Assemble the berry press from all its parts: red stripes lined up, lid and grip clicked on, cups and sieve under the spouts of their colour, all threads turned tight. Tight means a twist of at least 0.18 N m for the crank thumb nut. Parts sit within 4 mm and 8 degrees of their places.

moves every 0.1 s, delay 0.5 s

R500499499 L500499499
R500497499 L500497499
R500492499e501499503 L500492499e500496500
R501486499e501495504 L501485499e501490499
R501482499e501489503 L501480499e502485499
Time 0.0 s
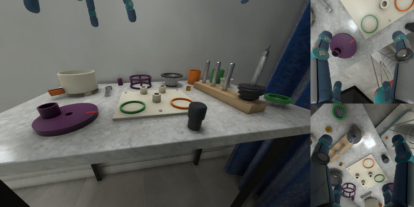C526 R559472315500600499406500465126t500427623i572500623m500572623r428500623e623431284 L471483306500600500593500536126t500573623i573500623m500427623r427500623e412441266 E479526

R501477498e501485503 L500477499e502483498
R500472499501500500500e500482503 L500473499e502480498
R500473499e500481502 L501474499e502479498
R500475499e500481501 L501475499e502478498
R500477499e500481501 L500477499e501480498
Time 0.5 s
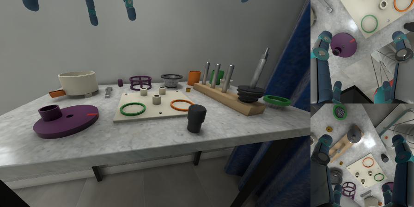C526 R559471315500600499406500465126t500427623i572500623m500572623r428500623e624432285 L471482306500600500593500536126t500573623i573500623m500427623r427500623e413440265 E479526

R500477500e500481501 L500478499e501480498
R500479500e500482501 L500480499e501481498
R500481499e500483501 L500481500e501482499
R501480499e500483501 L500479500e501482499
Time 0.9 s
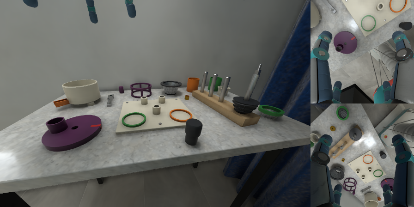C526 R559470315500600500406500465126t500427623i572500623m500572623r428500623e623434287 L471481306500600500593500536126t500573623i573500623m500427623r427500623e414441265 E479526

R501478499e500482501 L500477499e501480499
R500478499e500482502 L500479499e501480499
R500478499e499482502 L501478499e501480499
R500479500e499483502 L501479499e501481499
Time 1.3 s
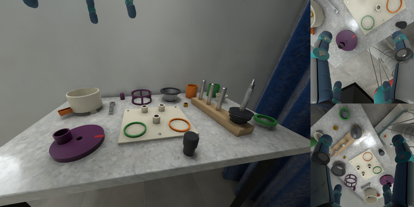C526 R559470315500600500406500465126t500427623i572500623m500572623r428500623e623435287 L471482306500600500593500536126t500573623i573500623m500427623r427500623e414441264 E479526

R500480499e500484502 L500480499e500482499
R500480499e500483502 L500480500e500482499
R500479499e500484503 L500479500e501481500
R500480500499500500500e500484503 L500480499e500482500
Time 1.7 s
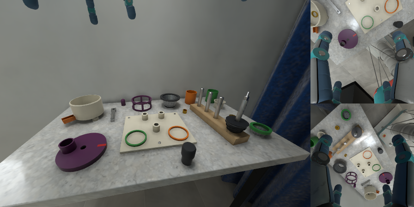C526 R559471315500600500406500465126t500427623i572500623m500572623r428500623e623437288 L471482306500600500593500536126t500573623i573500623m500427623r427500623e415442264 E479526

R500484500e501485503 L500483499e499484500
R500489499e501492503 L500489499e499489500
Re500499503
hold
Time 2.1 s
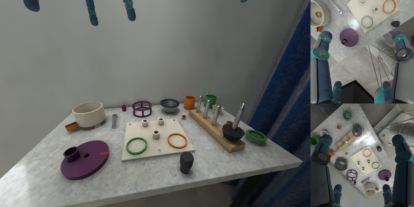C526 R559471315500600500406500465126t500427623i572500623m500572623r428500623e623439289 L471483306500600500593500536126t500573623i573500623m500427623r427500623e415443263 E479526

hold
hold
hold
B501500499
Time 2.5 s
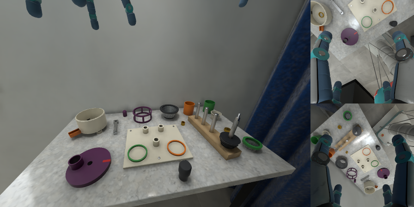C526 R559474316500600499406500465126t500427623i572500623m500572623r428500623e623442291 L471485306500600500593500536126t500573623i573500623m500427623r427500623e415446263 E479526

B509500492
B523500480
R500500503 L500500504 B537499465
B548498455
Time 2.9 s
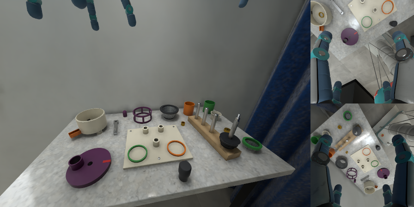C526 R559473316500600499406500465126t500427623i572500623m500572623r428500623e623442291 L471485306500600500593500536126t500573623i573500623m500427623r427500623e415445263 E479526

B553498449
R501498499 B551497454
B545495466
B532494482
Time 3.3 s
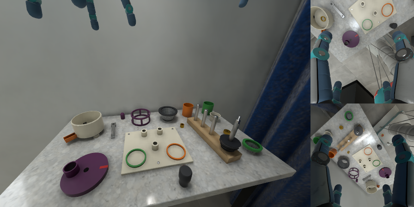C526 R559473315500600500406500465126t500427623i572500623m500572623r428500623e623442291 L471484306500600501593500536126t500573623i573500623m500427623r427500623e415446264 E479526

R500498498 L501498497 B516493502
hold
hold
hold
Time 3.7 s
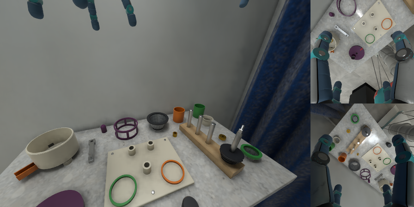C526 R559473316500600499406500465126t500427623i572500623m500572623r428500623e623442290 L471485307500600500593500536126t500573623i573500623m500427623r427500623e415445263 E479526

R501500502
hold
hold
hold
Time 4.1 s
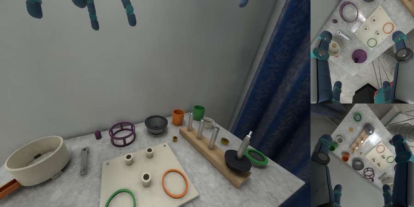C526 R559473315500600499406500465126t500427623i572500623m500572623r428500623e623442291 L471484306500600500593500536126t500573623i573500623m500427623r427500623e415445264 E479526

hold
hold
B500500500 E501501
E514510
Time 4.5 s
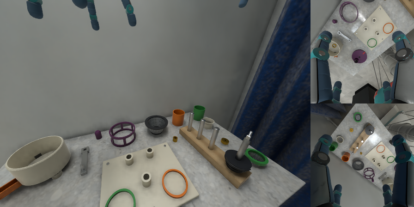C526 R559473316500600499406500465126t500427623i572500623m500572623r428500623e623442291 L471485306500600500593500536126t500573623i573500623m500427623r427500623e415445263 E479526

E539527
E566544
E577552
E566545
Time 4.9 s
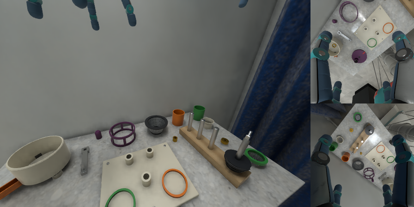C526 R559473316500600499406500465126t500427623i572500623m500572623r428500623e623442290 L471485306500600500593500536126t500573623i573500623m500427623r427500623e415445263 E479526

hold
hold
hold
hold
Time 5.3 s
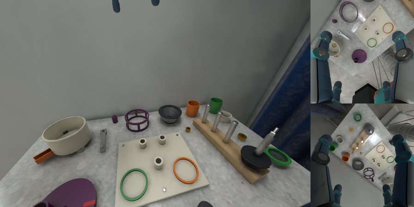C535 R577470302500600499401500486126t500427623i572500623m500572623r428500623e634439263 L489481312500600500599500515126t500573623i573500623m500427623r427500623e425442282 E492534

hold
hold
hold
R502507505t500507500i493500500m500493500r507500500 L490502502
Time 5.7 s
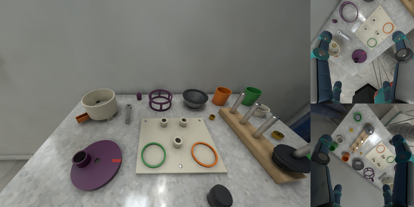C540 R587468291500600499400500500126t500427623i572500623m500572623r428500623e638437245 L501479313500600500600500501126t500573623i573500623m500427623r427500623e433440293 E500540

R505517513500499500500t500512500i488500500m500488500r512500500 L478506505
R508527521500497500500t500511500i489500500m500489500r511500500 L465511509
R510535527500494500500t500509499i490500499m500490499r510500499 L457514511
R512539529500491500500t500506500i490500500m500490500r510500500 L453516512
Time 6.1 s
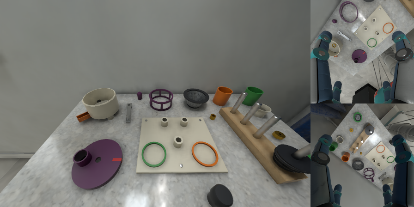C540 R587468291500600499400500500126t500427623i572500623m500572623r428500623e638437245 L501479313500600500600500501126t500573623i573500623m500427623r427500623e433440293 E500540

R513540530501489500500t500505500i489500500m500489500r511500500 L453515513
R513540530501488500500t500505500i488500500m500488500r512500500 L458513512
R513541530501488500500t500506500i490500500m500490500r510500500 L465511510
R513541530501488500500t500508500i496500500m500496500r504500500 L475507507
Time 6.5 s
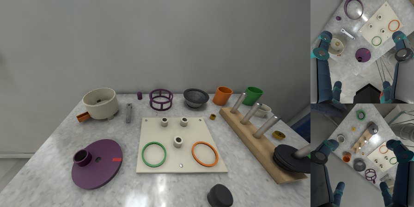C540 R590479299500600499400500495106t500440623i560500624m500560624r440500624e638440248 L488484317500600500600500501126t500573623i573500623m500427623r427500623e421443293 E500540

R512540530501488500500t500508500i497500500m500497500r503500500 L484504504
R512540529500488500500t500501500i493500499m500493499r507500499e493516519 L492501501
R513540529500488500500t500514498i473500493m500473493r527500493
R513540530501487500500t500503500i501500500m500501500r499500500
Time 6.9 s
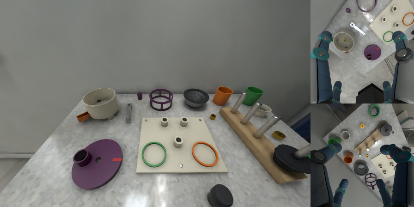C540 R596497313500600499402500478086t500447623i547500623m500547623r453500623e638447254 L470490322500600500600500501126t500573623i573500623m500427623r427500623e406448291 E500540

R512541530501487500500i507500501m500507501r493500501
R512541529501488500500
R511542528501488500500
R511541527501489500500
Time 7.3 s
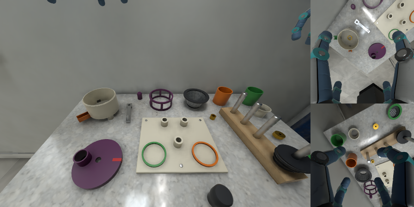C540 R601516326500600499408499461069t500454623i537500622m500537622r463500622e635455262 L465491323500600500600500501126t500573623i573500623m500427623r427500623e402449290 E500540

R510541526501491500500
R508537521501494500500
R506532515501497500500
R504523508
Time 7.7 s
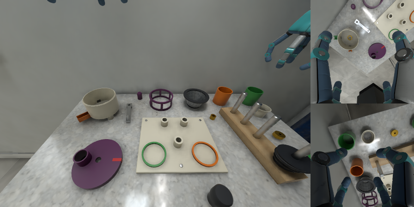C540 R607534338500600499417499444073t500456623i543500623m500543623r457500623e629466271 L465491323500600500600500501126t500573623i573500623m500427623r427500623e402449290 E500540

R502515503501499499500
R500506500
hold
hold
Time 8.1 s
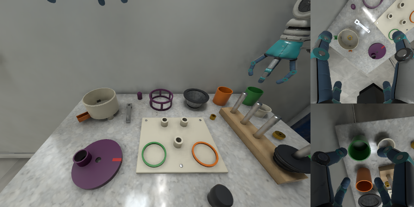C540 R610551348499600499423499436074t500456623i544500623m500544623r456500623e620477279 L465491323500600500600500501126t500573623i573500623m500427623r427500623e402449289 E500540

hold
hold
hold
R500497499 L500498498
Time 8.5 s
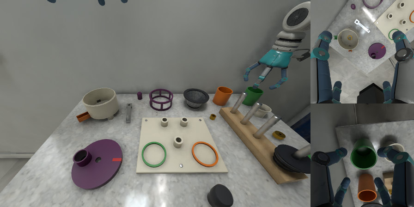C540 R611555349500600500424500435074t500456623i544500623m500544623r456500623e618479280 L465491323500600500600500501126t500573623i573500623m500427623r427500623e402449290 E500540

hold
R500497499 L500497498
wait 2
R501508498
R502517497
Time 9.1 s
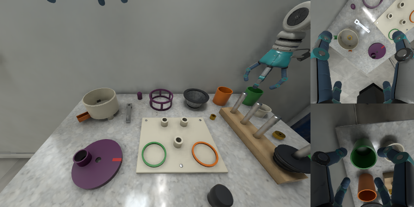C540 R611555349500600500424500436074t500456623i544500623m500544623r456500623e619479280 L465491323500600500600500501126t500573623i573500623m500427623r427500623e402449290 E500540

R502523496 L500499499
R501522497
R501517498
R500510499
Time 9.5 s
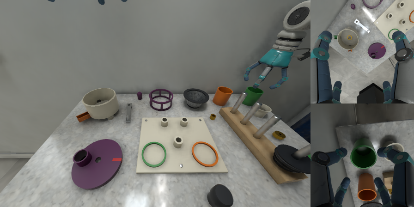C540 R611556349500600500424500436074t500456623i544500623m500544623r456500623e619480280 L465491323500600500600500501126t500573623i573500623m500427623r427500623e402449290 E500540

R500505499
R500501499
hold
hold
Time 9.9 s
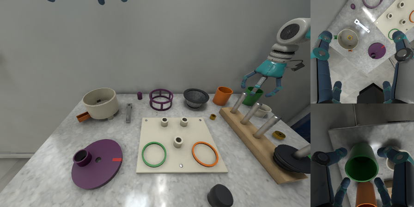C540 R612566347500600500424500435074t500456623i544500623m500544623r456500623e617485280 L465491323500600500600500501126t500573623i573500623m500427623r427500623e402449289 E500540

Rt500505500i495500500m500495500r505500500
R500499500
Rt500505500i495500500m500495500r505500500
Rt500505500i495500500m500495500r505500500
Rt500505500i495500500m500495500r505500500
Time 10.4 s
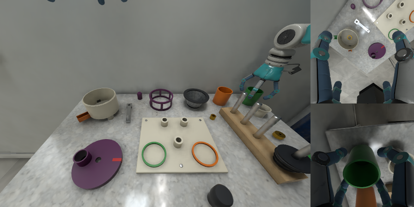C540 R612567347500600500424500435074t500456623i544500623m500544623r456500623e616486281 L465491323500600500600500501126t500573623i573500623m500427623r427500623e402449289 E500540

Rt500501500i499500500m500499500r501500500
Rt500510498i486500497m500486497r514500497
R499497499t500518494i475500491m500475491r525500491
R498488499t500520493i473500490m500473490r527500490
R496477499t500515495i479500493m500478493r521500493
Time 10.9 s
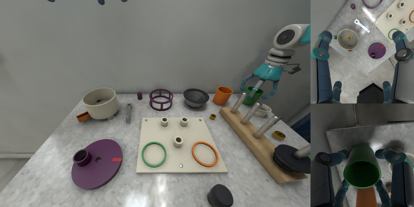C540 R612568348500600500424500435062t500463623i538500623m500538623r462500623e616486281 L465491323500600500600500501126t500573623i573500623m500427623r427500623e402449289 E500540

R488466498t500512496i483500495m500483495r517500495
R478460498t500510497i486500496m500485496r514500496
R469460496500499500500t500509498i487500497m500487497r513500497
R462464493t500508498i488500497m500488497r512500497
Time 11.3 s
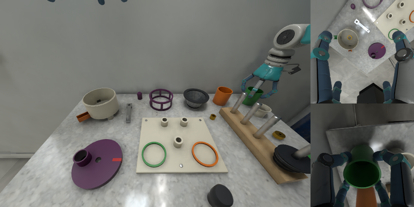C540 R611567348500600500424500435054t500467623i533500623m500534623r466500623e616485281 L465491323500600500600500501126t500573623i573500623m500427623r427500623e402449289 E500540

R457471490500498500500i489500497
R455476487500498500500t500508498m500489497r511500497
R453481483499498500500t500507498
R453486481499498500500i490500497e492490507
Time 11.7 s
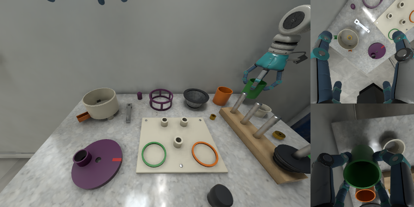C540 R604553347500600500424500435054t500467623i534500623m500534623r466500623e620476280 L465491323500600500600500501126t500573623i573500623m500427623r427500623e402449290 E500540

R453490479500497500500
R453493476
R454497473500498500500t500508498i488500497m500488497r512500497
R455499473500497500500
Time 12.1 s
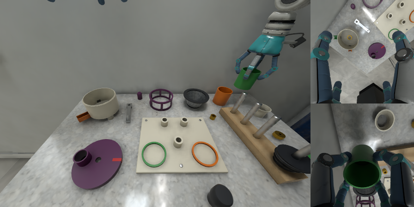C540 R586542343500600501425501433054t500466623i534500623m500534623r466500623e619471281 L465491323500600500600500501126t500573623i573500623m500427623r427500623e402449289 E500540

R456501472
R457503470499498501500
R458504468499498501500
R458505468500497500500
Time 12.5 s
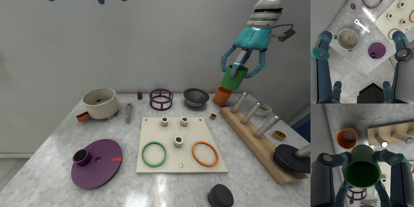C540 R565538334501600500428501431055t500466623i534500623m500534623r466500623e614468284 L465491323500600500600500501126t500573623i573500623m500427623r427500623e402448289 E500540

R458507468
R459508468500498500500
R460508467500498500500
R461509467500497500500
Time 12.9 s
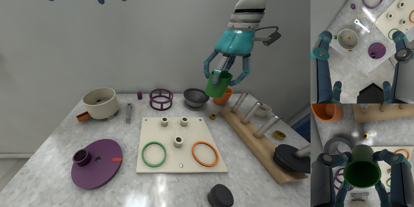C540 R546539321500600500430500428055t500466623i534500623m500534623r466500623e607470289 L465491323500600500600500501126t500573623i573500623m500427623r427500623e402448289 E500540

R461510467
R461512467500498501500
R461515468
R463517470500499500500e460515502
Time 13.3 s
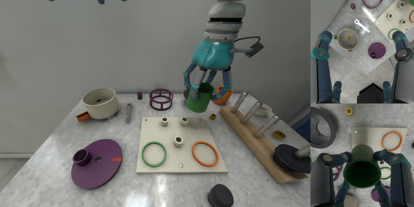C540 R528543308500600500432500426055t500466623i534500623m500534623r466500623e595474294 L465491323500600500600500501126t500573623i573500623m500427623r427500623e402448289 E500540

R471519476e467513500
R480520483
R489518490
R496513496
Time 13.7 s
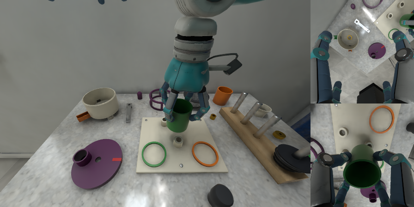C540 R511548293500600500435500424055t500466623i534500623m500534623r466500623e580481296 L465491323500600500600500501126t500573623i573500623m500427623r427500623e402448289 E500540

R500507498
R500502499
hold
hold
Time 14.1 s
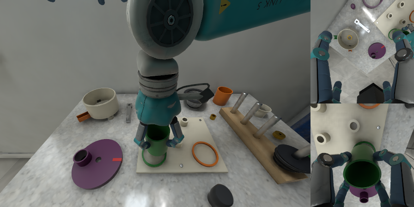C540 R500557284500600500436500424055t500466623i534500623m500534623r466500623e569487296 L465491323500600500600500501126t500573623i573500623m500427623r427500623e402449290 E500540

R500502500
R500505500
R500506500
R500506500
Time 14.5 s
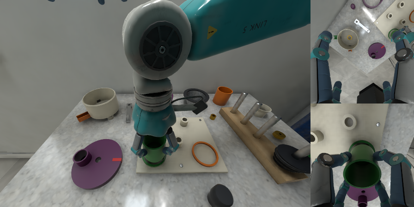C540 R499560284500600500435500424055t500466623i534500623m500534623r466500623e568488295 L465491323500600500600500501126t500573623i573500623m500427623r427500623e402449290 E500540

R500506500
R500505499
R500502499
hold
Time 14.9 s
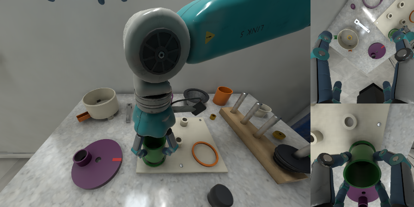C540 R499562284500600500435500424055t500466623i534500623m500534623r466500623e568489295 L465491323500600500600500501126t500573623i573500623m500427623r427500623e402449289 E500540

hold
R500499499t500504499i494500499m500494499r506500499
Rt500499500i499500500m500499500r501500500
Rt500498500i501500500m500501500r499500500
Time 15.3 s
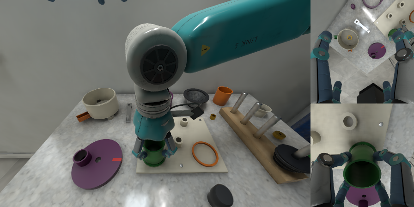C540 R499565284500600500435500424055t500466623i534500623m500534623r466500623e568491295 L465491323500600500600500501126t500573623i573500623m500427623r427500623e402449290 E500540

R500498499t500497500i503500500m500503500r497500500
R500494499t500497500i504500500m500504500r496500500
R500488499t500495500i505500500m500506500r494500500
R502479500
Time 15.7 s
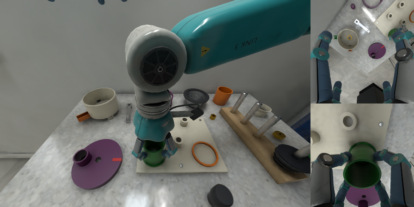C540 R499565284500600500435500424055t500466623i534500623m500534623r466500623e568491295 L465491323500600500600500501126t500573623i573500623m500427623r427500623e402449290 E500540

R505473500t500497500i503500500r497500500
R517471502
R531472504
R542476505
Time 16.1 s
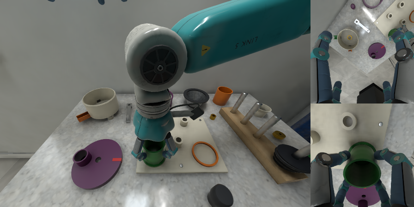C540 R499563284500600500436500424062t500462623i538500623m500538623r462500623e568490295 L465491323500600500600500501126t500573623i573500623m500427623r427500623e402449289 E500540

R547480506
R550483507e550481490
R550485507e550481486
R550486506e548481482
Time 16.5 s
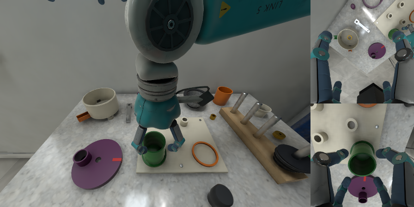C540 R505553285500600500435500424069t500459623i541500623m500541623r459500623e577482296 L465491323500600500600500501126t500573623i573500623m500427623r427500623e402449290 E500540

R550487506
R551486507
R551486506
R551488506
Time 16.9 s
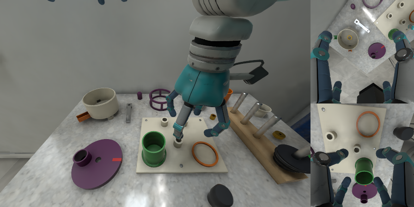C540 R525545288500600500435500424069t500459623i541500623m500541623r459500623e598475292 L465491323500600500600500501126t500573623i573500623m500427623r427500623e402449289 E500540

R551491506
R550495506
R549501505e528487464
R541508505
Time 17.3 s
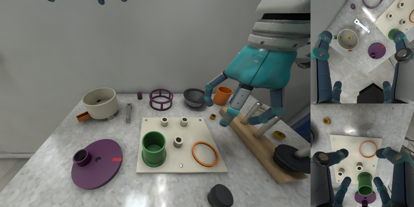C540 R547539292500600500435500424069t500459623i541500623m500541623r459500623e619467281 L465491323500600500600500501126t500573623i573500623m500427623r427500623e402449289 E500540

R531514504
R518515502
R507512500
R502507499
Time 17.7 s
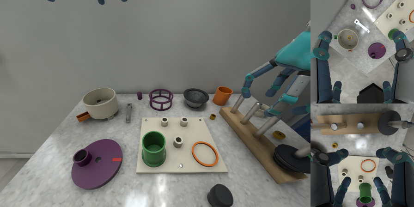C540 R569537294500600500435500424069t500459623i541500623m500541623r459500623e634461265 L465491323500600500600500501126t500573623i573500623m500427623r427500623e402448290 E500540

hold
hold
hold
R499508500t500508500i492500500m500492500r508500500
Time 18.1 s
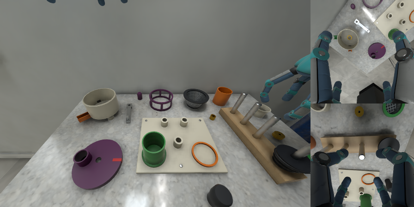C540 R580543296500600500435500424069t500459623i541500623m500541623r459500623e637463260 L465491323500600500600500501126t500573623i573500623m500427623r427500623e402449290 E500540

R499518500t500512500i488500500m500488500r512500500
R499524500t500512500i488500500m500488500r512500500
R500524500t500504499i494500499m500494499r506500499
R500519499t500516494i477500491m500476491r523500491
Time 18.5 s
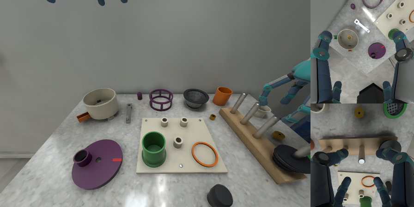C540 R581544296500600500435500424069t500459623i541500623m500541623r459500623e637463260 L465491323500600500600500501126t500573623i573500623m500427623r427500623e402449290 E500540

R500513499t500502499i497500499m500496499r504500499
Rt500514496i482500493m500481493r519500493
Rt500495503i508500504m500508504r492500504
R500499499t500495503
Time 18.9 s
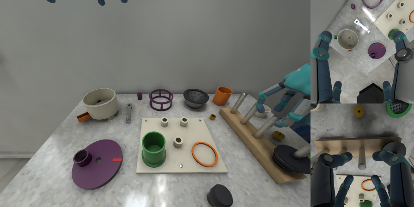C540 R580553296500600500435500424047t500470623i530500623m500531623r469500623e636469262 L465491323500600500600500501126t500573623i573500623m500427623r427500623e402449290 E500540

hold
Rt500502501i500500502m500499502r501500502
R500499499t500512500i490500501m500490501r510500501
R500500499t500512500m500488500r511500500
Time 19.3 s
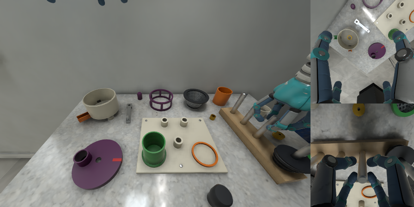C540 R580558296500600500435500424023t500480620i517500618m500517619r484500619e635471263 L465491323500600500600500501126t500573623i573500623m500427623r427500623e402449290 E500540

Rt500507500i493500500m500493500r507500500
Rt500510495i484500492m500484492r516500492
Rt500503500i496500500m500496500r503500500
Rt500508496i488500494m500488494r511500494
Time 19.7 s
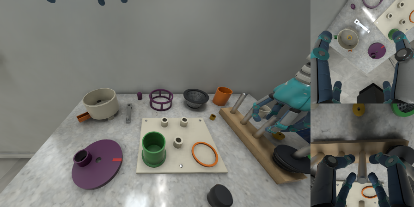C540 R580558296500600500435500424035t500476623i525500623m500524623r476500623e635471263 L465491323500600500600500501126t500573623i573500623m500427623r427500623e402449290 E500540

Rt500517490i476500485m500476484r523500485
Rt500524483i468500474m500467473r532500474
Rt500521485i471500478m500471477r528500478
R500497499t500519487i473500480m500473480r526500481
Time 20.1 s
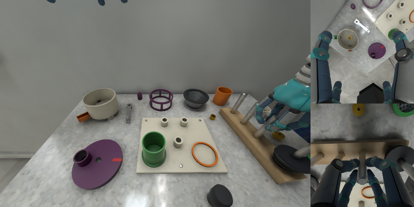C540 R580558296500600500435500424012t500487622i513500622m500513622r488500622e635471263 L465491323500600500600500501126t500573623i573500623m500427623r427500623e402449290 E500540

R500489499t500518488i474500481r525500482
R500478499
R495471500m500474481e501483500
R488468502
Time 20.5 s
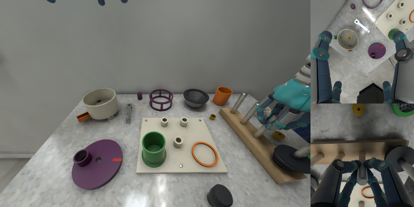C540 R580558296500600500435500424009t500488622i512500622m500511622r489500621e635471263 L465491323500600500600500501126t500573623i573500623m500427623r427500623e402449290 E500540

R474470505
R461475507
R454481509
R451485510e466501537
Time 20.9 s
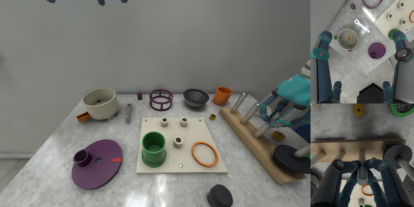C540 R580552296500600500435500424009t500488622i512500622m500511622r489500621e636467262 L465491323500600500600500501126t500573623i573500623m500427623r427500623e402449290 E500540

R450488510
R449490509
R449493509
R449496510
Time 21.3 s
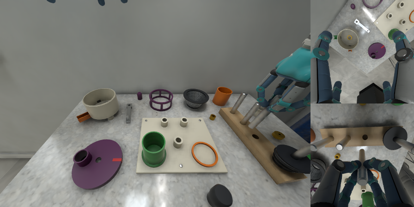C540 R567541299500600500435500424010t500489622i512500622m500511622r489500621e628465272 L465491323500600500600500501126t500573623i573500623m500427623r427500623e402449290 E500540

R449499510
R449501510
R451506510
R454511510
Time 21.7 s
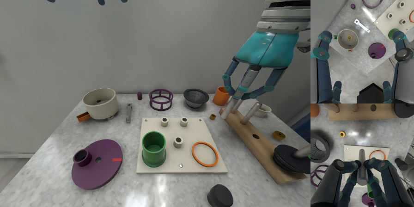C540 R545537303500600500435500424009t500489622i512500622m500511622r489500621e611467287 L465491323500600500600500501126t500573623i573500623m500427623r427500623e402449290 E500540

R463517508r524500483
R474519505
R486517502
R495513501
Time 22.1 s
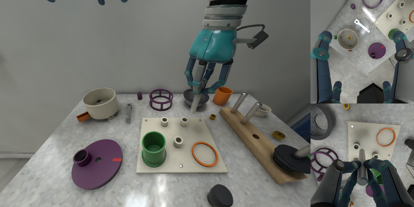C540 R523537308500600499435500424009t500489622i512500622m500511622r489500621e590470295 L465491323500600500600500501126t500573623i573500623m500427623r427500623e402449289 E500540

R500507500
hold
R500498499
hold
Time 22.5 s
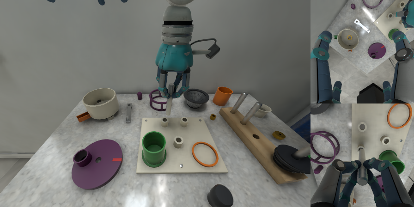C540 R509545311500600500435500424009t500489622i512500622m500511622r489500621e578476297 L465491323500600500600500501126t500573623i573500623m500427623r427500623e402449289 E500540

R500499499
R500502500
R500505500499499499500
R500506500
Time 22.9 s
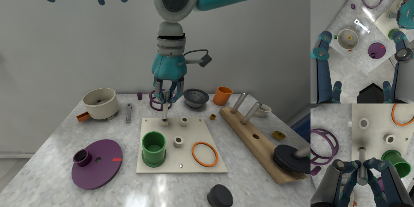C540 R509548312500600500435500424009t500489622i512500622m500511622r489500621e577477297 L465491323500600500600500501126t500573623i573500623m500427623r427500623e402449290 E500540

R500506500
R500510499
R500513499
R500513499
R500510499
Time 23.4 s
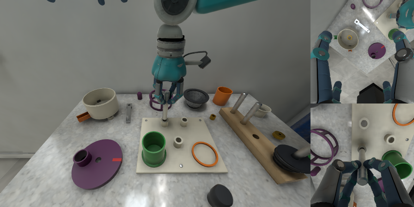C540 R509550312501600499436500423009t500489622i512500622m500511622r489500621e576479297 L465491323500600500600500501126t500573623i573500623m500427623r427500623e402449289 E500540

R500505499
hold
hold
Rt500510495i486500492m500485492r513500493
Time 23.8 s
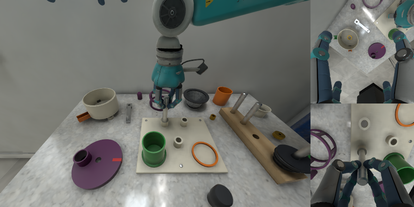C540 R509555312501600499436500423009t500489622i512500622m500511622r489500621e576482297 L465491323500600500600500501126t500573623i573500623m500427623r427500623e402449290 E500540

R500498500t500500501i499500500m500499500r501500500
Rt500498500i501500500m500501500r499500500
Rt500498500i502500500m500502500r498500500
R500499499t500497499i503500499m500503499r497500499
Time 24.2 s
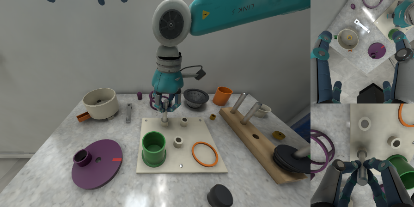C540 R509558312501600499436500423010t500488622i512500622m500512622r489500621e575483296 L465491323500600500600500501126t500573623i573500623m500427623r427500623e402449290 E500540

R500498499t500492500i508500500m500509500r492500500
R500494499t500489501i512500501m500513501r488500501
R500487499m500511501
R500476499t500494500
R502467498
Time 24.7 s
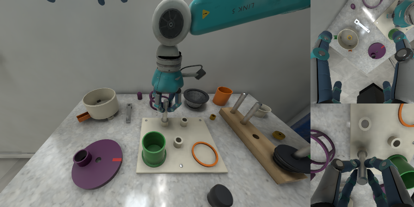C540 R509557312501600499436500423015t500485622i515500622m500514622r486500622e575483296 L465491323500600500600500501126t500573623i573500623m500427623r427500623e402449290 E500540

R512465498t500499500
R523467497r499500500
R537473497e536479495
R547479497
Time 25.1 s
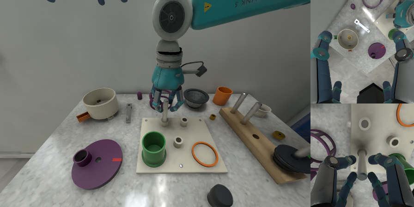C540 R508552312501600499436500423038t500475623i525500623m500526623r475500623e576480297 L465491323500600500600500501126t500573623i573500623m500427623r427500623e402449289 E500540

R552485497
R553489497500500500500
R554492497
R553494498
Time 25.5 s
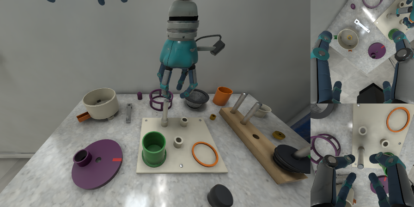C540 R518539311501600499436500423040t500474623i526500623m500527623r474500623e587471296 L465491323500600500600500501126t500573623i573500623m500427623r427500623e402449289 E500540

R554498498500500500500
R554501498
R553505498
R550509498501500500500e531495469
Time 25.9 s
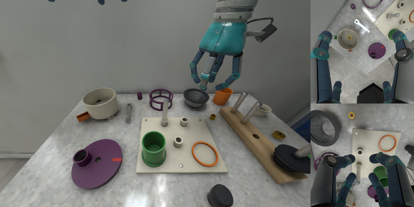C540 R541534311501600499436500423040t500474623i526500623m500527623r474500623e608466288 L465491323500600500600500501126t500573623i573500623m500427623r427500623e402449289 E500540

R542514498e521497476
R532517499
R519517499
R508512500
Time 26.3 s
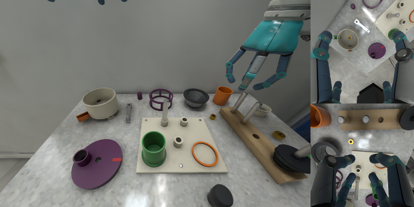C540 R564535310500600499436500423040t500474623i526500623m500527623r474500623e625464276 L465491323500600500600500501126t500573623i573500623m500427623r427500623e402449290 E500540

R502507499
R500501498500500500500
hold
hold
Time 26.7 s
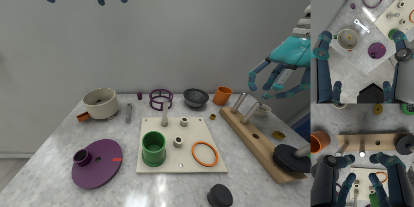C540 R578542310500600500436500423040t500474623i526500623m500527623r474500623e632464268 L465491323500600500600500501126t500573623i573500623m500427623r427500623e402449290 E500540

hold
R499509500
R499519501
R500525500
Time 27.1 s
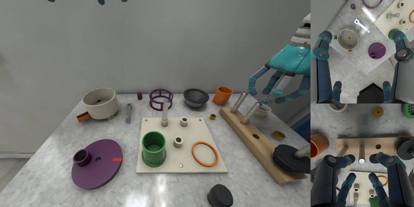C540 R579544310500600500436500423040t500474623i526500623m500527623r474500623e632465267 L465491323500600500600500501126t500573623i573500623m500427623r427500623e402449290 E500540

R500525500
R500520500
R500513499
R500505499
hold
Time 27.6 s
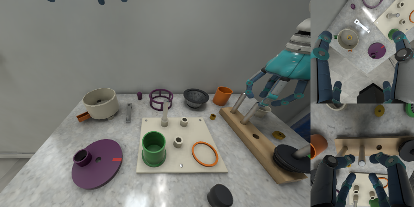C540 R579550310500600500436500423040t500474623i526500623m500527623r474500623e631469269 L465491323500600500600500501126t500573623i573500623m500427623r427500623e402449290 E500540

hold
hold
R500499499t500504500i496500500m500496500r503500500
R500500498t500512500i488500500m500488500r511500500
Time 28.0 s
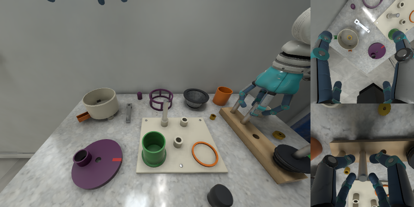C540 R579558310500600500436500423040t500474623i526500623m500527623r474500623e630473270 L465491323500600500600500501126t500573623i573500623m500427623r427500623e402449289 E500540

Rt500512500i488500500
Ri489500500m500489500r512500500
Rt500505500m500494500r505500500
Rt500501500i498500500m500498500r503500500
Rt500507497i491500496m500491496r508500496
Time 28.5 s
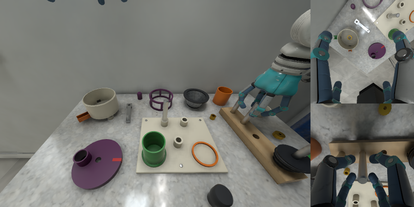C540 R579558310500600500436500423032t500478623i523500623m500523623r476500623e630473270 L465491323500600500600500501126t500573623i573500623m500427623r427500623e402449289 E500540

Rt500512493i483500490m500483490r516500491
Rt500510495i486500492m500486492r513500493
R500497499t500508496i488500493m500488493r511500494
R500489499
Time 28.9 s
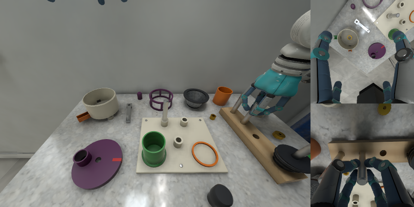C540 R579558310500600500436500423015t500486624i514500624m500514624r485500623e630473270 L465491323500600500600500501126t500573623i573500623m500427623r427500623e402449290 E500540

R499479499m500488493
R495472497t500509495i488500493r512500493
R488470495i487500493m500487493
R474472491t500511494i485500491m500485491r514500492
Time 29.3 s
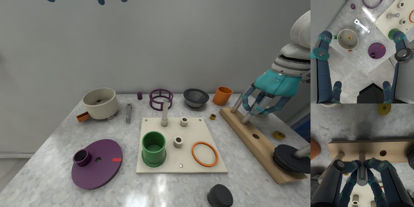C540 R579558309500600500436500423011t500488623i512500622m500513622r487500622e630473269 L465491323500600500600500501126t500573623i573500623m500427623r427500623e402449290 E500540

R462475487t500513492i482500489m500482489r517500490e487491516
R454480484
R452484484i481500489
R450489484t500513492i480500488m500480488r519500489
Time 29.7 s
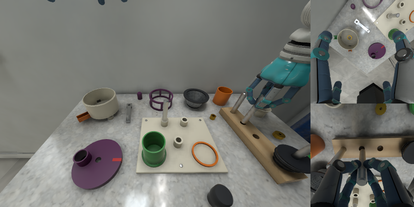C540 R576548309500600500436500423011t500488622i512500622m500513622r488500622e631468269 L465491323500600500600500501126t500573623i573500623m500427623r427500623e402449290 E500540

R449492485t500514491i480500487r519500488
R449496485
R450499485t500514492
R451504485i479500487m500479487r520500488e454507523
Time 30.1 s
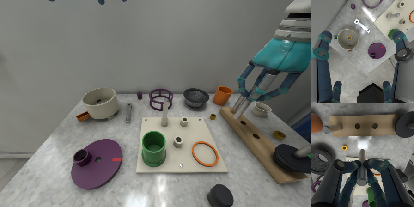C540 R558539303500600500436500423010t500489622i512500622m500512622r488500622e623466278 L465491323500600500600500501126t500573623i573500623m500427623r427500623e402448290 E500540

R453508486t500515491i479500486m500478486r520500487e454510519
R461514489
R472519492m500479487r520500488
R486518495i479500487
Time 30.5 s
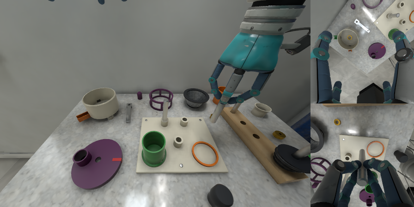C540 R536538297500600500436500423010t500489622i511500622m500512622r488500622e606470289 L465491323500600500600500501126t500573623i573500623m500427623r427500623e402448289 E500540

R495513498
R499506499
R500501499
hold
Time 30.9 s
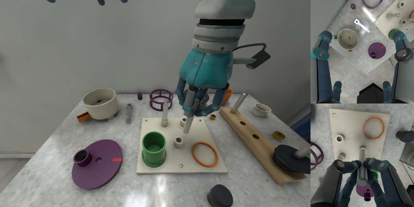C540 R519544292500600500436500423010t500489622i511500622m500512622r488500622e590476295 L465491323500600500600500501126t500573623i573500623m500427623r427500623e402449290 E500540

hold
R501502500
R502506500
R501507500
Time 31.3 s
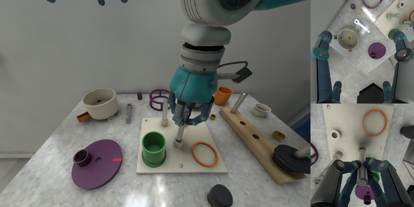C540 R518548292500600500436500423010t500489622i511500622m500512622r488500622e588479295 L465491323500600500600500501126t500573623i573500623m500427623r427500623e402449290 E500540

R500507499t500514491i480500487m500480487r519500488
R500510499
R500513500
R500512499
R500510499t500515491i478500486m500479486r520500487
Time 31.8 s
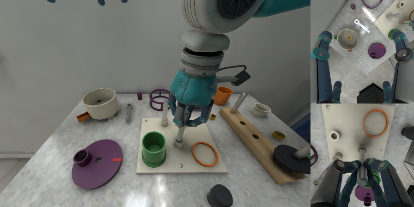C540 R518551292500600500436500423010t500489622i511500622m500512622r488500622e588480295 L465491323500600500600500501126t500573623i573500623m500427623r427500623e402449290 E500540

R500505499
R500501499
hold
hold
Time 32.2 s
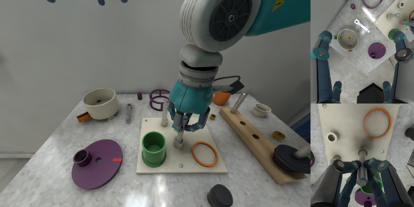C540 R518556292500600500436500423010t500489622i511500622m500512622r488500622e588484294 L465491323500600500600500501126t500573623i573500623m500427623r427500623e402449290 E500540

R500499499t500508496i488500494m500488494r511500494
Rt500499500i499500500m500499500r501500500
Rt500499500i501500500m500501500r499500500
R500498499t500497500i503500500m500503500r498500500
R501494499t500497499i503500499m500503499r497500499
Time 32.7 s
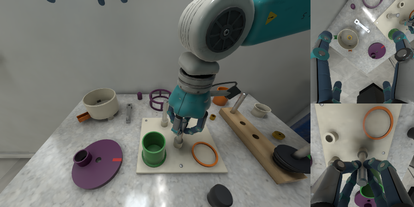C540 R518558292500600500436500423012t500487622i512500623m500513622r487500622e588485294 L465491323500600500600500501126t500573623i573500623m500427623r427500623e402449290 E500540

R501488499t500494500i506500500m500505500r494500500
R500477500m500505501r494500501
R501468500t500496501i505500501r496500501
R508467503r498500501e510477501
R518470508
R530474515m500501500
R540479519t500499500
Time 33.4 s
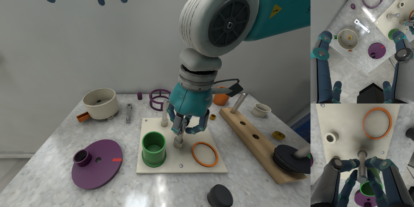C540 R518554292500600500436500423021t500483622i517500622m500517622r483500622e588482295 L465491323500600500600500501126t500573623i573500623m500427623r427500623e402449289 E500540

R544484522
R546488522
R546491522
R546493523
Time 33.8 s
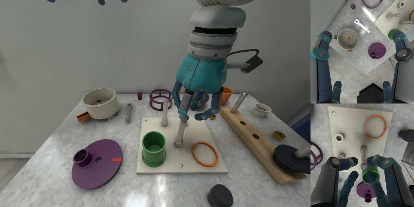C540 R523541295500600500436500423026t500480623i520500623m500520623r480500623e597472293 L465491323500600500600500501126t500573623i573500623m500427623r427500623e402449290 E500540

R547496524
R546499523e524493481
R546503523e519495483
R543508523
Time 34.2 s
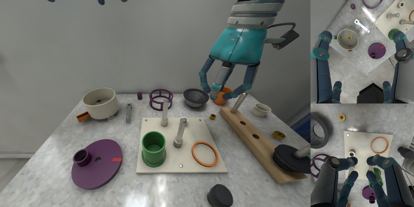C540 R543535305500600500436500423028t500479623i520500623m500520623r480500623e613467285 L465491323500600500600500501126t500573623i573500623m500427623r427500623e402449289 E500540

R535514519
R526517514
R514516508
R505513503
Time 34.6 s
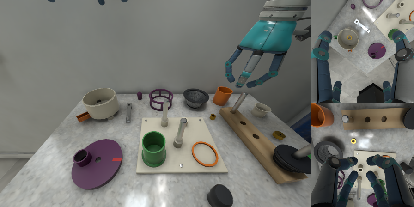C540 R563535315500600500436500423028t500479623i520500623m500520623r480500623e623464277 L465491323500600500600500501126t500573623i573500623m500427623r427500623e402449289 E500540

R500506500
R500501499
hold
hold
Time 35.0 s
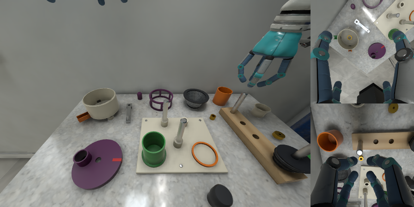C540 R577541323500600500436500423028t500479623i520500623m500520623r480500623e626467274 L465491323500600500600500501126t500573623i573500623m500427623r427500623e402449289 E500540

R501509499
R501519499
R500525499
R500525499
R500520500
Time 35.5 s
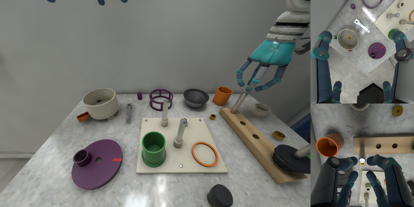C540 R577544323500600500436500423028t500479623i520500623m500520623r480500623e626469275 L465491323500600500600500501126t500573623i573500623m500427623r427500623e402449290 E500540

R500512499
R499505499
hold
R500499499
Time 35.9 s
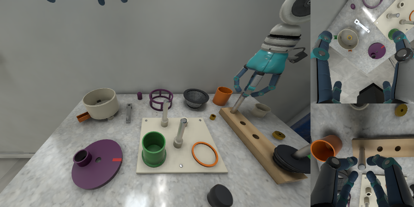C540 R577553323500600500436500423028t500479623i520500623m500520623r480500623e625474275 L465491323500600500600500501126t500573623i573500623m500427623r427500623e402449290 E500540

hold
Rt500503500i496500500m500496500r504500500
R500499499t500504500i495500500
Rt500504500m500495500r505500500
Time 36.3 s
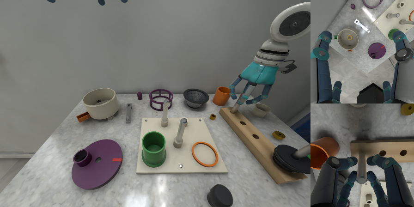C540 R577558323500600500436500423028t500479623i520500623m500520623r480500623e624476276 L465491323500600500600500501126t500573623i573500623m500427623r427500623e402449290 E500540

Rt500504500i495500500m500495500r505500500
R500499500t500504500i496500500m500495500r505500500
Ri498500500m500498500r502500500
R500499499t500507496i488500494m500489494r511500494
Rt500514492i478500486m500478486r522500486
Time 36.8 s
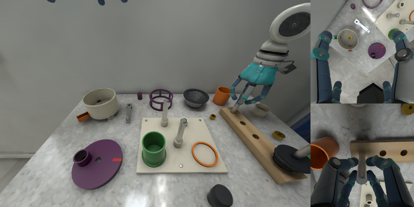C540 R577558323500600500436500423021t500483623i516500623m500517623r483500623e624476276 L465491323500600500600500501126t500573623i573500623m500427623r427500623e402449290 E500540

R500497499t500518488i473500481m500474481r527500481
R500488499i473500481m500474482r527500481
R499479499t500518488i472500479m500473480r528500479
R496474498t500519487i471500478m500472479r529500478
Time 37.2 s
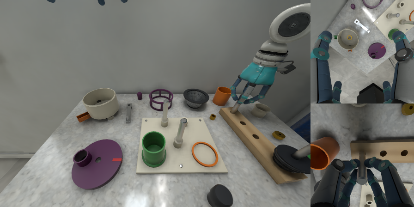C540 R577558323500600500436500423013t500486623i513500623m500513623r487500623e624476276 L465491323500600500600500501126t500573623i573500623m500427623r427500623e402449290 E500540

R490472497t500520487i470500477m500471478r529500477
R477471495t500520486i470500476m500471477r530500476
R463472492e487487513
R454477489
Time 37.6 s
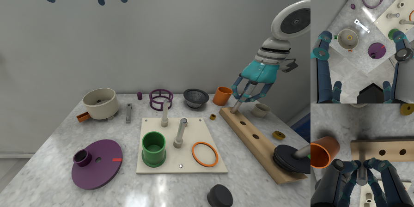C540 R577554323500600500436500423010t500488621i512500622m500511621r488500622e625474275 L465491323500600500600500501126t500573623i573500623m500427623r427500623e402449289 E500540

R450483487i469500476m500470477
R448490487i469500475m500470476
R448496488r531500475
R448502488
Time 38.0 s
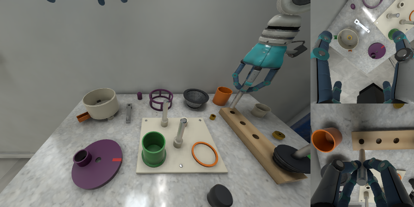C540 R568543322500600500436500423009t500488621i511500622m500511621r489500622e622469278 L465491323500600500600500501126t500573623i573500623m500427623r427500623e402449290 E500540

R451506488
R460513489
R471517492
R484517495
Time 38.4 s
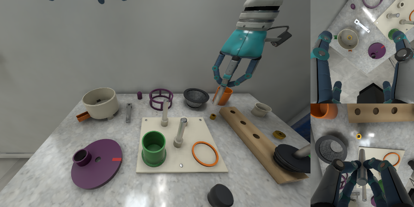C540 R546538316500600500436500423009t500488621i511500622m500511621r489500622e610469287 L465490323500600500600500501126t500573623i573500623m500427623r427500623e402448290 E500540

R494513497
R499507499
hold
hold
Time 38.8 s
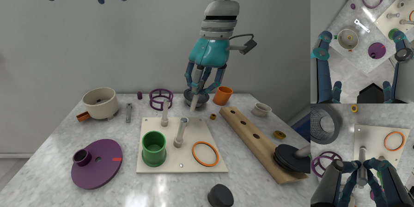C540 R528544312500600500436500423009t500488621i511500622m500511621r489500622e596474293 L465491323500600500600500501126t500573623i573500623m500427623r427500623e402448289 E500540

hold
R501503499
R501507499
R500508499
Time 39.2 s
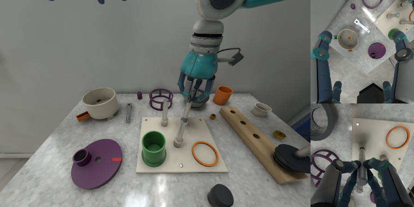C540 R527548312500600500436500423009t500488621i511500622m500511621r489500622e594476294 L465491323500600500600500501126t500573623i573500623m500427623r427500623e402448289 E500540

R500506499
R500509499
R500513499
R499513499
R500510500
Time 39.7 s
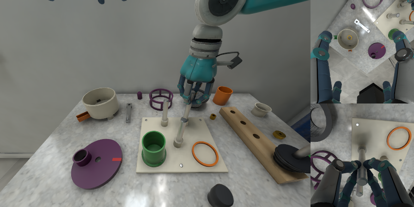C540 R527551312500600500436500423009t500488621i511500622m500511621r489500622e594478294 L465491323500600500600500501126t500573623i573500623m500427623r427500623e402448289 E500540

R500504500
R500500499
hold
hold
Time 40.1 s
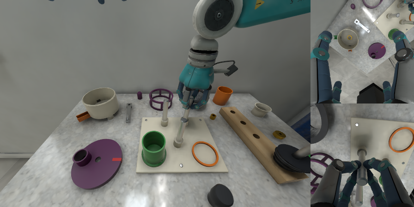C540 R527556312500600500436500423009t500488621i511500622m500511621r489500622e593481293 L465491323500600500600500501126t500573623i573500623m500427623r427500623e402448289 E500540

Rt500511494i482500489m500483490r518500490
Rt500499500i499500500m500499500r501500500
Rt500498500i501500500m500501500r499500500
Rt500498500i502500500m500502500r498500500
Rt500497499i503500499m500503499r497500499
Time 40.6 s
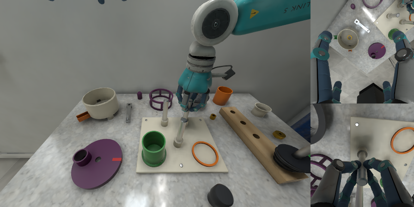C540 R527557312500600500436500423011t500487622i512500622m500512622r488500622e593482293 L465491323500600500600500501126t500573623i573500623m500427623r427500623e402448290 E500540

R500498499t500492500i510500500m500510500r491500500
R500493499t500482501i519500500m500519501r481500500
R500487499t500475502i525500501m500525502r475500501e501490501
R500478499t500479501i522500501m500523501r477500501
R501469500
R507467503t500495500
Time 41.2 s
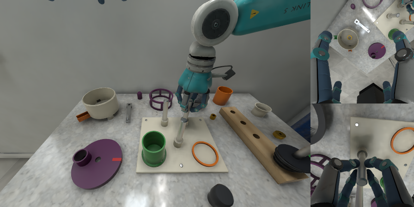C540 R527557312500600500436500423019t500483621i516500622m500516621r484500622e593482293 L465491323500600500600500501126t500573623i573500623m500427623r427500623e402448289 E500540

R514469508
R525477517
R534485524i501500500
R540492528
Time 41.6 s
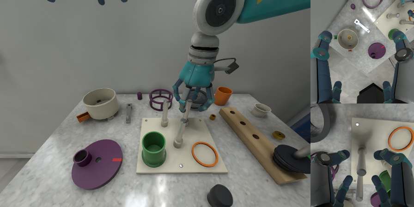C540 R527549312500600500436500423069t500458623i540500623m500540623r459500623e594477294 L465491323500600500600500501126t500573623i573500623m500427623r427500623e402449290 E500540

R542498529
R541503528
R541506529500500500500
R541509529
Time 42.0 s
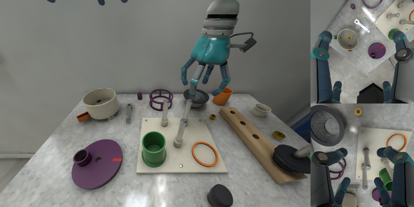C540 R537540319500600500436500423073t500457623i543500623m500544623r456500623e602471291 L465491323500600500600500501126t500573623i573500623m500427623r427500623e402449290 E500540

R540511528
R539514527
R536518524
R529520519
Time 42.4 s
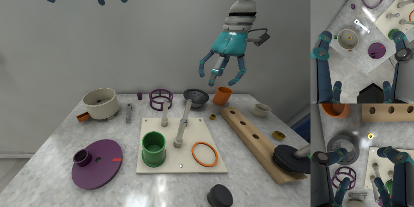C540 R555541332500600500436500423074t500457623i543500623m500544623r456500623e609471287 L465491323500600500600500501126t500573623i573500623m500427623r427500623e402449290 E500540

R522520514
R511517507
R504513502
R501506500
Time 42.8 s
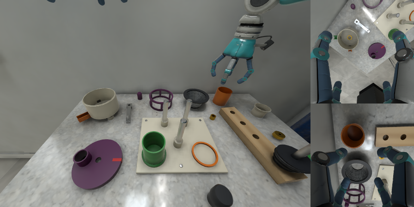C540 R572548344500600500436500423074t500457623i543500623m500544623r456500623e611475286 L465491323500600500600500501126t500573623i573500623m500427623r427500623e402449289 E500540

hold
hold
hold
R500506499
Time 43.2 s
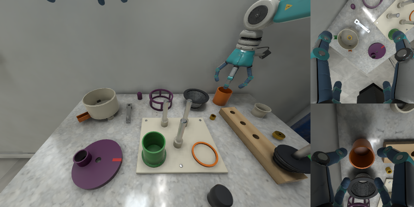C540 R578556348500600500436500423074t500457623i543500623m500544623r456500623e609480287 L465491323500600500600500501126t500573623i573500623m500427623r427500623e402449289 E500540

R500515499
R500520498
R500520499
R500515499500500501500
R500510499
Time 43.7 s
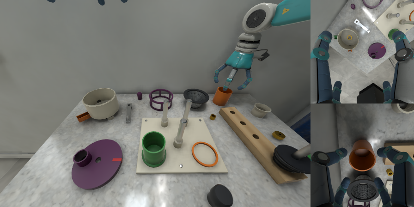C540 R578557348501600500436500423074t500457623i543500623m500544623r456500623e609480287 L465491323500600500600500501126t500573623i573500623m500427623r427500623e402449290 E500540

R500504499
hold
hold
hold
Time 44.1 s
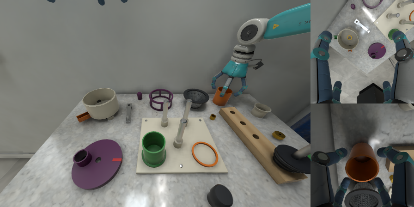C540 R578566348500600500436500423074t500457623i543500623m500544623r456500623e606485287 L465491323500600500600500501126t500573623i573500623m500427623r427500623e402449289 E500540

Rt500505500i495500500m500495500r505500500
R500499500
Rt500505500i495500500m500495500r505500500
R499499499t500505500i495500500m500495500r505500500
Rt500505500i495500500m500495500r505500500
Rt500502500i498500500m500498500r502500500
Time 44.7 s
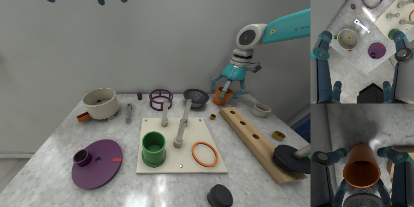C540 R578568348500600500436500423072t500457623i543500623m500543623r457500623e606486287 L465491323500600500600500501126t500573623i573500623m500427623r427500623e402449289 E500540

Rt500509498i487500497m500487497r513500497
R500497499t500517495i475500492m500475492r525500492
R500489499t500521492i470500488m500470488r530500488
R499478497t500517494i475500491m500476491r524500491
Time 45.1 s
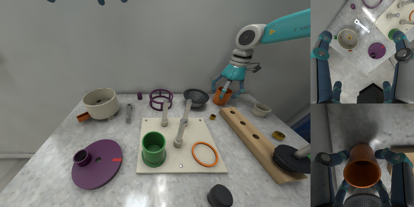C540 R578568348500600500436500423060t500464623i537500623m500537623r463500623e606486287 L465491323500600500600500501126t500573623i573500623m500427623r427500623e402449289 E500540

R496469490t500513496i481500494m500481494r518500494
R492465482t500509498i485500496m500485496r514500496
R485470471t500508498i488500497m500488497r512500497
R479478462t500507498i490500497m500490497r510500497e517482491
R476486456500500499500t500506499i491500498m500491498r508500498
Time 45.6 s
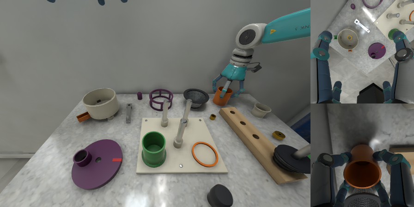C540 R578565347500600500436500423053t500467623i533500623m500534623r467500623e607484286 L465491323500600500600500501126t500573623i573500623m500427623r427500623e402449289 E500540

R475491455t500505499i492500498m500492498
R473495455
R472497456r508500498
R472498456
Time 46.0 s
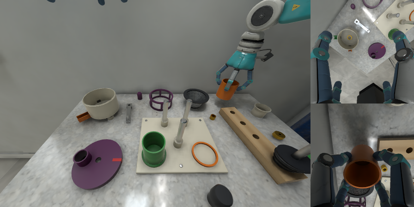C540 R573553338500600500436500423054t500466623i534500623m500534623r466500623e616476283 L465491323500600500600500501126t500573623i573500623m500427623r427500623e402449289 E500540

R471499456
R470501457
R470503458e487508509
R470507459e483511511
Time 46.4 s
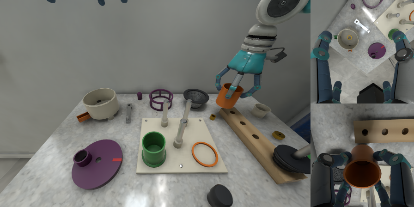C540 R562550320500600500436501423055t500466623i534500623m500534623r466500623e618474281 L465491323500600500600500501126t500573623i573500623m500427623r427500623e402449290 E500540

R472510462
R477515469
R483518478
R490517487
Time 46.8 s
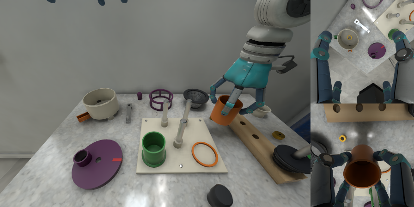C540 R549550301500600500436500423055t500466623i534500623m500534623r466500623e615476283 L465491323500600500600500501126t500573623i573500623m500427623r427500623e402449290 E500540

R496512495
R499506498
hold
hold
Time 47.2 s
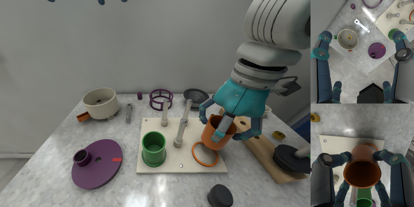C540 R538556286500600500436500423055t500466623i534500623m500534623r466500623e607484287 L465491323500600500600500501126t500573623i573500623m500427623r427500623e402449290 E500540

hold
R501502501
R501506501
R501507500
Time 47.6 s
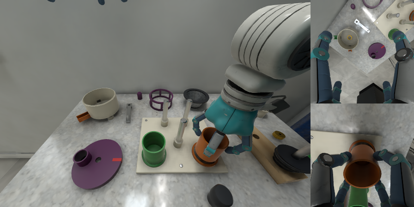C540 R536561284500600500436500423055t500466623i534500623m500534623r466500623e606487287 L465491323500600500600500501126t500573623i573500623m500427623r427500623e402449289 E500540

R500506499
R500505499
R500504499
R500502500
hold
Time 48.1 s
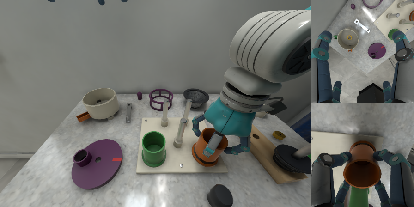C540 R536562285500600500436500423055t500466623i534500623m500534623r466500623e606488286 L465491323500600500600500501126t500573623i573500623m500427623r427500623e402449289 E500540

Rt500506498i491499498r508499498
hold
Rt500505499i493499499m500493499r506499499
Rt500502500i497500500m500498500r502500500
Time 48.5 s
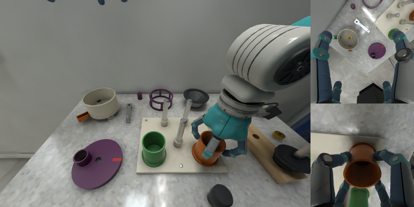C540 R537565284500600500436500423055t500466623i534500623m500534623r466500623e606490286 L465491323500600500600500501126t500573623i573500623m500427623r427500623e402449290 E500540

R500499499t500499500i501500500m500501500r499500500
Rt500498500i502500500m500502500r498500500
R500498499t500496500i503500500m500503500r497500500
R500494499t500496500i504500500m500504500r496500500
R500488499t500493500i507500500m500507500r493500500
R501481500t500494500
R504476501r495500500e505482502
R516473505
R528473510
R539480514
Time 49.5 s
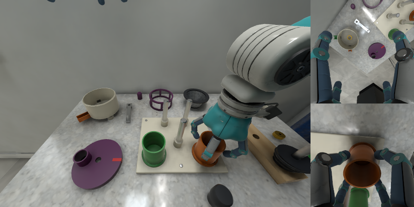C540 R537564284500600500436500423063t500462623i538500623m500538623r462500623e606489286 L465491323500600500600500501126t500573623i573500623m500427623r427500623e402449290 E500540

R545487516
R548494517
R549498518e530483472
R549501518e524484474
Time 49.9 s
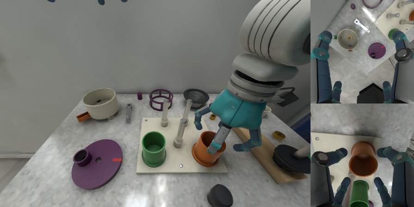C540 R541554286500600500436500423073t500457623i543500623m500543623r457500623e613479284 L465491323500600500600500501126t500573623i573500623m500427623r427500623e402449289 E500540

R548502519
R547503518
R546503517
R541501515
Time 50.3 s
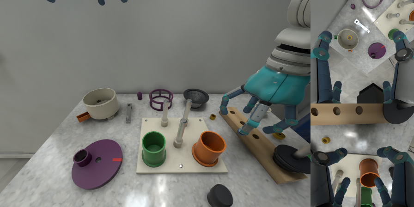C540 R560549294500600500436500423073t500456623i543500623m500543623r457500623e628471273 L465491323500600500600500501126t500573623i573500623m500427623r427500623e402449290 E500540

R534500513
R523500509
R515500506
R507499502
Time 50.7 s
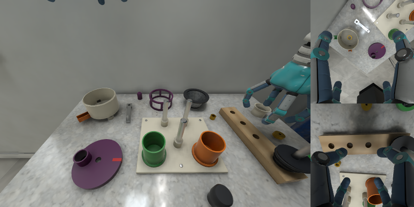C540 R581551302500600500436500423073t500456623i543500623m500543623r457500623e636467263 L465491323500600500600500501126t500573623i573500623m500427623r427500623e402449290 E500540

R502499500
hold
hold
hold
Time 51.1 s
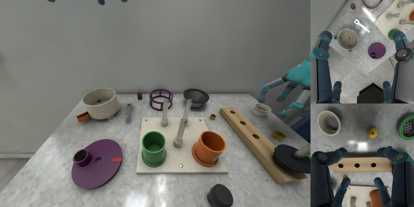C540 R594552307500600500436500423073t500456623i543500623m500543623r457500623e638466259 L465491323500600500600500501126t500573623i573500623m500427623r427500623e402449290 E500540

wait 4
B500500495
B500500481
R500499498 B500500463
B500499452
R501499499 L502499500 B500497454
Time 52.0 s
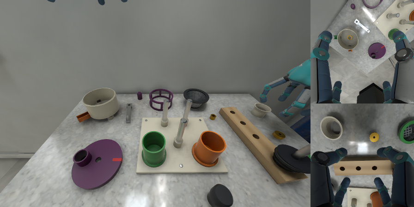C540 R596552308500600500436500423073t500456623i543500623m500543623r457500623e638466259 L465491323500600500600500501126t500573623i573500623m500427623r427500623e402449290 E500540

B500496465
B500494483
R499499500 L498498499
hold
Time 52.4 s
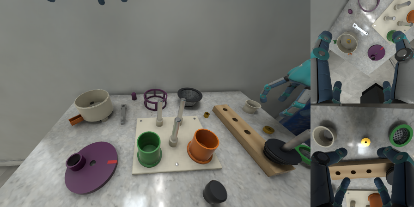C540 R596552308500600500436500423073t500456623i543500623m500543623r457500623e638466259 L465491323500600500600500501126t500573623i573500623m500427623r427500623e402449290 E500540

hold
hold
hold
hold
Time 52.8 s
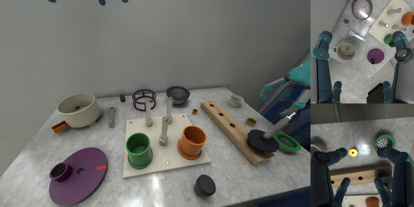C540 R596552308500600500436500423073t500456623i543500623m500543623r457500623e638466259 L465491323500600500600500501126t500573623i573500623m500427623r427500623e402449289 E500540

R503501491 B500500500
R506505483
R509509474
R510513469
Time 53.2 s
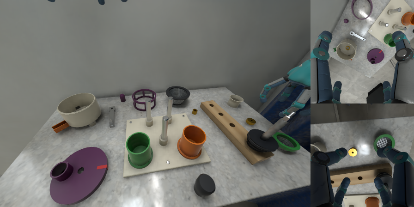C540 R596552308500600500436500423073t500456623i543500623m500543623r457500623e638466259 L465491323500600500600500501126t500573623i573500623m500427623r427500623e402449289 E500540

R509517473
R507518480
R504516489
R502511495
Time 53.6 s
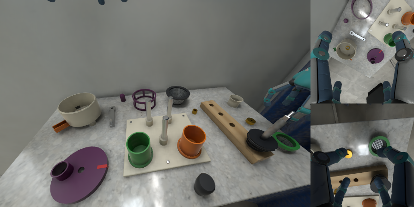C540 R598554302500600500436500423073t500456623i543500623m500543623r457500623e640466255 L465491323500600500600500501126t500573623i573500623m500427623r427500623e402449290 E500540

R500505499
hold
hold
R500499499
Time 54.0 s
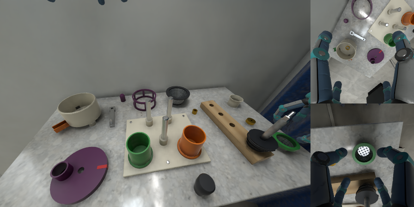C540 R601562293500600500436500423073t500456623i543500623m500543623r457500623e642467250 L465491323500600500600500501126t500573623i573500623m500427623r427500623e402449290 E500540

R500500499
R500507499
R501514499
R501518499
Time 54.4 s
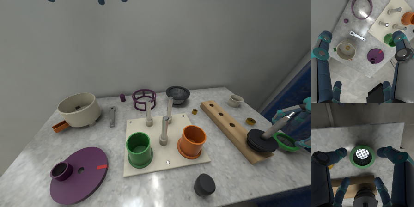C540 R601564292500600500436500423073t500456623i543500623m500543623r457500623e642468250 L465491323500600500600500501126t500573623i573500623m500427623r427500623e402449290 E500540

R500519500
R500515499
R500509499501500500500
R500504499
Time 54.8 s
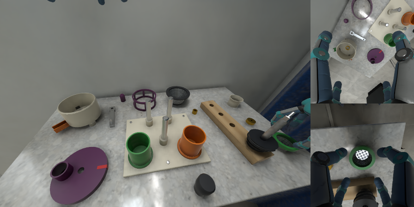C540 R601567292500600500436500423073t500456623i543500623m500543623r457500623e642470251 L465491323500600500600500501126t500573623i573500623m500427623r427500623e402449290 E500540

hold
hold
hold
hold
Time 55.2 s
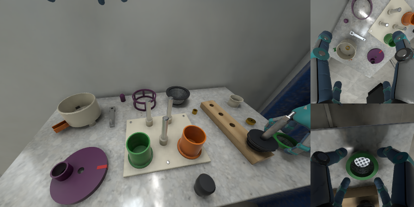C540 R601574292500600500436500423073t500456623i543500623m500543623r457500623e641475252 L465491323500600500600500501126t500573623i573500623m500427623r427500623e402449289 E500540

hold
R501498500
hold
hold
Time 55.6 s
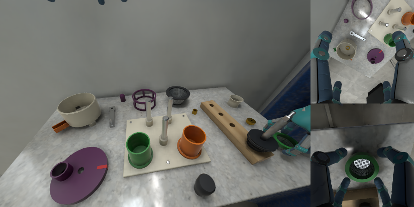C540 R601574292500600500436500423073t500456623i543500623m500543623r457500623e641475252 L465491323500600500600500501126t500573623i573500623m500427623r427500623e402449290 E500540

hold
Rt500505500i495500500m500495500r505500500 L494507499
R499500499 L487517498500499500500
R499500499t500505500i495500500m500495500r505500500 L479528498500497500500
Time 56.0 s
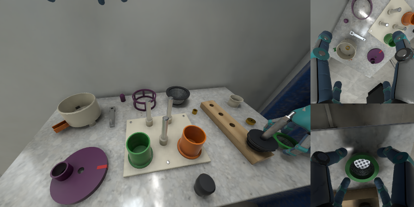C540 R601574292500600500436500423073t500456623i543500623m500543623r457500623e641475252 L465491323500600500600500501126t500573623i573500623m500427623r427500623e402449290 E500540

Rt500505500i495500500m500495500r505500500 L474536499500494500500
Rt500505500i495500500m500495500r505500500 L472540498500492500500
Rt500502500i498500500m500498500r502500500 L471541498500491500500
Rt500509498i486500497m500487497r513500497 L471542498500491500500
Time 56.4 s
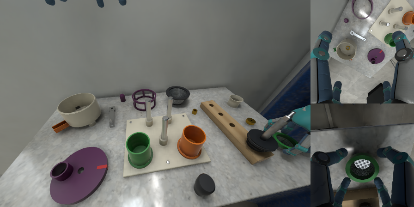C540 R601574292500600500436500423067t500460623i540500623m500540623r459500623e641475253 L463495323500600500600500501126t500573623i573500623m500427623r427500623e400451289 E500540

R500497499t500502500i498500500m500498500r502500500 L471542498500491500500
R500488499t500507498i490500497m500491498r509500498 L472542499500491500500
R499476500t500513496i482500494m500482495r518500495e502485497 L472542499500491500500
R498462500t500514496i480500493m500480494r520500494e504475494 L473543498501491500500
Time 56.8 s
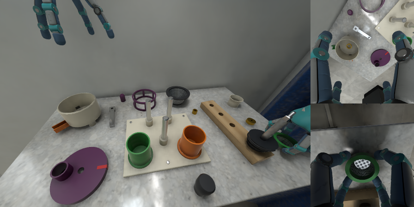C540 R601575292500600500436500423058t500465623i536500623m500536623r464500623e641475253 L451512323500600500599500512126t500573623i573500623m500427623r427500623e389459285 E500540

R495451501500499500500t500511497i483500495m500483495r517500495 L475542499501492500500
R491447502500497500500t500509497i486500496m500486496r514500496 L481537499500494500500
R487447503499497500500t500507498i489500497m500489497r511500497 L487531499500496500500
R480449504499496500500t500506499i490500498m500491498r509500498 L493523499
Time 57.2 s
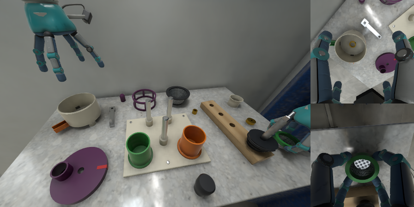C540 R601570292500600500436500423053t500467623i533500623m500534623r466500623e642472252 L439531322500600499597500525126t500573623i573500623m500427623r427500623e381468280 E500540

R474452504500496500500i491500498 L497515499
R466458503500496500500 L499507499
R459465502500495500500t500506499i491500498m500492498r509500498 L500501499
R453473500500495500500t500505498i493500498m500493498r507500498e482496533
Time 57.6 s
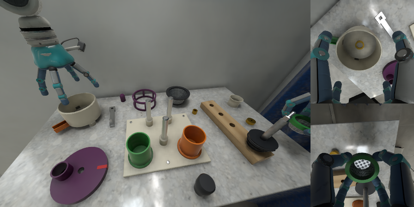C540 R597549294500600500438500421053t500467623i533500623m500533623r466500623e643461248 L430547322500600500594500535126t500573623i573500623m500427623r427500623e378475276 E500540

R450480498500496500500t500504499i494500499m500494499r506500499
R448487496500496500500i495500499m500495499r505500499
R447493494500495500500t500505499i492500498m500492498r508500498
R446498493500495500500t500506499i491500498m500491498r509500498
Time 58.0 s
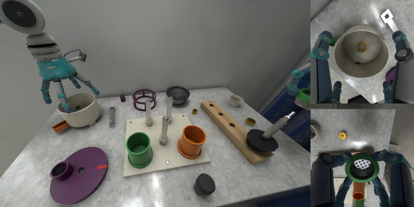C540 R583531295500600500443500418054t500466623i533500623m500534623r466500623e639457254 L429552322500600500594500535126t500573623i573500623m500427623r427500623e378478276 E500540

R446501492500496501500
R446504491500496501500e455508537
R447507490500496500500i492500498m500492498r508500498
R447509491500496500500t500505499i493500499m500493499r507500499
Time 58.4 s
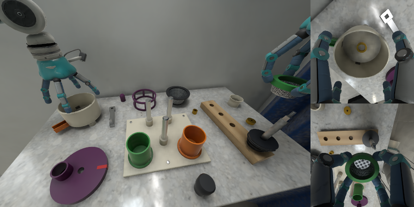C540 R561525294500600500449501414054t500466623i534500623m500534623r466500623e628458271 L430552322500600500594500535126t500573623i573500623m500427623r427500623e378478276 E500540

R448510490500495501500t500504499i494500499m500494499r506500499
R449512490500495501500t500503499i495500499m500495499r505500499
R449515490500496500500
R449517491500496500500t500503499i496500499m500496499r504500499
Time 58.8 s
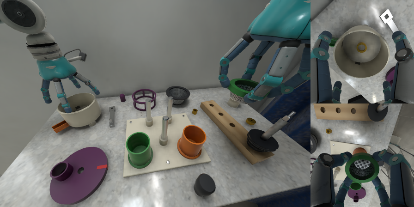C540 R538527291500600500455500411054t500467623i533500623m500534623r466500623e609462288 L430552322500600500594500535126t500573623i573500623m500427623r427500623e378478276 E500540

R450519492500496501500t500504499i495500499m500494499r506500499
R454523493500497501500t500505499i493500498m500493498r507500498
R458528494501498500500t500506499i491500498m500491498r509500498
R469531496
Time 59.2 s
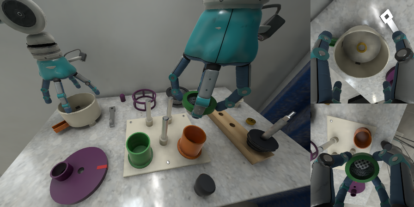C540 R515533287500600500461500408055t500466623i534500623m500534623r466500623e586468297 L430552322500600500594500535126t500573623i573500623m500427623r427500623e378478276 E500540

R481530498500499501500i492500498
R492524500i493500498m500493498r507500498
R497516500t500504499i494500499m500494499r506500499
R499508499t500503499i495500499m500495499r505500499
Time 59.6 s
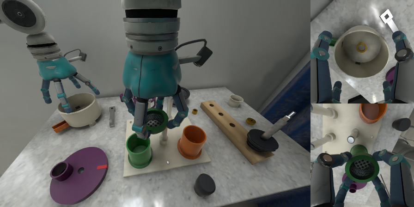C540 R495544284500600500465500406054t500466623i533500623m500534623r466500623e564476298 L430552322500600500594500535126t500573623i573500623m500427623r427500623e378478276 E500540

R500501499
Ri495500499
Rt500504499i494500499m500494499r506500499
R500499499t500506498i492500498m500492498r508500498 L500500499
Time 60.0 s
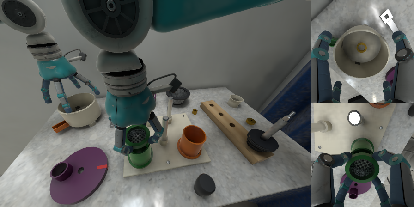C540 R490555283500600500466500406054t500466623i533500623m500534623r466500623e559483296 L430552322500600500594500535126t500573623i573500623m500427623r427500623e378478276 E500540

R500501499501500499500 L500506500
R501504500501500498500 L500513500
R501506500t500506499i491500498m500490498r509500498 L499517499
R500506499i490500497m500489497r510500497 L499517499
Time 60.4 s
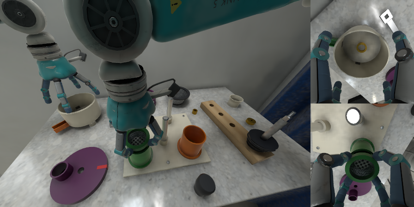C540 R490555283500600500466500406054t500466623i534500623m500534623r466500623e559484296 L430552322500600500594500535126t500573623i573500623m500427623r427500623e378478276 E500540

R500505499t500507498r511500497 L500513499
R500504499t500507498m500490497r510500497 L500509499
R500502499t500506498i491500498m500491498r509500498 L500504499
Rt500506499
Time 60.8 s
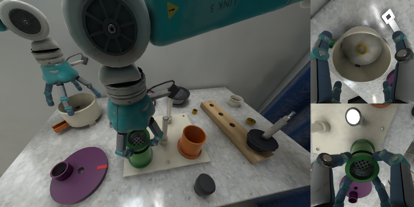C540 R490557284501600501466501406054t500467623i533500623m500534623r466500623e558484295 L429557322500600500594500535126t500573623i573500623m500427623r427500623e379480276 E500540

Rr510500498
Rt500507498i489500497m500489497
Rt500506498i492500498m500492498r508500498 Lt500496500i496500500m500504500r504500500
Rt500502500i497500500m500497500r503500500 L499499500t500495500i495500500m500505500r505500500
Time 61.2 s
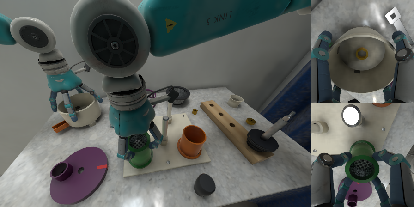C540 R490559284501600501466501406054t500467623i533500623m500534622r466500622e558486295 L429562322500600500594500535126t500573623i573500623m500427623r427500623e380483276 E500540

R500498499t500499500i501500500m500501500r499500500 Lt500495500i495500500m500505500r505500500
Rt500498500i502500500m500502500r498500500 Lt500496500i496500500m500504500r504500500
R500498500t500497500i503500500m500503500r497500500 L500499500t500497500i496500500m500504500r504500500
R500494500t500496500i504500500m500504500r496500500 Lt500497500i496500500m500504500r504500500
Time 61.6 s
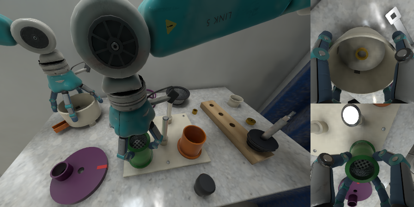C540 R490559284501600501466501406054t500467623i533500623m500534622r466500622e558486295 L429562322500600500594500535126t500572623i572500623m500428623r428500623e380483276 E500540

R500488499t500495500i506500500m500505500r495500500 Lt500500501i499500500m500501500r501500500
R501478496t500496500m500505500e500486503 Lt500484503i475500503m500525503r526500503
R504472492t500497500r497500500e503482504 L500497499t500467501i451500497m500549497r550500497
R513473485 L501488498t500459498i441500490m500559490r560500490
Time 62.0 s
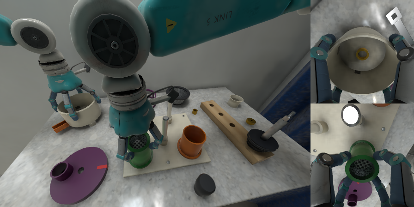C540 R490559283501600501466501406058t500464623i536500623m500536623r464500623e558486295 L429562322500600500594500535118t500566623i565500623m500434623r434500623e380483276 E500540

R524479479 L505478498500498500500t500463499i445500492m500556492r556500492e499486502
R536486482 L517467496500492500500t500466499i448500493m500553493r553500493
R546491489 L529462493500486500500t500468500i452500495m500549495r549500495
R550494501 L537463491500478500500t500471501i456500497m500545497r545500497
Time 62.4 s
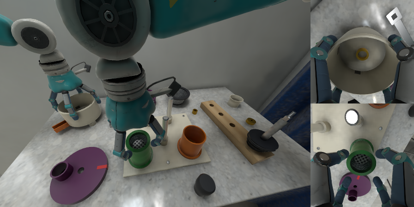C540 R491551282501600501466501406068t500459623i541500623m500541623r460500623e559480296 L429562322500600500594500535114t500564624i563500624m500437624r436500624e380483276 E500540

R549494513 L541465490500471500500t500475502i460500499m500541499r541500499
R545496523500500500500 L543468489500468501500t500477502i464500500m500537500r538500500
R541497530 L544470488500467500500t500479502i467500500m500535500r535500500
R536499536e540490488 L546471488500466500500t500480502i468500501m500533501r534500501
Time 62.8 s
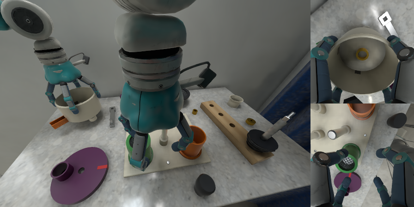C540 R505545276501600501466501406069t500459623i541500623m500541623r459500623e571476298 L436551321500600500589500545113t500563624i562500624m500437624r436500624e381477278 E500540

R531502540e531491489 L546472489500466500500r533500501
R526505543500500500500e522495491 L547474488500466500500i469500501
R523508544 L547476488500466500500
R519512545500500501500 L548479488500467500500i468500501
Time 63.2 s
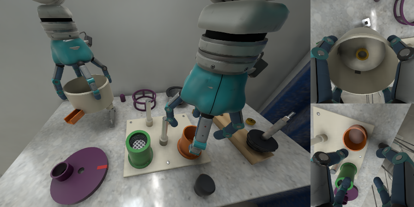C540 R525544285501600501466501406069t500459623i541500623m500541623r459500623e594472294 L454537317500600500561500580114t500564624i563500624m500437624r436500624e390474285 E500540

R515515546 L550482488500467500500
R512520544500500500500 L551489487500470500500
R508523541 L549496487500474500500
R505525532 L541505490500482500500
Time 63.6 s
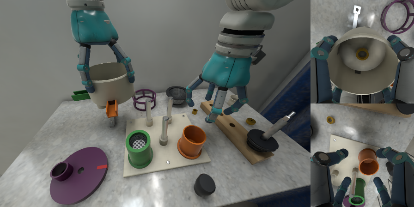C540 R537546303501600501466501406069t500459623i541500623m500541623r459500623e604470290 L474527312500600500515500599114t500564624i563500624m500436624r436500624e405471292 E500540

R502524523 L531512492500489500500
R500520512 L517514495
R499514504 L506512497
R500506500 L501506499
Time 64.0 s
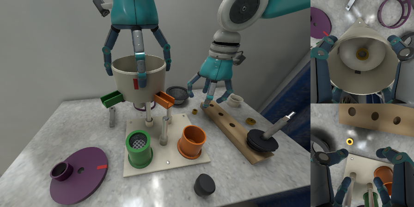C540 R542555323500600500466500406069t500459623i541500623m500541623r459500623e602476291 L496522307500600500471500596114t500564624i563500624m500437624r436500624e424469297 E500540

hold
L500498499
hold
Rt500504500i496500500m500496500r504500500 L499498499
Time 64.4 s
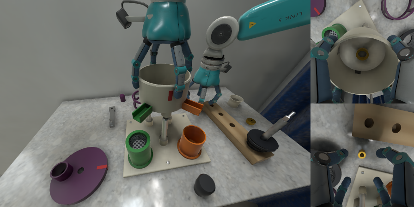C540 R543564329500600500466500406069t500459623i541500623m500541623r459500623e597482292 L504528305499600500462500592114t500564624i563500624m500436624r436500624e433473297 E500540

Rt500512500i488500500m500488500r512500500 L499501500501500499500
Rt500512500i488500500 L498504500
Rt500511500i488500500m500488500r511500500 L498506500
Rt500505499i492500498m500493499r507500499 L499506499
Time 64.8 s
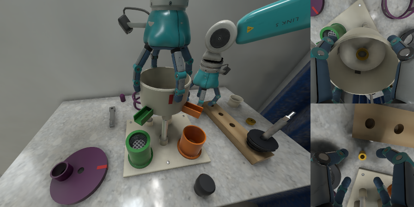C540 R543565329500600500466500406069t500459623i541500623m500541623r459500623e597482292 L505529305500600500462500593114t500564624i563500624m500436624r436500624e433473297 E500540

Rt500517493i475500489m500476490r524500490 L501507499
Rt500502499i496500499m500497499r503500499 L501507499
Rt500512495i483500493m500483493r517500493 L500504499
Rt500493504i510500505m500509505r491500505
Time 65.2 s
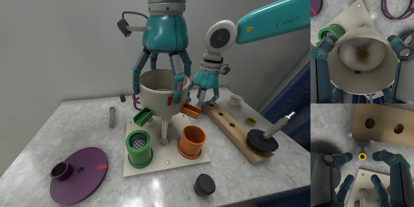C540 R543565329500600500466500406046t500471623i530500623m500530623r470500623e597482292 L504531306500600501462500592114t500564624i563500624m500436624r436500624e432474297 E500540

L499499499
Ri512500505r489500505
R500499499t500498501i503500502m500503502r497500502 L500500499t500485502i476500502m499525502r526500502
R499501499t500504499i495500499m500494499r506500499 L500499499t500495501i492500502m500509502r509500502
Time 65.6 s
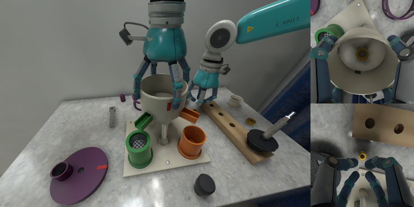C540 R543565329500600500466500406024t500480620i516500619m500518619r482500619e597482292 L504535306500600501462500593114t500564624i563500624m500436624r436500624e432476297 E500540

R499503499t500501500i500500501m500499500r501500500 Lt500501500i501500500m500499500r499500500
R500503499t500501500i501500500 Lt500502500i502500500m500498500r498500500
R501503500 L500498499t500503500i503500500m500497500r497500500
R500503500i501500500 L500493499t500504500i504500500m500496500r496500500
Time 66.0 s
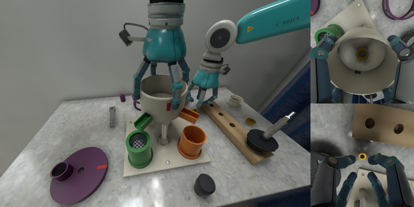C540 R543565329500600500466501406036t500475623i524500623m500524623r476500623e597482292 L504535306500600500462500593114t500564624i563500624m500436624r436500624e432476297 E500540

R500504499 L500488499t500505500i505500500m500495500r496500500
R500505499 L499480500
R500508499 L497473502
R500514499 L491470512500496500500i501500500r499500500
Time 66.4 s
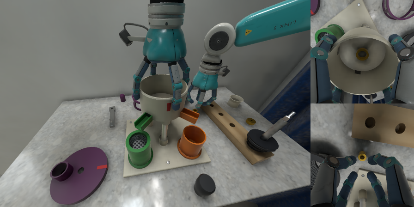C540 R543567329500600500466500406033t500477623i523500623m500523623r477500623e597483292 L504535306500600500462500593120t500567623i566500624m500433624r433500623e432476297 E500540

R500519499 L484471524500491500500
R500516499 L479477536500484500500
R500510499 L478487543500478500500
R500505499 L478498546500475500500
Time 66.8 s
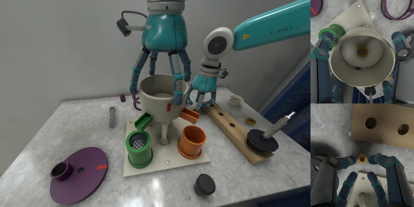C540 R543570329500600500466501406033t500477623i524500623m500523623r477500623e596485292 L503527306501600501462500592126t500572623i571500624m500428623r429500623e432472297 E500540

L478509544500475500500
L477522538500475500500
L478532530500475500500
L480541519500475501500
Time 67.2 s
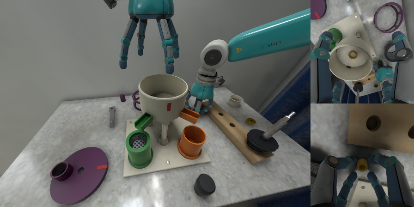C540 R543577329500600500466500406033t500477623i524500623m500523623r477500623e594489291 L495518321501600500442500582126t500572623i572500624m500428623r428500623e427467297 E500540

L483547510500475501500
L488549502501477500500
L491548498501479500500
L494543497500484500500
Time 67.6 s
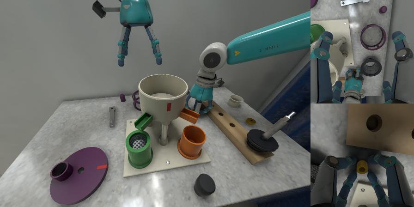C540 R543578329500600500466501406033t500477623i524500623m500523623r477500623e594490291 L486527337501600500416501555126t500572623i572500624m500428623r428500623e425471297 E500540

L497536497500491500500
L499525498501496500500
L500515498
L500506499
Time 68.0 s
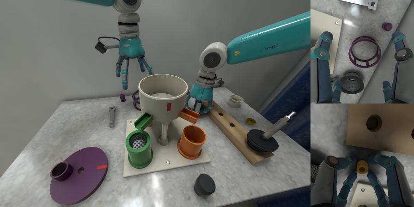C540 R543577329500600500466501406033t500477623i524500623m500523623r477500623e594490291 L480548340500600500403500522126t500572623i572500624m500428623r428500623e424483295 E500540

L501501499500500500500
hold
L500498499
hold
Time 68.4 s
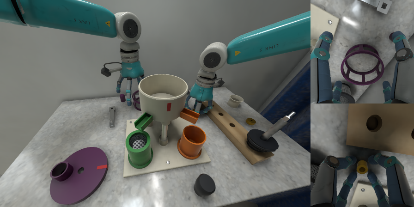C540 R543577329500600500466501406033t500477623i524500623m500523623r477500623e594490291 L479560339500600500401500514126t500572623i572500624m500428623r428500623e425489294 E500540

hold
hold
L500498500
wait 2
L500498499
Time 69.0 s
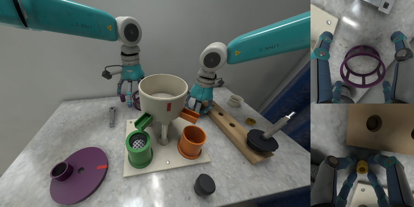C540 R543577329500600500466501406033t500477623i524500623m500523623r477500623e594490291 L479561339500600500401500514126t500572623i572500624m500428623r428500623e426490294 E500540

hold
Rt500504500i495500500m500495500r505500500 Lt500492500i493500500m500508500r509500500
Lt500488500i489500500m500511500r512500500
R500499499t500504500m500495500r505500500 Li490500499m500511499r511500499
Rt500504500i495500500m500495500r505500500 Lt500492499i491500499m500510499r511500499
Rt500504500i495500500m500495500r505500500 Lt500494500i490500500m500510500r511500500
Rt500504500 Lt500495500i489500500m500512500r512500500
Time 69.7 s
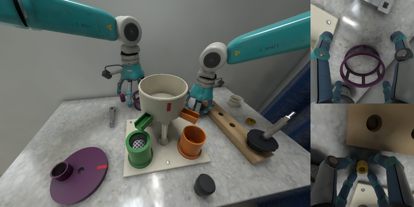C540 R543577329500600500466501406032t500477623i523500623m500523623r477500623e594490291 L479561340500600500401500514126t500570624i570500624m500430624r430500623e426490294 E500540

Rt500508496i488500494m500488494r512500494 Lt500494500i490500500m500505500r506500500
Rt500515491i478500486m500477486r523500486 Lt500493500i496500500m500504500r505500500
R500493500t500516491i477500485m500476485r524500485 Lt500492500i497500500m500503500
R500484499t500515491i477500486m500477485r524500485 Li485500498m500516498r516500498
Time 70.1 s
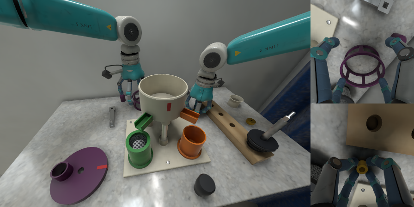C540 R543578329500600500466501406021t500483623i517500623m500517623r483500623e594490291 L479561340500600500401500514100t500558623i557500623m500444623r445500623e426490294 E500540

R499470499t500517490i475500483m500474482r526500482 Lt500501500i498500500m500502500r501500500
R497458498e510473502 Lt500501500i499500500m500501500r501500500
R496450497e510469502 Lt500499500i506500501m500494501r493500501
R494447494e507470502 Li503500500m500497500
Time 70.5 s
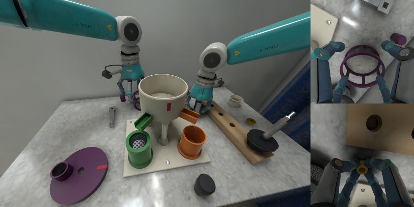C540 R543577329500600500466500406014t500486622i514500622m500513622r487500622e594489291 L479561340500600500401500514085t500550623i549500623m500451623r452500623e426490294 E500540

R490448491e505471501 Li502500500r497500500
R486449489e502472501
R483451487e498475502
R479455483e493475503
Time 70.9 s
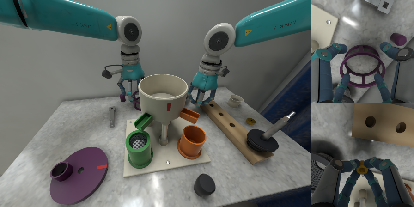C540 R542561329500600501466501406013t500486622i514500622m500513622r487500622e598479292 L479561340500600500401500514080t500549623i544500623m500455623r456500623e426490294 E500540

R474459479
R469462477
R465471474
R461479473
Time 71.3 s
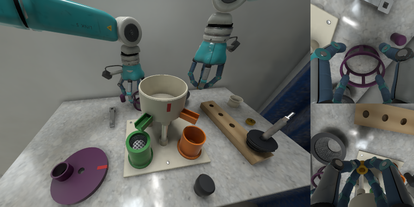C540 R536539325500600501466501406013t500486622i514500622m500513622r487500622e599467293 L479561340500600500401500514080t500547624i546500623m500454623r453500623e426490294 E500540

R460491474
R462504478
R470514484
R480519491
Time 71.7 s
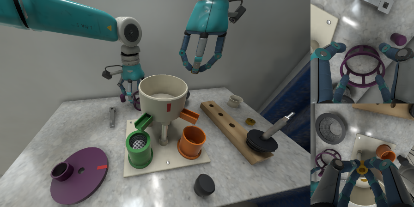C540 R523524316500600501466501406013t500486622i514500622m500513622r487500622e592459295 L479561340500600500401500514080t500547624i546500623m500454623r453500623e426490294 E500540

R490523496
R497527499
R500525499
R500518499i476500484m500475483
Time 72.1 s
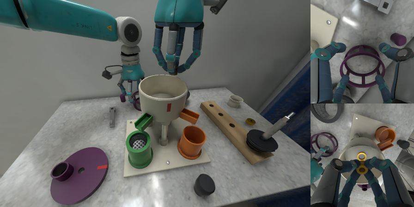C540 R508525306500600500466500406013t500486622i514500622m500513622r487500622e578460298 L479561340500600500401500514080t500547624i546500623m500454623r453500623e426490294 E500540

R500510499
R500504499
hold
hold
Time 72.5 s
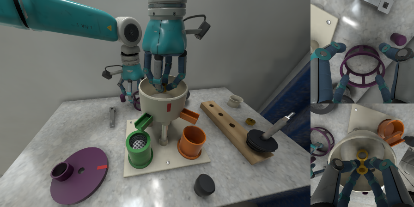C540 R505536305500600500466500406013t500486622i514500622m500513622r487500622e575466298 L479561340500600500401500514080t500547624i546500623m500454623r453500623e426490294 E500540

hold
hold
hold
L500499499
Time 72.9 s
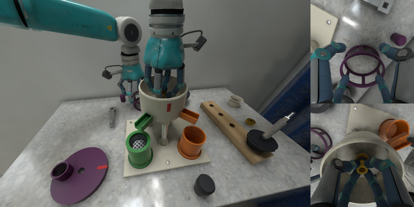C540 R505539305500600500466500406013t500486622i514500622m500513622r487500622e575468298 L479561340500600500401500513080t500547624i546500623m500454623r453500623e426490294 E500540

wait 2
R500503499500500501500 L500508499
R500507499 L499518499
R500508499500500501500 L499524498
R500507499 L500523498
R500507499 L500518499
R500506499 L500512499
hold
L500500499
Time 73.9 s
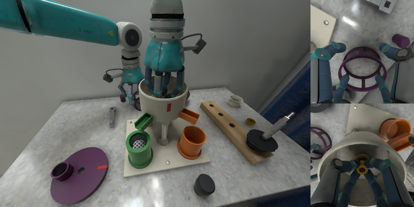C540 R505542305499600500466500406013t500486622i514500622m500513622r487500622e575470298 L478567340500600500401500513080t500547624i546500623m500454623r453500623e428493293 E500540

hold
hold
Rt500502498i491500495m500490494r510500494
Rt500490500i509500499m500509499r491500499
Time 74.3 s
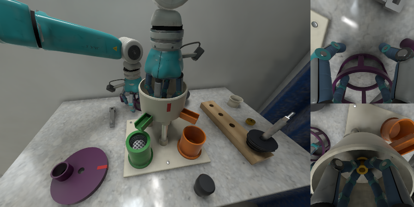C540 R505545305498600500466500406013t500486622i514500622m500513622r487500622e575472298 L478574339500600500401500513080t500547624i546500623m500454623r453500623e430497291 E500540

Rt500486499
Rt500485498i510500498m500510498r490500498
Rt500497500i507500500m500508500r494500500
Rt500504501i501500501m500508502r499500501
Rt500508503i501500504m500514506r501500504
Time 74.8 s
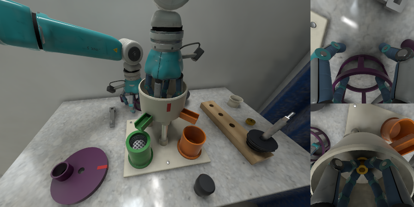C540 R505545305499600500466500406017t500484622i515500621m500514621r486500622e575472298 L479574339500600500401500513080t500547624i546500623m500454623r453500623e430497291 E500540

Rt500512502i498500503m500514505r506500502
Rt500507501i498500502m500507504r503500502
Rt500499500i499500500m500498501r501500500
R500499499t500492498i500500499m500493498r499500499
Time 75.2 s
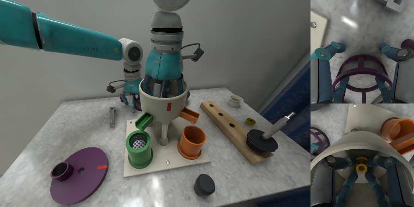C540 R505545305499600500466500406027t500478621i521500620m500518619r479500620e575472298 L479574339500600500401500513080t500547624i546500623m500454623r453500623e430497291 E500540

Rt500488496m500492497
Rt500494498
Rt500499501m500496499r499500500
Rt500502504m500498500
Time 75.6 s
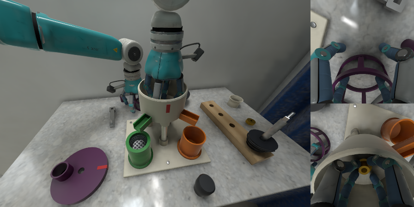C540 R505545305499600500466500406030t500486623i520500623m500530625r482500623e575472298 L479574339500600500401500513080t500547624i546500623m500454623r453500623e430497291 E500540

Rt500504504
Rt500502501m500499500
Rt500499500i500500501m500501501r499500501 Lt500503500i504500500m500496500r497500500
R500498499m500501501 L500499500t500511500i512500500m500488500r489500500
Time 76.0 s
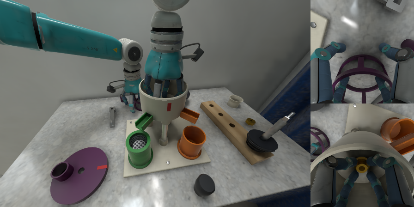C540 R505545305499600500466499406029t500479620i520500622m500521622r481500622e575472298 L479574339500600500401500513080t500547624i546500623m500454623r453500623e430497291 E500540

Lr489500500
L500499500
R500497499 Lm500493499r493500499
R500494499 Lm500493499r492500499
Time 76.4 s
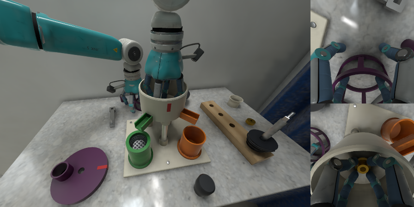C540 R505545305499600500466500406025t500481623i520500622m500520622r480500622e575472298 L479574339500600500401500513081t500547624i547500623m500453623r453500623e430497291 E500540

R500489499 L500498499m500492499r491500499
R500479499 L500490499m500491499r490500499
R500469499 L499480499500501500500m500490498r490500498
R501466498 L499466500500503500500m500489498r490500498
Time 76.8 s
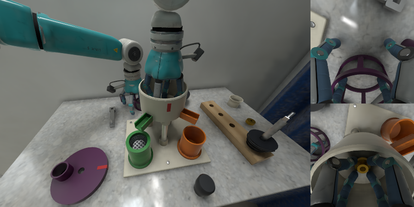C540 R505545305499600500466500406028t500479623i520500623m500520623r480500623e575471298 L478574340500600500401500513097t500558624i558500623m500447624r447500624e430497291 E500540

R503469499 L500456500500506500500m500488497r489500497
R512473504 L500450500500511500500m500487497
R523476510 L500448499500514500500r488500497
R532484521 L500448498500515500500m500486496
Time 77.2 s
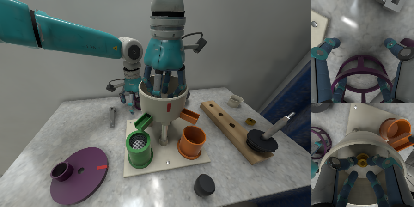C540 R505536305498600500466500406028t500479623i520500623m500520623r480500623e576467298 L478571340500600500401500514098t500558624i558500623m500446624r445500624e429495292 E500540

R535494530 L501448496500516500500r486500496
R533504536 L502448494500517500500m500485496
R529511538 L504450490500517500500m500484495r485500496
R526518539 L508454482499516500500m500483495r484500496
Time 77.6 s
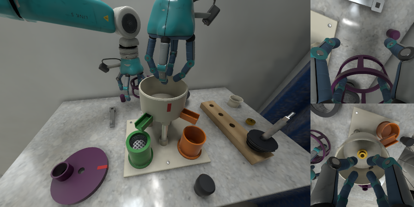C540 R510525308498600500466500406028t500479623i520500623m500520623r480500623e582460297 L478551340500600500404500528098t500558624i558500623m500446624r446500624e423484295 E500540

R525522538 L513459474499516500500r483500495
R524525535 L517469466500516500500m500482495
R523526533 L520480459500516500500m500481494r482500494
R522523527 L521492456500514500500m500480494r481500494
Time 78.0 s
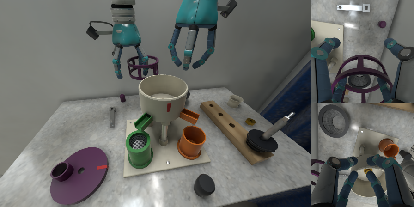C540 R524526323499600500466499406028t500479623i520500623m500520623r480500623e591461295 L479529337500600501414500551098t500558624i558500623m500446624r446500624e420472296 E500540

R520520521 L521501457500512500500r480500494
R515515513 L517510464500509500500m500479493
R510510507 L512516473499505500500m500478493r479500494
R505504503 L507516484499502500500m500477493r478500493
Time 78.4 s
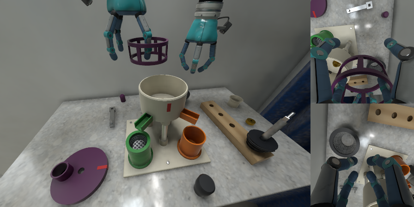C540 R535537339499600500466499406028t500479623i520500623m500520623r480500623e591469295 L486516324500600500429500570098t500558624i558500623m500446624r446500624e419465296 E500540

L502513494m500476492r477500493
L500507498
Lm500475492r476500492
Lm500475491
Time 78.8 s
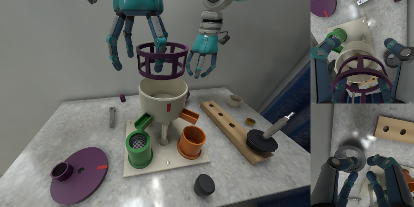C540 R542545345499600500466500406028t500479623i520500623m500520623r480500623e591473295 L494520308500600500439500579098t500558624i558500623m500446624r446500624e423467297 E500540

R500499499 Lm500474491r475500491
Lm500474490
Lm500473490r474500491
Lm500472490r473500490
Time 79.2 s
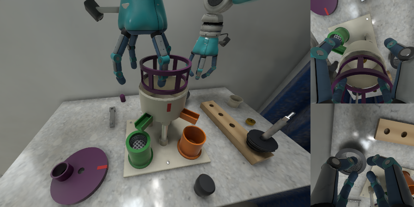C540 R542545346499600500466500406028t500479623i520500623m500520623r480500623e591473295 L494524307500600500439500580099t500558624i558500623m500445624r445500624e423470297 E500540

Lm500472490
R499499499 Lm500471489r472500490
L500499499m500471489r471500489
Lm500470489
Lm500470488r470500488
Rt500499500i501500500m500501500r499500500 Lm500469488
R498500501500501500500t500491500i510500500m500509500r491500500 L499500499m500469487r469500488
R493504505500503500500t500483500i518500500m500518500r482500500 L498504499m500468487r469500487
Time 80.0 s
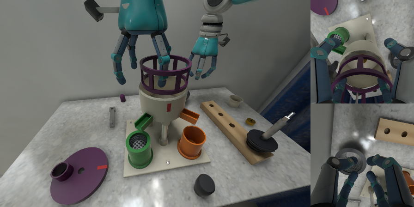C540 R542545346499600500466500406028t500479623i520500623m500520623r480500623e591473295 L494524307500600500439500580099t500558624i558500623m500445624r445500624e423470297 E500540

R489509508500505500500t500481500i520500500m500520500r480500500 L498507499r468500487
R487513510500508500500 L499508499m500467486
R488515510500510499500 L500513499r467500486
R490516508500509499500m500503500r497500500 L500521499r466500486
R494514505500506500500 L500525499m500466485
R497511502 L500525499m500465485r465500485
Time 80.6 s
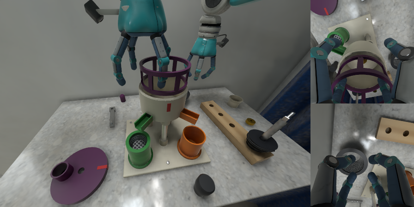C540 R540547347499600500463500407050t500468624i531500623m500531623r469500623e587475296 L494526307500600500439500580099t500558624i558500623m500445624r445500624e422471297 E500540

R499506500 L500520499
L500515498m500464484r465500484
L500508499r464500484
hold
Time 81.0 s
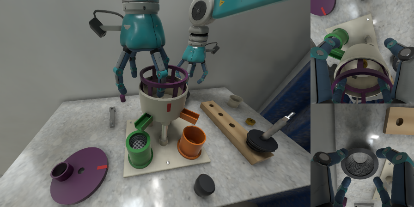C540 R535554351500600500452500412070t500458623i541500623m500541623r459500623e578480297 L494533307500600500439500580099t500558624i558500623m500445624r445500624e423476296 E500540

hold
hold
Lm500489496r489500496
Lm500510499r511500499
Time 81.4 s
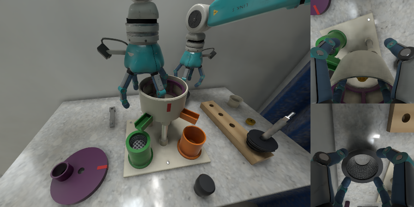C540 R535557352500600500451500413070t500458623i542500623m500542623r458500623e577482297 L494542307500600500439500580099t500558624i558500623m500445624r445500624e423480296 E500540

Lm500511499r513500499
Lm500512498r514500498
Lm500505499r505500499
Lm500497500r497500500
Lm500494501r493500501
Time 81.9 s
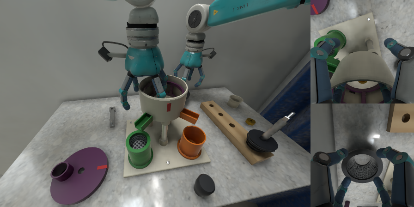C540 R535557352500600500451500413070t500458623i542500623m500542623r458500623e577482297 L494542307500600500439500580096t500558624i558500623m500448623r448500623e423480296 E500540

Lm500494501r493500501
hold
hold
hold
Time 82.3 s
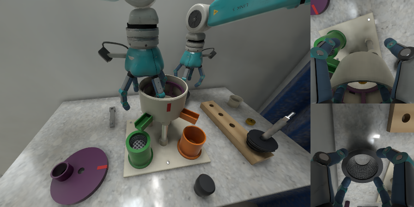C540 R535557352500600500451500413070t500458623i542500623m500542623r458500623e577482297 L494542307500600500439500580088t500558624i558500623m500456622r457500622e423480296 E500540

L500499499
R501500499 L500498499t500492500i497500500m500504500r504500500
R501507499 L500494499t500484500i489500500m500511500r512500500
R501515499 L500487499i489500500m500511500r511500500
R501519499 L500476499i489500500m500505500r505500500
R501519499 L500468500t500495500i489500500m500504500r503500500
R500515499 L499466501t500496500i490500500r502500500
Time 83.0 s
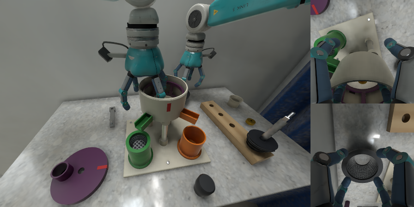C540 R535557352500600500451500413070t500458623i542500623m500542623r458500623e577482297 L494542307500600500439500580093t500558624i558500623m500451623r451500623e423480296 E500540

R500510499 L496469504t500496500i495500500
R500504499 L487474513t500498500m500502500r502500500
L478479523500499500500t500494499i493500499m500508499r508500499
L472490532500497500500t500499500i498500500m500500499r501500500
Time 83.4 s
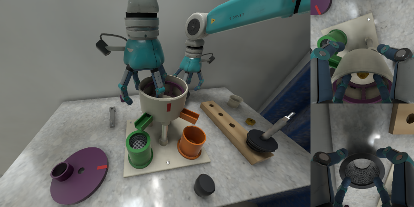C540 R535564352500600500451500413070t500458623i542500623m500542623r458500623e574486296 L494535307500600500439500580069t500542624i546500623m500460623r460500623e423475296 E500540

L469502537500496500500m500499500r499500500
L469514537500496500500t500502500
L471521536501496500500i501500500
L474527533501496500500m500499500
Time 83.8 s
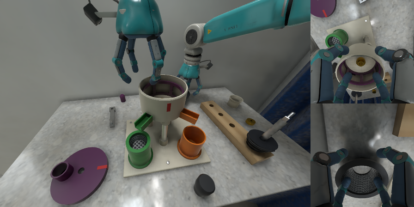C540 R535568352500600500451500413070t500458623i542500623m500542623r458500623e573488295 L490523311500600500439500579062t500538624i540500623m500462623r462500623e418469296 E500540

L476531531500496501500
L478536529500496501500
L481538528501495500500
L483539525501496500500
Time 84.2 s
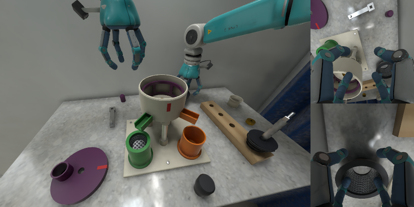C540 R535568352500600500451500413070t500458623i542500623m500542623r458500623e573488295 L477526327500600500435500576061t500537623i537500623m500463623r463500623e412471295 E500540

L485539522500497500500
L489535518501497500500
L493530513
L496522507
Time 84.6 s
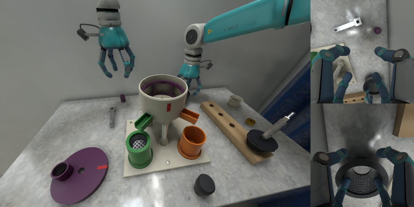C540 R535568352500600500451500413070t500458623i542500623m500542623r458500623e573488295 L467540340500600499430500572062t500538623i538500623m500462623r463500623e413479294 E500540

R500500500500501500500 L495515506
L496509506t500503500
Lt500504500
Lt500505500
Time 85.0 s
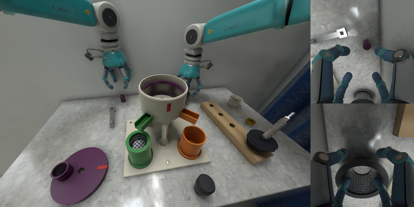C540 R535568352500600500451500413070t500458623i542500623m500542623r458500623e573488295 L461557349500600499427500568061t500537623i538500623m500462623r463500623e419487294 E500540

Lt500506500
Lt500507500
hold
R499500503 Lt500507500
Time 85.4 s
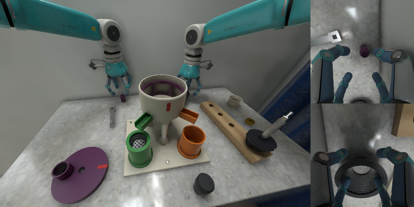C540 R535568352500600500450500413070t500458623i542500623m500542623r458500623e573488296 L461563351499600502426498567058t500534623i538500623m500462623r463500623e420490294 E500540

R499500504 Lt500507499
hold
Lt500507499
hold
hold
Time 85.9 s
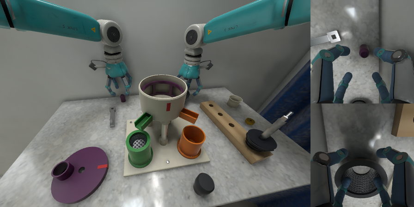C540 R535568352500600500450500413070t500458623i542500623m500542623r458500623e572488296 L461563351499600503426497567060t500536623i538500623m500462623r463500623e420490294 E500540

R500501501t500493500i507500500m500507500r493500500 Lt500496500i493500500m500507500r507500500
R500502500t500487500i513500500m500513500r487500500 Li496500500m500504500r504500500
Lt500489498i483500496m500516496r516500496
Lt500477491i465500484m500534484r534500484
Rm500507500r494500500 Lt500467480i453500467m500547467r547500467
Rm500508499r492500499 Lt500471480i461500468m500539469r539500469
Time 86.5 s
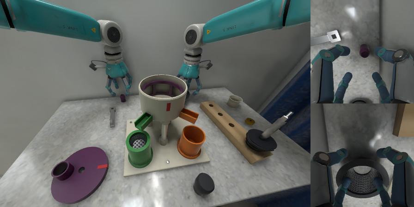C540 R535567353500600500450500413070t500458623i542500623m500542623r458500623e572489296 L461563350499600503426498567061t500537623i538500623m500463623r463500623e420490294 E500540

R500497500m500509499r491500499 Lt500517510i520500512m500481512r480500512
R500495499m500510499r490500499 Lt500524512i522500512m500481512
R500491499m500510499r490500499 Lt500527512i521500511r479500511
R500486499m500511499r489500499 Lt500520505m500489504
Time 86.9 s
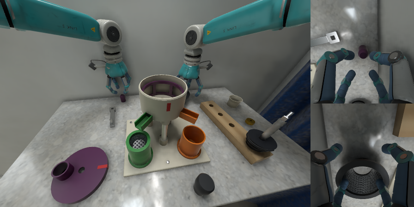C540 R535568352500600500450500413090t500446623i554500623m500549623r451500624e572489296 L460563351499600503426497567017t500516618i513500616m500486616r487500616e421490294 E500540

R499479498m500512499r488500499 Lm500496501r496500501
R498473496m500513499r487500499
R498462493m500514498r486500498 Lt500505500
R496454490m500515498r485500498 Lt500503499
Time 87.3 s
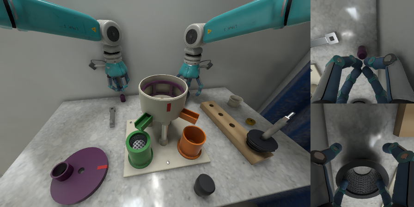C540 R535567352500600500450500413091t500445623i554500623m500550623r450500623e573487296 L461563351500600500427500568028t500522623i519500621m500481621r481500621e421490293 E500540

R494448486m500516498r484500498 Lt500502499
R493447482m500517497r483500497 Lt500501499
R491448479500499499500m500518497r482500497 Lt500501499
R489451476m500519497r481500497 Lt500501499
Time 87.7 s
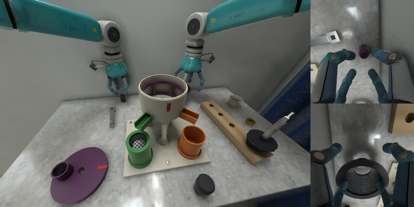C540 R535558351500600500450500413091t500445623i554500623m500550624r450500624e578480297 L461563351500600500427500568045t500532626i526500623m500474623r475500623e421490293 E500540

R487453473r480500496 Lt500501499
R485456470m500521496r479500496 Lt500502499
R481462465r478500496 Lt500502499
R479470460m500522495r477500495e499478497
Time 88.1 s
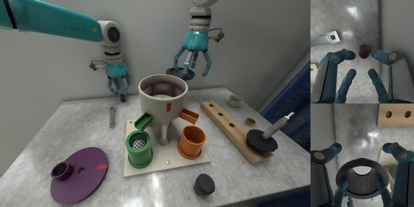C540 R532536345500600501450500414091t500445623i554500623m500550624r450500624e585467297 L461563351500600500427500568042t500529625i526500623m500474623r475500623e421490293 E500540

R478483456m500523495r476500495
R477497455m500524495r475500495 Lt500504501
R480514462m500525495r475500494
R485526471m500526494r474500494
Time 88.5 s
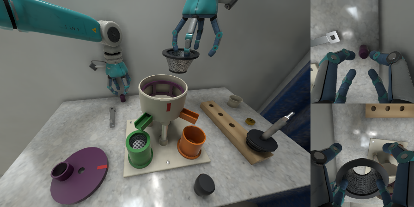C540 R526517333500600501450501413091t500445623i554500623m500550624r450500624e588456296 L461563351500600500427500568038t500526623i526500623m500474623r475500623e421490293 E500540

R491532484m500527494r473500493 Lt500504501
R496532494m500528494r472500493
R499525499m500529493r471500493
R500517500m500530493r470500493
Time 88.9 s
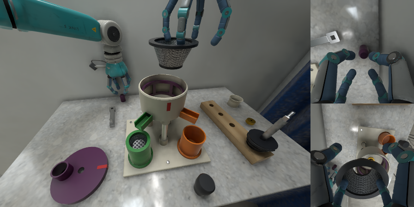C540 R517511314500600501450501413091t500445623i554500623m500550623r450500624e586452296 L461563351500600500427500568037t500525623i526500623m500474623r475500623e421490293 E500540

R500508500m500531492r469500492
Rm500532492
Rm500532491r468500491
Rm500533491r467500491
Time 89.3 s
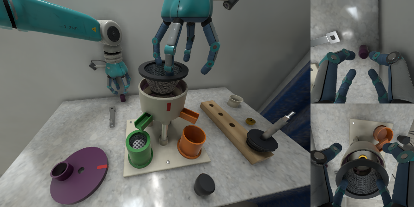C540 R513525308500600500450500413091t500445623i554500623m500550624r450500623e584459297 L461563351500600500427500568038t500526623i526500623m500474623r475500623e421490293 E500540

Rm500534490r466500490
Rm500535490r465500490
R500498499m500536489r464500489
Rm500537489r463500489
R500498499m500538488r463500488 Lt500503500
Rr462500488
Rm500539487r461500487
Rm500540487r460500487
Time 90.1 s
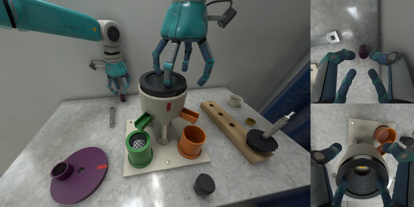C540 R514528308500600500450500413091t500445623i554500623m500550624r450500624e584461297 L461563351500600500427500568038t500526623i526500623m500474623r475500623e421490293 E500540

R500500500m500541486r459500486 L497500503
R500504500500500499500r459500485 L495507504
R500507501r458500485 L494515504t500504500
R500508502m500542485r457500484 L494519505
R500509501m500543485 L495517505
R500510501m500543484r456500483 L496512505
R500509502 L496508505
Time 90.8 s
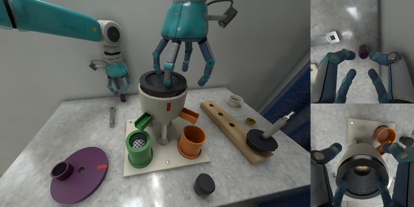C540 R514529308500600500450501413091t500445623i554500623m500550624r450500624e583461297 L460564351500600501426499568038t500525623i526500623m500474623r475500623e421491294 E500540

Rm500544483 Lt500505501
hold
hold
Lt500505501
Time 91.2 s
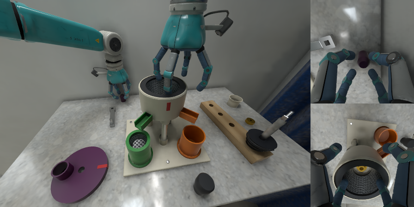C540 R514533308501600500450501413091t500445623i554500623m500550624r450500623e583464298 L460571351499600502426498567037t500525623i526500623m500474623r475500623e424494293 E500540

hold
R499501503
hold
hold
Lt500504500
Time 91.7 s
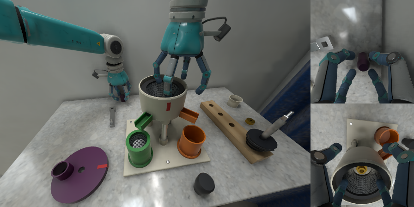C540 R514534308501600500450501413091t500445623i554500623m500550623r450500623e583464298 L460572352499600503426498567038t500526623i526500623m500474623r475500623e424495293 E500540

hold
Rm500521496r479500496
Rm500492499r508500499
Rm500488499r512500499
Rm500485499r514500498
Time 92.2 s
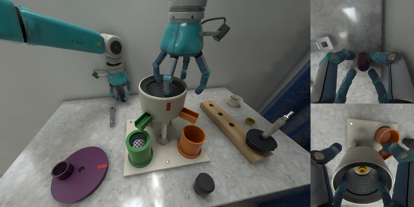C540 R514534309501600500450500413091t500445623i554500623m500550623r450500623e583464298 L460572352499600503426498567038t500526623i526500623m500474623r475500623e424495293 E500540

Rm500495500r505500500 Lt500505500
Rm500504501r496500501
Rm500507501r493500501
Rm500506500
Rr497500500 L496500505
Rm500502500
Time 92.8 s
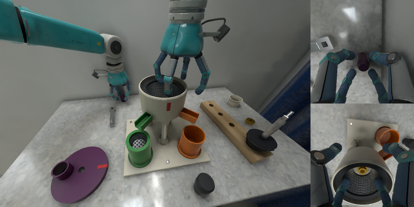C540 R514535309501600500450501413080t500445623i554500623m500539622r461500622e583465298 L460572352499600503426498567038t500525623i526500623m500474623r475500623e424495293 E500540

hold
Lt500506501
hold
R500499502t500508500i495500500m500497500r502500500 Lt500499501i496500500m500504500r504500500
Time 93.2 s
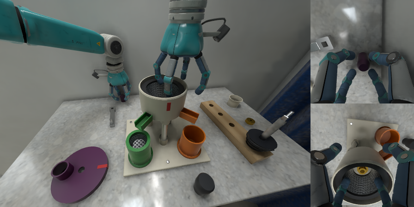C540 R514535309501600500450501413087t500445623i554500623m500546623r455500623e583465298 L460572352499600503426498567037t500525623i526500623m500474623r475500623e424495293 E500540

R500494502i494500500 L495503506t500492500i491500500m500509500r508500500
R500488501 L495505507t500490496i485500494m500514494r514500494
R502480500t500504500i494500500m500499500 Lt500478487i467500480m500532480r532500480
R507474498t500503500i494500500 L498500503t500472478i458500463m500542463r542500463
R520474494t500503500 Lt500471477i460500462m500542461r541500462
R534477489t500505499i492500500m500491499r509500499
R545483485t500501500i499500500m500499500r501500500
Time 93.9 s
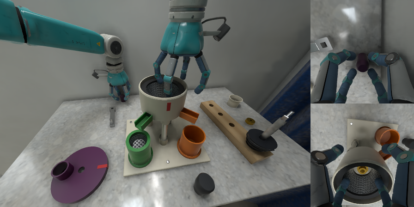C540 R514533309501600500450501413079t500452623i550500623m500544623r456500623e583463298 L459573352499600502426498567026t500518623i521500623m500479623r479500623e426495292 E500540

R549490484m500501500r499500500 L498497503t500473477
R550497484 L498489501
R550501484 L498479497
R548503484500500500500e542496469 L499470485499502500500
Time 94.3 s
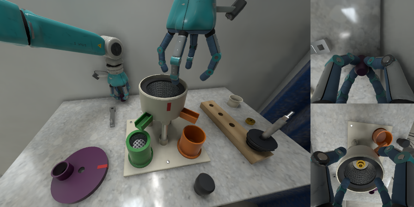C540 R520523307501600500450501413075t500455623i544500623m500544623r456500623e592457295 L459574352499600502426498567015t500513620i514500620m500484620r485500620e426496292 E500540

R545505484e539496467 L500468470499503500500
R545508484e538500464 L499471458499503499500t500475481i463500468m500539466r537500467
R546512484e536501461 L499475452499503499500t500473478i461500464m500541462r539500463
R541516486 L500482449499504500500t500473477i461500462m500541460r540500461
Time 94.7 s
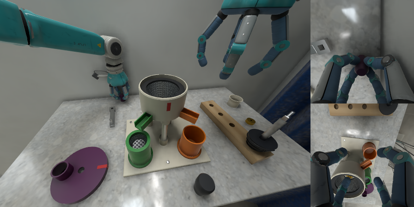C540 R541520299500600500450500413073t500456623i543500623m500543623r457500623e613454284 L459572352500600501426499567015t500513620i514500620m500484621r485500620e423493292 E500540

R532519489500500500500 L500490447499504500500m500541461r540500462
R520519493 L500500452499503500500
R509515497 L500510462t500473478i462500463m500540462r539500463
R502509499 L500515476499501500500t500478484i466500472m500536471r535500472
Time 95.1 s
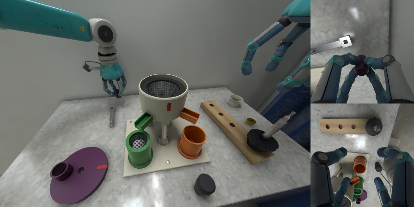C540 R561523293500600500450500413074t500456623i544500623m500543623r457500623e630453268 L459560339500600501429499570015t500513620i514500620m500484621r485500620e405486290 E500540

L500514489t500481488i470500478m500532477r531500478
L500509496
Lr531500477
hold
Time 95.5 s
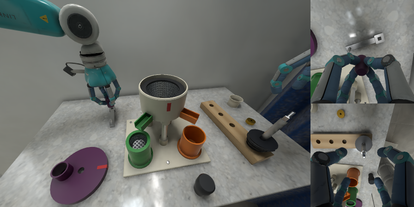C540 R573531289500600500450500413074t500456623i544500623m500543623r457500623e636456260 L459558318500600500432499574015t500513620i514500620m500484621r485500620e396486286 E500540

Lt500481487i471500479m500531478r530500478
hold
Lt500482488i472500480m500530479r529500479
hold
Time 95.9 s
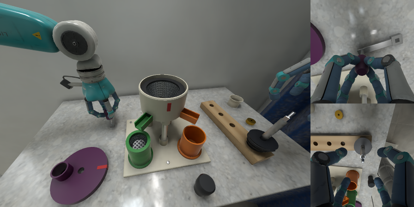C540 R573533289500600500450500413074t500456623i544500623m500543623r457500623e636457260 L459563313500600500433500574016t500513621i514500621m500484621r485500621e396489285 E500540

R500498498
R500498497
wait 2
Rt500501500i499500500m500499500r501500500 L500499500
Rt500509500i491500500m500491500r509500500 L499501500502500499500
Rt500512500i488500500m500488500r512500500 L498503499502500498500
Rt500512500i488500500m500488500r512500500 L498504499501500498500
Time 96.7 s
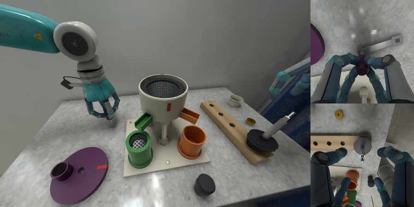C540 R573533288500600500450500413074t500456623i544500623m500543623r457500623e636456260 L459563313500600500433500574016t500514621i514500621m500484621r485500621e396489285 E500540

Rt500513500i488500500m500488500r512500500 L500505499
Rt500506500i491500500 L501509499
Rt500511496i485500495m500485495r515500495 L500511499
Rt500504500i498500500m500497500r503500500 L500511499
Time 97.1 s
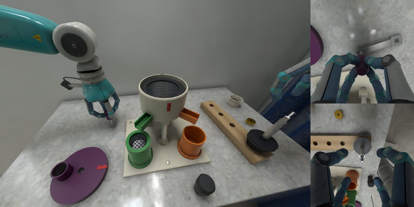C540 R573533288500600500450500413061t500463624i538500623m500537623r463500623e636456260 L458564314501600501433500574016t500514621i514500621m500484621r485500621e395489285 E500540

Rt500507498i492500497m500491497r509500497 L500509499
Rt500517492i477500489m500477488r523500488 L500505499
Rt500502500i498500500m500497500r503500500
Rt500494503i506500504m500508504r493500504 Lt500481487i471500479m500532477r531500477
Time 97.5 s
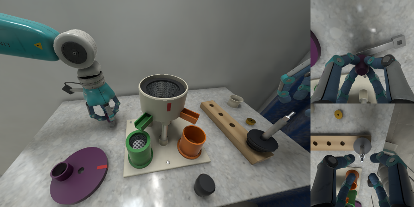C540 R573533288500600500450500413037t500475623i525500622m500525623r475500622e636456260 L458568314502600502433500574016t500514621i514500621m500484621r485500621e395492284 E500540

Rm500514507r486500507 Lt500482489i472500481m500530479r529500479
hold
hold
R500507500i502500500 L500501500t500481487i470500478m500532477r531500476
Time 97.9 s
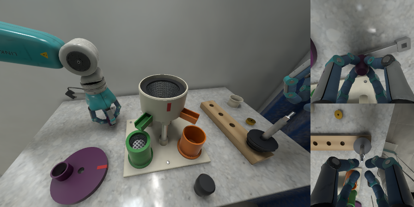C540 R573533288500600500450500413007t500488618i509500616m500509616r491500616e636456260 L458571314502600502433500574016t500514621i514500621m500484621r485500621e396493284 E500540

R500516500i501500500 L500503500
R500525500 L500506499t500479485i467500475m500534474r534500473
R500530500 L500509499t500476482i464500469m500537468r537500468
R500528500 L500510499t500474479i462500464m500540463r539500463
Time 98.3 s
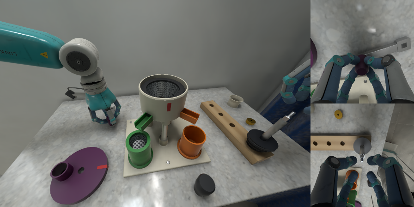C540 R573533288500600500450500413031t500477623i522500623m500522623r478500623e636456260 L458571313502600502433500574016t500514621i514500621m500484621r485500621e396493284 E500540

R500523501e498512505 L499511499t500472477i460500461m500541460r540500461
R500516501e497507505 L499512499m500541461
R500510501 Li461500462
hold
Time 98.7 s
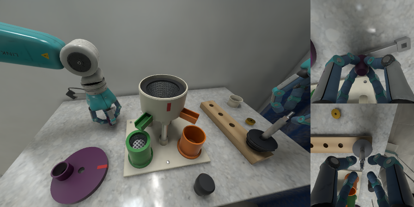C540 R573543288500600500450500413032t500477623i523500623m500522623r478500623e635463263 L458571314502600502433500574015t500513620i514500620m500484621r486500620e396494284 E500540

R500501501 L499510498
L499507498
R499499501 L499504498
L499501498
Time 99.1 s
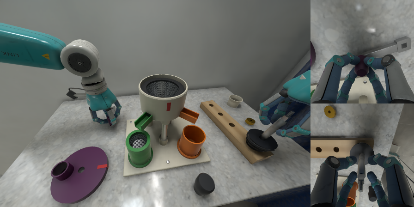C540 R573551288500600500450500413032t500477623i523500623m500522623r478500623e634466265 L458571314502600502433500574015t500513620i514500620m500484620r486500620e396494284 E500540

L499499498
L499497499
L500497499
Lt500476482i465500470m500537469r536500469
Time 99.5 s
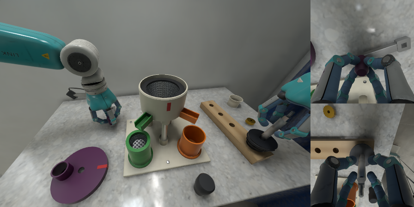C540 R573551288500600500450500413032t500477623i523500623m500522623r478500623e634467265 L458571314502600502433500574015t500513620i514500620m500484621r486500620e396494284 E500540

L500500499t500481487i470500478m500532477r531500477
Lm500532476
L500500499i469500477
Lt500479485i467500474m500534473r533500473
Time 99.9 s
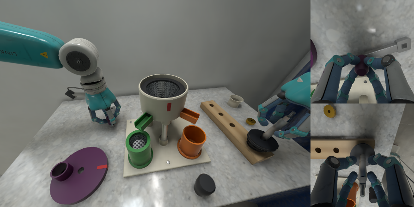C540 R573551288500600500450500413032t500477623i523500623m500522623r478500623e634467265 L458571314502600501433500574015t500513620i514500620m500484621r486500620e396493284 E500540

Lt500480487i469500477m500533476r532500476
Rt500505500i496500500m500496500r504500500 Lt500483490i474500483m500528482r527500482
R500500499t500512500i488500500m500488500r512500500 L500499500t500494497i490500495m500511495r510500495
Rt500512500 Lt500501500i501500500m500499500r499500500
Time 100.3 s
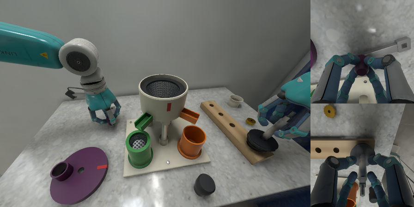C540 R573551288500600500450500413032t500477623i523500623m500522623r478500623e634467265 L458571314502600502433500574016t500513620i514500620m500484621r485500621e395494284 E500540

R500500499t500510496i486500494m500486494r514500494 Lt500502500i502500500m500498500r498500500
Rt500503500i497500500m500497500r503500500 Lt500503500i502500500m500497500r497500500
Rt500507496i491500495m500489495r510500495 L500499499t500504500i503500500m500497500r497500500
R500498499t500515492i481500489m500479488r520500489 L500498499t500513501i513500501m500488501r487500501
Rt500522484i470500477m500469476r530500477 L500494499t500513502i513500502
Rt500520486i472500480m500471478r528500479 L500489500r490500501
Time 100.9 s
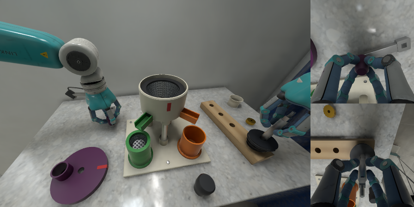C540 R573551288500600500450500413012t500488624i513500623m500513624r487500623e634467265 L458571314502600501433500574019t500515621i516500621m500482622r484500621e396494284 E500540

Rt500518488i475500482m500473480r525500481 L499479499501501500500t500505501i506500501r495500501
R500497499t500517489i476500483m500474481r524500483 L498471496500503500500r497500501e494481503
R500488499m500474482 L495469486500512500500m500499500
R499477500i476500484 L491471475500523501500t500501500
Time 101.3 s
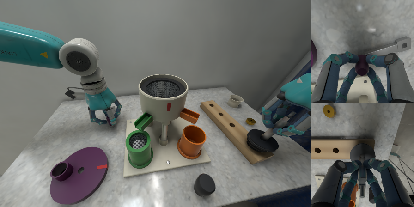C540 R573551288500600500450500413009t500490623i511500622m500512623r489500622e634467264 L458570313502600501433500574034t500524622i523500622m500476622r477500622e395493284 E500540

R491466501 L486476464500535501500
R481459503500501500500t500516490r523500484 L483482457500543501500m500499500
R472458506 L482487454500545500500
R467459507500502500500i477500484 L482491453500546501500
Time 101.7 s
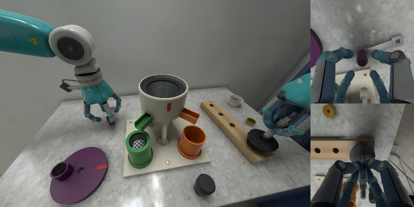C540 R573551288500600500450500413008t500490622i511500622m500512623r490500622e635466264 L458561312502600502436500577048t500531623i531500623m500469623r469500623e392486284 E500540

R464461508500502500500m500475482e475483526 L482497453500545501500e484489487
R463463509500502500500 L484503456499542501500
R462464510500502500500 L487511465499532501500
R460465511500502500500 L490517474499520500500
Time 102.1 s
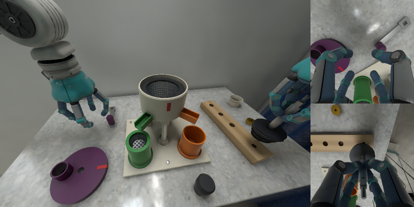C540 R568536290500600500449500414008t500490622i511500622m500512623r490500622e632459268 L452552296501600502485499599049t500531623i531500623m500469623r469500623e382479279 E500540

R459466511500502500500i477500485m500475483r522500485 L494516485500510500500
R458468511500503500500 L497512494
R456471511 L499506498
R455474511500502501500
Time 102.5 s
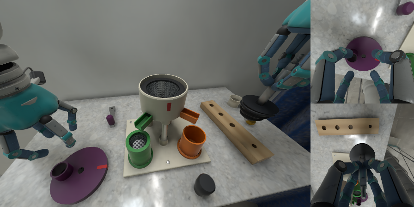C540 R552520294500600500447500415008t500490622i511500622m500512623r490500622e620453279 L445552277500600501547499588050t500531623i531500623m500468623r469500623e376476274 E500540

R453479511500502501500 L500499499
R453486511500502500500
R456497509
R463508507501501500500
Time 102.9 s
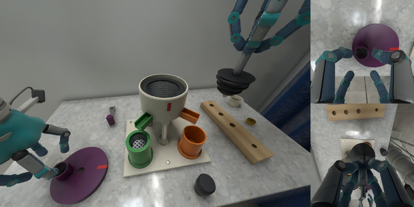C540 R534507299500600500444500417008t500490622i511500622m500512623r490500622e603447288 L442559272500600500558500581050t500531623i531500623m500468623r469500623e375480272 E500540

R477514504
R489516502
R496521500
R499525499
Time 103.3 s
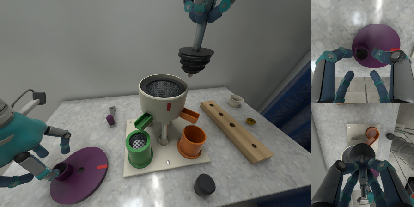C540 R514500304500600500442500419008t500490622i511500622m500512623r490500622e583444294 L442559272500600500558500581050t500531623i531500623m500468623r469500623e375480272 E500540

R500522499
R500515499
R500506499
hold
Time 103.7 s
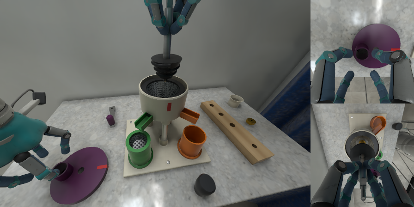C540 R505507306500600501441501419008t500490622i511500622m500512623r490500622e576449296 L442559272500600500558500581050t500531623i531500623m500468623r469500623e375480272 E500540

R500498499
hold
R500499499 L500500500
R500501500498500501500 L500507500
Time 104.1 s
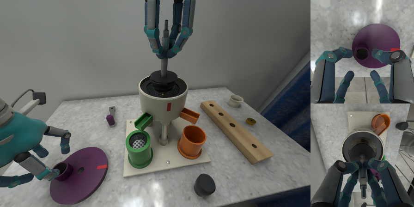C540 R505516306500600501441501419008t500490622i511500622m500512623r490500622e576453297 L442559272500600500558500581050t500531623i531500623m500468623r469500623e375480272 E500540

R501503500497499501500 L500515500
R501504500 L500520500
R500505499t500515491i478501485m501475482r522501486 L500520499
R499506499 L500516499
R500506499 L500510499e503505501
R500507499 L499505499
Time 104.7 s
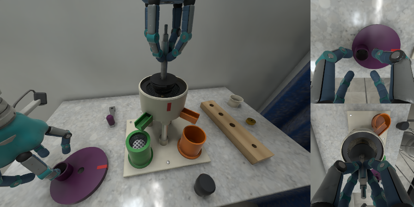C540 R505517306499600499441499419008t500490622i511500622m500512623r490500622e576454297 L442561272500600500558500581050t500531623i531500623m500468623r469500623e375483272 E500540

R500507499i478501486m501475483r521501486
R500504499 L500499499
hold
Ri479501486m501476483r521501486
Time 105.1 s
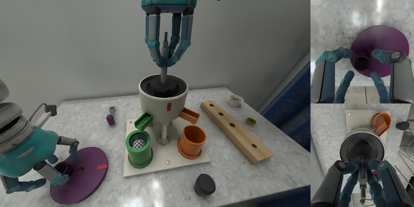C540 R505520306499600498442498419008t500490622i511500622m500511623r489500622e576456297 L442570272500600500558500581050t500531623i531500623m500468623r469500623e376487272 E500540

Ri479501486m501476483r521501486
Rt500511493i483501490m501481488r516501490 Lt500496500i496500500m500503500r504500500
Rt500504498i494500497m500493497r506500497 Lt500490500i490500500m500510500r505500500
R501499499t500499500i501500500m500501500r499500500 L500499500i495500500r505500500
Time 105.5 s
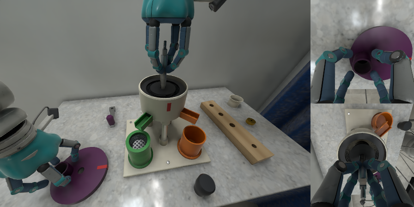C540 R505522306499600498442498418008t500490622i511500622m500511623r489500622e576457298 L442571272500600500558500581050t500531623i531500623m500468623r469500623e377487272 E500540

Rt500498500i502500500m500502500r498500500 Lt500496500i495500500m500504500r505500500
R500498500t500497500i503500500m500503500r497500500 Lt500497500i496500500m500504500r505500500
R500494500t500496500i504500500m500503500r496500500 Lt500499500i499500500m500501500r501500500
R500487499t500488500i513500500m500512499r488500500 Lt500488495i484500493m500517493r516500493
R500473499t500480501i520500501m500519500r480500501 Lt500479488i471500482m500530482r529500483
R501462499t500477500i523500500m500522500r477500500 L500498499t500477486i469500480m500533479r531500480
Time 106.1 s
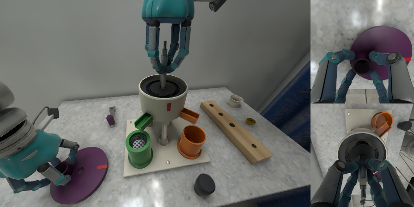C540 R505522306499600498442498418011t500489623i512500623m500513623r488500623e576457298 L442571272500600500558500581034t500523623i525500623m500476623r473500623e377487272 E500540

R504461499i517500500r483500500 L502489500500501500500t500480489i473500484m500530482r528500483
R509467499m500510500r490500500 L504477503t500481490i474500485
R522478502t500497500i504500500 L510465507500505500500t500480489i473500484m500532480r530500482
R536489506 L514456511500509500500
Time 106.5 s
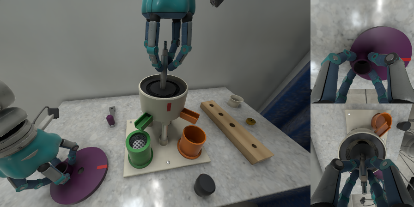C540 R505519306499600498442498419026t500480623i520500622m500520623r481500623e577454297 L442571272500600500558500581031t500521623i522500622m500477623r477500622e377487272 E500540

R546502510e541500490 L519451513500515500500
R549513512 L520451514500520500500e516463518
R548520514 L521451515500523500500e519462517
R545524517501500500500 L522451516500525500500e518465513
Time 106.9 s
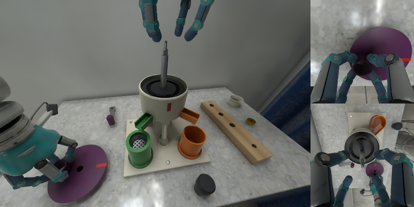C540 R508504306499600498442498419064t500461623i539500623m500538623r462500623e581447295 L443565273500600500559500581029t500520622i520500621m500477622r477500622e377483274 E500540

R543528518 L522453516500526500500
R541529520 L523453516500526500500
R539531521 L524454516500526500500
R538532522 L525455518500526500500
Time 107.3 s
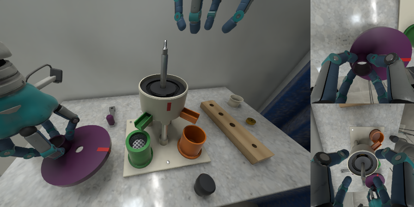C540 R527506311499600498442498419066t500460623i539500623m500540623r461500623e599449291 L451544279500600500577500563029t500520622i520500621m500477622r477500622e383467281 E500540

R537532522 L526457518500525500500
R537533522 L528457519500525500500i474499485m499532480r529499482
R537532522501500500500 L531459520500526500500
R537532521 L532462521500526500500
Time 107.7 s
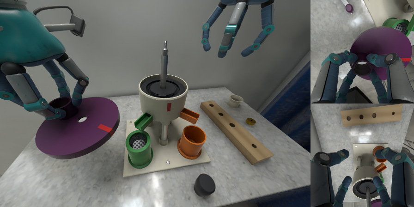C540 R546519319499600498442498419066t500460623i539500623m500540623r461500623e611456286 L461524286500600500596500530029t500520622i520500621m500477622r477500622e392455286 E500540

R537532520 L534467522500526500500
R538532519 L537471524500525499500i474499485m499532480r530499482
R538532518501500500500 L541480526500522499500i474499485m499532480r530499482
R537532516 L541490526500518500500i474499485m499532480r530499482
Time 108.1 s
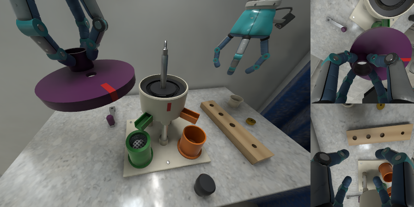C540 R562534329499600498442498418066t500460623i539500623m500540623r461500623e616464283 L473506295500600500600500492029t500520622i520500621m500477622r477500622e403447289 E500540

R531531512 L536503522501512500500i474499485m499532480r529499482
R524528508 L527511517501506500500i474499485m499532480r529499482
R513521503 L515514509i474498485m499532480r529498482
R505515501501501499500 L506513503500501499500i474498485m499532479r530498482
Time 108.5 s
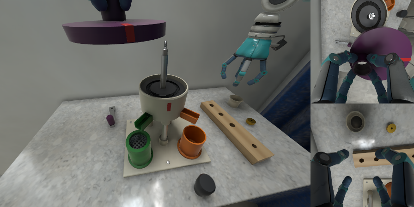C540 R579548338500600499442499418066t500460623i539500623m500540623r461500623e618472282 L488492305500600500590499456029t500520622i520500621m500477622r477500622e420444293 E500540

R501507500 L502507500i474498485m498532479r530498482
R500501499501500500500 Li474498485m498532479r530498482
Li474498485m498532480r530498482
Li474498485m498532479r530498482
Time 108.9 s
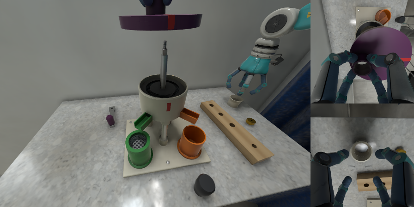C540 R591562343499600499442499418066t500460623i539500623m500540623r461500623e616480282 L502495314500600500582500443029t500520622i520500621m500477622r477500622e433447295 E500540

L499498499i474498485m498532479r530498482
Li474498485m498532479r530498482
Li474498485m498532479r530498482
L499498498i474498485m498532479r530498482
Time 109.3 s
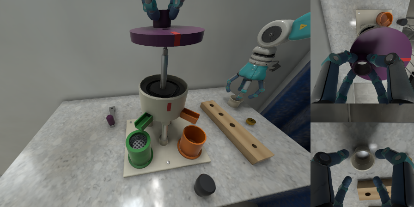C540 R592565343500600500442500419066t500460623i539500623m500540623r461500623e616481282 L503498315501600500581499442029t500520622i520500621m500477622r477500622e434449295 E500540

Li474498485m498532479r530498482
Li474498485m498533479r530498482
Li474498485m498533479r530498482
Li474498485m498532479r530498482
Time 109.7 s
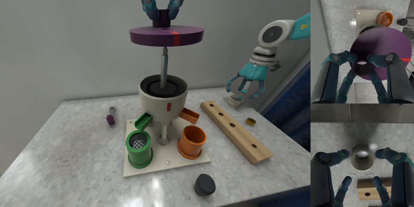C540 R592565343500600500442500419066t500460623i539500623m500540623r461500623e616481282 L503498315501600500582499442029t500520622i520500621m500477622r477500622e433449295 E500540

R500503499 L501500499500500501500i474498486m498532480r530498482
R500510499 L502503499499500502500i474498486m498532479r530498482
R500517499 L502507498499500502500i474497486m498533479r530498482
R500519500 L501511498i474497485m498532479r530498481
R499517499 L500512498i474497485m498532480r530498482
R500512499 L500510499t500481489i475497486m498532480r529497482
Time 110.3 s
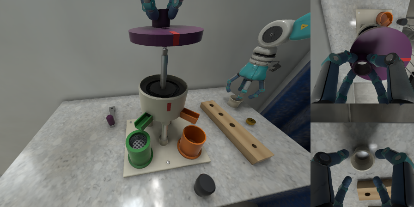C540 R592565343500600500442500419066t500460623i539500623m500540623r461500623e616482282 L503498315500600500582499442029t500520622i520500621m500477622r477500622e433449295 E500540

R501507499 L500508499i475497486m498531480r529497482
R500502499 L500507499i475497486m497531480r529497482
L500508499i475497486m497532479r529497482
L500509499i474497486m497533479r530497482
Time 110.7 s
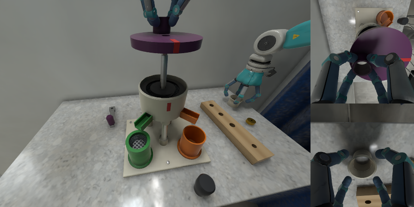C540 R592573343500600500442500419066t500460623i539500623m500540623r461500623e613486282 L503502314498600499582501442029t500520622i520500622m500477622r477500622e435451296 E500540

L500507499i474497486m497533479r530497482
Li474497486m497532479r530497482
Li475497486m497532480r530497482
Li475497486m497532480r530497482
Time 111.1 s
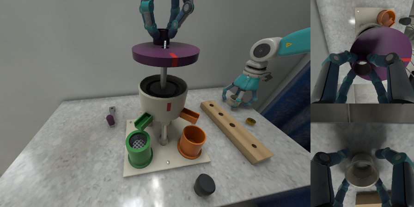C540 R592576343500600500442500419066t500460623i539500623m500540623r461500623e613488282 L503506315498600499582501442029t500520622i520500622m500477622r478500622e435453296 E500540

Lt500481490i475497486m497532480r529497482
Li475497486m497532480r529497482
Li475497486m497532480r529497482
Li476497486m497531480r529497482
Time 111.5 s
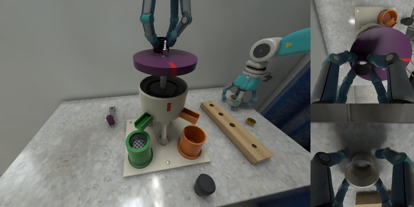C540 R592576343500600500442500419066t500460623i539500623m500540623r461500623e613488282 L503509315498600499582501442029t500520622i520500622m500477622r478500622e435454296 E500540

Li476497487m497531480r529497483
Li476497487m497531480r529497483
Lt499482490i476497487m497531481r529497483
Li476497487m497531481r529497483
L501500499i477497487m497531480r528497483
L500508499500501500500i477497487m497531480r529497483
L500517499i476497487m497531480r529497483
L500523499i476497487m497531480r529497483
L500524498i476497487m497531480r529497482
L500518498i476497487m497531480r529497482
L500511499500500499500i476497487m497531480r529497482
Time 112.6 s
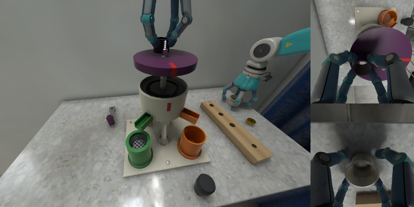C540 R592576343500600500442500419066t500460623i539500623m500540623r461500623e613488282 L503511315498600499581501442029t500520622i520500622m500477622r478500622e435455296 E500540

L500508499i476497487m497531480r529497482
L499508499i476497487m497531480r529497482
L500504499i476497487m497531480r529497482
Li476497487m497531480r529497482
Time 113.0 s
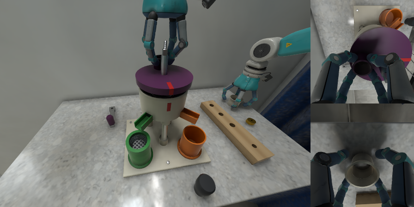C540 R592576343500600500442500419066t500460623i539500623m500540623r461500623e613488282 L503520314498600499581501441029t500520622i520500622m500477622r478500622e435461297 E500540

Li476497487m497531480r529497482
Li476496487m497531480r529497482
L500500499t499478487i471497482m497537472r534497477
L500502499t499470478i461497469m498544458r543498463
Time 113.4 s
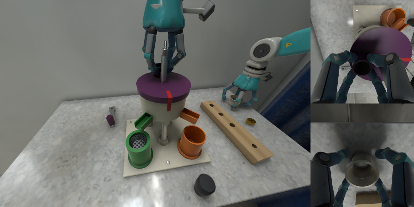C540 R592576343500600500442500419066t500460623i539500623m500540623r461500623e613488282 L503524315499600499581500442029t500520622i520500622m500477622r478500622e435463297 E500540

L500505499501500501500t499469477i460498467m498545456r544498461
L500509498502500501500i460498467m498545456r544498460
L500514498502500501500i461497468m498544458r544498461
L499516498502500500500t500469476i459500462m500544461r543500463
L499518498
L499519499500500501500
Lt500470478i460500464r543500464
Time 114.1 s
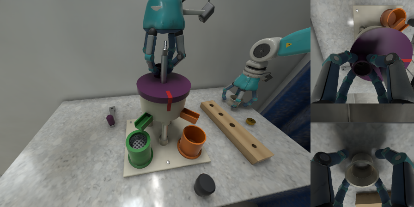C540 R592576343500600501442500419066t500460623i539500623m500540623r461500623e613488283 L504525315499600500581501442028t500519621i520500621m500478622r478500621e435463297 E500540

hold
L498517499
L498512499498500500500
L498506499497500500500
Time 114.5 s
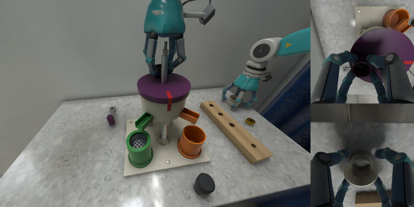C540 R592576343500600501442501419066t500460623i539500623m500540623r461500623e613488283 L504525315499600503581502442028t500518620i519500620m500477621r478500621e435463298 E500540

L499501499496500500500
L499496499497500500500
L499495499498500500500
L499495499
L500497499t500469477r544500461
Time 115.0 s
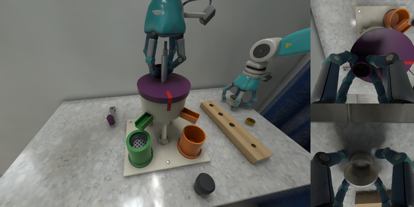C540 R592576343500600501442500419066t500460623i539500623m500540623r461500623e613488283 L504525315499600502581502441028t500518620i519500620m500477621r478500621e435463297 E500540

L500499499
L500500499
hold
L500499499
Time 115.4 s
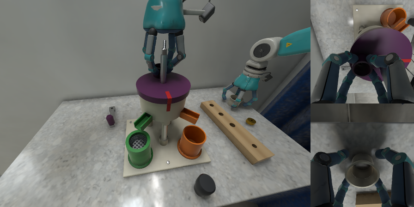C540 R592576343500600500442500419066t500460623i539500623m500540623r461500623e613488282 L503524315498600498581500441028t500519621i519500620m500477622r477500622e435463297 E500540

hold
hold
hold
hold
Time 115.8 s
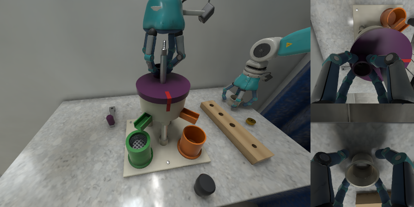C540 R592576343500600500442500419066t500460623i539500623m500540623r461500623e613488282 L503524315499600498581500441028t500519621i519500620m500477622r477500622e435463297 E500540

L500500499
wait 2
Rt500504500i496500500m500496500r504500500 Lt500475484i467500476m500538474r537500473
R500500500t500512500i488500500m500488500r512500500 L500499498t500491496i487500494m500515494r515500494
Rt500512500m500488500r512500500 Lt500501500i500500501m500500501r500500501
R500499499t500503500i497500500m500497500r503500500 Lt500502500i501500500m500498500r498500500
Rt500511497i484500495m500484495r517500495 Lt500502500i502500500m500498500r497500500
Rt500503500i497500500m500496500r504500500 L500499499t500503499i503500499m500497499r497500499
Rt500509497i488500496m500487496r513500495 L499494499t500513501i513500501m500489500r488500500
Rt500519491i473500487m500474487r527500486 L499488500i515500501m500488500r490500500
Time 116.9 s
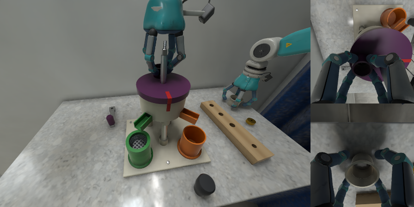C540 R592576343500600500442500419053t500467623i533500623m500534623r467500623e612488283 L504524315498600498581500441030t500520621i520500621m500476622r477500622e435463297 E500540

Rt500525486i465500478m500465478r535500477 L499483501t500510502i511500502m500492501r492500501
R500497499t500522489i468500482m500469482r531500482 L496480505500499500500t500505501
R498488498t500520490i471500484m500471484r530500484 L487480515500497500500
R494476497r529500484 L478483524500494500500
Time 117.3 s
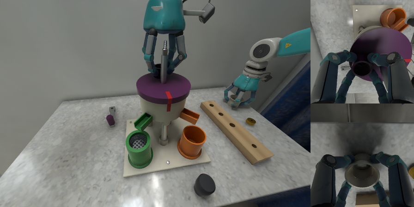C540 R592576343500600500442500419041t500473623i527500622m500527623r473500623e612488282 L504524314499600498581500441037t500523621i524500621m500473622r473500622e435463297 E500540

R482467494 L468492526501490500500
R469463490e503475504 L462504521501487500500
R461462488 L459517511500485500500
R458463489 L459527501500483500500e465510496
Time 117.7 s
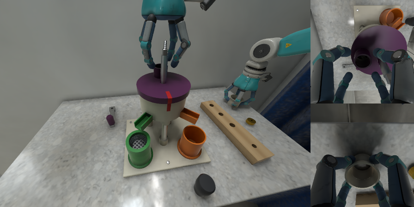C540 R592576343500600500442500419037t500475622i525500622m500525622r475500622e613487282 L502517316499600498582500442058t500535623i536500623m500463623r464500623e433459297 E500540

R456465490 L462533492501483500500
R455466491 L465536486501483500500
R455466492 L468538482501483500500
R455466494 L471539480500483500500
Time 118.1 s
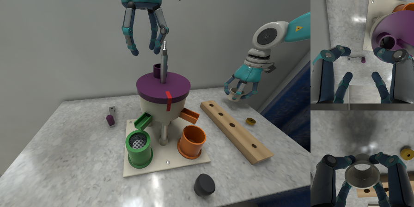C540 R582562340500600501442501419037t500475622i526500622m500525622r475500622e615477283 L488516326499600499590500456059t500536623i536500623m500463623r464500623e421460296 E500540

R455466494 L474539480500484500500
R455466494r529500485 L477540481501485500500
R455466494 L482537485501489500500
R456466494 L488531489500494500500
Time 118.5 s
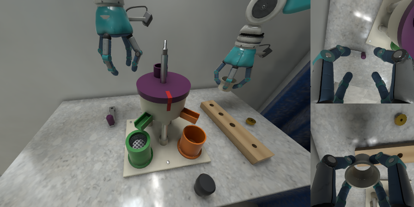C540 R563547337500600501442500419037t500475622i526500622m500525622r475500622e610470287 L472531323500600499598500480059t500536623i536500623m500463623r464500623e406465293 E500540

R456466493 L494523494500497500500
R456466491500499499500 L498515497
R456468487 L499507499
R455471483500500500500
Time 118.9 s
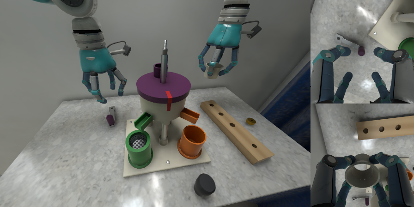C540 R544533334500600501442500419037t500475622i526500622m500525622r475500622e599464292 L461549315500600500600500503059t500536623i536500623m500463623r464500623e397474289 E500540

R457477477 L500499499
R462485472
R471498470
R481510473t500519491i472500485m500472485r528500485
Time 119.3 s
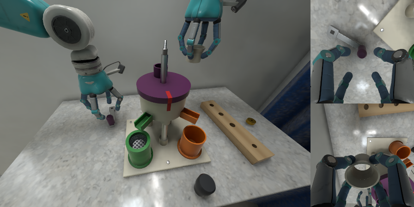C540 R524519331501600501442501418037t500475622i526500622m500525622r475500622e585457296 L459559313500600500600500508059t500536623i536500623m500463623r464500623e396479288 E500540

R491515483
R497514493
R500508498
hold
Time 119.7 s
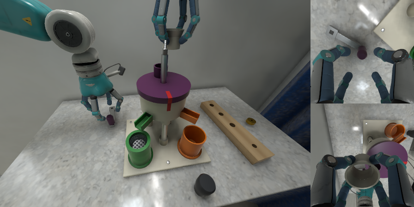C540 R507511321500600501442501419037t500475622i526500622m500525622r475500622e574453297 L459559313500600500600500507059t500536623i536500623m500463623r464500623e396479288 E500540

hold
hold
R501501498 L500506500t500499500i498500500m500501500r502500500
R501504497 L500515500t500490498i484500496m500515496r515500496
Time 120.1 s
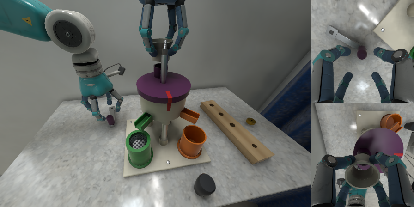C540 R503517316500600500442500419037t500475622i526500622m500525622r475500622e573456298 L459559313500600500600500507059t500536623i536500623m500463623r464500623e396479288 E500540

R501506497 L500519499t500497500i496500500m500503500r503500500
R500505498 L501518499t500491498i486500496m500513497r513500497
R500504499 L501515499t500502501i504500501m500497502r496500502
R500504499 L500510499
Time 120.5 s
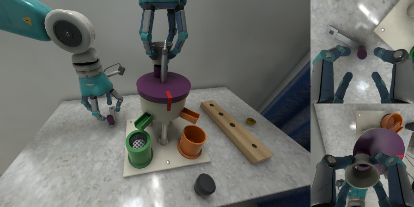C540 R503518315500600500442500419037t500475622i526500622m500525622r475500622e573456298 L459560313500600500600500507059t500536623i536500623m500464623r464500623e397479288 E500540

Li507500502m500494502
R500500499 L500500499
hold
hold
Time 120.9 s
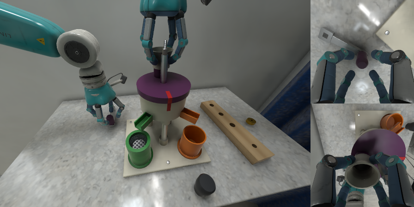C540 R504521315500600500442500419037t500475622i526500622m500525622r475500622e573458298 L459568313500600500600500507041t500528622i525500621m500474621r474500622e398484288 E500540

R500504499
R500510499
R500511499
R500508499
R500504499
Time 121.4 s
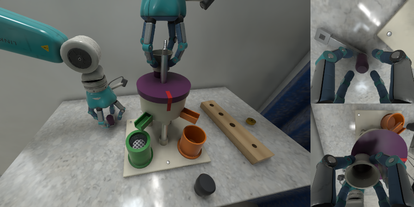C540 R504522315500600500442500419037t500475622i526500622m500525622r475500622e573458298 L459569313500600500600500507050t500532623i532500623m500468623r468500623e399485288 E500540

hold
hold
Rt500510496i484500494m500485494r515500494 L500500500t500492500i492500500m500509500r509500500
R500499499t500499500i499500500m500499500r501500500 L500500501t500488500i488500500m500512500r513500500
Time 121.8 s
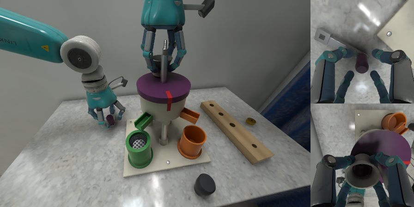C540 R504526315500600500442500419037t500475622i526500622m500525622r475500622e573461298 L459569313500600500600500507051t500532623i532500623m500468623r468500623e399485288 E500540

Rt500499500i501500500m500501500r499500500 Lt500488500i488500500m500513500r513500500
Rt500498500i502500500m500502500r498500500 Lt500488500i488500500m500513500r513500500
Rt500497500i503500500m500503500r497500500 L500499499t500495498i493500497m500508497r508500497
Rt500492500i508500500m500509500r491500500 Lt500484491i476500486m500524486r525500485
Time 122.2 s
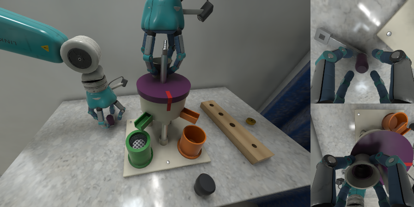C540 R504526315500600500442500419037t500475622i526500622m500525622r475500622e573461298 L459570313500600500600500507048t500531623i531500623m500469623r469500624e399485288 E500540

Rt500488501i512500501m500513501r487500501 Lt500477485i467500476m500533475r534500474
R500497499m500510501 Li470500479m500531478r531500477
R500493499m500506501 Lt500478486i469500477m500532476r532500475
R500487499 Li469500477r533500475
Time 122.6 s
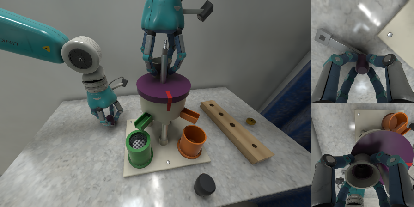C540 R504526315500600500442500418043t500472622i528500622m500528622r472500622e573461298 L459570314500600500600500507021t500517623i517500623m500483624r483500624e399485288 E500540

R500476499 L500502499t500478485m500532475
R500464498m500501500 L500505499
R503454497 L500508499
R506451495500499500500 L499511499t500475482i465500471m500536470r536500469
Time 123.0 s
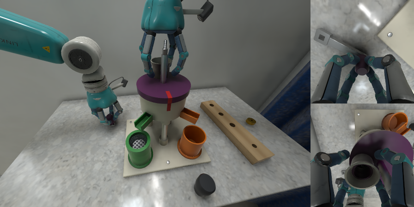C540 R504525315500600500442500419065t500460623i539500623m500539623r460500623e573460298 L459570314500600500600500507016t500514621i515500621m500485621r486500622e399486288 E500540

R512454491500498500500 L499514499t500473478i462500465m500539464r539500463
R518462488500498499500 L499516499t500470475i460500460m500541459r541500458
R523477484500498499500 Li460500462m500541460
R527494479499497500500 Lt500471476r541500459
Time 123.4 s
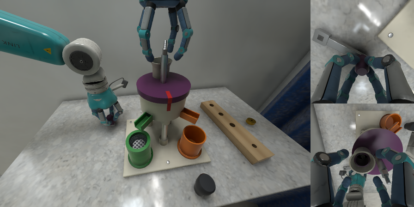C540 R504512315500600501442501419067t500460623i540500623m500540623r460500623e574453297 L459571314500600500600500507016t500514621i515500621m500485621r486500622e399486288 E500540

R528511475499497500500
R526524471500497500500 L499513498
R519533470500498500500 L499509498
R511538469499497500500e510515500 L499504499
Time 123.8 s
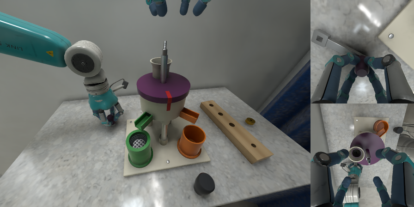C540 R511496309500600501444501417067t500460623i540500623m500540623r459500623e582444295 L459572314500600501600500507015t500513620i514500620m500485621r486500621e399487289 E500540

R502539468499497500500 L499499499
R496537466500497500500 L499495499
R495537465500497500500 L499494499
R496537464500497500500 L500494499t500475481i464500469m500537468r537500467
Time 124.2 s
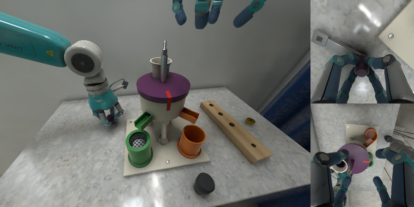C540 R522505297500600501448501415067t500460623i540500623m500540623r459500623e594448293 L459572314500600501600500507015t500513620i514500620m500485621r486500621e399487288 E500540

R501539466500497500500 L500497499t500479486i468500476m500532475r532500475
R506540470500497500500 L500499500
R510542475 L500500500
R512543479500498500500e501532499
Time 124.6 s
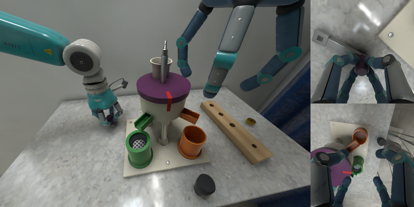C540 R522522282500600501452501412067t500460623i540500623m500540623r459500623e592456294 L459571314500600500600500507015t500514620i515500620m500485621r486500621e399486288 E500540

R510539486
R507532491
R504523496
R502516498
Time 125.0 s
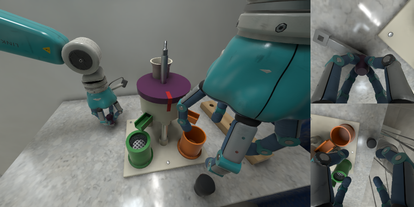C540 R524540269500600500455500410067t500460623i540500623m500540623r459500623e588469296 L459571314500600500600500507016t500514621i515500621m500485621r486500621e399486288 E500540

R500507499
hold
hold
hold
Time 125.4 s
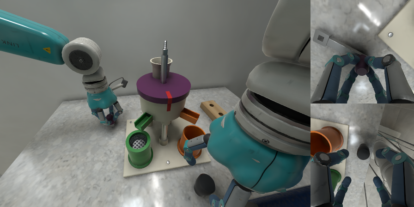C540 R527554264500600500457500410067t500460623i540500623m500540623r459500623e589480295 L459570314500600500600500507016t500514621i515500621m500485621r486500621e399486288 E500540

R500507499t500503499i496500499m500495499r505500499 L500500499t500488494i482500490m500518490r519500490
R500516499t500512498i482500496m500482496r518500496 L500501499t500499500i499500500m500501500r501500500
R500520499t500504499i494500499m500493499r506500499e499513498 Lt500501500i501500500m500499500r499500500
R500519499t500514497i481500495m500481495r519500495e498511498 Lt500502499i502500499m500498499r498500499
R500515500t500495501i507500502m500508502r493500502 Lt500503499i503500499m500497499r497500499
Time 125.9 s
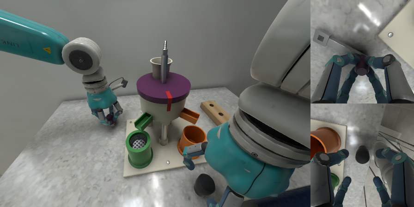C540 R527556264500600500457500410067t500460623i540500623m500540623r459500623e589482294 L459570314500600500600500507016t500514621i515500621m500485621r486500621e399486288 E500540

R500510500m500509502 L500498499t500509500i508500500m500491500r491500500
R500505499i512500503r488500503 L500492499t500513502i512500502m500488501r487500501
Rt500497501 L500484499i511500502
L500478500500497500500m500493501e497486502
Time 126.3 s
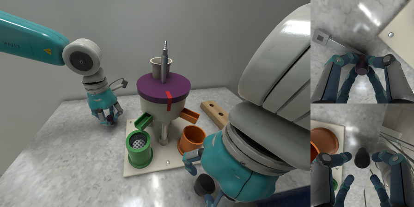C540 R527563264500600500457500410049t500467622i530500621m500530621r470500621e589486294 L459571314500600500600500507020t500516622i517500622m500483622r484500622e399486288 E500540

L499475501500492500500e495484501
L497476504500479500500e495488500
L495481507500465500500e495492499
L494487513500456500500
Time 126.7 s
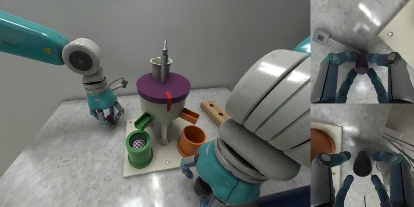C540 R527568264500600500457500410059t500463623i536500623m500536623r464500623e589489293 L459569314500600500600500507039t500527622i525500622m500474622r474500622e398485288 E500540

L494492518500453500500i501500500
L496499516500458500500
L498505513500466500500
L499509508500478500500
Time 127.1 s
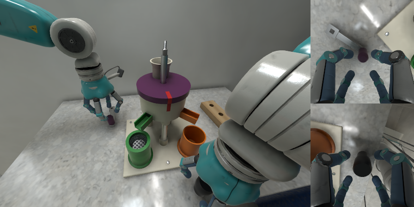C540 R527567264500600500457500410061t500463623i537500623m500537623r463500623e589489293 L458560315500600500596500529047t500530623i530500623m500470623r470500623e396479288 E500540

L499510504500489500500
L499506501500496500500
hold
L500499499
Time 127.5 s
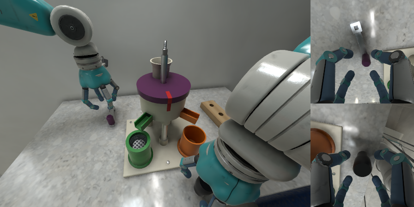C540 R527567264500600500457500410061t500463623i537500623m500537623r463500623e589489293 L456558322500600500559500580047t500530623i531500623m500470623r470500623e397481288 E500540

hold
Rt500504500i496500500m500496500r504500500 Lt500498500i498500500m500502500r502500500
Rt500512500i488500500m500488500r512500500 Lt500495498i492500498m500507498r508500498
R501499499t500512500i488500500r512500500 Lt500499500i498500500m500502500r501500500
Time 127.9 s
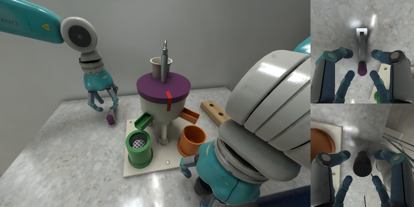C540 R527567264500600500457500410061t500463623i537500623m500537623r463500623e589489293 L455561324500600500546500589047t500530623i531500623m500470623r470500623e397483288 E500540

Rt500512500i488500500m500488500r512500500 Lt500494499i491500498m500509498r509500498
Rt500505499i492500498m500492498r508500498 Lt500501501i502500501m500498501r497500501
Rt500517492i475500488m500475488r525500488
R500499499t500504498i494500498m500494498r506500498
Rt500511496i485500494m500485494r515500494 Lr498500501
Rt500519491i475500487m500475487r526500486
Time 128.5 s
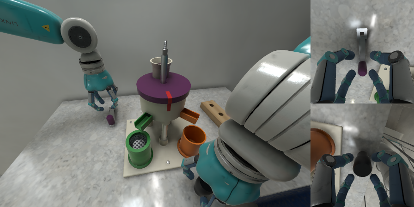C540 R527567264500600500457500410040t500474623i527500623m500527623r473500623e589489293 L455562324500600500546500589041t500528622i527500622m500473622r474500622e398483288 E500540

Rt500518491i476500487m500476487r525500486 Lt500501500
R500497499t500515493i480500490m500479490r521500489
R500488499t500513494i482500491m500481491r519500491
R500475500t500512494i483500492m500483492r518500492
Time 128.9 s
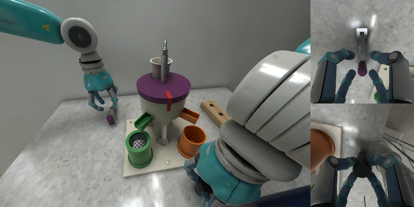C540 R527567264500600500457500410030t500478622i521500622m500522622r478500622e589489293 L455561324500600500546500589042t500528623i528500623m500472623r472500623e398483288 E500540

R498460501t500512495i484500493m500484493r517500493e502472507
R498450503500501500500t500511495i485500493r516500493e501462507
R497446509500502500500m500485494
R497446515500503500500t500510495i486500494r515500493
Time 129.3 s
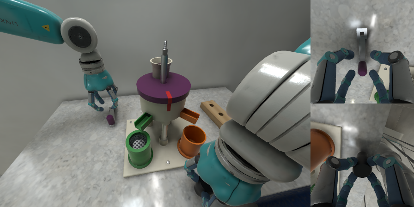C540 R528567264500600500457500410028t500479622i521500622m500521622r479500622e589488293 L455561324500600500546500589043t500529623i528500623m500472623r471500623e397483288 E500540

R497449522500503500500t500512495i484500493m500484493r517500492
R496452528500503500500t500513494i482500492m500482491r519500491
R496455533500504500500t500514493i481500490m500480490r520500489
R496457537500504500500i481500491r520500490
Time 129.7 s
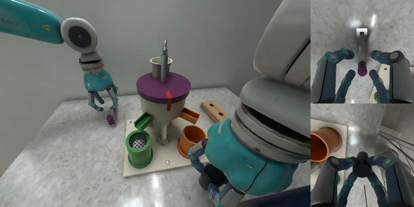C540 R527549265500600500456500410029t500479622i521500622m500521622r479500622e590473295 L455562324500600500546500589044t500529623i528500623m500472623r471500623e398483288 E500540

R496460540499503500500t500513494m500481491
R495463541500503500500t500511495i484500493m500484493r516500493e499478496
R492464542500503500500
R489466542500503500500
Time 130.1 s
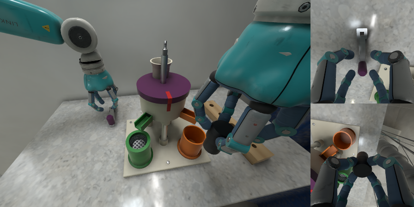C540 R525528276500600501452500413029t500479622i521500622m500521622r479500622e594458294 L455562324500600500546500589044t500529623i528500623m500472623r471500623e398483288 E500540

R484470541500503500500
R478474540501503500500t500509496i487500494m500487494r513500494
R472485531501503500500
R469497519t500510496i486500494m500486494r514500494
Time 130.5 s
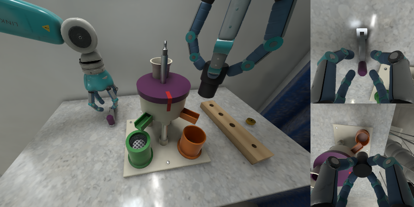C540 R523512294500600500447500415029t500479622i521500622m500521622r479500622e594449292 L455562324500600500546500589044t500529623i528500623m500472623r471500623e397483288 E500540

R471511507t500512495i484500493m500483493r517500492
R477521500500501500500t500510496i487500494m500486494r514500494
R487521498
R496515498t500509496m500487494
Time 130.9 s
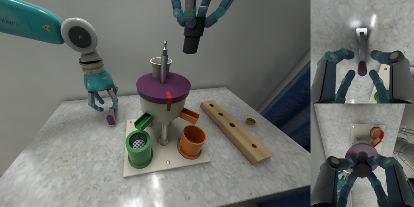C540 R515500312500600500443500418029t500479622i521500622m500522622r479500622e583446294 L455562324500600500546500589044t500529623i528500623m500472623r471500623e397483288 E500540

R500508498501500500500i488500495m500487495
hold
hold
Rr513500495
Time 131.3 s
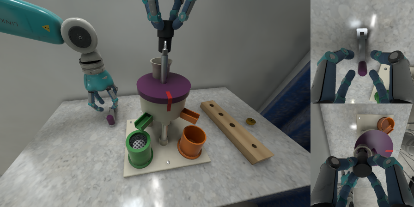C540 R504506315500600500442500419029t500479623i521500622m500522622r479500622e573450296 L455562324500600500546500589044t500529623i528500623m500472623r471500623e398483288 E500540

hold
Rm500488495
hold
hold
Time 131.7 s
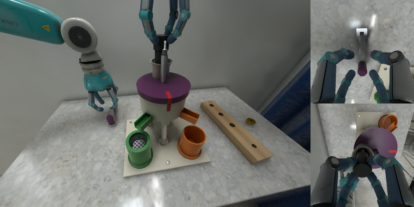C540 R504510315500600500442500419029t500479623i521500622m500522622r479500622e573451297 L455562324500600500546500589044t500529623i528500623m500472623r471500623e398483288 E500540

L501498500
hold
L500498499
hold
R500500499 L499504499
R501503498501500501500 L499515500500499500500
R501506498 L500524500
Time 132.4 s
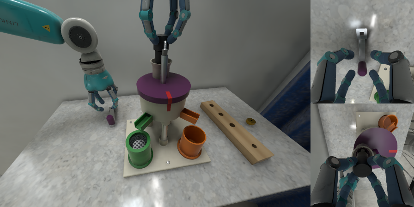C540 R504510315500600500442500419029t500479623i521500622m500522622r478500623e573451297 L455561324500600500546500589044t500529623i528500623m500472623r471500623e398483288 E500540

R501506499 L500528500500499500500
R500509499 L500525500
R500514499 L500518499
R500515499 L500509499
R500513499t500508497i489500496r512500495 L500503499
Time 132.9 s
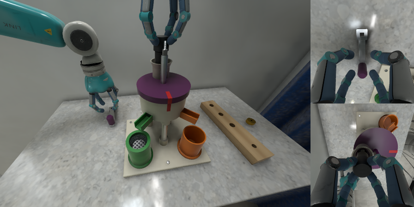C540 R504511315499600501442500419029t500479623i521500622m500522622r478500623e574452297 L455566324500600500545500589044t500529623i528500623m500472623r471500623e399487288 E500540

R499507499
R500502499
hold
Ri490500496m499489496
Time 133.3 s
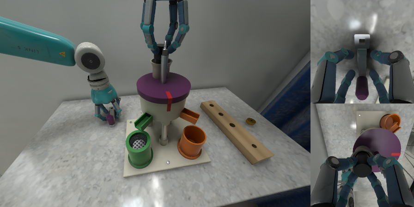C540 R504516315499600501442500419029t500479623i521500622m500522622r478500623e574455297 L455576324500600499545500589044t500529623i528500623m500472623r471500623e401492287 E500540

Ri489500495m499488495
Rt500504499i494500498m500494498r506500498 Lt500492500i492500500m500507500r509500499
R500499499t500499500i500500501m500499500r501500500 L500499500t500489500i489500500m500511500r511500499
Rt500498500i502500500m500501500r499500500 Lt500496499i494500498m500505498r506500498
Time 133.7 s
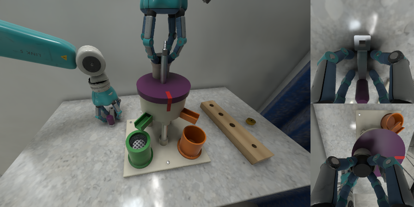C540 R504519315499600501442501419029t500479623i521500622m500522622r478500623e574456298 L455576324500600500545500589044t500529623i528500623m500472623r471500623e401492287 E500540

R500499499t500497500i503500500m500503500r497500500 Lt500485493i477500489m500523489r523500489
R500497499t500496500i504500500m500504500r496500500 Lt500497500i497500500m500503500r503500500
R500492499 L500499500t500486494i481500491m500519491r519500491
R500486501t500497500m500503500 Lt500475484i467500475m500534476r534500475
R499480505t500498500i502500500 Lt500469475i460500461m500541461r540500461
R502479511501499500500m500501500r499500500 L500493499t500472479i462500466m500538466r538500466
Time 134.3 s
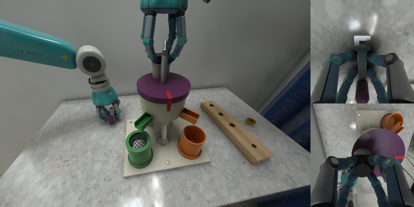C540 R504519315499600501442501419031t500478623i523500623m500523623r477500623e574456298 L455577324500600500545500589028t500521622i520500622m500480622r480500622e401492287 E500540

R507482518500497500500r499500500 L501483498501501500500t500475482i464500469m500536469r536500469
R519489520500494500500i501500500 L505469497501505500500t500476483i464500470m500536470r535500470
R533498516500491500500t500499500 L510457494500512500500i465500471r535500471
R543507509500487500500 L515450491500521500500
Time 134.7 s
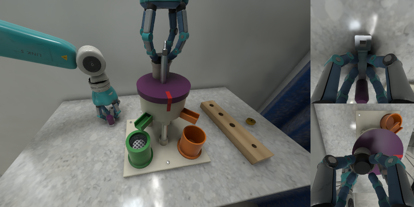C540 R504515315499600501442501419039t500474623i526500623m500526623r474500623e574453297 L455577324500600500545500589020t500517621i516500621m500483621r483500621e401492287 E500540

R546514503500484500500 L518448489500529500500
R545517498501482500500 L519447488500535500500t500476484
R545519495501481500500 L518447489500537500500
R544521494500481499500 L518448489500537500500m500535471
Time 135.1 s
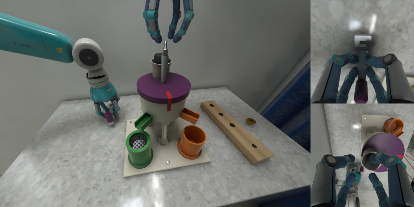C540 R509510323499600501447501415040t500473623i527500623m500527623r473500623e579452296 L456568323500600500550500587020t500516621i516500621m500483621r483500621e400485288 E500540

R543522494500482499500 L519448489500537500500t500477484
R542523493500482500500e519506491 L519449489500537500500e512470504
R542523492500482500500e532509482 L520449488500537500500
R542524491500482500500e531513481 L521450488500537500500
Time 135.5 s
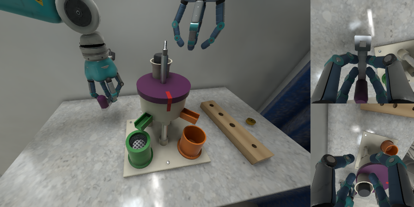C540 R529516324499600502469501405041t500472623i527500623m500527623r473500623e597456293 L464546319500600500583499556020t500516621i516500621m500483621r483500621e400473291 E500540

R541525492500482500500 L523450488500537500500
R539526493500481500500 L525454487500534500500
R539527493500481500500 L528461485500529500500
R540528493500482499500 L530474485500522500500
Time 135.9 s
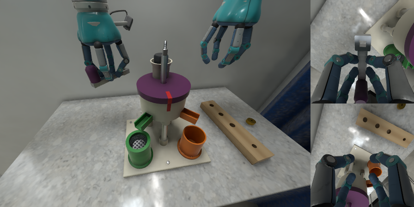C540 R547526322500600501497501400041t500472623i527500623m500527623r473500623e612460286 L472524315500600501600500504020t500516621i516500621m500483621r483500621e405460292 E500540

R539529493500482499500 L529490486500514500500
R537531494500483500500 L522503490500507500500
R537533495500485500500 L512510494
R533533496500488500500 L505509497t500477485i465499471m500535470r535499471
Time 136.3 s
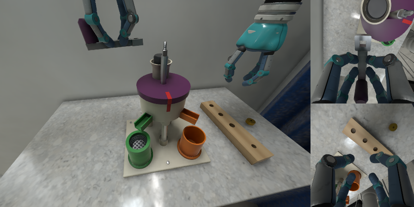C540 R565538319499600500524501403041t500472623i527500623m500527623r473500623e623465277 L482504309501600501589500454020t500516621i516500621m500483621r483500621e413451294 E500540

R527530497500492500500 Li465499471r535499471
R518525498 Li465499471r535499471
R509518499501499500500 L499499499i465499471r535499471
R503510499 Li465498471r535498471
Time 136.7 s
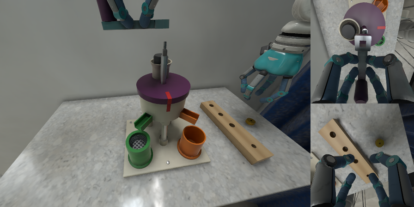C540 R582552316499600500548500412041t500472623i527500623m500527623r473500623e630470270 L493502305500600500578500438020t500516621i516500621m500483621r483500621e422451295 E500540

Li465498471r534498472
Li465498471r534498472
Lt500478486i465498472r535498472
Li465498472r534498472
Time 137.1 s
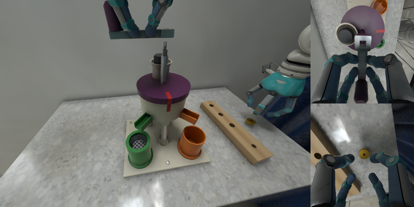C540 R592565315500600500556500417041t500472623i527500623m500527623r473500623e632475267 L494504304500600500578500438020t500516621i516500621m500483621r483500621e422451295 E500540

Li465498472r534498472
R499500500 Li466498471m500535471r534498472
R499507500e497502504 L501502499500500501500i466498472r534498472
R500515499 L501505499501500502500i466498472r534498472
R500520499 L500508499i466498472r534498472
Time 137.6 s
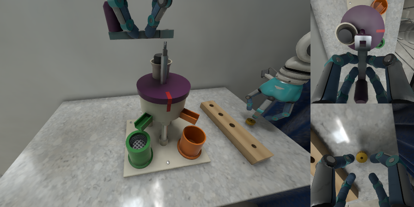C540 R592567315499600500557500418041t500472623i527500623m500527623r473500623e632475267 L494504304500600500579500438020t500516621i516500621m500483621r483500621e422451295 E500540

R500520499 L500509499i466498472r534498472
R499516499 L500509498i466498472r534498472
R500510499 L500507499i466498472r534498472
R500504499 L500507499i466498472r534498473
L500507499i466498472r534498473
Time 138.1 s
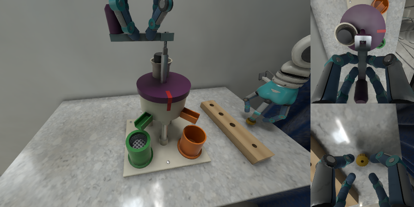C540 R592572315499600500557501418041t500472623i527500623m500527623r473500623e631478269 L494506304499600501579502438020t500516621i516500621m500483621r483500621e423452295 E500540

R500499499 L500504499i466498472r534498473
Lt500478487i466498472r534497473
Li466497472r534497472
Li466497472r534497472
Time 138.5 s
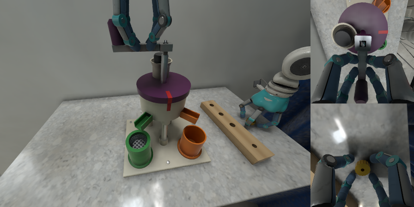C540 R592577315499600500557500418041t500472623i527500623m500527623r473500623e629481269 L494510304499600501579502438020t500516621i516500621m500483621r483500621e423454296 E500540

Rt500503500i496500500m500497500r504500500 Lt500483490i472498481m500528480r528498481
Rt500511500i490500500m500490500r510500500 Lt500494497i489499495m500511495r510499495
R501499500t500509497i487500495m500487495r514500495 L500499499t500501500i501500500m500499500r499500500
Rt500501500i498500500m500499500r503500500 Lt500502500i502500500m500498500r498500500
R500499499t500502500i497500500m500498500r503500499 Lt500503500i503500500m500497500r497500500
Rt500516493i478500489m500479489r522500488 L500498499t500504500i504500500m500496500r496500500
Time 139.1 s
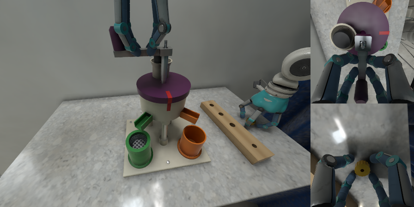C540 R592577315499600500557500418040t500473623i527500623m500527623r473500623e629481269 L494511304499600501579502438020t500517621i516500621m500483621r483500621e423455296 E500540

R500499499t500529481i462500470m500462471r538500470 L500497499t500512501i513500501m500488501r487500501
Rt500531475i459500460m500459461r541500460 L500493499t500513501i514500501m500488501r487500501
R500497499t500528478i461500464m500462466r539500465 L500487499t500509501i510500501r491500501
R498488499t500527480i463500467m500463468r537500467 L499475499
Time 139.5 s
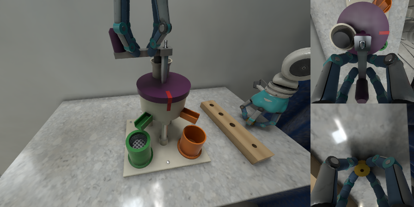C540 R592578315499600500557500418028t500479622i520500622m500520622r481500622e629481269 L494511304499600501579502438026t500520622i519500622m500480622r481500622e423455296 E500540

R496477499500497500500t500526481i463500468m500464469r537500468 L496465499
R486466498500489500500 L487464499
R476459497500480499500 L476470499
R469458497500468499500 L462481498
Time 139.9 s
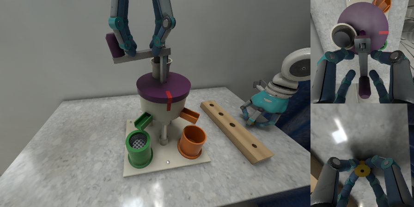C540 R592578315499600500557500418019t500484621i517500621m500516621r484500621e629481269 L494509304499600501579502438049t500532623i531500623m500469623r469500623e423454296 E500540

R466461497500458500500 L453493497
R465464496500452500500e489482513 L450507494
R467466496500450499500 L451517492
R468468496499450499500 L454525492
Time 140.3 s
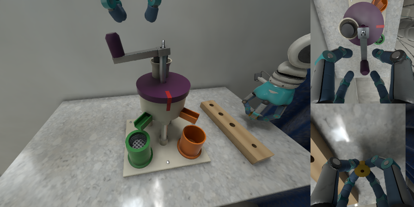C540 R587565315500600500569500427019t500484621i517500621m500516621r484500621e630475270 L489495304499600501578502438051t500533623i532500623m500468623r468500623e418447294 E500540

R468468496499450499500 L458529494
R469468496499450499500 L465527496e468512482
R468468496499450500500 L472523497
R468468496499450500500e481484514 L480517498
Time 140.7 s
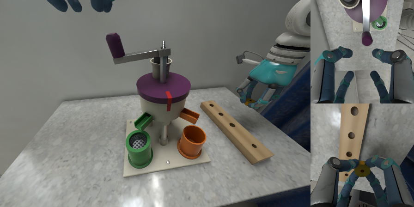C540 R572550314500600500599500487019t500484621i517500621m500516621r484500621e626467275 L468498302499600501579502438052t500533623i532500623m500468623r468500623e398449288 E500540

R469468496500450500500 L488511499
R469468496499450500500 L494505499
R469468495499451499500
R468468496499450499500
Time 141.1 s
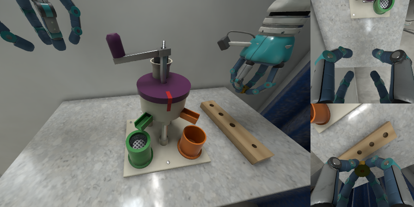C540 R558536312501600499582499558019t500484621i517500621m500516621r484500621e619462281 L452509300499600501579502438052t500533623i532500623m500468623r468500623e384454280 E500540

R467468495499449499500
R467469495499450500500e473487511
R466470495499450500500e472486510
R465471495499450499500
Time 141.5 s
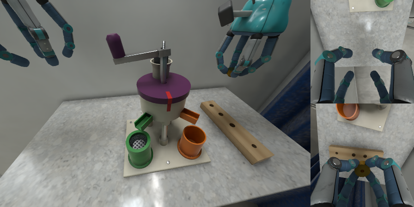C540 R545523311502600500521500598019t500484621i517500621m500516621r484500621e610456286 L449513300499600501579502438052t500533623i532500623m500468623r468500623e381456278 E500540

R463471494499451499500
R460475493498457500500
R457480493499464500500
R461492494500476500500
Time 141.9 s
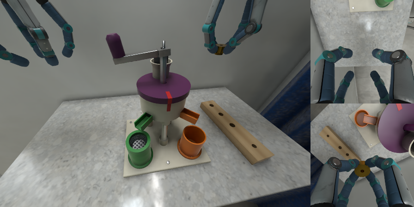C540 R530510309503600500449501586019t500484621i517500621m500516621r484500621e599450291 L449513300499600501579502438052t500533623i532500623m500468623r468500623e381456278 E500540

R469503495500487500500
R482510497500495500500
R492510498500498500500
R498506499
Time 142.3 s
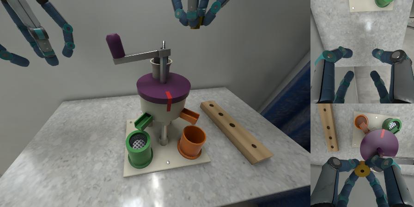C540 R513500307503600500408503538019t500484621i517500621m500516621r484500621e583447295 L449513300499600501579502438052t500533623i532500623m500468623r468500623e381456278 E500540

hold
hold
hold
R501501498500500501500 L503495499500493496500t500503500i504500500m500497500r496500500
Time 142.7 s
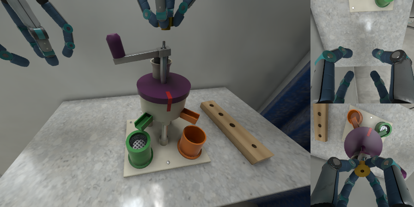C540 R504503306504600500404503526019t500484621i517500621m500516621r484500621e574449296 L449513300499600501579502438052t500533623i532500623m500468623r468500623e381456278 E500540

R501504498501500502500 L505493498500485492500
R500506498 L506492497500475487500
R500506498 L506492497498467481500
R500506499 L505492498495462478500
R500506499 L504492498492461476500
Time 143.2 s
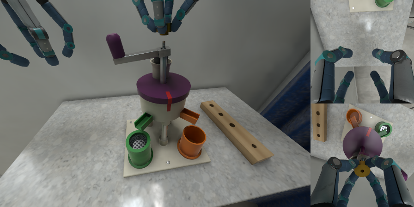C540 R504504306503600500404503526019t500484621i517500621m500516621r484500621e574450296 L449513300499600501579501439052t500533623i532500623m500468623r468500623e380456278 E500540

R500504499 L505492498489461475500e477503471
L506492497485463475500e481502473
L506493498482465475500e482504474
L505493498480468475500
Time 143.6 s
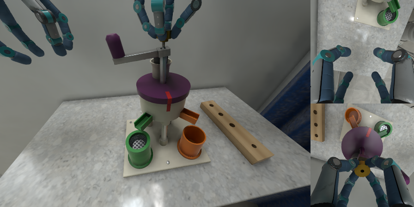C540 R504507305502600501404501526019t500484621i517500621m500516621r484500621e575452297 L452510300521598504595480475057t500536623i536500623m500465623r464500623e373457270 E500540

Rm500463468r537501467 L505493498481473478500
L505494498483479482500
L505494499488486487500
L505494499492491491500
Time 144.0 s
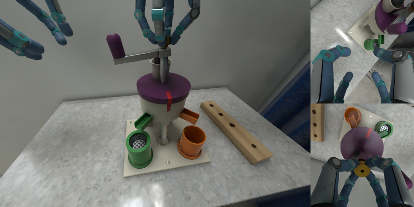C540 R504509305502600501404501526019t500484621i517500621m500516621r484500621e575452297 L456507299552585508579448534057t500536623i536500623m500465623r464500623e364459258 E500540

hold
hold
hold
L509503500
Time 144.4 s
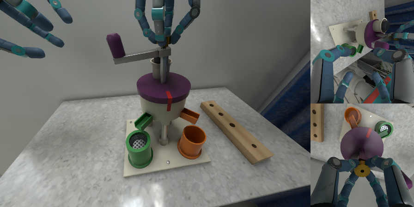C540 R504509305502600501404501526019t500484621i517500621m500516621r484500621e575452297 L458504299573568511542444572057t500536623i536500623m500465623r464500623e360461252 E500540

L518507501
L528511503
L534514504
L534514503
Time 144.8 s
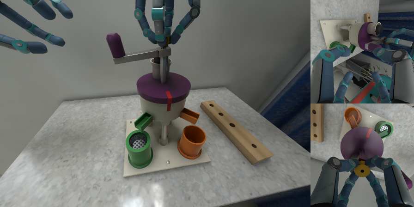C540 R504509305502600501404501526019t500484621i517500621m500516621r484500621e575452297 L459503299576564512534446576057t500536623i536500623m500465623r464500623e360461251 E500540

L529512503e519508526
L520508502e515506518
L513505500e509503511
L506502500
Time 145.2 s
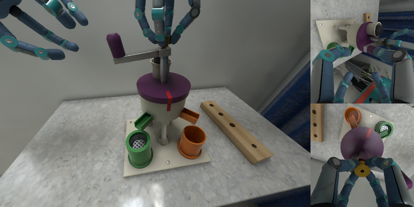C540 R504509305502600501404501526019t500484621i517500621m500516621r484500621e575452297 L468507300576564511535446576057t500536623i536500623m500465623r464500623e366465262 E500540

hold
L500498499
hold
hold
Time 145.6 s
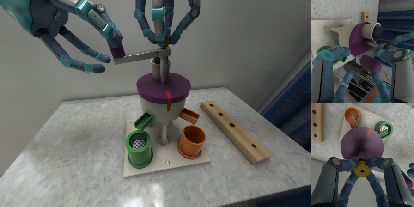C540 R504509305502600501404501526019t500484621i517500621m500516621r484500621e575453297 L479512301576564511535446576057t500536623i536500623m500465623r464500623e372469271 E500540

R500500499500512501500t500524484i465501472m500465471r535501471 Lt500496500i496500500m500504500r504500500
R500500499500526501500t500520488i469501478m500469477r531501477e501495499 L500499499t500495500i495500500r505500500
R500500499500540501500t500517490i473501482m500473481r528501481 L500499498m500505500r505500500
R500500499501551500500t500515492i475501485m500475484r525501484 Lt500495500i495500500m500504500r505500500
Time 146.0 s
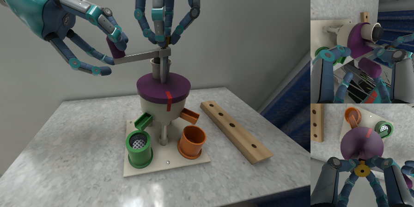C540 R504509305502600501404501526019t500484621i517500621m500516621r484500621e575452297 L480513301576564511535446576057t500536623i536500623m500465623r464500623e373468271 E500540

R500500499501557500500t500514493i477501487m500477486r523501486 L500499498t500499500i499500500m500501500r501500500
R500500499501558501500t500513493i478501487m500479487r522501487 L500499498t500495499i493500498m500507498r507500498
R500500499501558501500t500513494i479501488m500480488r521501488 L500499498t500499500i498500500m500502500r502500500
R500500499500558501500t500512494i480501489m500481489r520501488 L500498498t500495498i493500498m500507498r507500498
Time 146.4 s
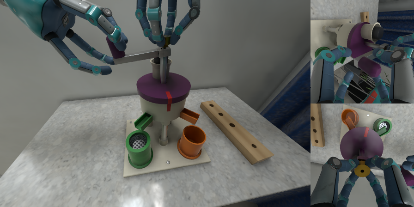C540 R504509305501600501413501549019t500483621i517500621m500516621r484500621e575451297 L480513301576564512535445576051t500532623i533500623m500468623r468500623e372468271 E500540

R500500499500558501500i481501489r520501489e499492498 Lt500489496i486500495m500514495r515500495
R500500499501558501500i481501489r520501489 Lt500486495i481500493m500519493r519500492
R500500499501558500500i481501489m500482490r519501489 L500499499t500503502i505500502m500495502r495500502
R501501500501558500500t500511494i481501489r519501489 Lt500507503i510500504r491500503
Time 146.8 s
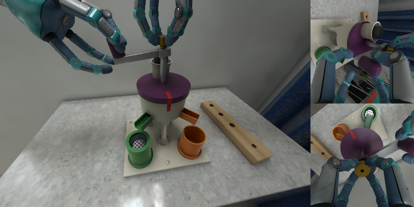C540 R504509305501600501477500597020t500483621i517500621m500516621r484500621e575448296 L480513301576564511535446576042t500528623i528500622m500472622r472500622e372468271 E500540

R500501500501558501500i481501490r519501489 Lt500508503i512500505m500487505r490500504
R500500499501558501500i482501490r519501489 L500499499t500504501i506500502m500494502r494500502
R500500499500558500500i482501490r519501489e497489497 Lt500500499i501500500r499500500
R500501499500558500500 Lt500498499
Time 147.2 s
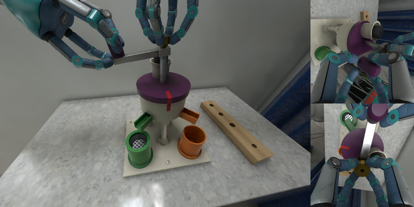C540 R504509305501600500558499582020t500483621i517500621m500516621r484500621e575445295 L480512301576564511535446576025t500522621i518500619m500484619r480500620e372468271 E500540

R500501499501558501500
R500500499501559501500
R500501499500558500500t500511495i482501491m500483491r519501490
R500501499500558500500e494487495
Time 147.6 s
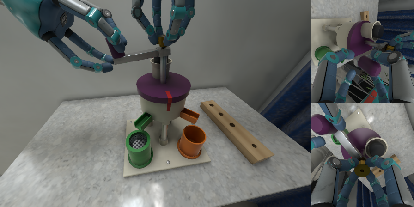C540 R504509305500600501599500511020t500483621i517500621m500516621r484500621e574441294 L480512300576564511535446576044t500530624i529500624m500472623r471500624e372468271 E500540

R500501499501558500500
R500501499501558500500
R500501499501558501500
R500501499501558501500
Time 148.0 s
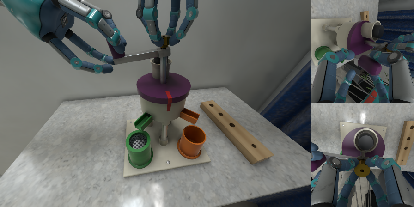C540 R504509305500600501574500432020t500483621i517500621m500516621r484500621e573437293 L480513300576564511535446576042t500528623i528500623m500472623r472500623e372468271 E500540

R500501499500558501500
R500501499500558500500
R500501499500558500500
R500501499501554501500
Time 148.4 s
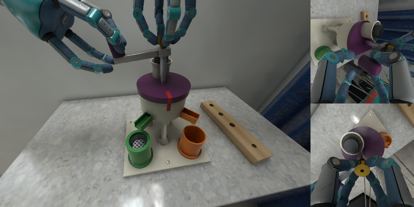C540 R504509306501600501498501400020t500483621i517500621m500516621r483500621e570431290 L480512300576564511535446576042t500528623i528500623m500472623r472500623e372468271 E500540

R500501499500535501500
R500501499500514500500
hold
hold
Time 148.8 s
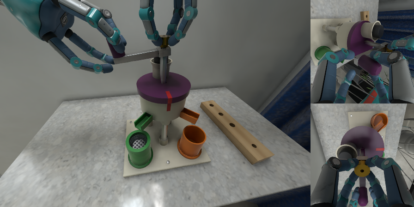C540 R504509306501600501424502435020t500483621i517500621m500516621r483500621e567425288 L480512300576564511535446576042t500528623i528500623m500472623r472500623e372468271 E500540

R500498499t500509496i486500493m500487493r515500492
R500495499500498500500t500503499i495500498m500495498r505500498
R500495499500488500500t500499500i501500500m500501500r499500500
R500495499500475500500t500498500i502500500m500502500r498500500
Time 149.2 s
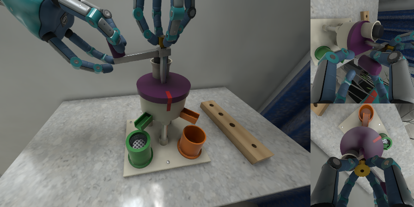C540 R504509306501600501404502471020t500483621i517500621m500516621r483500621e566423286 L480512300576564511535446576042t500528623i528500623m500472623r472500623e372468271 E500540

R500497499499459500500t500497500i503500500m500503500r497500500
R500498499499447500500t500497500e507511506
R500499499499442499500
R500498499500441499500i502500500m500502500r498500500
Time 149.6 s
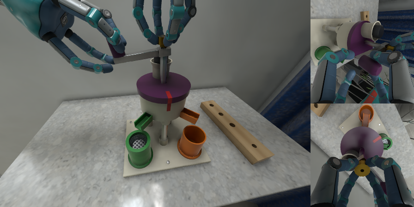C540 R504508305501600501405502468022t500482622i518500622m500517622r483500622e566423286 L480512300576564511535446576042t500528623i528500623m500472623r472500623e372468271 E500540

R500498499500441500500t500498501i503500501m500503501r497500501
R501499499499440500500t500498501i503500501m500504501r496500501
R501499500499440499500t500497501i503500501
R500499500500441499500
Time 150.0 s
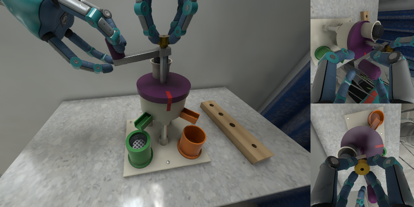C540 R504507305501600501443501418029t500478622i521500622m500520622r480500622e569428289 L480512300576564511535446576042t500528623i528500623m500472623r472500623e372468271 E500540

R500499499500440500500e503510504
R500499498499440500500r499500500
R500498499499441499500
R500499500500441499500
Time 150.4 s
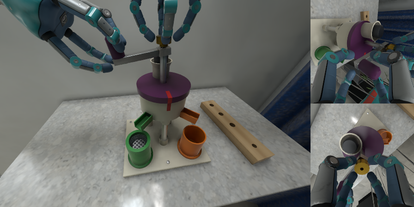C540 R504507305501600501528500404034t500476623i524500623m500523622r477500623e572434292 L480512300576564511535445576042t500528623i528500623m500472623r472500623e372468271 E500540

R500499499500440500500
R500499499499440500500
R500499499499440499500e502507502
R500499499500440499500
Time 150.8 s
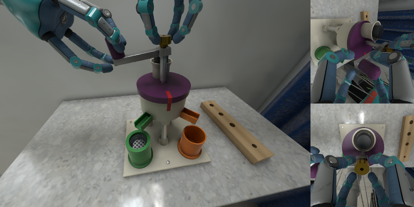C540 R504507305500600500592500460036t500475623i525500623m500525623r475500623e574439294 L480512300576564511535445576042t500528623i528500623m500472623r472500623e372468271 E500540

R500498499500440499500
R500498499499441499500
R500499499499441499500
R500499499499441500500
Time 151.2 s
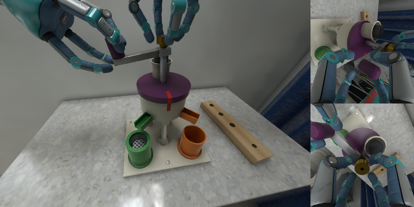C540 R504508305501600500589499546036t500475623i525500623m500525623r475500623e575444295 L480512300576564511535446576042t500528623i528500623m500472623r472500623e372468271 E500540

R500499499499440500500e502505501
R500499499500440499500
R500498499500441499500
R500499499499444499500
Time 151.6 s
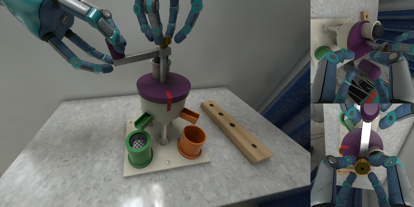C540 R504507305501600500521499598036t500475623i525500623m500525623r475500623e575447296 L480512300576564511535446576042t500528623i528500623m500472623r472500623e372468271 E500540

R500499499499465500500
R500499499500487500500
hold
hold
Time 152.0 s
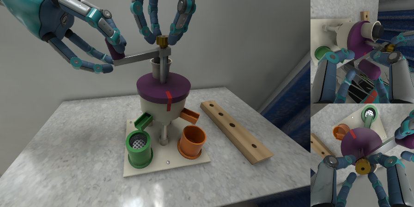C540 R504508305501600501438500578036t500475623i525500623m500525623r475500623e575450297 L480513300576564511535446576042t500528623i528500623m500472623r472500623e372468271 E500540

Rt500504500i496500500m500497500r504500500
Rt500505500i495500500m500496500
R500499499t500505500r504500500
R500499499500502500500t500505500i495500500m500496500r504500500
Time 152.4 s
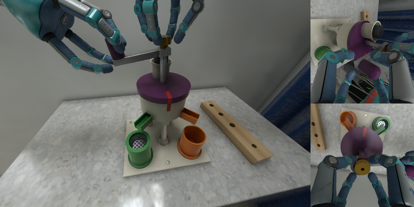C540 R504508305501600501411501545036t500475623i525500623m500525623r475500623e575452297 L480513300576564511535446576042t500528623i528500623m500472623r472500623e372468271 E500540

R500499499500512500500i496500500m500496500r504500500
R500499499501525500500t500501500i498500500m500499500r501500500
R500499499501541501500t500504498i493500497m500494497r507500497
R500499499501553501500t500509495i486500493m500487493r514500493
R500499500500559501500t500513493i482500490m500482491r518500490
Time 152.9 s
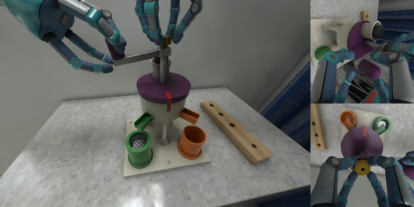C540 R504508305501600501411501546028t500480623i521500623m500521623r479500623e575451297 L480513300576564511535446576042t500528623i528500623m500472623r472500623e372468271 E500540

R500498500500560501500i482500490r518500491e499490498
R500498499501560500500t500512494i482500490
R500498499501559500500t500513494i481500490m500483491
R500498498501559501500m500482491r518500491
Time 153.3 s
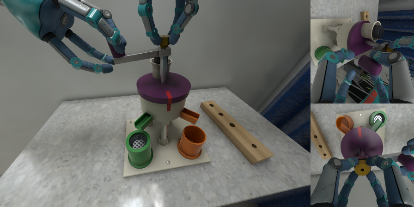C540 R504508305501600501441500581023t500482623i518500623m500519622r481500623e575450297 L480513300576564511535446576042t500528623i528500623m500472623r472500623e372468271 E500540

R501498499501560501500t500513493i481500489r518500490
R500498499501560501500
R500498499501560501500i480500489r519500490
R500498499501560501500m500481490e499487496
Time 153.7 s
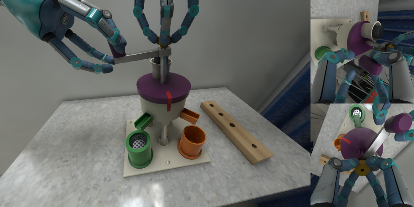C540 R504508305501600500524499597021t500483622i517500622m500518622r483500622e575447296 L480513300576564511535446576042t500528623i528500623m500472623r472500623e372468271 E500540

R500498499500559501500
R500498499500560501500
R500498499501560500500
R500498499501560500500
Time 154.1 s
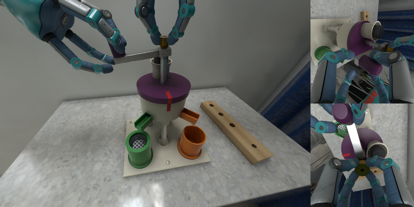C540 R504508305501600501590499543021t500483622i517500622m500518622r483500622e575443295 L480513300576564511535446576042t500528623i528500623m500472623r472500623e372468271 E500540

R499498499501560501500
R500498499501560501500e496486495
R500499498501560501500
R500499498501559501500
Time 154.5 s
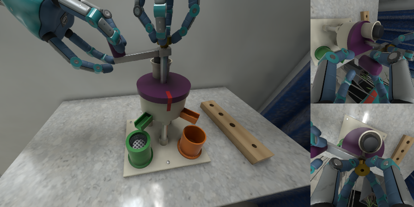C540 R504508306500600501590500457021t500483622i517500622m500518622r482500622e574438293 L480512300576564511535446576042t500528623i528500623m500472623r472500623e372468271 E500540

R500498499500559501500
R500499499500560501500
R499499499501560500500
R499499499501560500500e489484491
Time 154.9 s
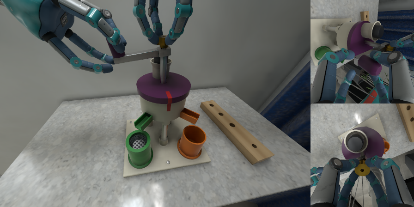C540 R504508306501600501524501403021t500483622i517500622m500518622r482500622e572433291 L480513300576564511535446576042t500528623i528500623m500472623r472500623e372468271 E500540

R500499499500556501500
R500499499500535501500
R500499499500513500500
hold
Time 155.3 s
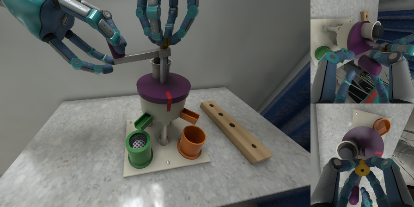C540 R504508305501600501440501420021t500484622i517500622m500518622r482500622e569428289 L480513300576564511535446576042t500528623i528500623m500472623r472500623e372468271 E500540

hold
R500498499500487500500t500510495i485499493m500486494r515499493
R500497499500473500500t500504498i495500498m500495498r505500498
R500497499500458500500t500499500i501500500m500501500r499500500
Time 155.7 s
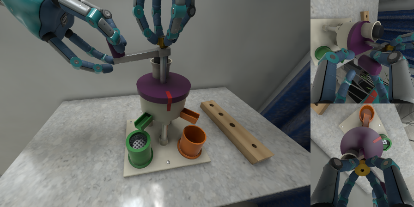C540 R504508305501600501404501472021t500484622i517500622m500518622r483500622e566423286 L480512300576564511535446576042t500528623i528500623m500472623r472500623e372468271 E500540

R500497499500447500500t500498500i502500500m500502500r498500500
R500497499499442499500t500497500i503500500m500503500r497500500
R500498500499441499500
R500499500500440500500
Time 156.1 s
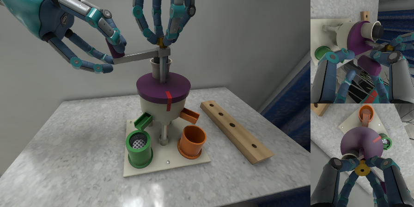C540 R504508305501600501408502460021t500483622i517500622m500518622r482500622e568425287 L480512300576564511535446576042t500528623i528500623m500472623r472500623e372468271 E500540

R501499499500440500500m500499500e506511505
R501499499500441499500t500498500i502500500m500501500
R500499499499441499500r499500500
R500499499499440499500i502500500
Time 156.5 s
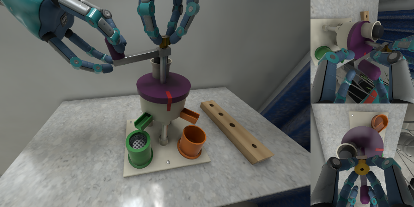C540 R504507305501600501462501407027t500480623i520500623m500521622r479500623e571431290 L480512300576564511535446576042t500528623i528500623m500472623r472500623e372468271 E500540

R500498499500440500500t500499501m500502501r498500501
R500499499500440500500t500499501
R500499499499440499500e501509503
R499499499499440499500i501500500
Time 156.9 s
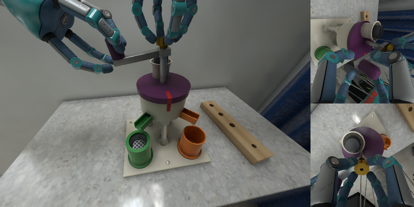C540 R504508306501600501548501412029t500479622i521500623m500521622r478500623e573436293 L480513300576564511535445576042t500528623i528500623m500472623r472500623e372468271 E500540

R500499499499441499500
R500498499500441500500
R500498499500440500500
R500498499499440499500
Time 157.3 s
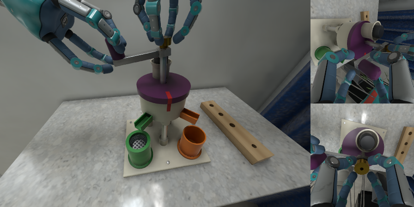C540 R504508305500600501598500482033t500477623i523500623m500523623r477500623e574441294 L480513300576564511535446576042t500528623i528500623m500472623r472500623e372468271 E500540

R500499500499440499500e501506501
R500499500500441499500
R500499499500440500500
R500499498499440500500
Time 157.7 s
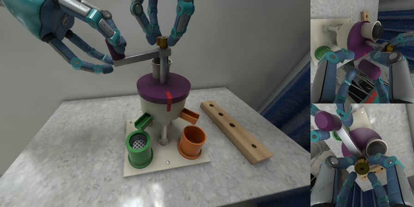C540 R504508305500600501577499564033t500477623i523500623m500523623r477500623e575446295 L480513300576564511535446576042t500528623i528500623m500472623r472500623e372468271 E500540

R501499499499440499500
R500498499500440499500
R500499499500444499500
R500499499500465499500
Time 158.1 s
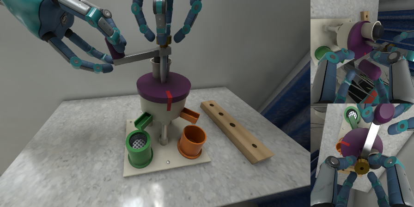C540 R504507306501600501499499600033t500477623i524500623m500523623r477500623e575448296 L480512300576564511535446576042t500528623i528500623m500472623r472500623e372468271 E500540

R500499499500487500500
hold
hold
R500499499t500505500i497500501m500496500r505500500
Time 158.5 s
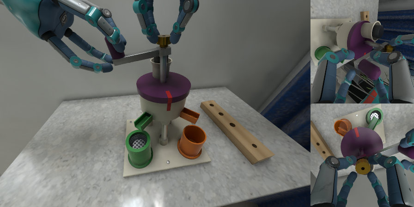C540 R504507305501600501422500563033t500477623i524500623m500523623r477500623e575452297 L480512300576564511535446576042t500528623i528500623m500472623r472500623e372468271 E500540

Rt500506500i496500501m500495500r506500500
Ri496500500m500495500
R500499499500502500500t500502499m500498499r503500499
R500499499500513500500t500507496i490500495m500491495r510500495e500494499
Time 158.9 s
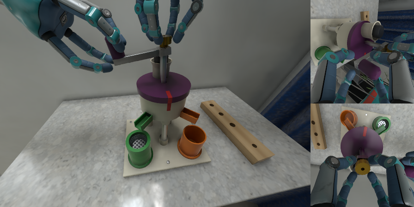C540 R504507305501600501411500545033t500477623i524500623m500523623r477500623e575452297 L480512300576564511535446576042t500528623i528500623m500472623r472500623e372468271 E500540

R500499499500526500500t500512493i483500491m500483491r517500491
R500499499500541500500t500514493i481500490m500481490r519500490
R500498499501553501500t500514493i480500490m500480490r519500489
R500498499501558501500i480500490r519500489
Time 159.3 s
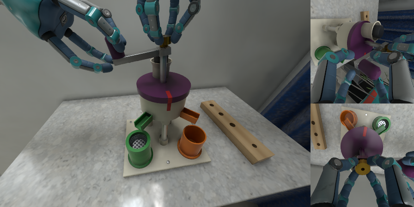C540 R504508305501600501411500546025t500481624i521500623m500520623r481500624e575452297 L480512300576564511535446576042t500528623i528500623m500472623r472500623e372468271 E500540

R500498499501559501500m500480489
R500498499501560501500
R500498499500560500500
R500498499500560501500
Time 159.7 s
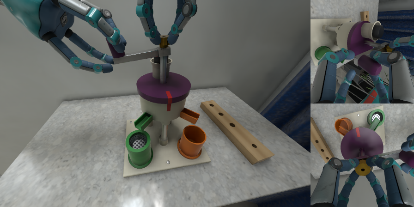C540 R504508305501600501449500586021t500483622i518500622m500518622r484500622e575450296 L480512300576564511535446576042t500528623i528500623m500472623r472500623e372468271 E500540

R500498499501559501500e500488497
R500498499501560500500
R500498499501560500500
R500498499501560501500
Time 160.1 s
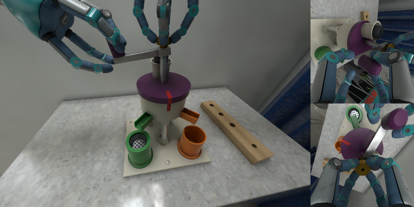C540 R504508305501600500535499594021t500483622i518500622m500518622r484500622e575447296 L480512300576564511535446576042t500528623i528500623m500472623r472500623e372468271 E500540

R501498499501560501500
R500498499501559501500
R500498499501559501500
R500498499501560501500
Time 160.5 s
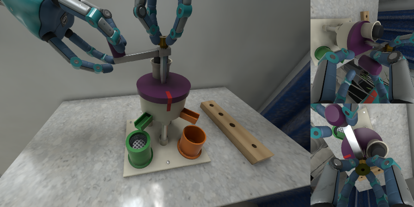C540 R504508305501600500594499533021t500483622i518500622m500518622r484500622e574443295 L480512300576564511535446576042t500528623i528500623m500472623r472500623e372468271 E500540

R500498499500560501500e496486495 Lt500499500
R500498499500560501500
R500498499501560500500
R500498499501560500500
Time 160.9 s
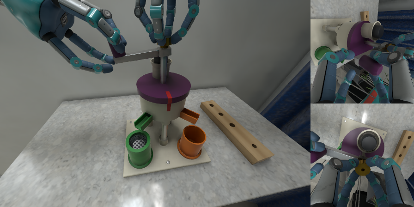C540 R504508305500600501585500448021t500483622i518500622m500518622r484500622e574439294 L480513300576564511535446576042t500528623i528500623m500472623r472500623e372468271 E500540

R499499499501560501500
R500499499501560501500
R500499498500560501500
R500499498500560501500
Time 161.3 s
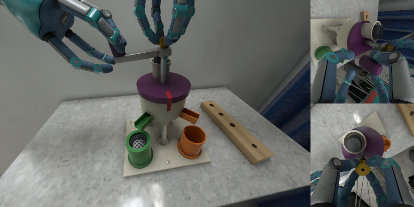C540 R504508306501600501514501401021t500483622i518500622m500518622r484500622e572434292 L480512300576564511535446576042t500528623i528500623m500472623r472500623e372468271 E500540

R500499499501556500500
R500499499501535500500
R499499499500513500500
hold
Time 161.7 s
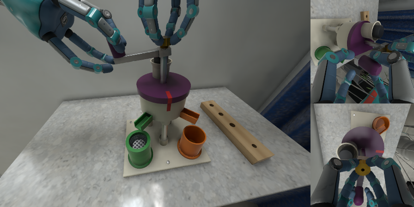C540 R504508305501600501432501427021t500483622i518500622m500518622r484500622e570428289 L480512300576564511535446576042t500527623i528500623m500472623r472500623e372468271 E500540

hold
hold
R500498499500488500500t500509496i487500494m500487494r513500494
R500498499500473500500t500502499i497500499m500497499r503500499
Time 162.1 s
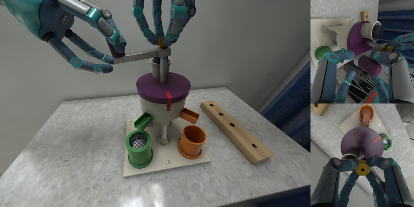C540 R504508305501600501404502472021t500483622i518500622m500518622r484500622e567425287 L480512300576564511535446576042t500527623i528500623m500472623r472500623e372468271 E500540

R500498499500458500500t500499500i501500500m500501500r499500500
R500498499499447500500t500498500i502500500m500502500r498500500e507510505
R500498499499441500500t500497500i503500500m500503500r497500500
R500498499500440500500
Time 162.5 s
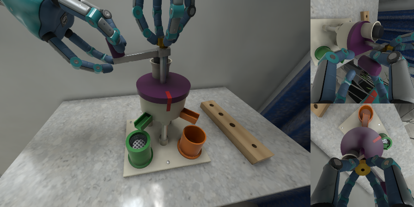C540 R504508305502600501406502466021t500483622i518500622m500518622r484500622e568425288 L480512300576564511535446576042t500527623i528500623m500472623r472500623e372468271 E500540

R501499499500440500500r499500499
R501499500500440499500t500498500r498500500
R500499500500441499500i501500500r498500500
R499499499499441499500
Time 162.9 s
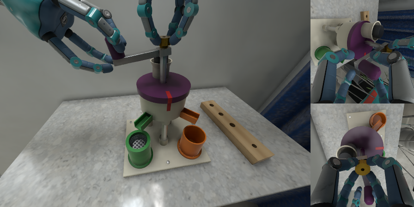C540 R504508305501600501453501412027t500480623i521500623m500521622r481500623e570430290 L480512300576564511535446576042t500527623i528500623m500472623r472500623e372468271 E500540

R500499499499440499500t500499500m500501500e503510504
R500498499499440500500r499500500
R500498499500440500500m500501501r499500501
R500499499500440500500
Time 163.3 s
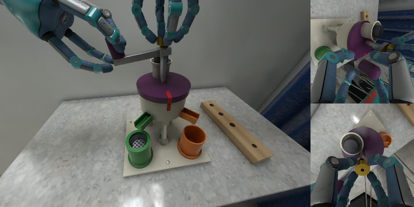C540 R504508306501600501538501408030t500478623i522500623m500522622r479500622e573436292 L480512300576564511535446576042t500527623i528500623m500472623r472500623e372468271 E500540

R500499499500440499500
R500499499499439499500
R500499499499440499500e501508502
R500498499499440500500
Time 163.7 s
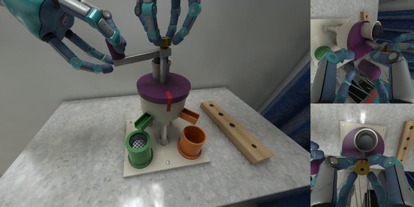C540 R504508305500600501596500471032t500477623i523500623m500523623r478500623e574441294 L480513300576564511535446576042t500527623i528500623m500472623r472500623e372468271 E500540

R501498499500440500500
R500499500500440499500
R500499500500440499500
R499499499499440499500e500505501
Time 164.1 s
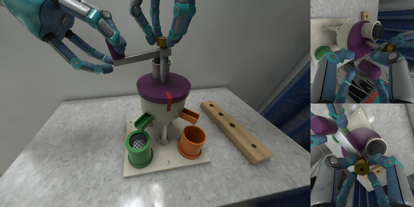C540 R504508305501600500583499556033t500477623i523500623m500523623r477500623e575445295 L480513300576564511535446576042t500527623i528500623m500472623r472500623e372468271 E500540

R500499498499440499500
R500498499499440499500
R500498499499441500500
R500499499500444500500
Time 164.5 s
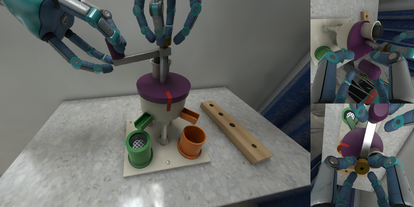C540 R504508306501600501508499600033t500477623i523500623m500523623r477500623e575449296 L480512300576564511535446576042t500527623i528500623m500472623r472500623e372468271 E500540

R500499499500465500500
R500499499500487499500
hold
hold
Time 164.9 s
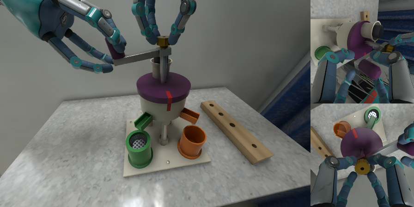C540 R504508305501600500428501570033t500477623i523500623m500523623r477500623e575452297 L480512300576564511535446576042t500527623i528500623m500472623r472500623e372468271 E500540

R501499499500500500500t500503501i497500501m500495500r505500500
R501500499t500504501i496500501r506500500
R500500499t500505500i496500500m500495499
R500499499500502500500t500502499i496500499m500496499r504500499
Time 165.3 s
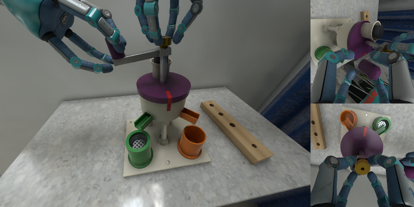C540 R504508305501600501410501544033t500477623i523500623m500523623r477500623e575453297 L480512300576564511535446576042t500527623i528500623m500472623r472500623e372468271 E500540

R500499499500512500500t500506497i490500495m500490495r510500495
R500499499501526500500t500511494i483500491m500483491r516500491
R500498499501542501500t500513494i481500490m500481490r519500490e500494499
R500498499501553501500t500513494i481500490m500481490r518500490
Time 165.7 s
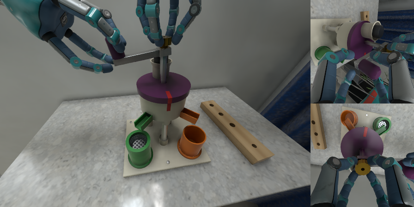C540 R504508305501600501410501544026t500480624i521500624m500520624r481500624e575453297 L480512300576564511535446576042t500527623i528500623m500472623r472500623e372468271 E500540

R500498499501558501500t500512494i481500490m500481490r519500490 Lt500501500
R500498499501559501500t500512493i480500489m500480489r519500489
R500498499501560501500t500513493e499490498
R500498499500560501500r520500489
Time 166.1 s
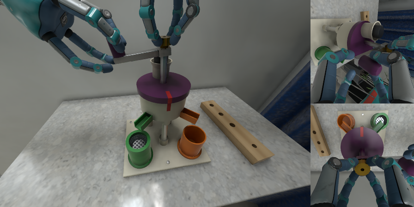C540 R504509305502600501432501573022t500482622i519500622m500518622r483500622e575452297 L480512300576564511535446576042t500527623i528500623m500472623r472500623e372468271 E500540

R500497499500561501500i480500489 Lt500499500
R500498499501560501500
R500498499501560500500
R500498499501560501500
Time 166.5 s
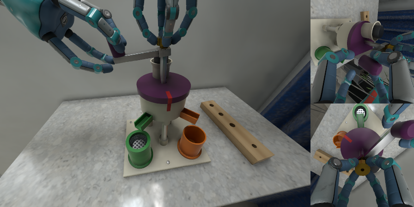C540 R504509305501600501511499599022t500482622i518500622m500517622r483500622e575449296 L480513300576564511535446576043t500528623i528500623m500472623r472500623e372468271 E500540

R500498499501560501500 Lt500499499
R500498499501560501500e498489497
R500498499500560501500
R500498499500560501500
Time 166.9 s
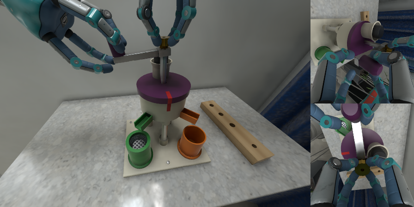C540 R504509305501600500584499554022t500482622i518500622m500517622r483500622e575445295 L480513300576564511535446576042t500528623i528500623m500472623r472500623e372468271 E500540

R500498499501560500500
R500498499501560500500e495486495 Lt500499500
R500498499501559501500
R500498499501560501500
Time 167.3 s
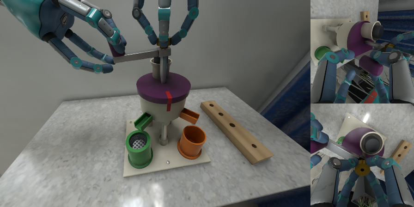C540 R504509305500600501595500468022t500482622i518500622m500517622r483500622e574441294 L480513300576564511535446576042t500528623i528500623m500472623r472500623e372468271 E500540

R500498499501560501500
R500498499501560500500
R500498499500560500500
R500498499500560501500 Lt500499500
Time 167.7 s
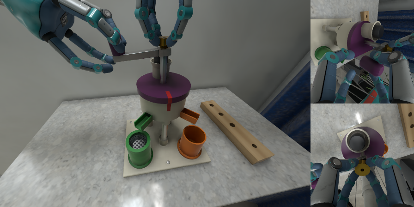C540 R504509305500600501536501407022t500482622i518500622m500517622r483500622e573436292 L480512300576564511535446576042t500528623i528500623m500472623r472500623e373468271 E500540

R500498499501560501500e492483492
R500498499501555500500
R499498499501535500500
R500498499500514500500
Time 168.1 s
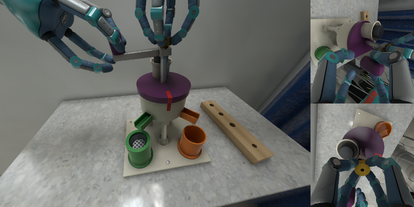C540 R504509305501600501450501413022t500482622i518500622m500517622r483500622e571431290 L480512300576564511535446576042t500528623i528500623m500472623r472500623e372468271 E500540

hold
hold
hold
hold
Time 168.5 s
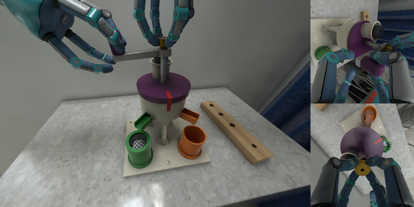C540 R504509306501600501405502469022t500482622i518500622m500517622r483500622e568425288 L480513300576564511535445576042t500528623i528500623m500472623r472500623e373468271 E500540

hold
R500498498
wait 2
Lt500501500
hold
R500497499t500507497i490500496m500489495r511500495
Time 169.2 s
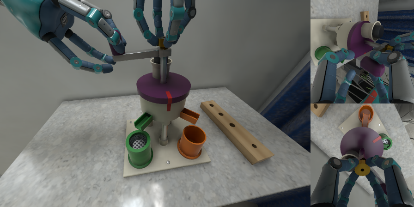C540 R504509305502600501404502472021t500482622i518500622m500517622r483500622e567425287 L480513300576564511535446576042t500527623i528500623m500472623r472500623e372468271 E500540

Rt500501500i499500500m500499500r501500500
R500497499500493500500t500498500i501500500m500501500r499500500
R500497499500481500500t500497500i502500500m500502500r498500500
R500498499500467500500t500497499i503500499m500503499r497500499 Lt500499500
R500498499500452500500
R500499499499443500500t500499500i501500500m500502500
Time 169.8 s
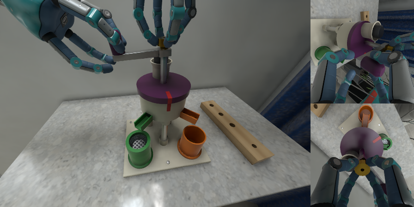C540 R504509305502600501404502472023t500482623i519500623m500518622r483500623e567425287 L480513300576564511535446576043t500528623i528500623m500472623r472500623e372468271 E500540

R500499499499441499500t500499500i501500500m500502500r497500500
R500499499500441499500t500499501i501500501m500502501r497500501
R500499499500440500500t500498501i502500501m500502501
R501499499499440500500
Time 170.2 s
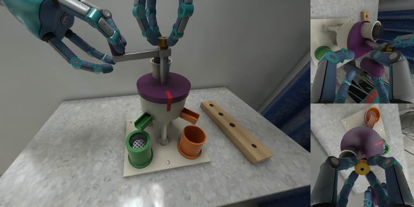C540 R504508305501600501428502431029t500478622i522500622m500521622r480500622e570428289 L480513300576564511535446576042t500528623i528500623m500472623r472500623e372468271 E500540

R501498500499440499500
R500498500500440499500m500501500r499500500e502509503
R499499499500440499500
R500499498499440500500
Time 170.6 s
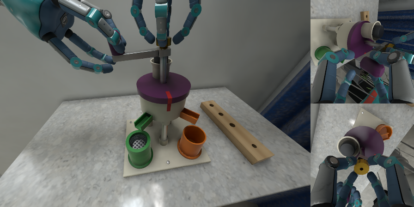C540 R504508305500600501507501400032t500477623i523500623m500523623r477500623e573435292 L480513300576564511535446576042t500527623i528500623m500472623r472500623e372468271 E500540

R500499499499440500500
R500499500500440499500
R500499499500441499500e500507502
R500498499499440499500
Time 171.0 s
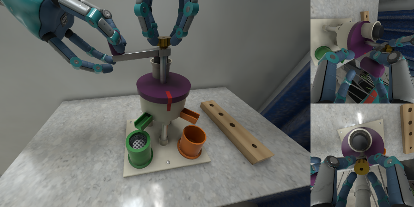C540 R504508305501600501582500442034t500476623i524500623m500524623r476500623e574439294 L480512300576564511535446576042t500527623i528500623m500472623r472500623e372468271 E500540

R500498499499440500500
R500499499499440500500
R500499499500440499500
R500498499500440499500
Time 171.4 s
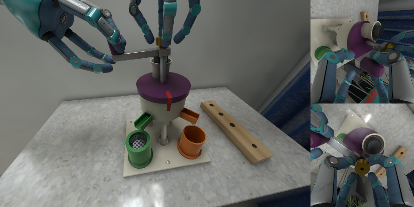C540 R504508305501600501596499527034t500476623i524500623m500524623r476500623e575444295 L480512300576564511535446576042t500527623i528500623m500472623r472500623e372468271 E500540

R500499499499440499500e500504501
R501499499499440499500
R500499499499440500500
R500499499499440500500
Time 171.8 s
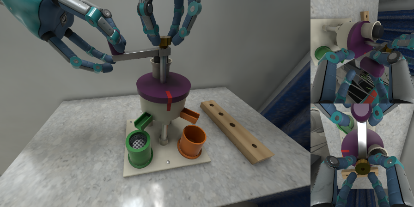C540 R504508305501600501540499592034t500476623i524500623m500524623r476500623e575448296 L480512300576564511535446576042t500527623i528500623m500472623r472500623e372468271 E500540

R500499499500441499500
R500498499500454499500
R500498499500477500500
hold
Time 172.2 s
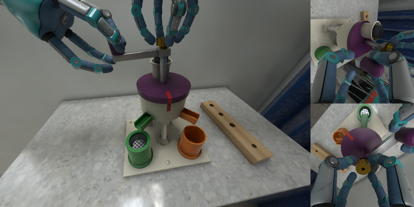C540 R504508305501600500454500589034t500476623i524500623m500524623r476500623e575451297 L480512300576564511535446576042t500527623i528500623m500472623r472500623e372468271 E500540

R500499499
hold
hold
R500499499t500504500i496500500m500496500r504500500
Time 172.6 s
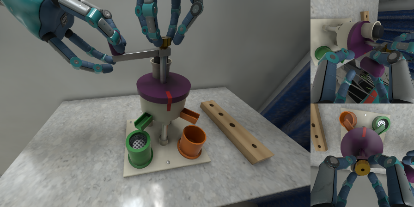C540 R504508305501600501410501544034t500476623i524500623m500524623r476500623e575453297 L480512300576564511535446576042t500527623i528500623m500472623r472500623e372468271 E500540

Rt500505500i495500500r505500500
R500500499t500505500i495500500m500496500
R500499499500502500500t500504500i496500500m500495500r505500500
R500499499500512500500t500504499i494500498m500494498r506500498
R500499500500525500500t500509496i486500494m500486494r514500494
R500499499500540500500t500514492i479500488m500479488r521500488
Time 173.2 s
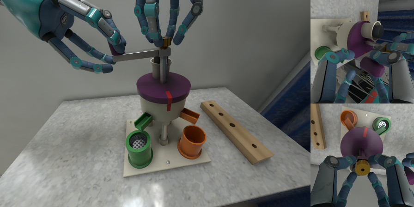C540 R504508305501600501410501543031t500478623i523500623m500523623r477500623e575453297 L480512300576564511535446576042t500527623i528500623m500472623r472500623e372468271 E500540

R500498499501553500500t500513493i481500490m500481490r519500490e499493499
R500498499501559501500i482500490m500482491r517500491
R500498499501559501500t500513493i481500489m500481490r519500490
R501498499501559501500i480500489m500480489r520500489e500491498
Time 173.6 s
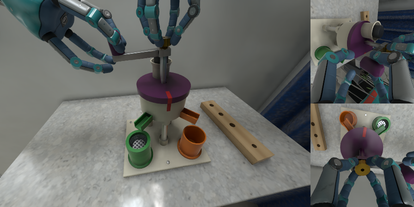C540 R504509305501600501416501554024t500482623i519500623m500519623r481500623e575453297 L480512300576564511535446576042t500527623i528500623m500472623r472500623e372468271 E500540

R500498499501560501500
R500498499501560501500
R500498499501559501500
R500498499500559501500
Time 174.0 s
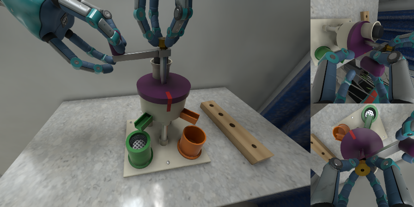C540 R504509305501600500477500597021t500483622i517500622m500518622r482500622e575451297 L480513300576564511535446576042t500528623i528500623m500472623r472500623e372468271 E500540

R500498499500559501500
R500498499501560500500e498488497
R500498499501560500500
R500498499501560501500
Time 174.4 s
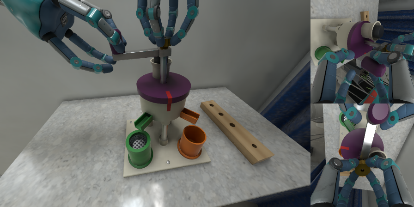C540 R504509305501600501561499580021t500483622i517500622m500518622r482500622e575447296 L480512300576564511535446576042t500528623i528500623m500472623r472500623e372468271 E500540

R500498499501559501500
R500498499500559501500
R500498499500560501500
R500498499501560501500e496486495
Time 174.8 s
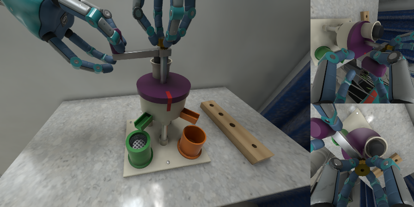C540 R504509305501600501600499505021t500483622i517500622m500518622r482500622e574443295 L480512300576564511535446576042t500528623i528500623m500472623r472500623e372468271 E500540

R500498498501559500500
R500498498501559500500
R500498499501559501500
R500499499501559501500
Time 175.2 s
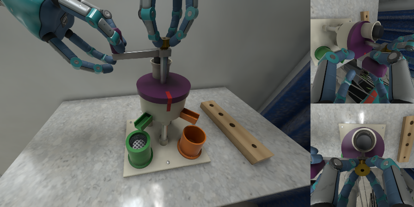C540 R504509305500600500567500426021t500483622i517500622m500518622r482500622e574439294 L480513300576564511535446576042t500528623i528500623m500472623r472500623e372468271 E500540

R500499499500556501500
R499498499500536500500
hold
hold
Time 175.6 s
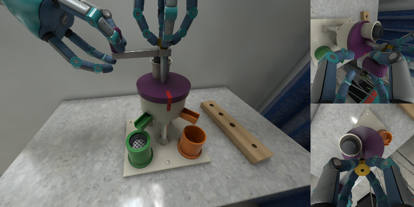C540 R504509305501600501486501401021t500483622i517500622m500518622r482500622e572433291 L480512300576564511535446576042t500528623i528500623m500472623r472500623e372468271 E500540

hold
R500499499501509501500
R500499499501519501500 Lt500499499
R500498499500529500500
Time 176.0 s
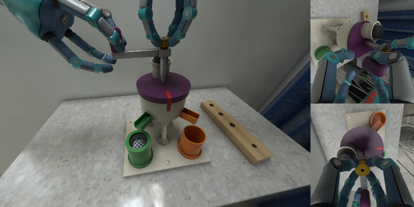C540 R504509305501600501430502429021t500483622i517500622m500518622r482500622e570430290 L480512301576564512535446576043t500528623i528500623m500472623r472500623e372468271 E500540

R500499499500534500500 Lt500498499
R500499500501524500500
hold
R500499500500502500500 Lt500496499
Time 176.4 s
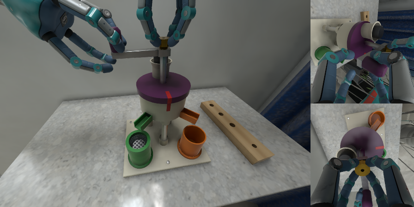C540 R504509305501600502424502435021t500483622i517500622m500518622r482500622e570429290 L480512301576564512535446576043t500528623i528500623m500472623r472500623e372468271 E500540

hold
Rt500510495i484499492m500485493r515499492 Lt500501500i505500500m500495500r495500500
R500498499t500504499i494500498m500495498r505500498 L500498498t500510500i512500500m500488500r488500500
Rt500499500i501500500m500501500r499500500 L500497498t500512500r489500500
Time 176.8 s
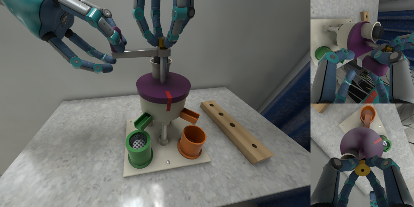C540 R504509305502600501406502467021t500483622i517500622m500518622r482500622e569427288 L480512301576564512535446576044t500530623i528500623m500472623r472500623e372468271 E500540

R500498500t500498500i502500500m500502500r498500500 Lt500510499
R500497499t500497500i503500500m500503500r497500500 L499498499500500500500t500506499
R500494499t500496500i504500500m500504500r496500500 L492497498t500501500
R501489498t500495500i505500500m500505500r495500500 L483494497t500498501
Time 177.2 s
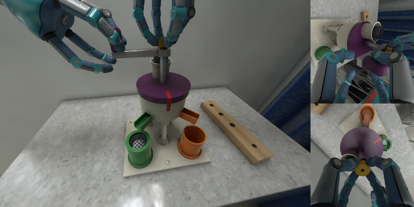C540 R504509305502600501406502467022t500483622i517500622m500518622r482500622e568427288 L480512301576564512535446576047t500531623i530500623m500470623r470500623e372468271 E500540

R504482497500499500500t500495500i505500500 L472491495
R510476494500497500500 L465489494t500498500
R524477490500492500500 L466489494
R538482485500486500500 L472490494
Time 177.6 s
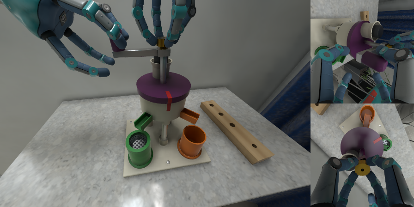C540 R504508305502600501405502467028t500480623i520500623m500521623r479500623e569427288 L480512300576564511535446576068t500542623i539500623m500461623r461500623e371468270 E500540

R546491484500483500500e546492486 L480492496
R547498485500483500500 L487495498
R540501486500486500500 L493497499
R533502488500490500500
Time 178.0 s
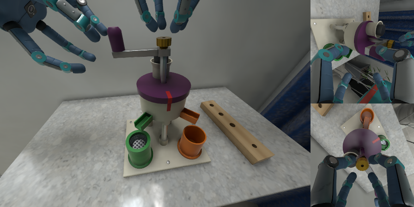C540 R508500304501600501407502464037t500475623i525500623m500525623r475500623e575422285 L468509298576564512535446576066t500540623i539500623m500460623r460500623e363464257 E500540

R524501491500494499500
R516500494
R507499497
hold
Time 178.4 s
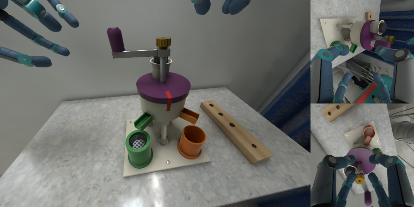C540 R526498298500600502418501443038t500474623i526500623m500525623r475500623e595421280 L459506297576564511535446576066t500540623i539500623m500460623r460500623e360461251 E500540

R500499499
hold
hold
hold
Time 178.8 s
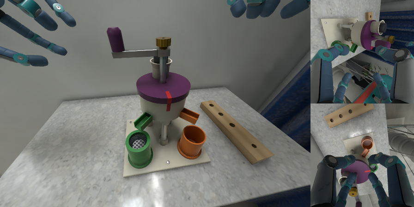C540 R536498295501600502422502437038t500474623i526500623m500526623r475500623e602422277 L459506297576564511535446576066t500540623i539500623m500460623r460500623e360461251 E500540

hold
hold
L500499499
hold
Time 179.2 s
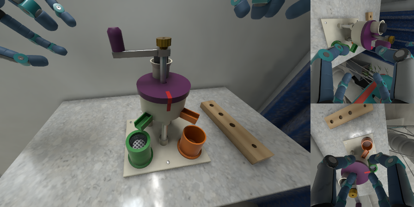C540 R536498294501600502422502437038t500474623i526500623m500526623r475500623e602422277 L459506297576564511535446576066t500540623i539500623m500460623r460500623e360461251 E500540

hold
hold
hold
hold
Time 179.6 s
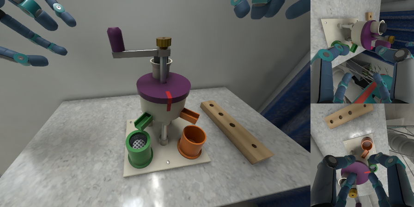C540 R536498294501600502422502437038t500474623i526500623m500526623r475500623e602422277 L459506297576564511535446576066t500540623i539500623m500460623r460500623e360461251 E500540

done
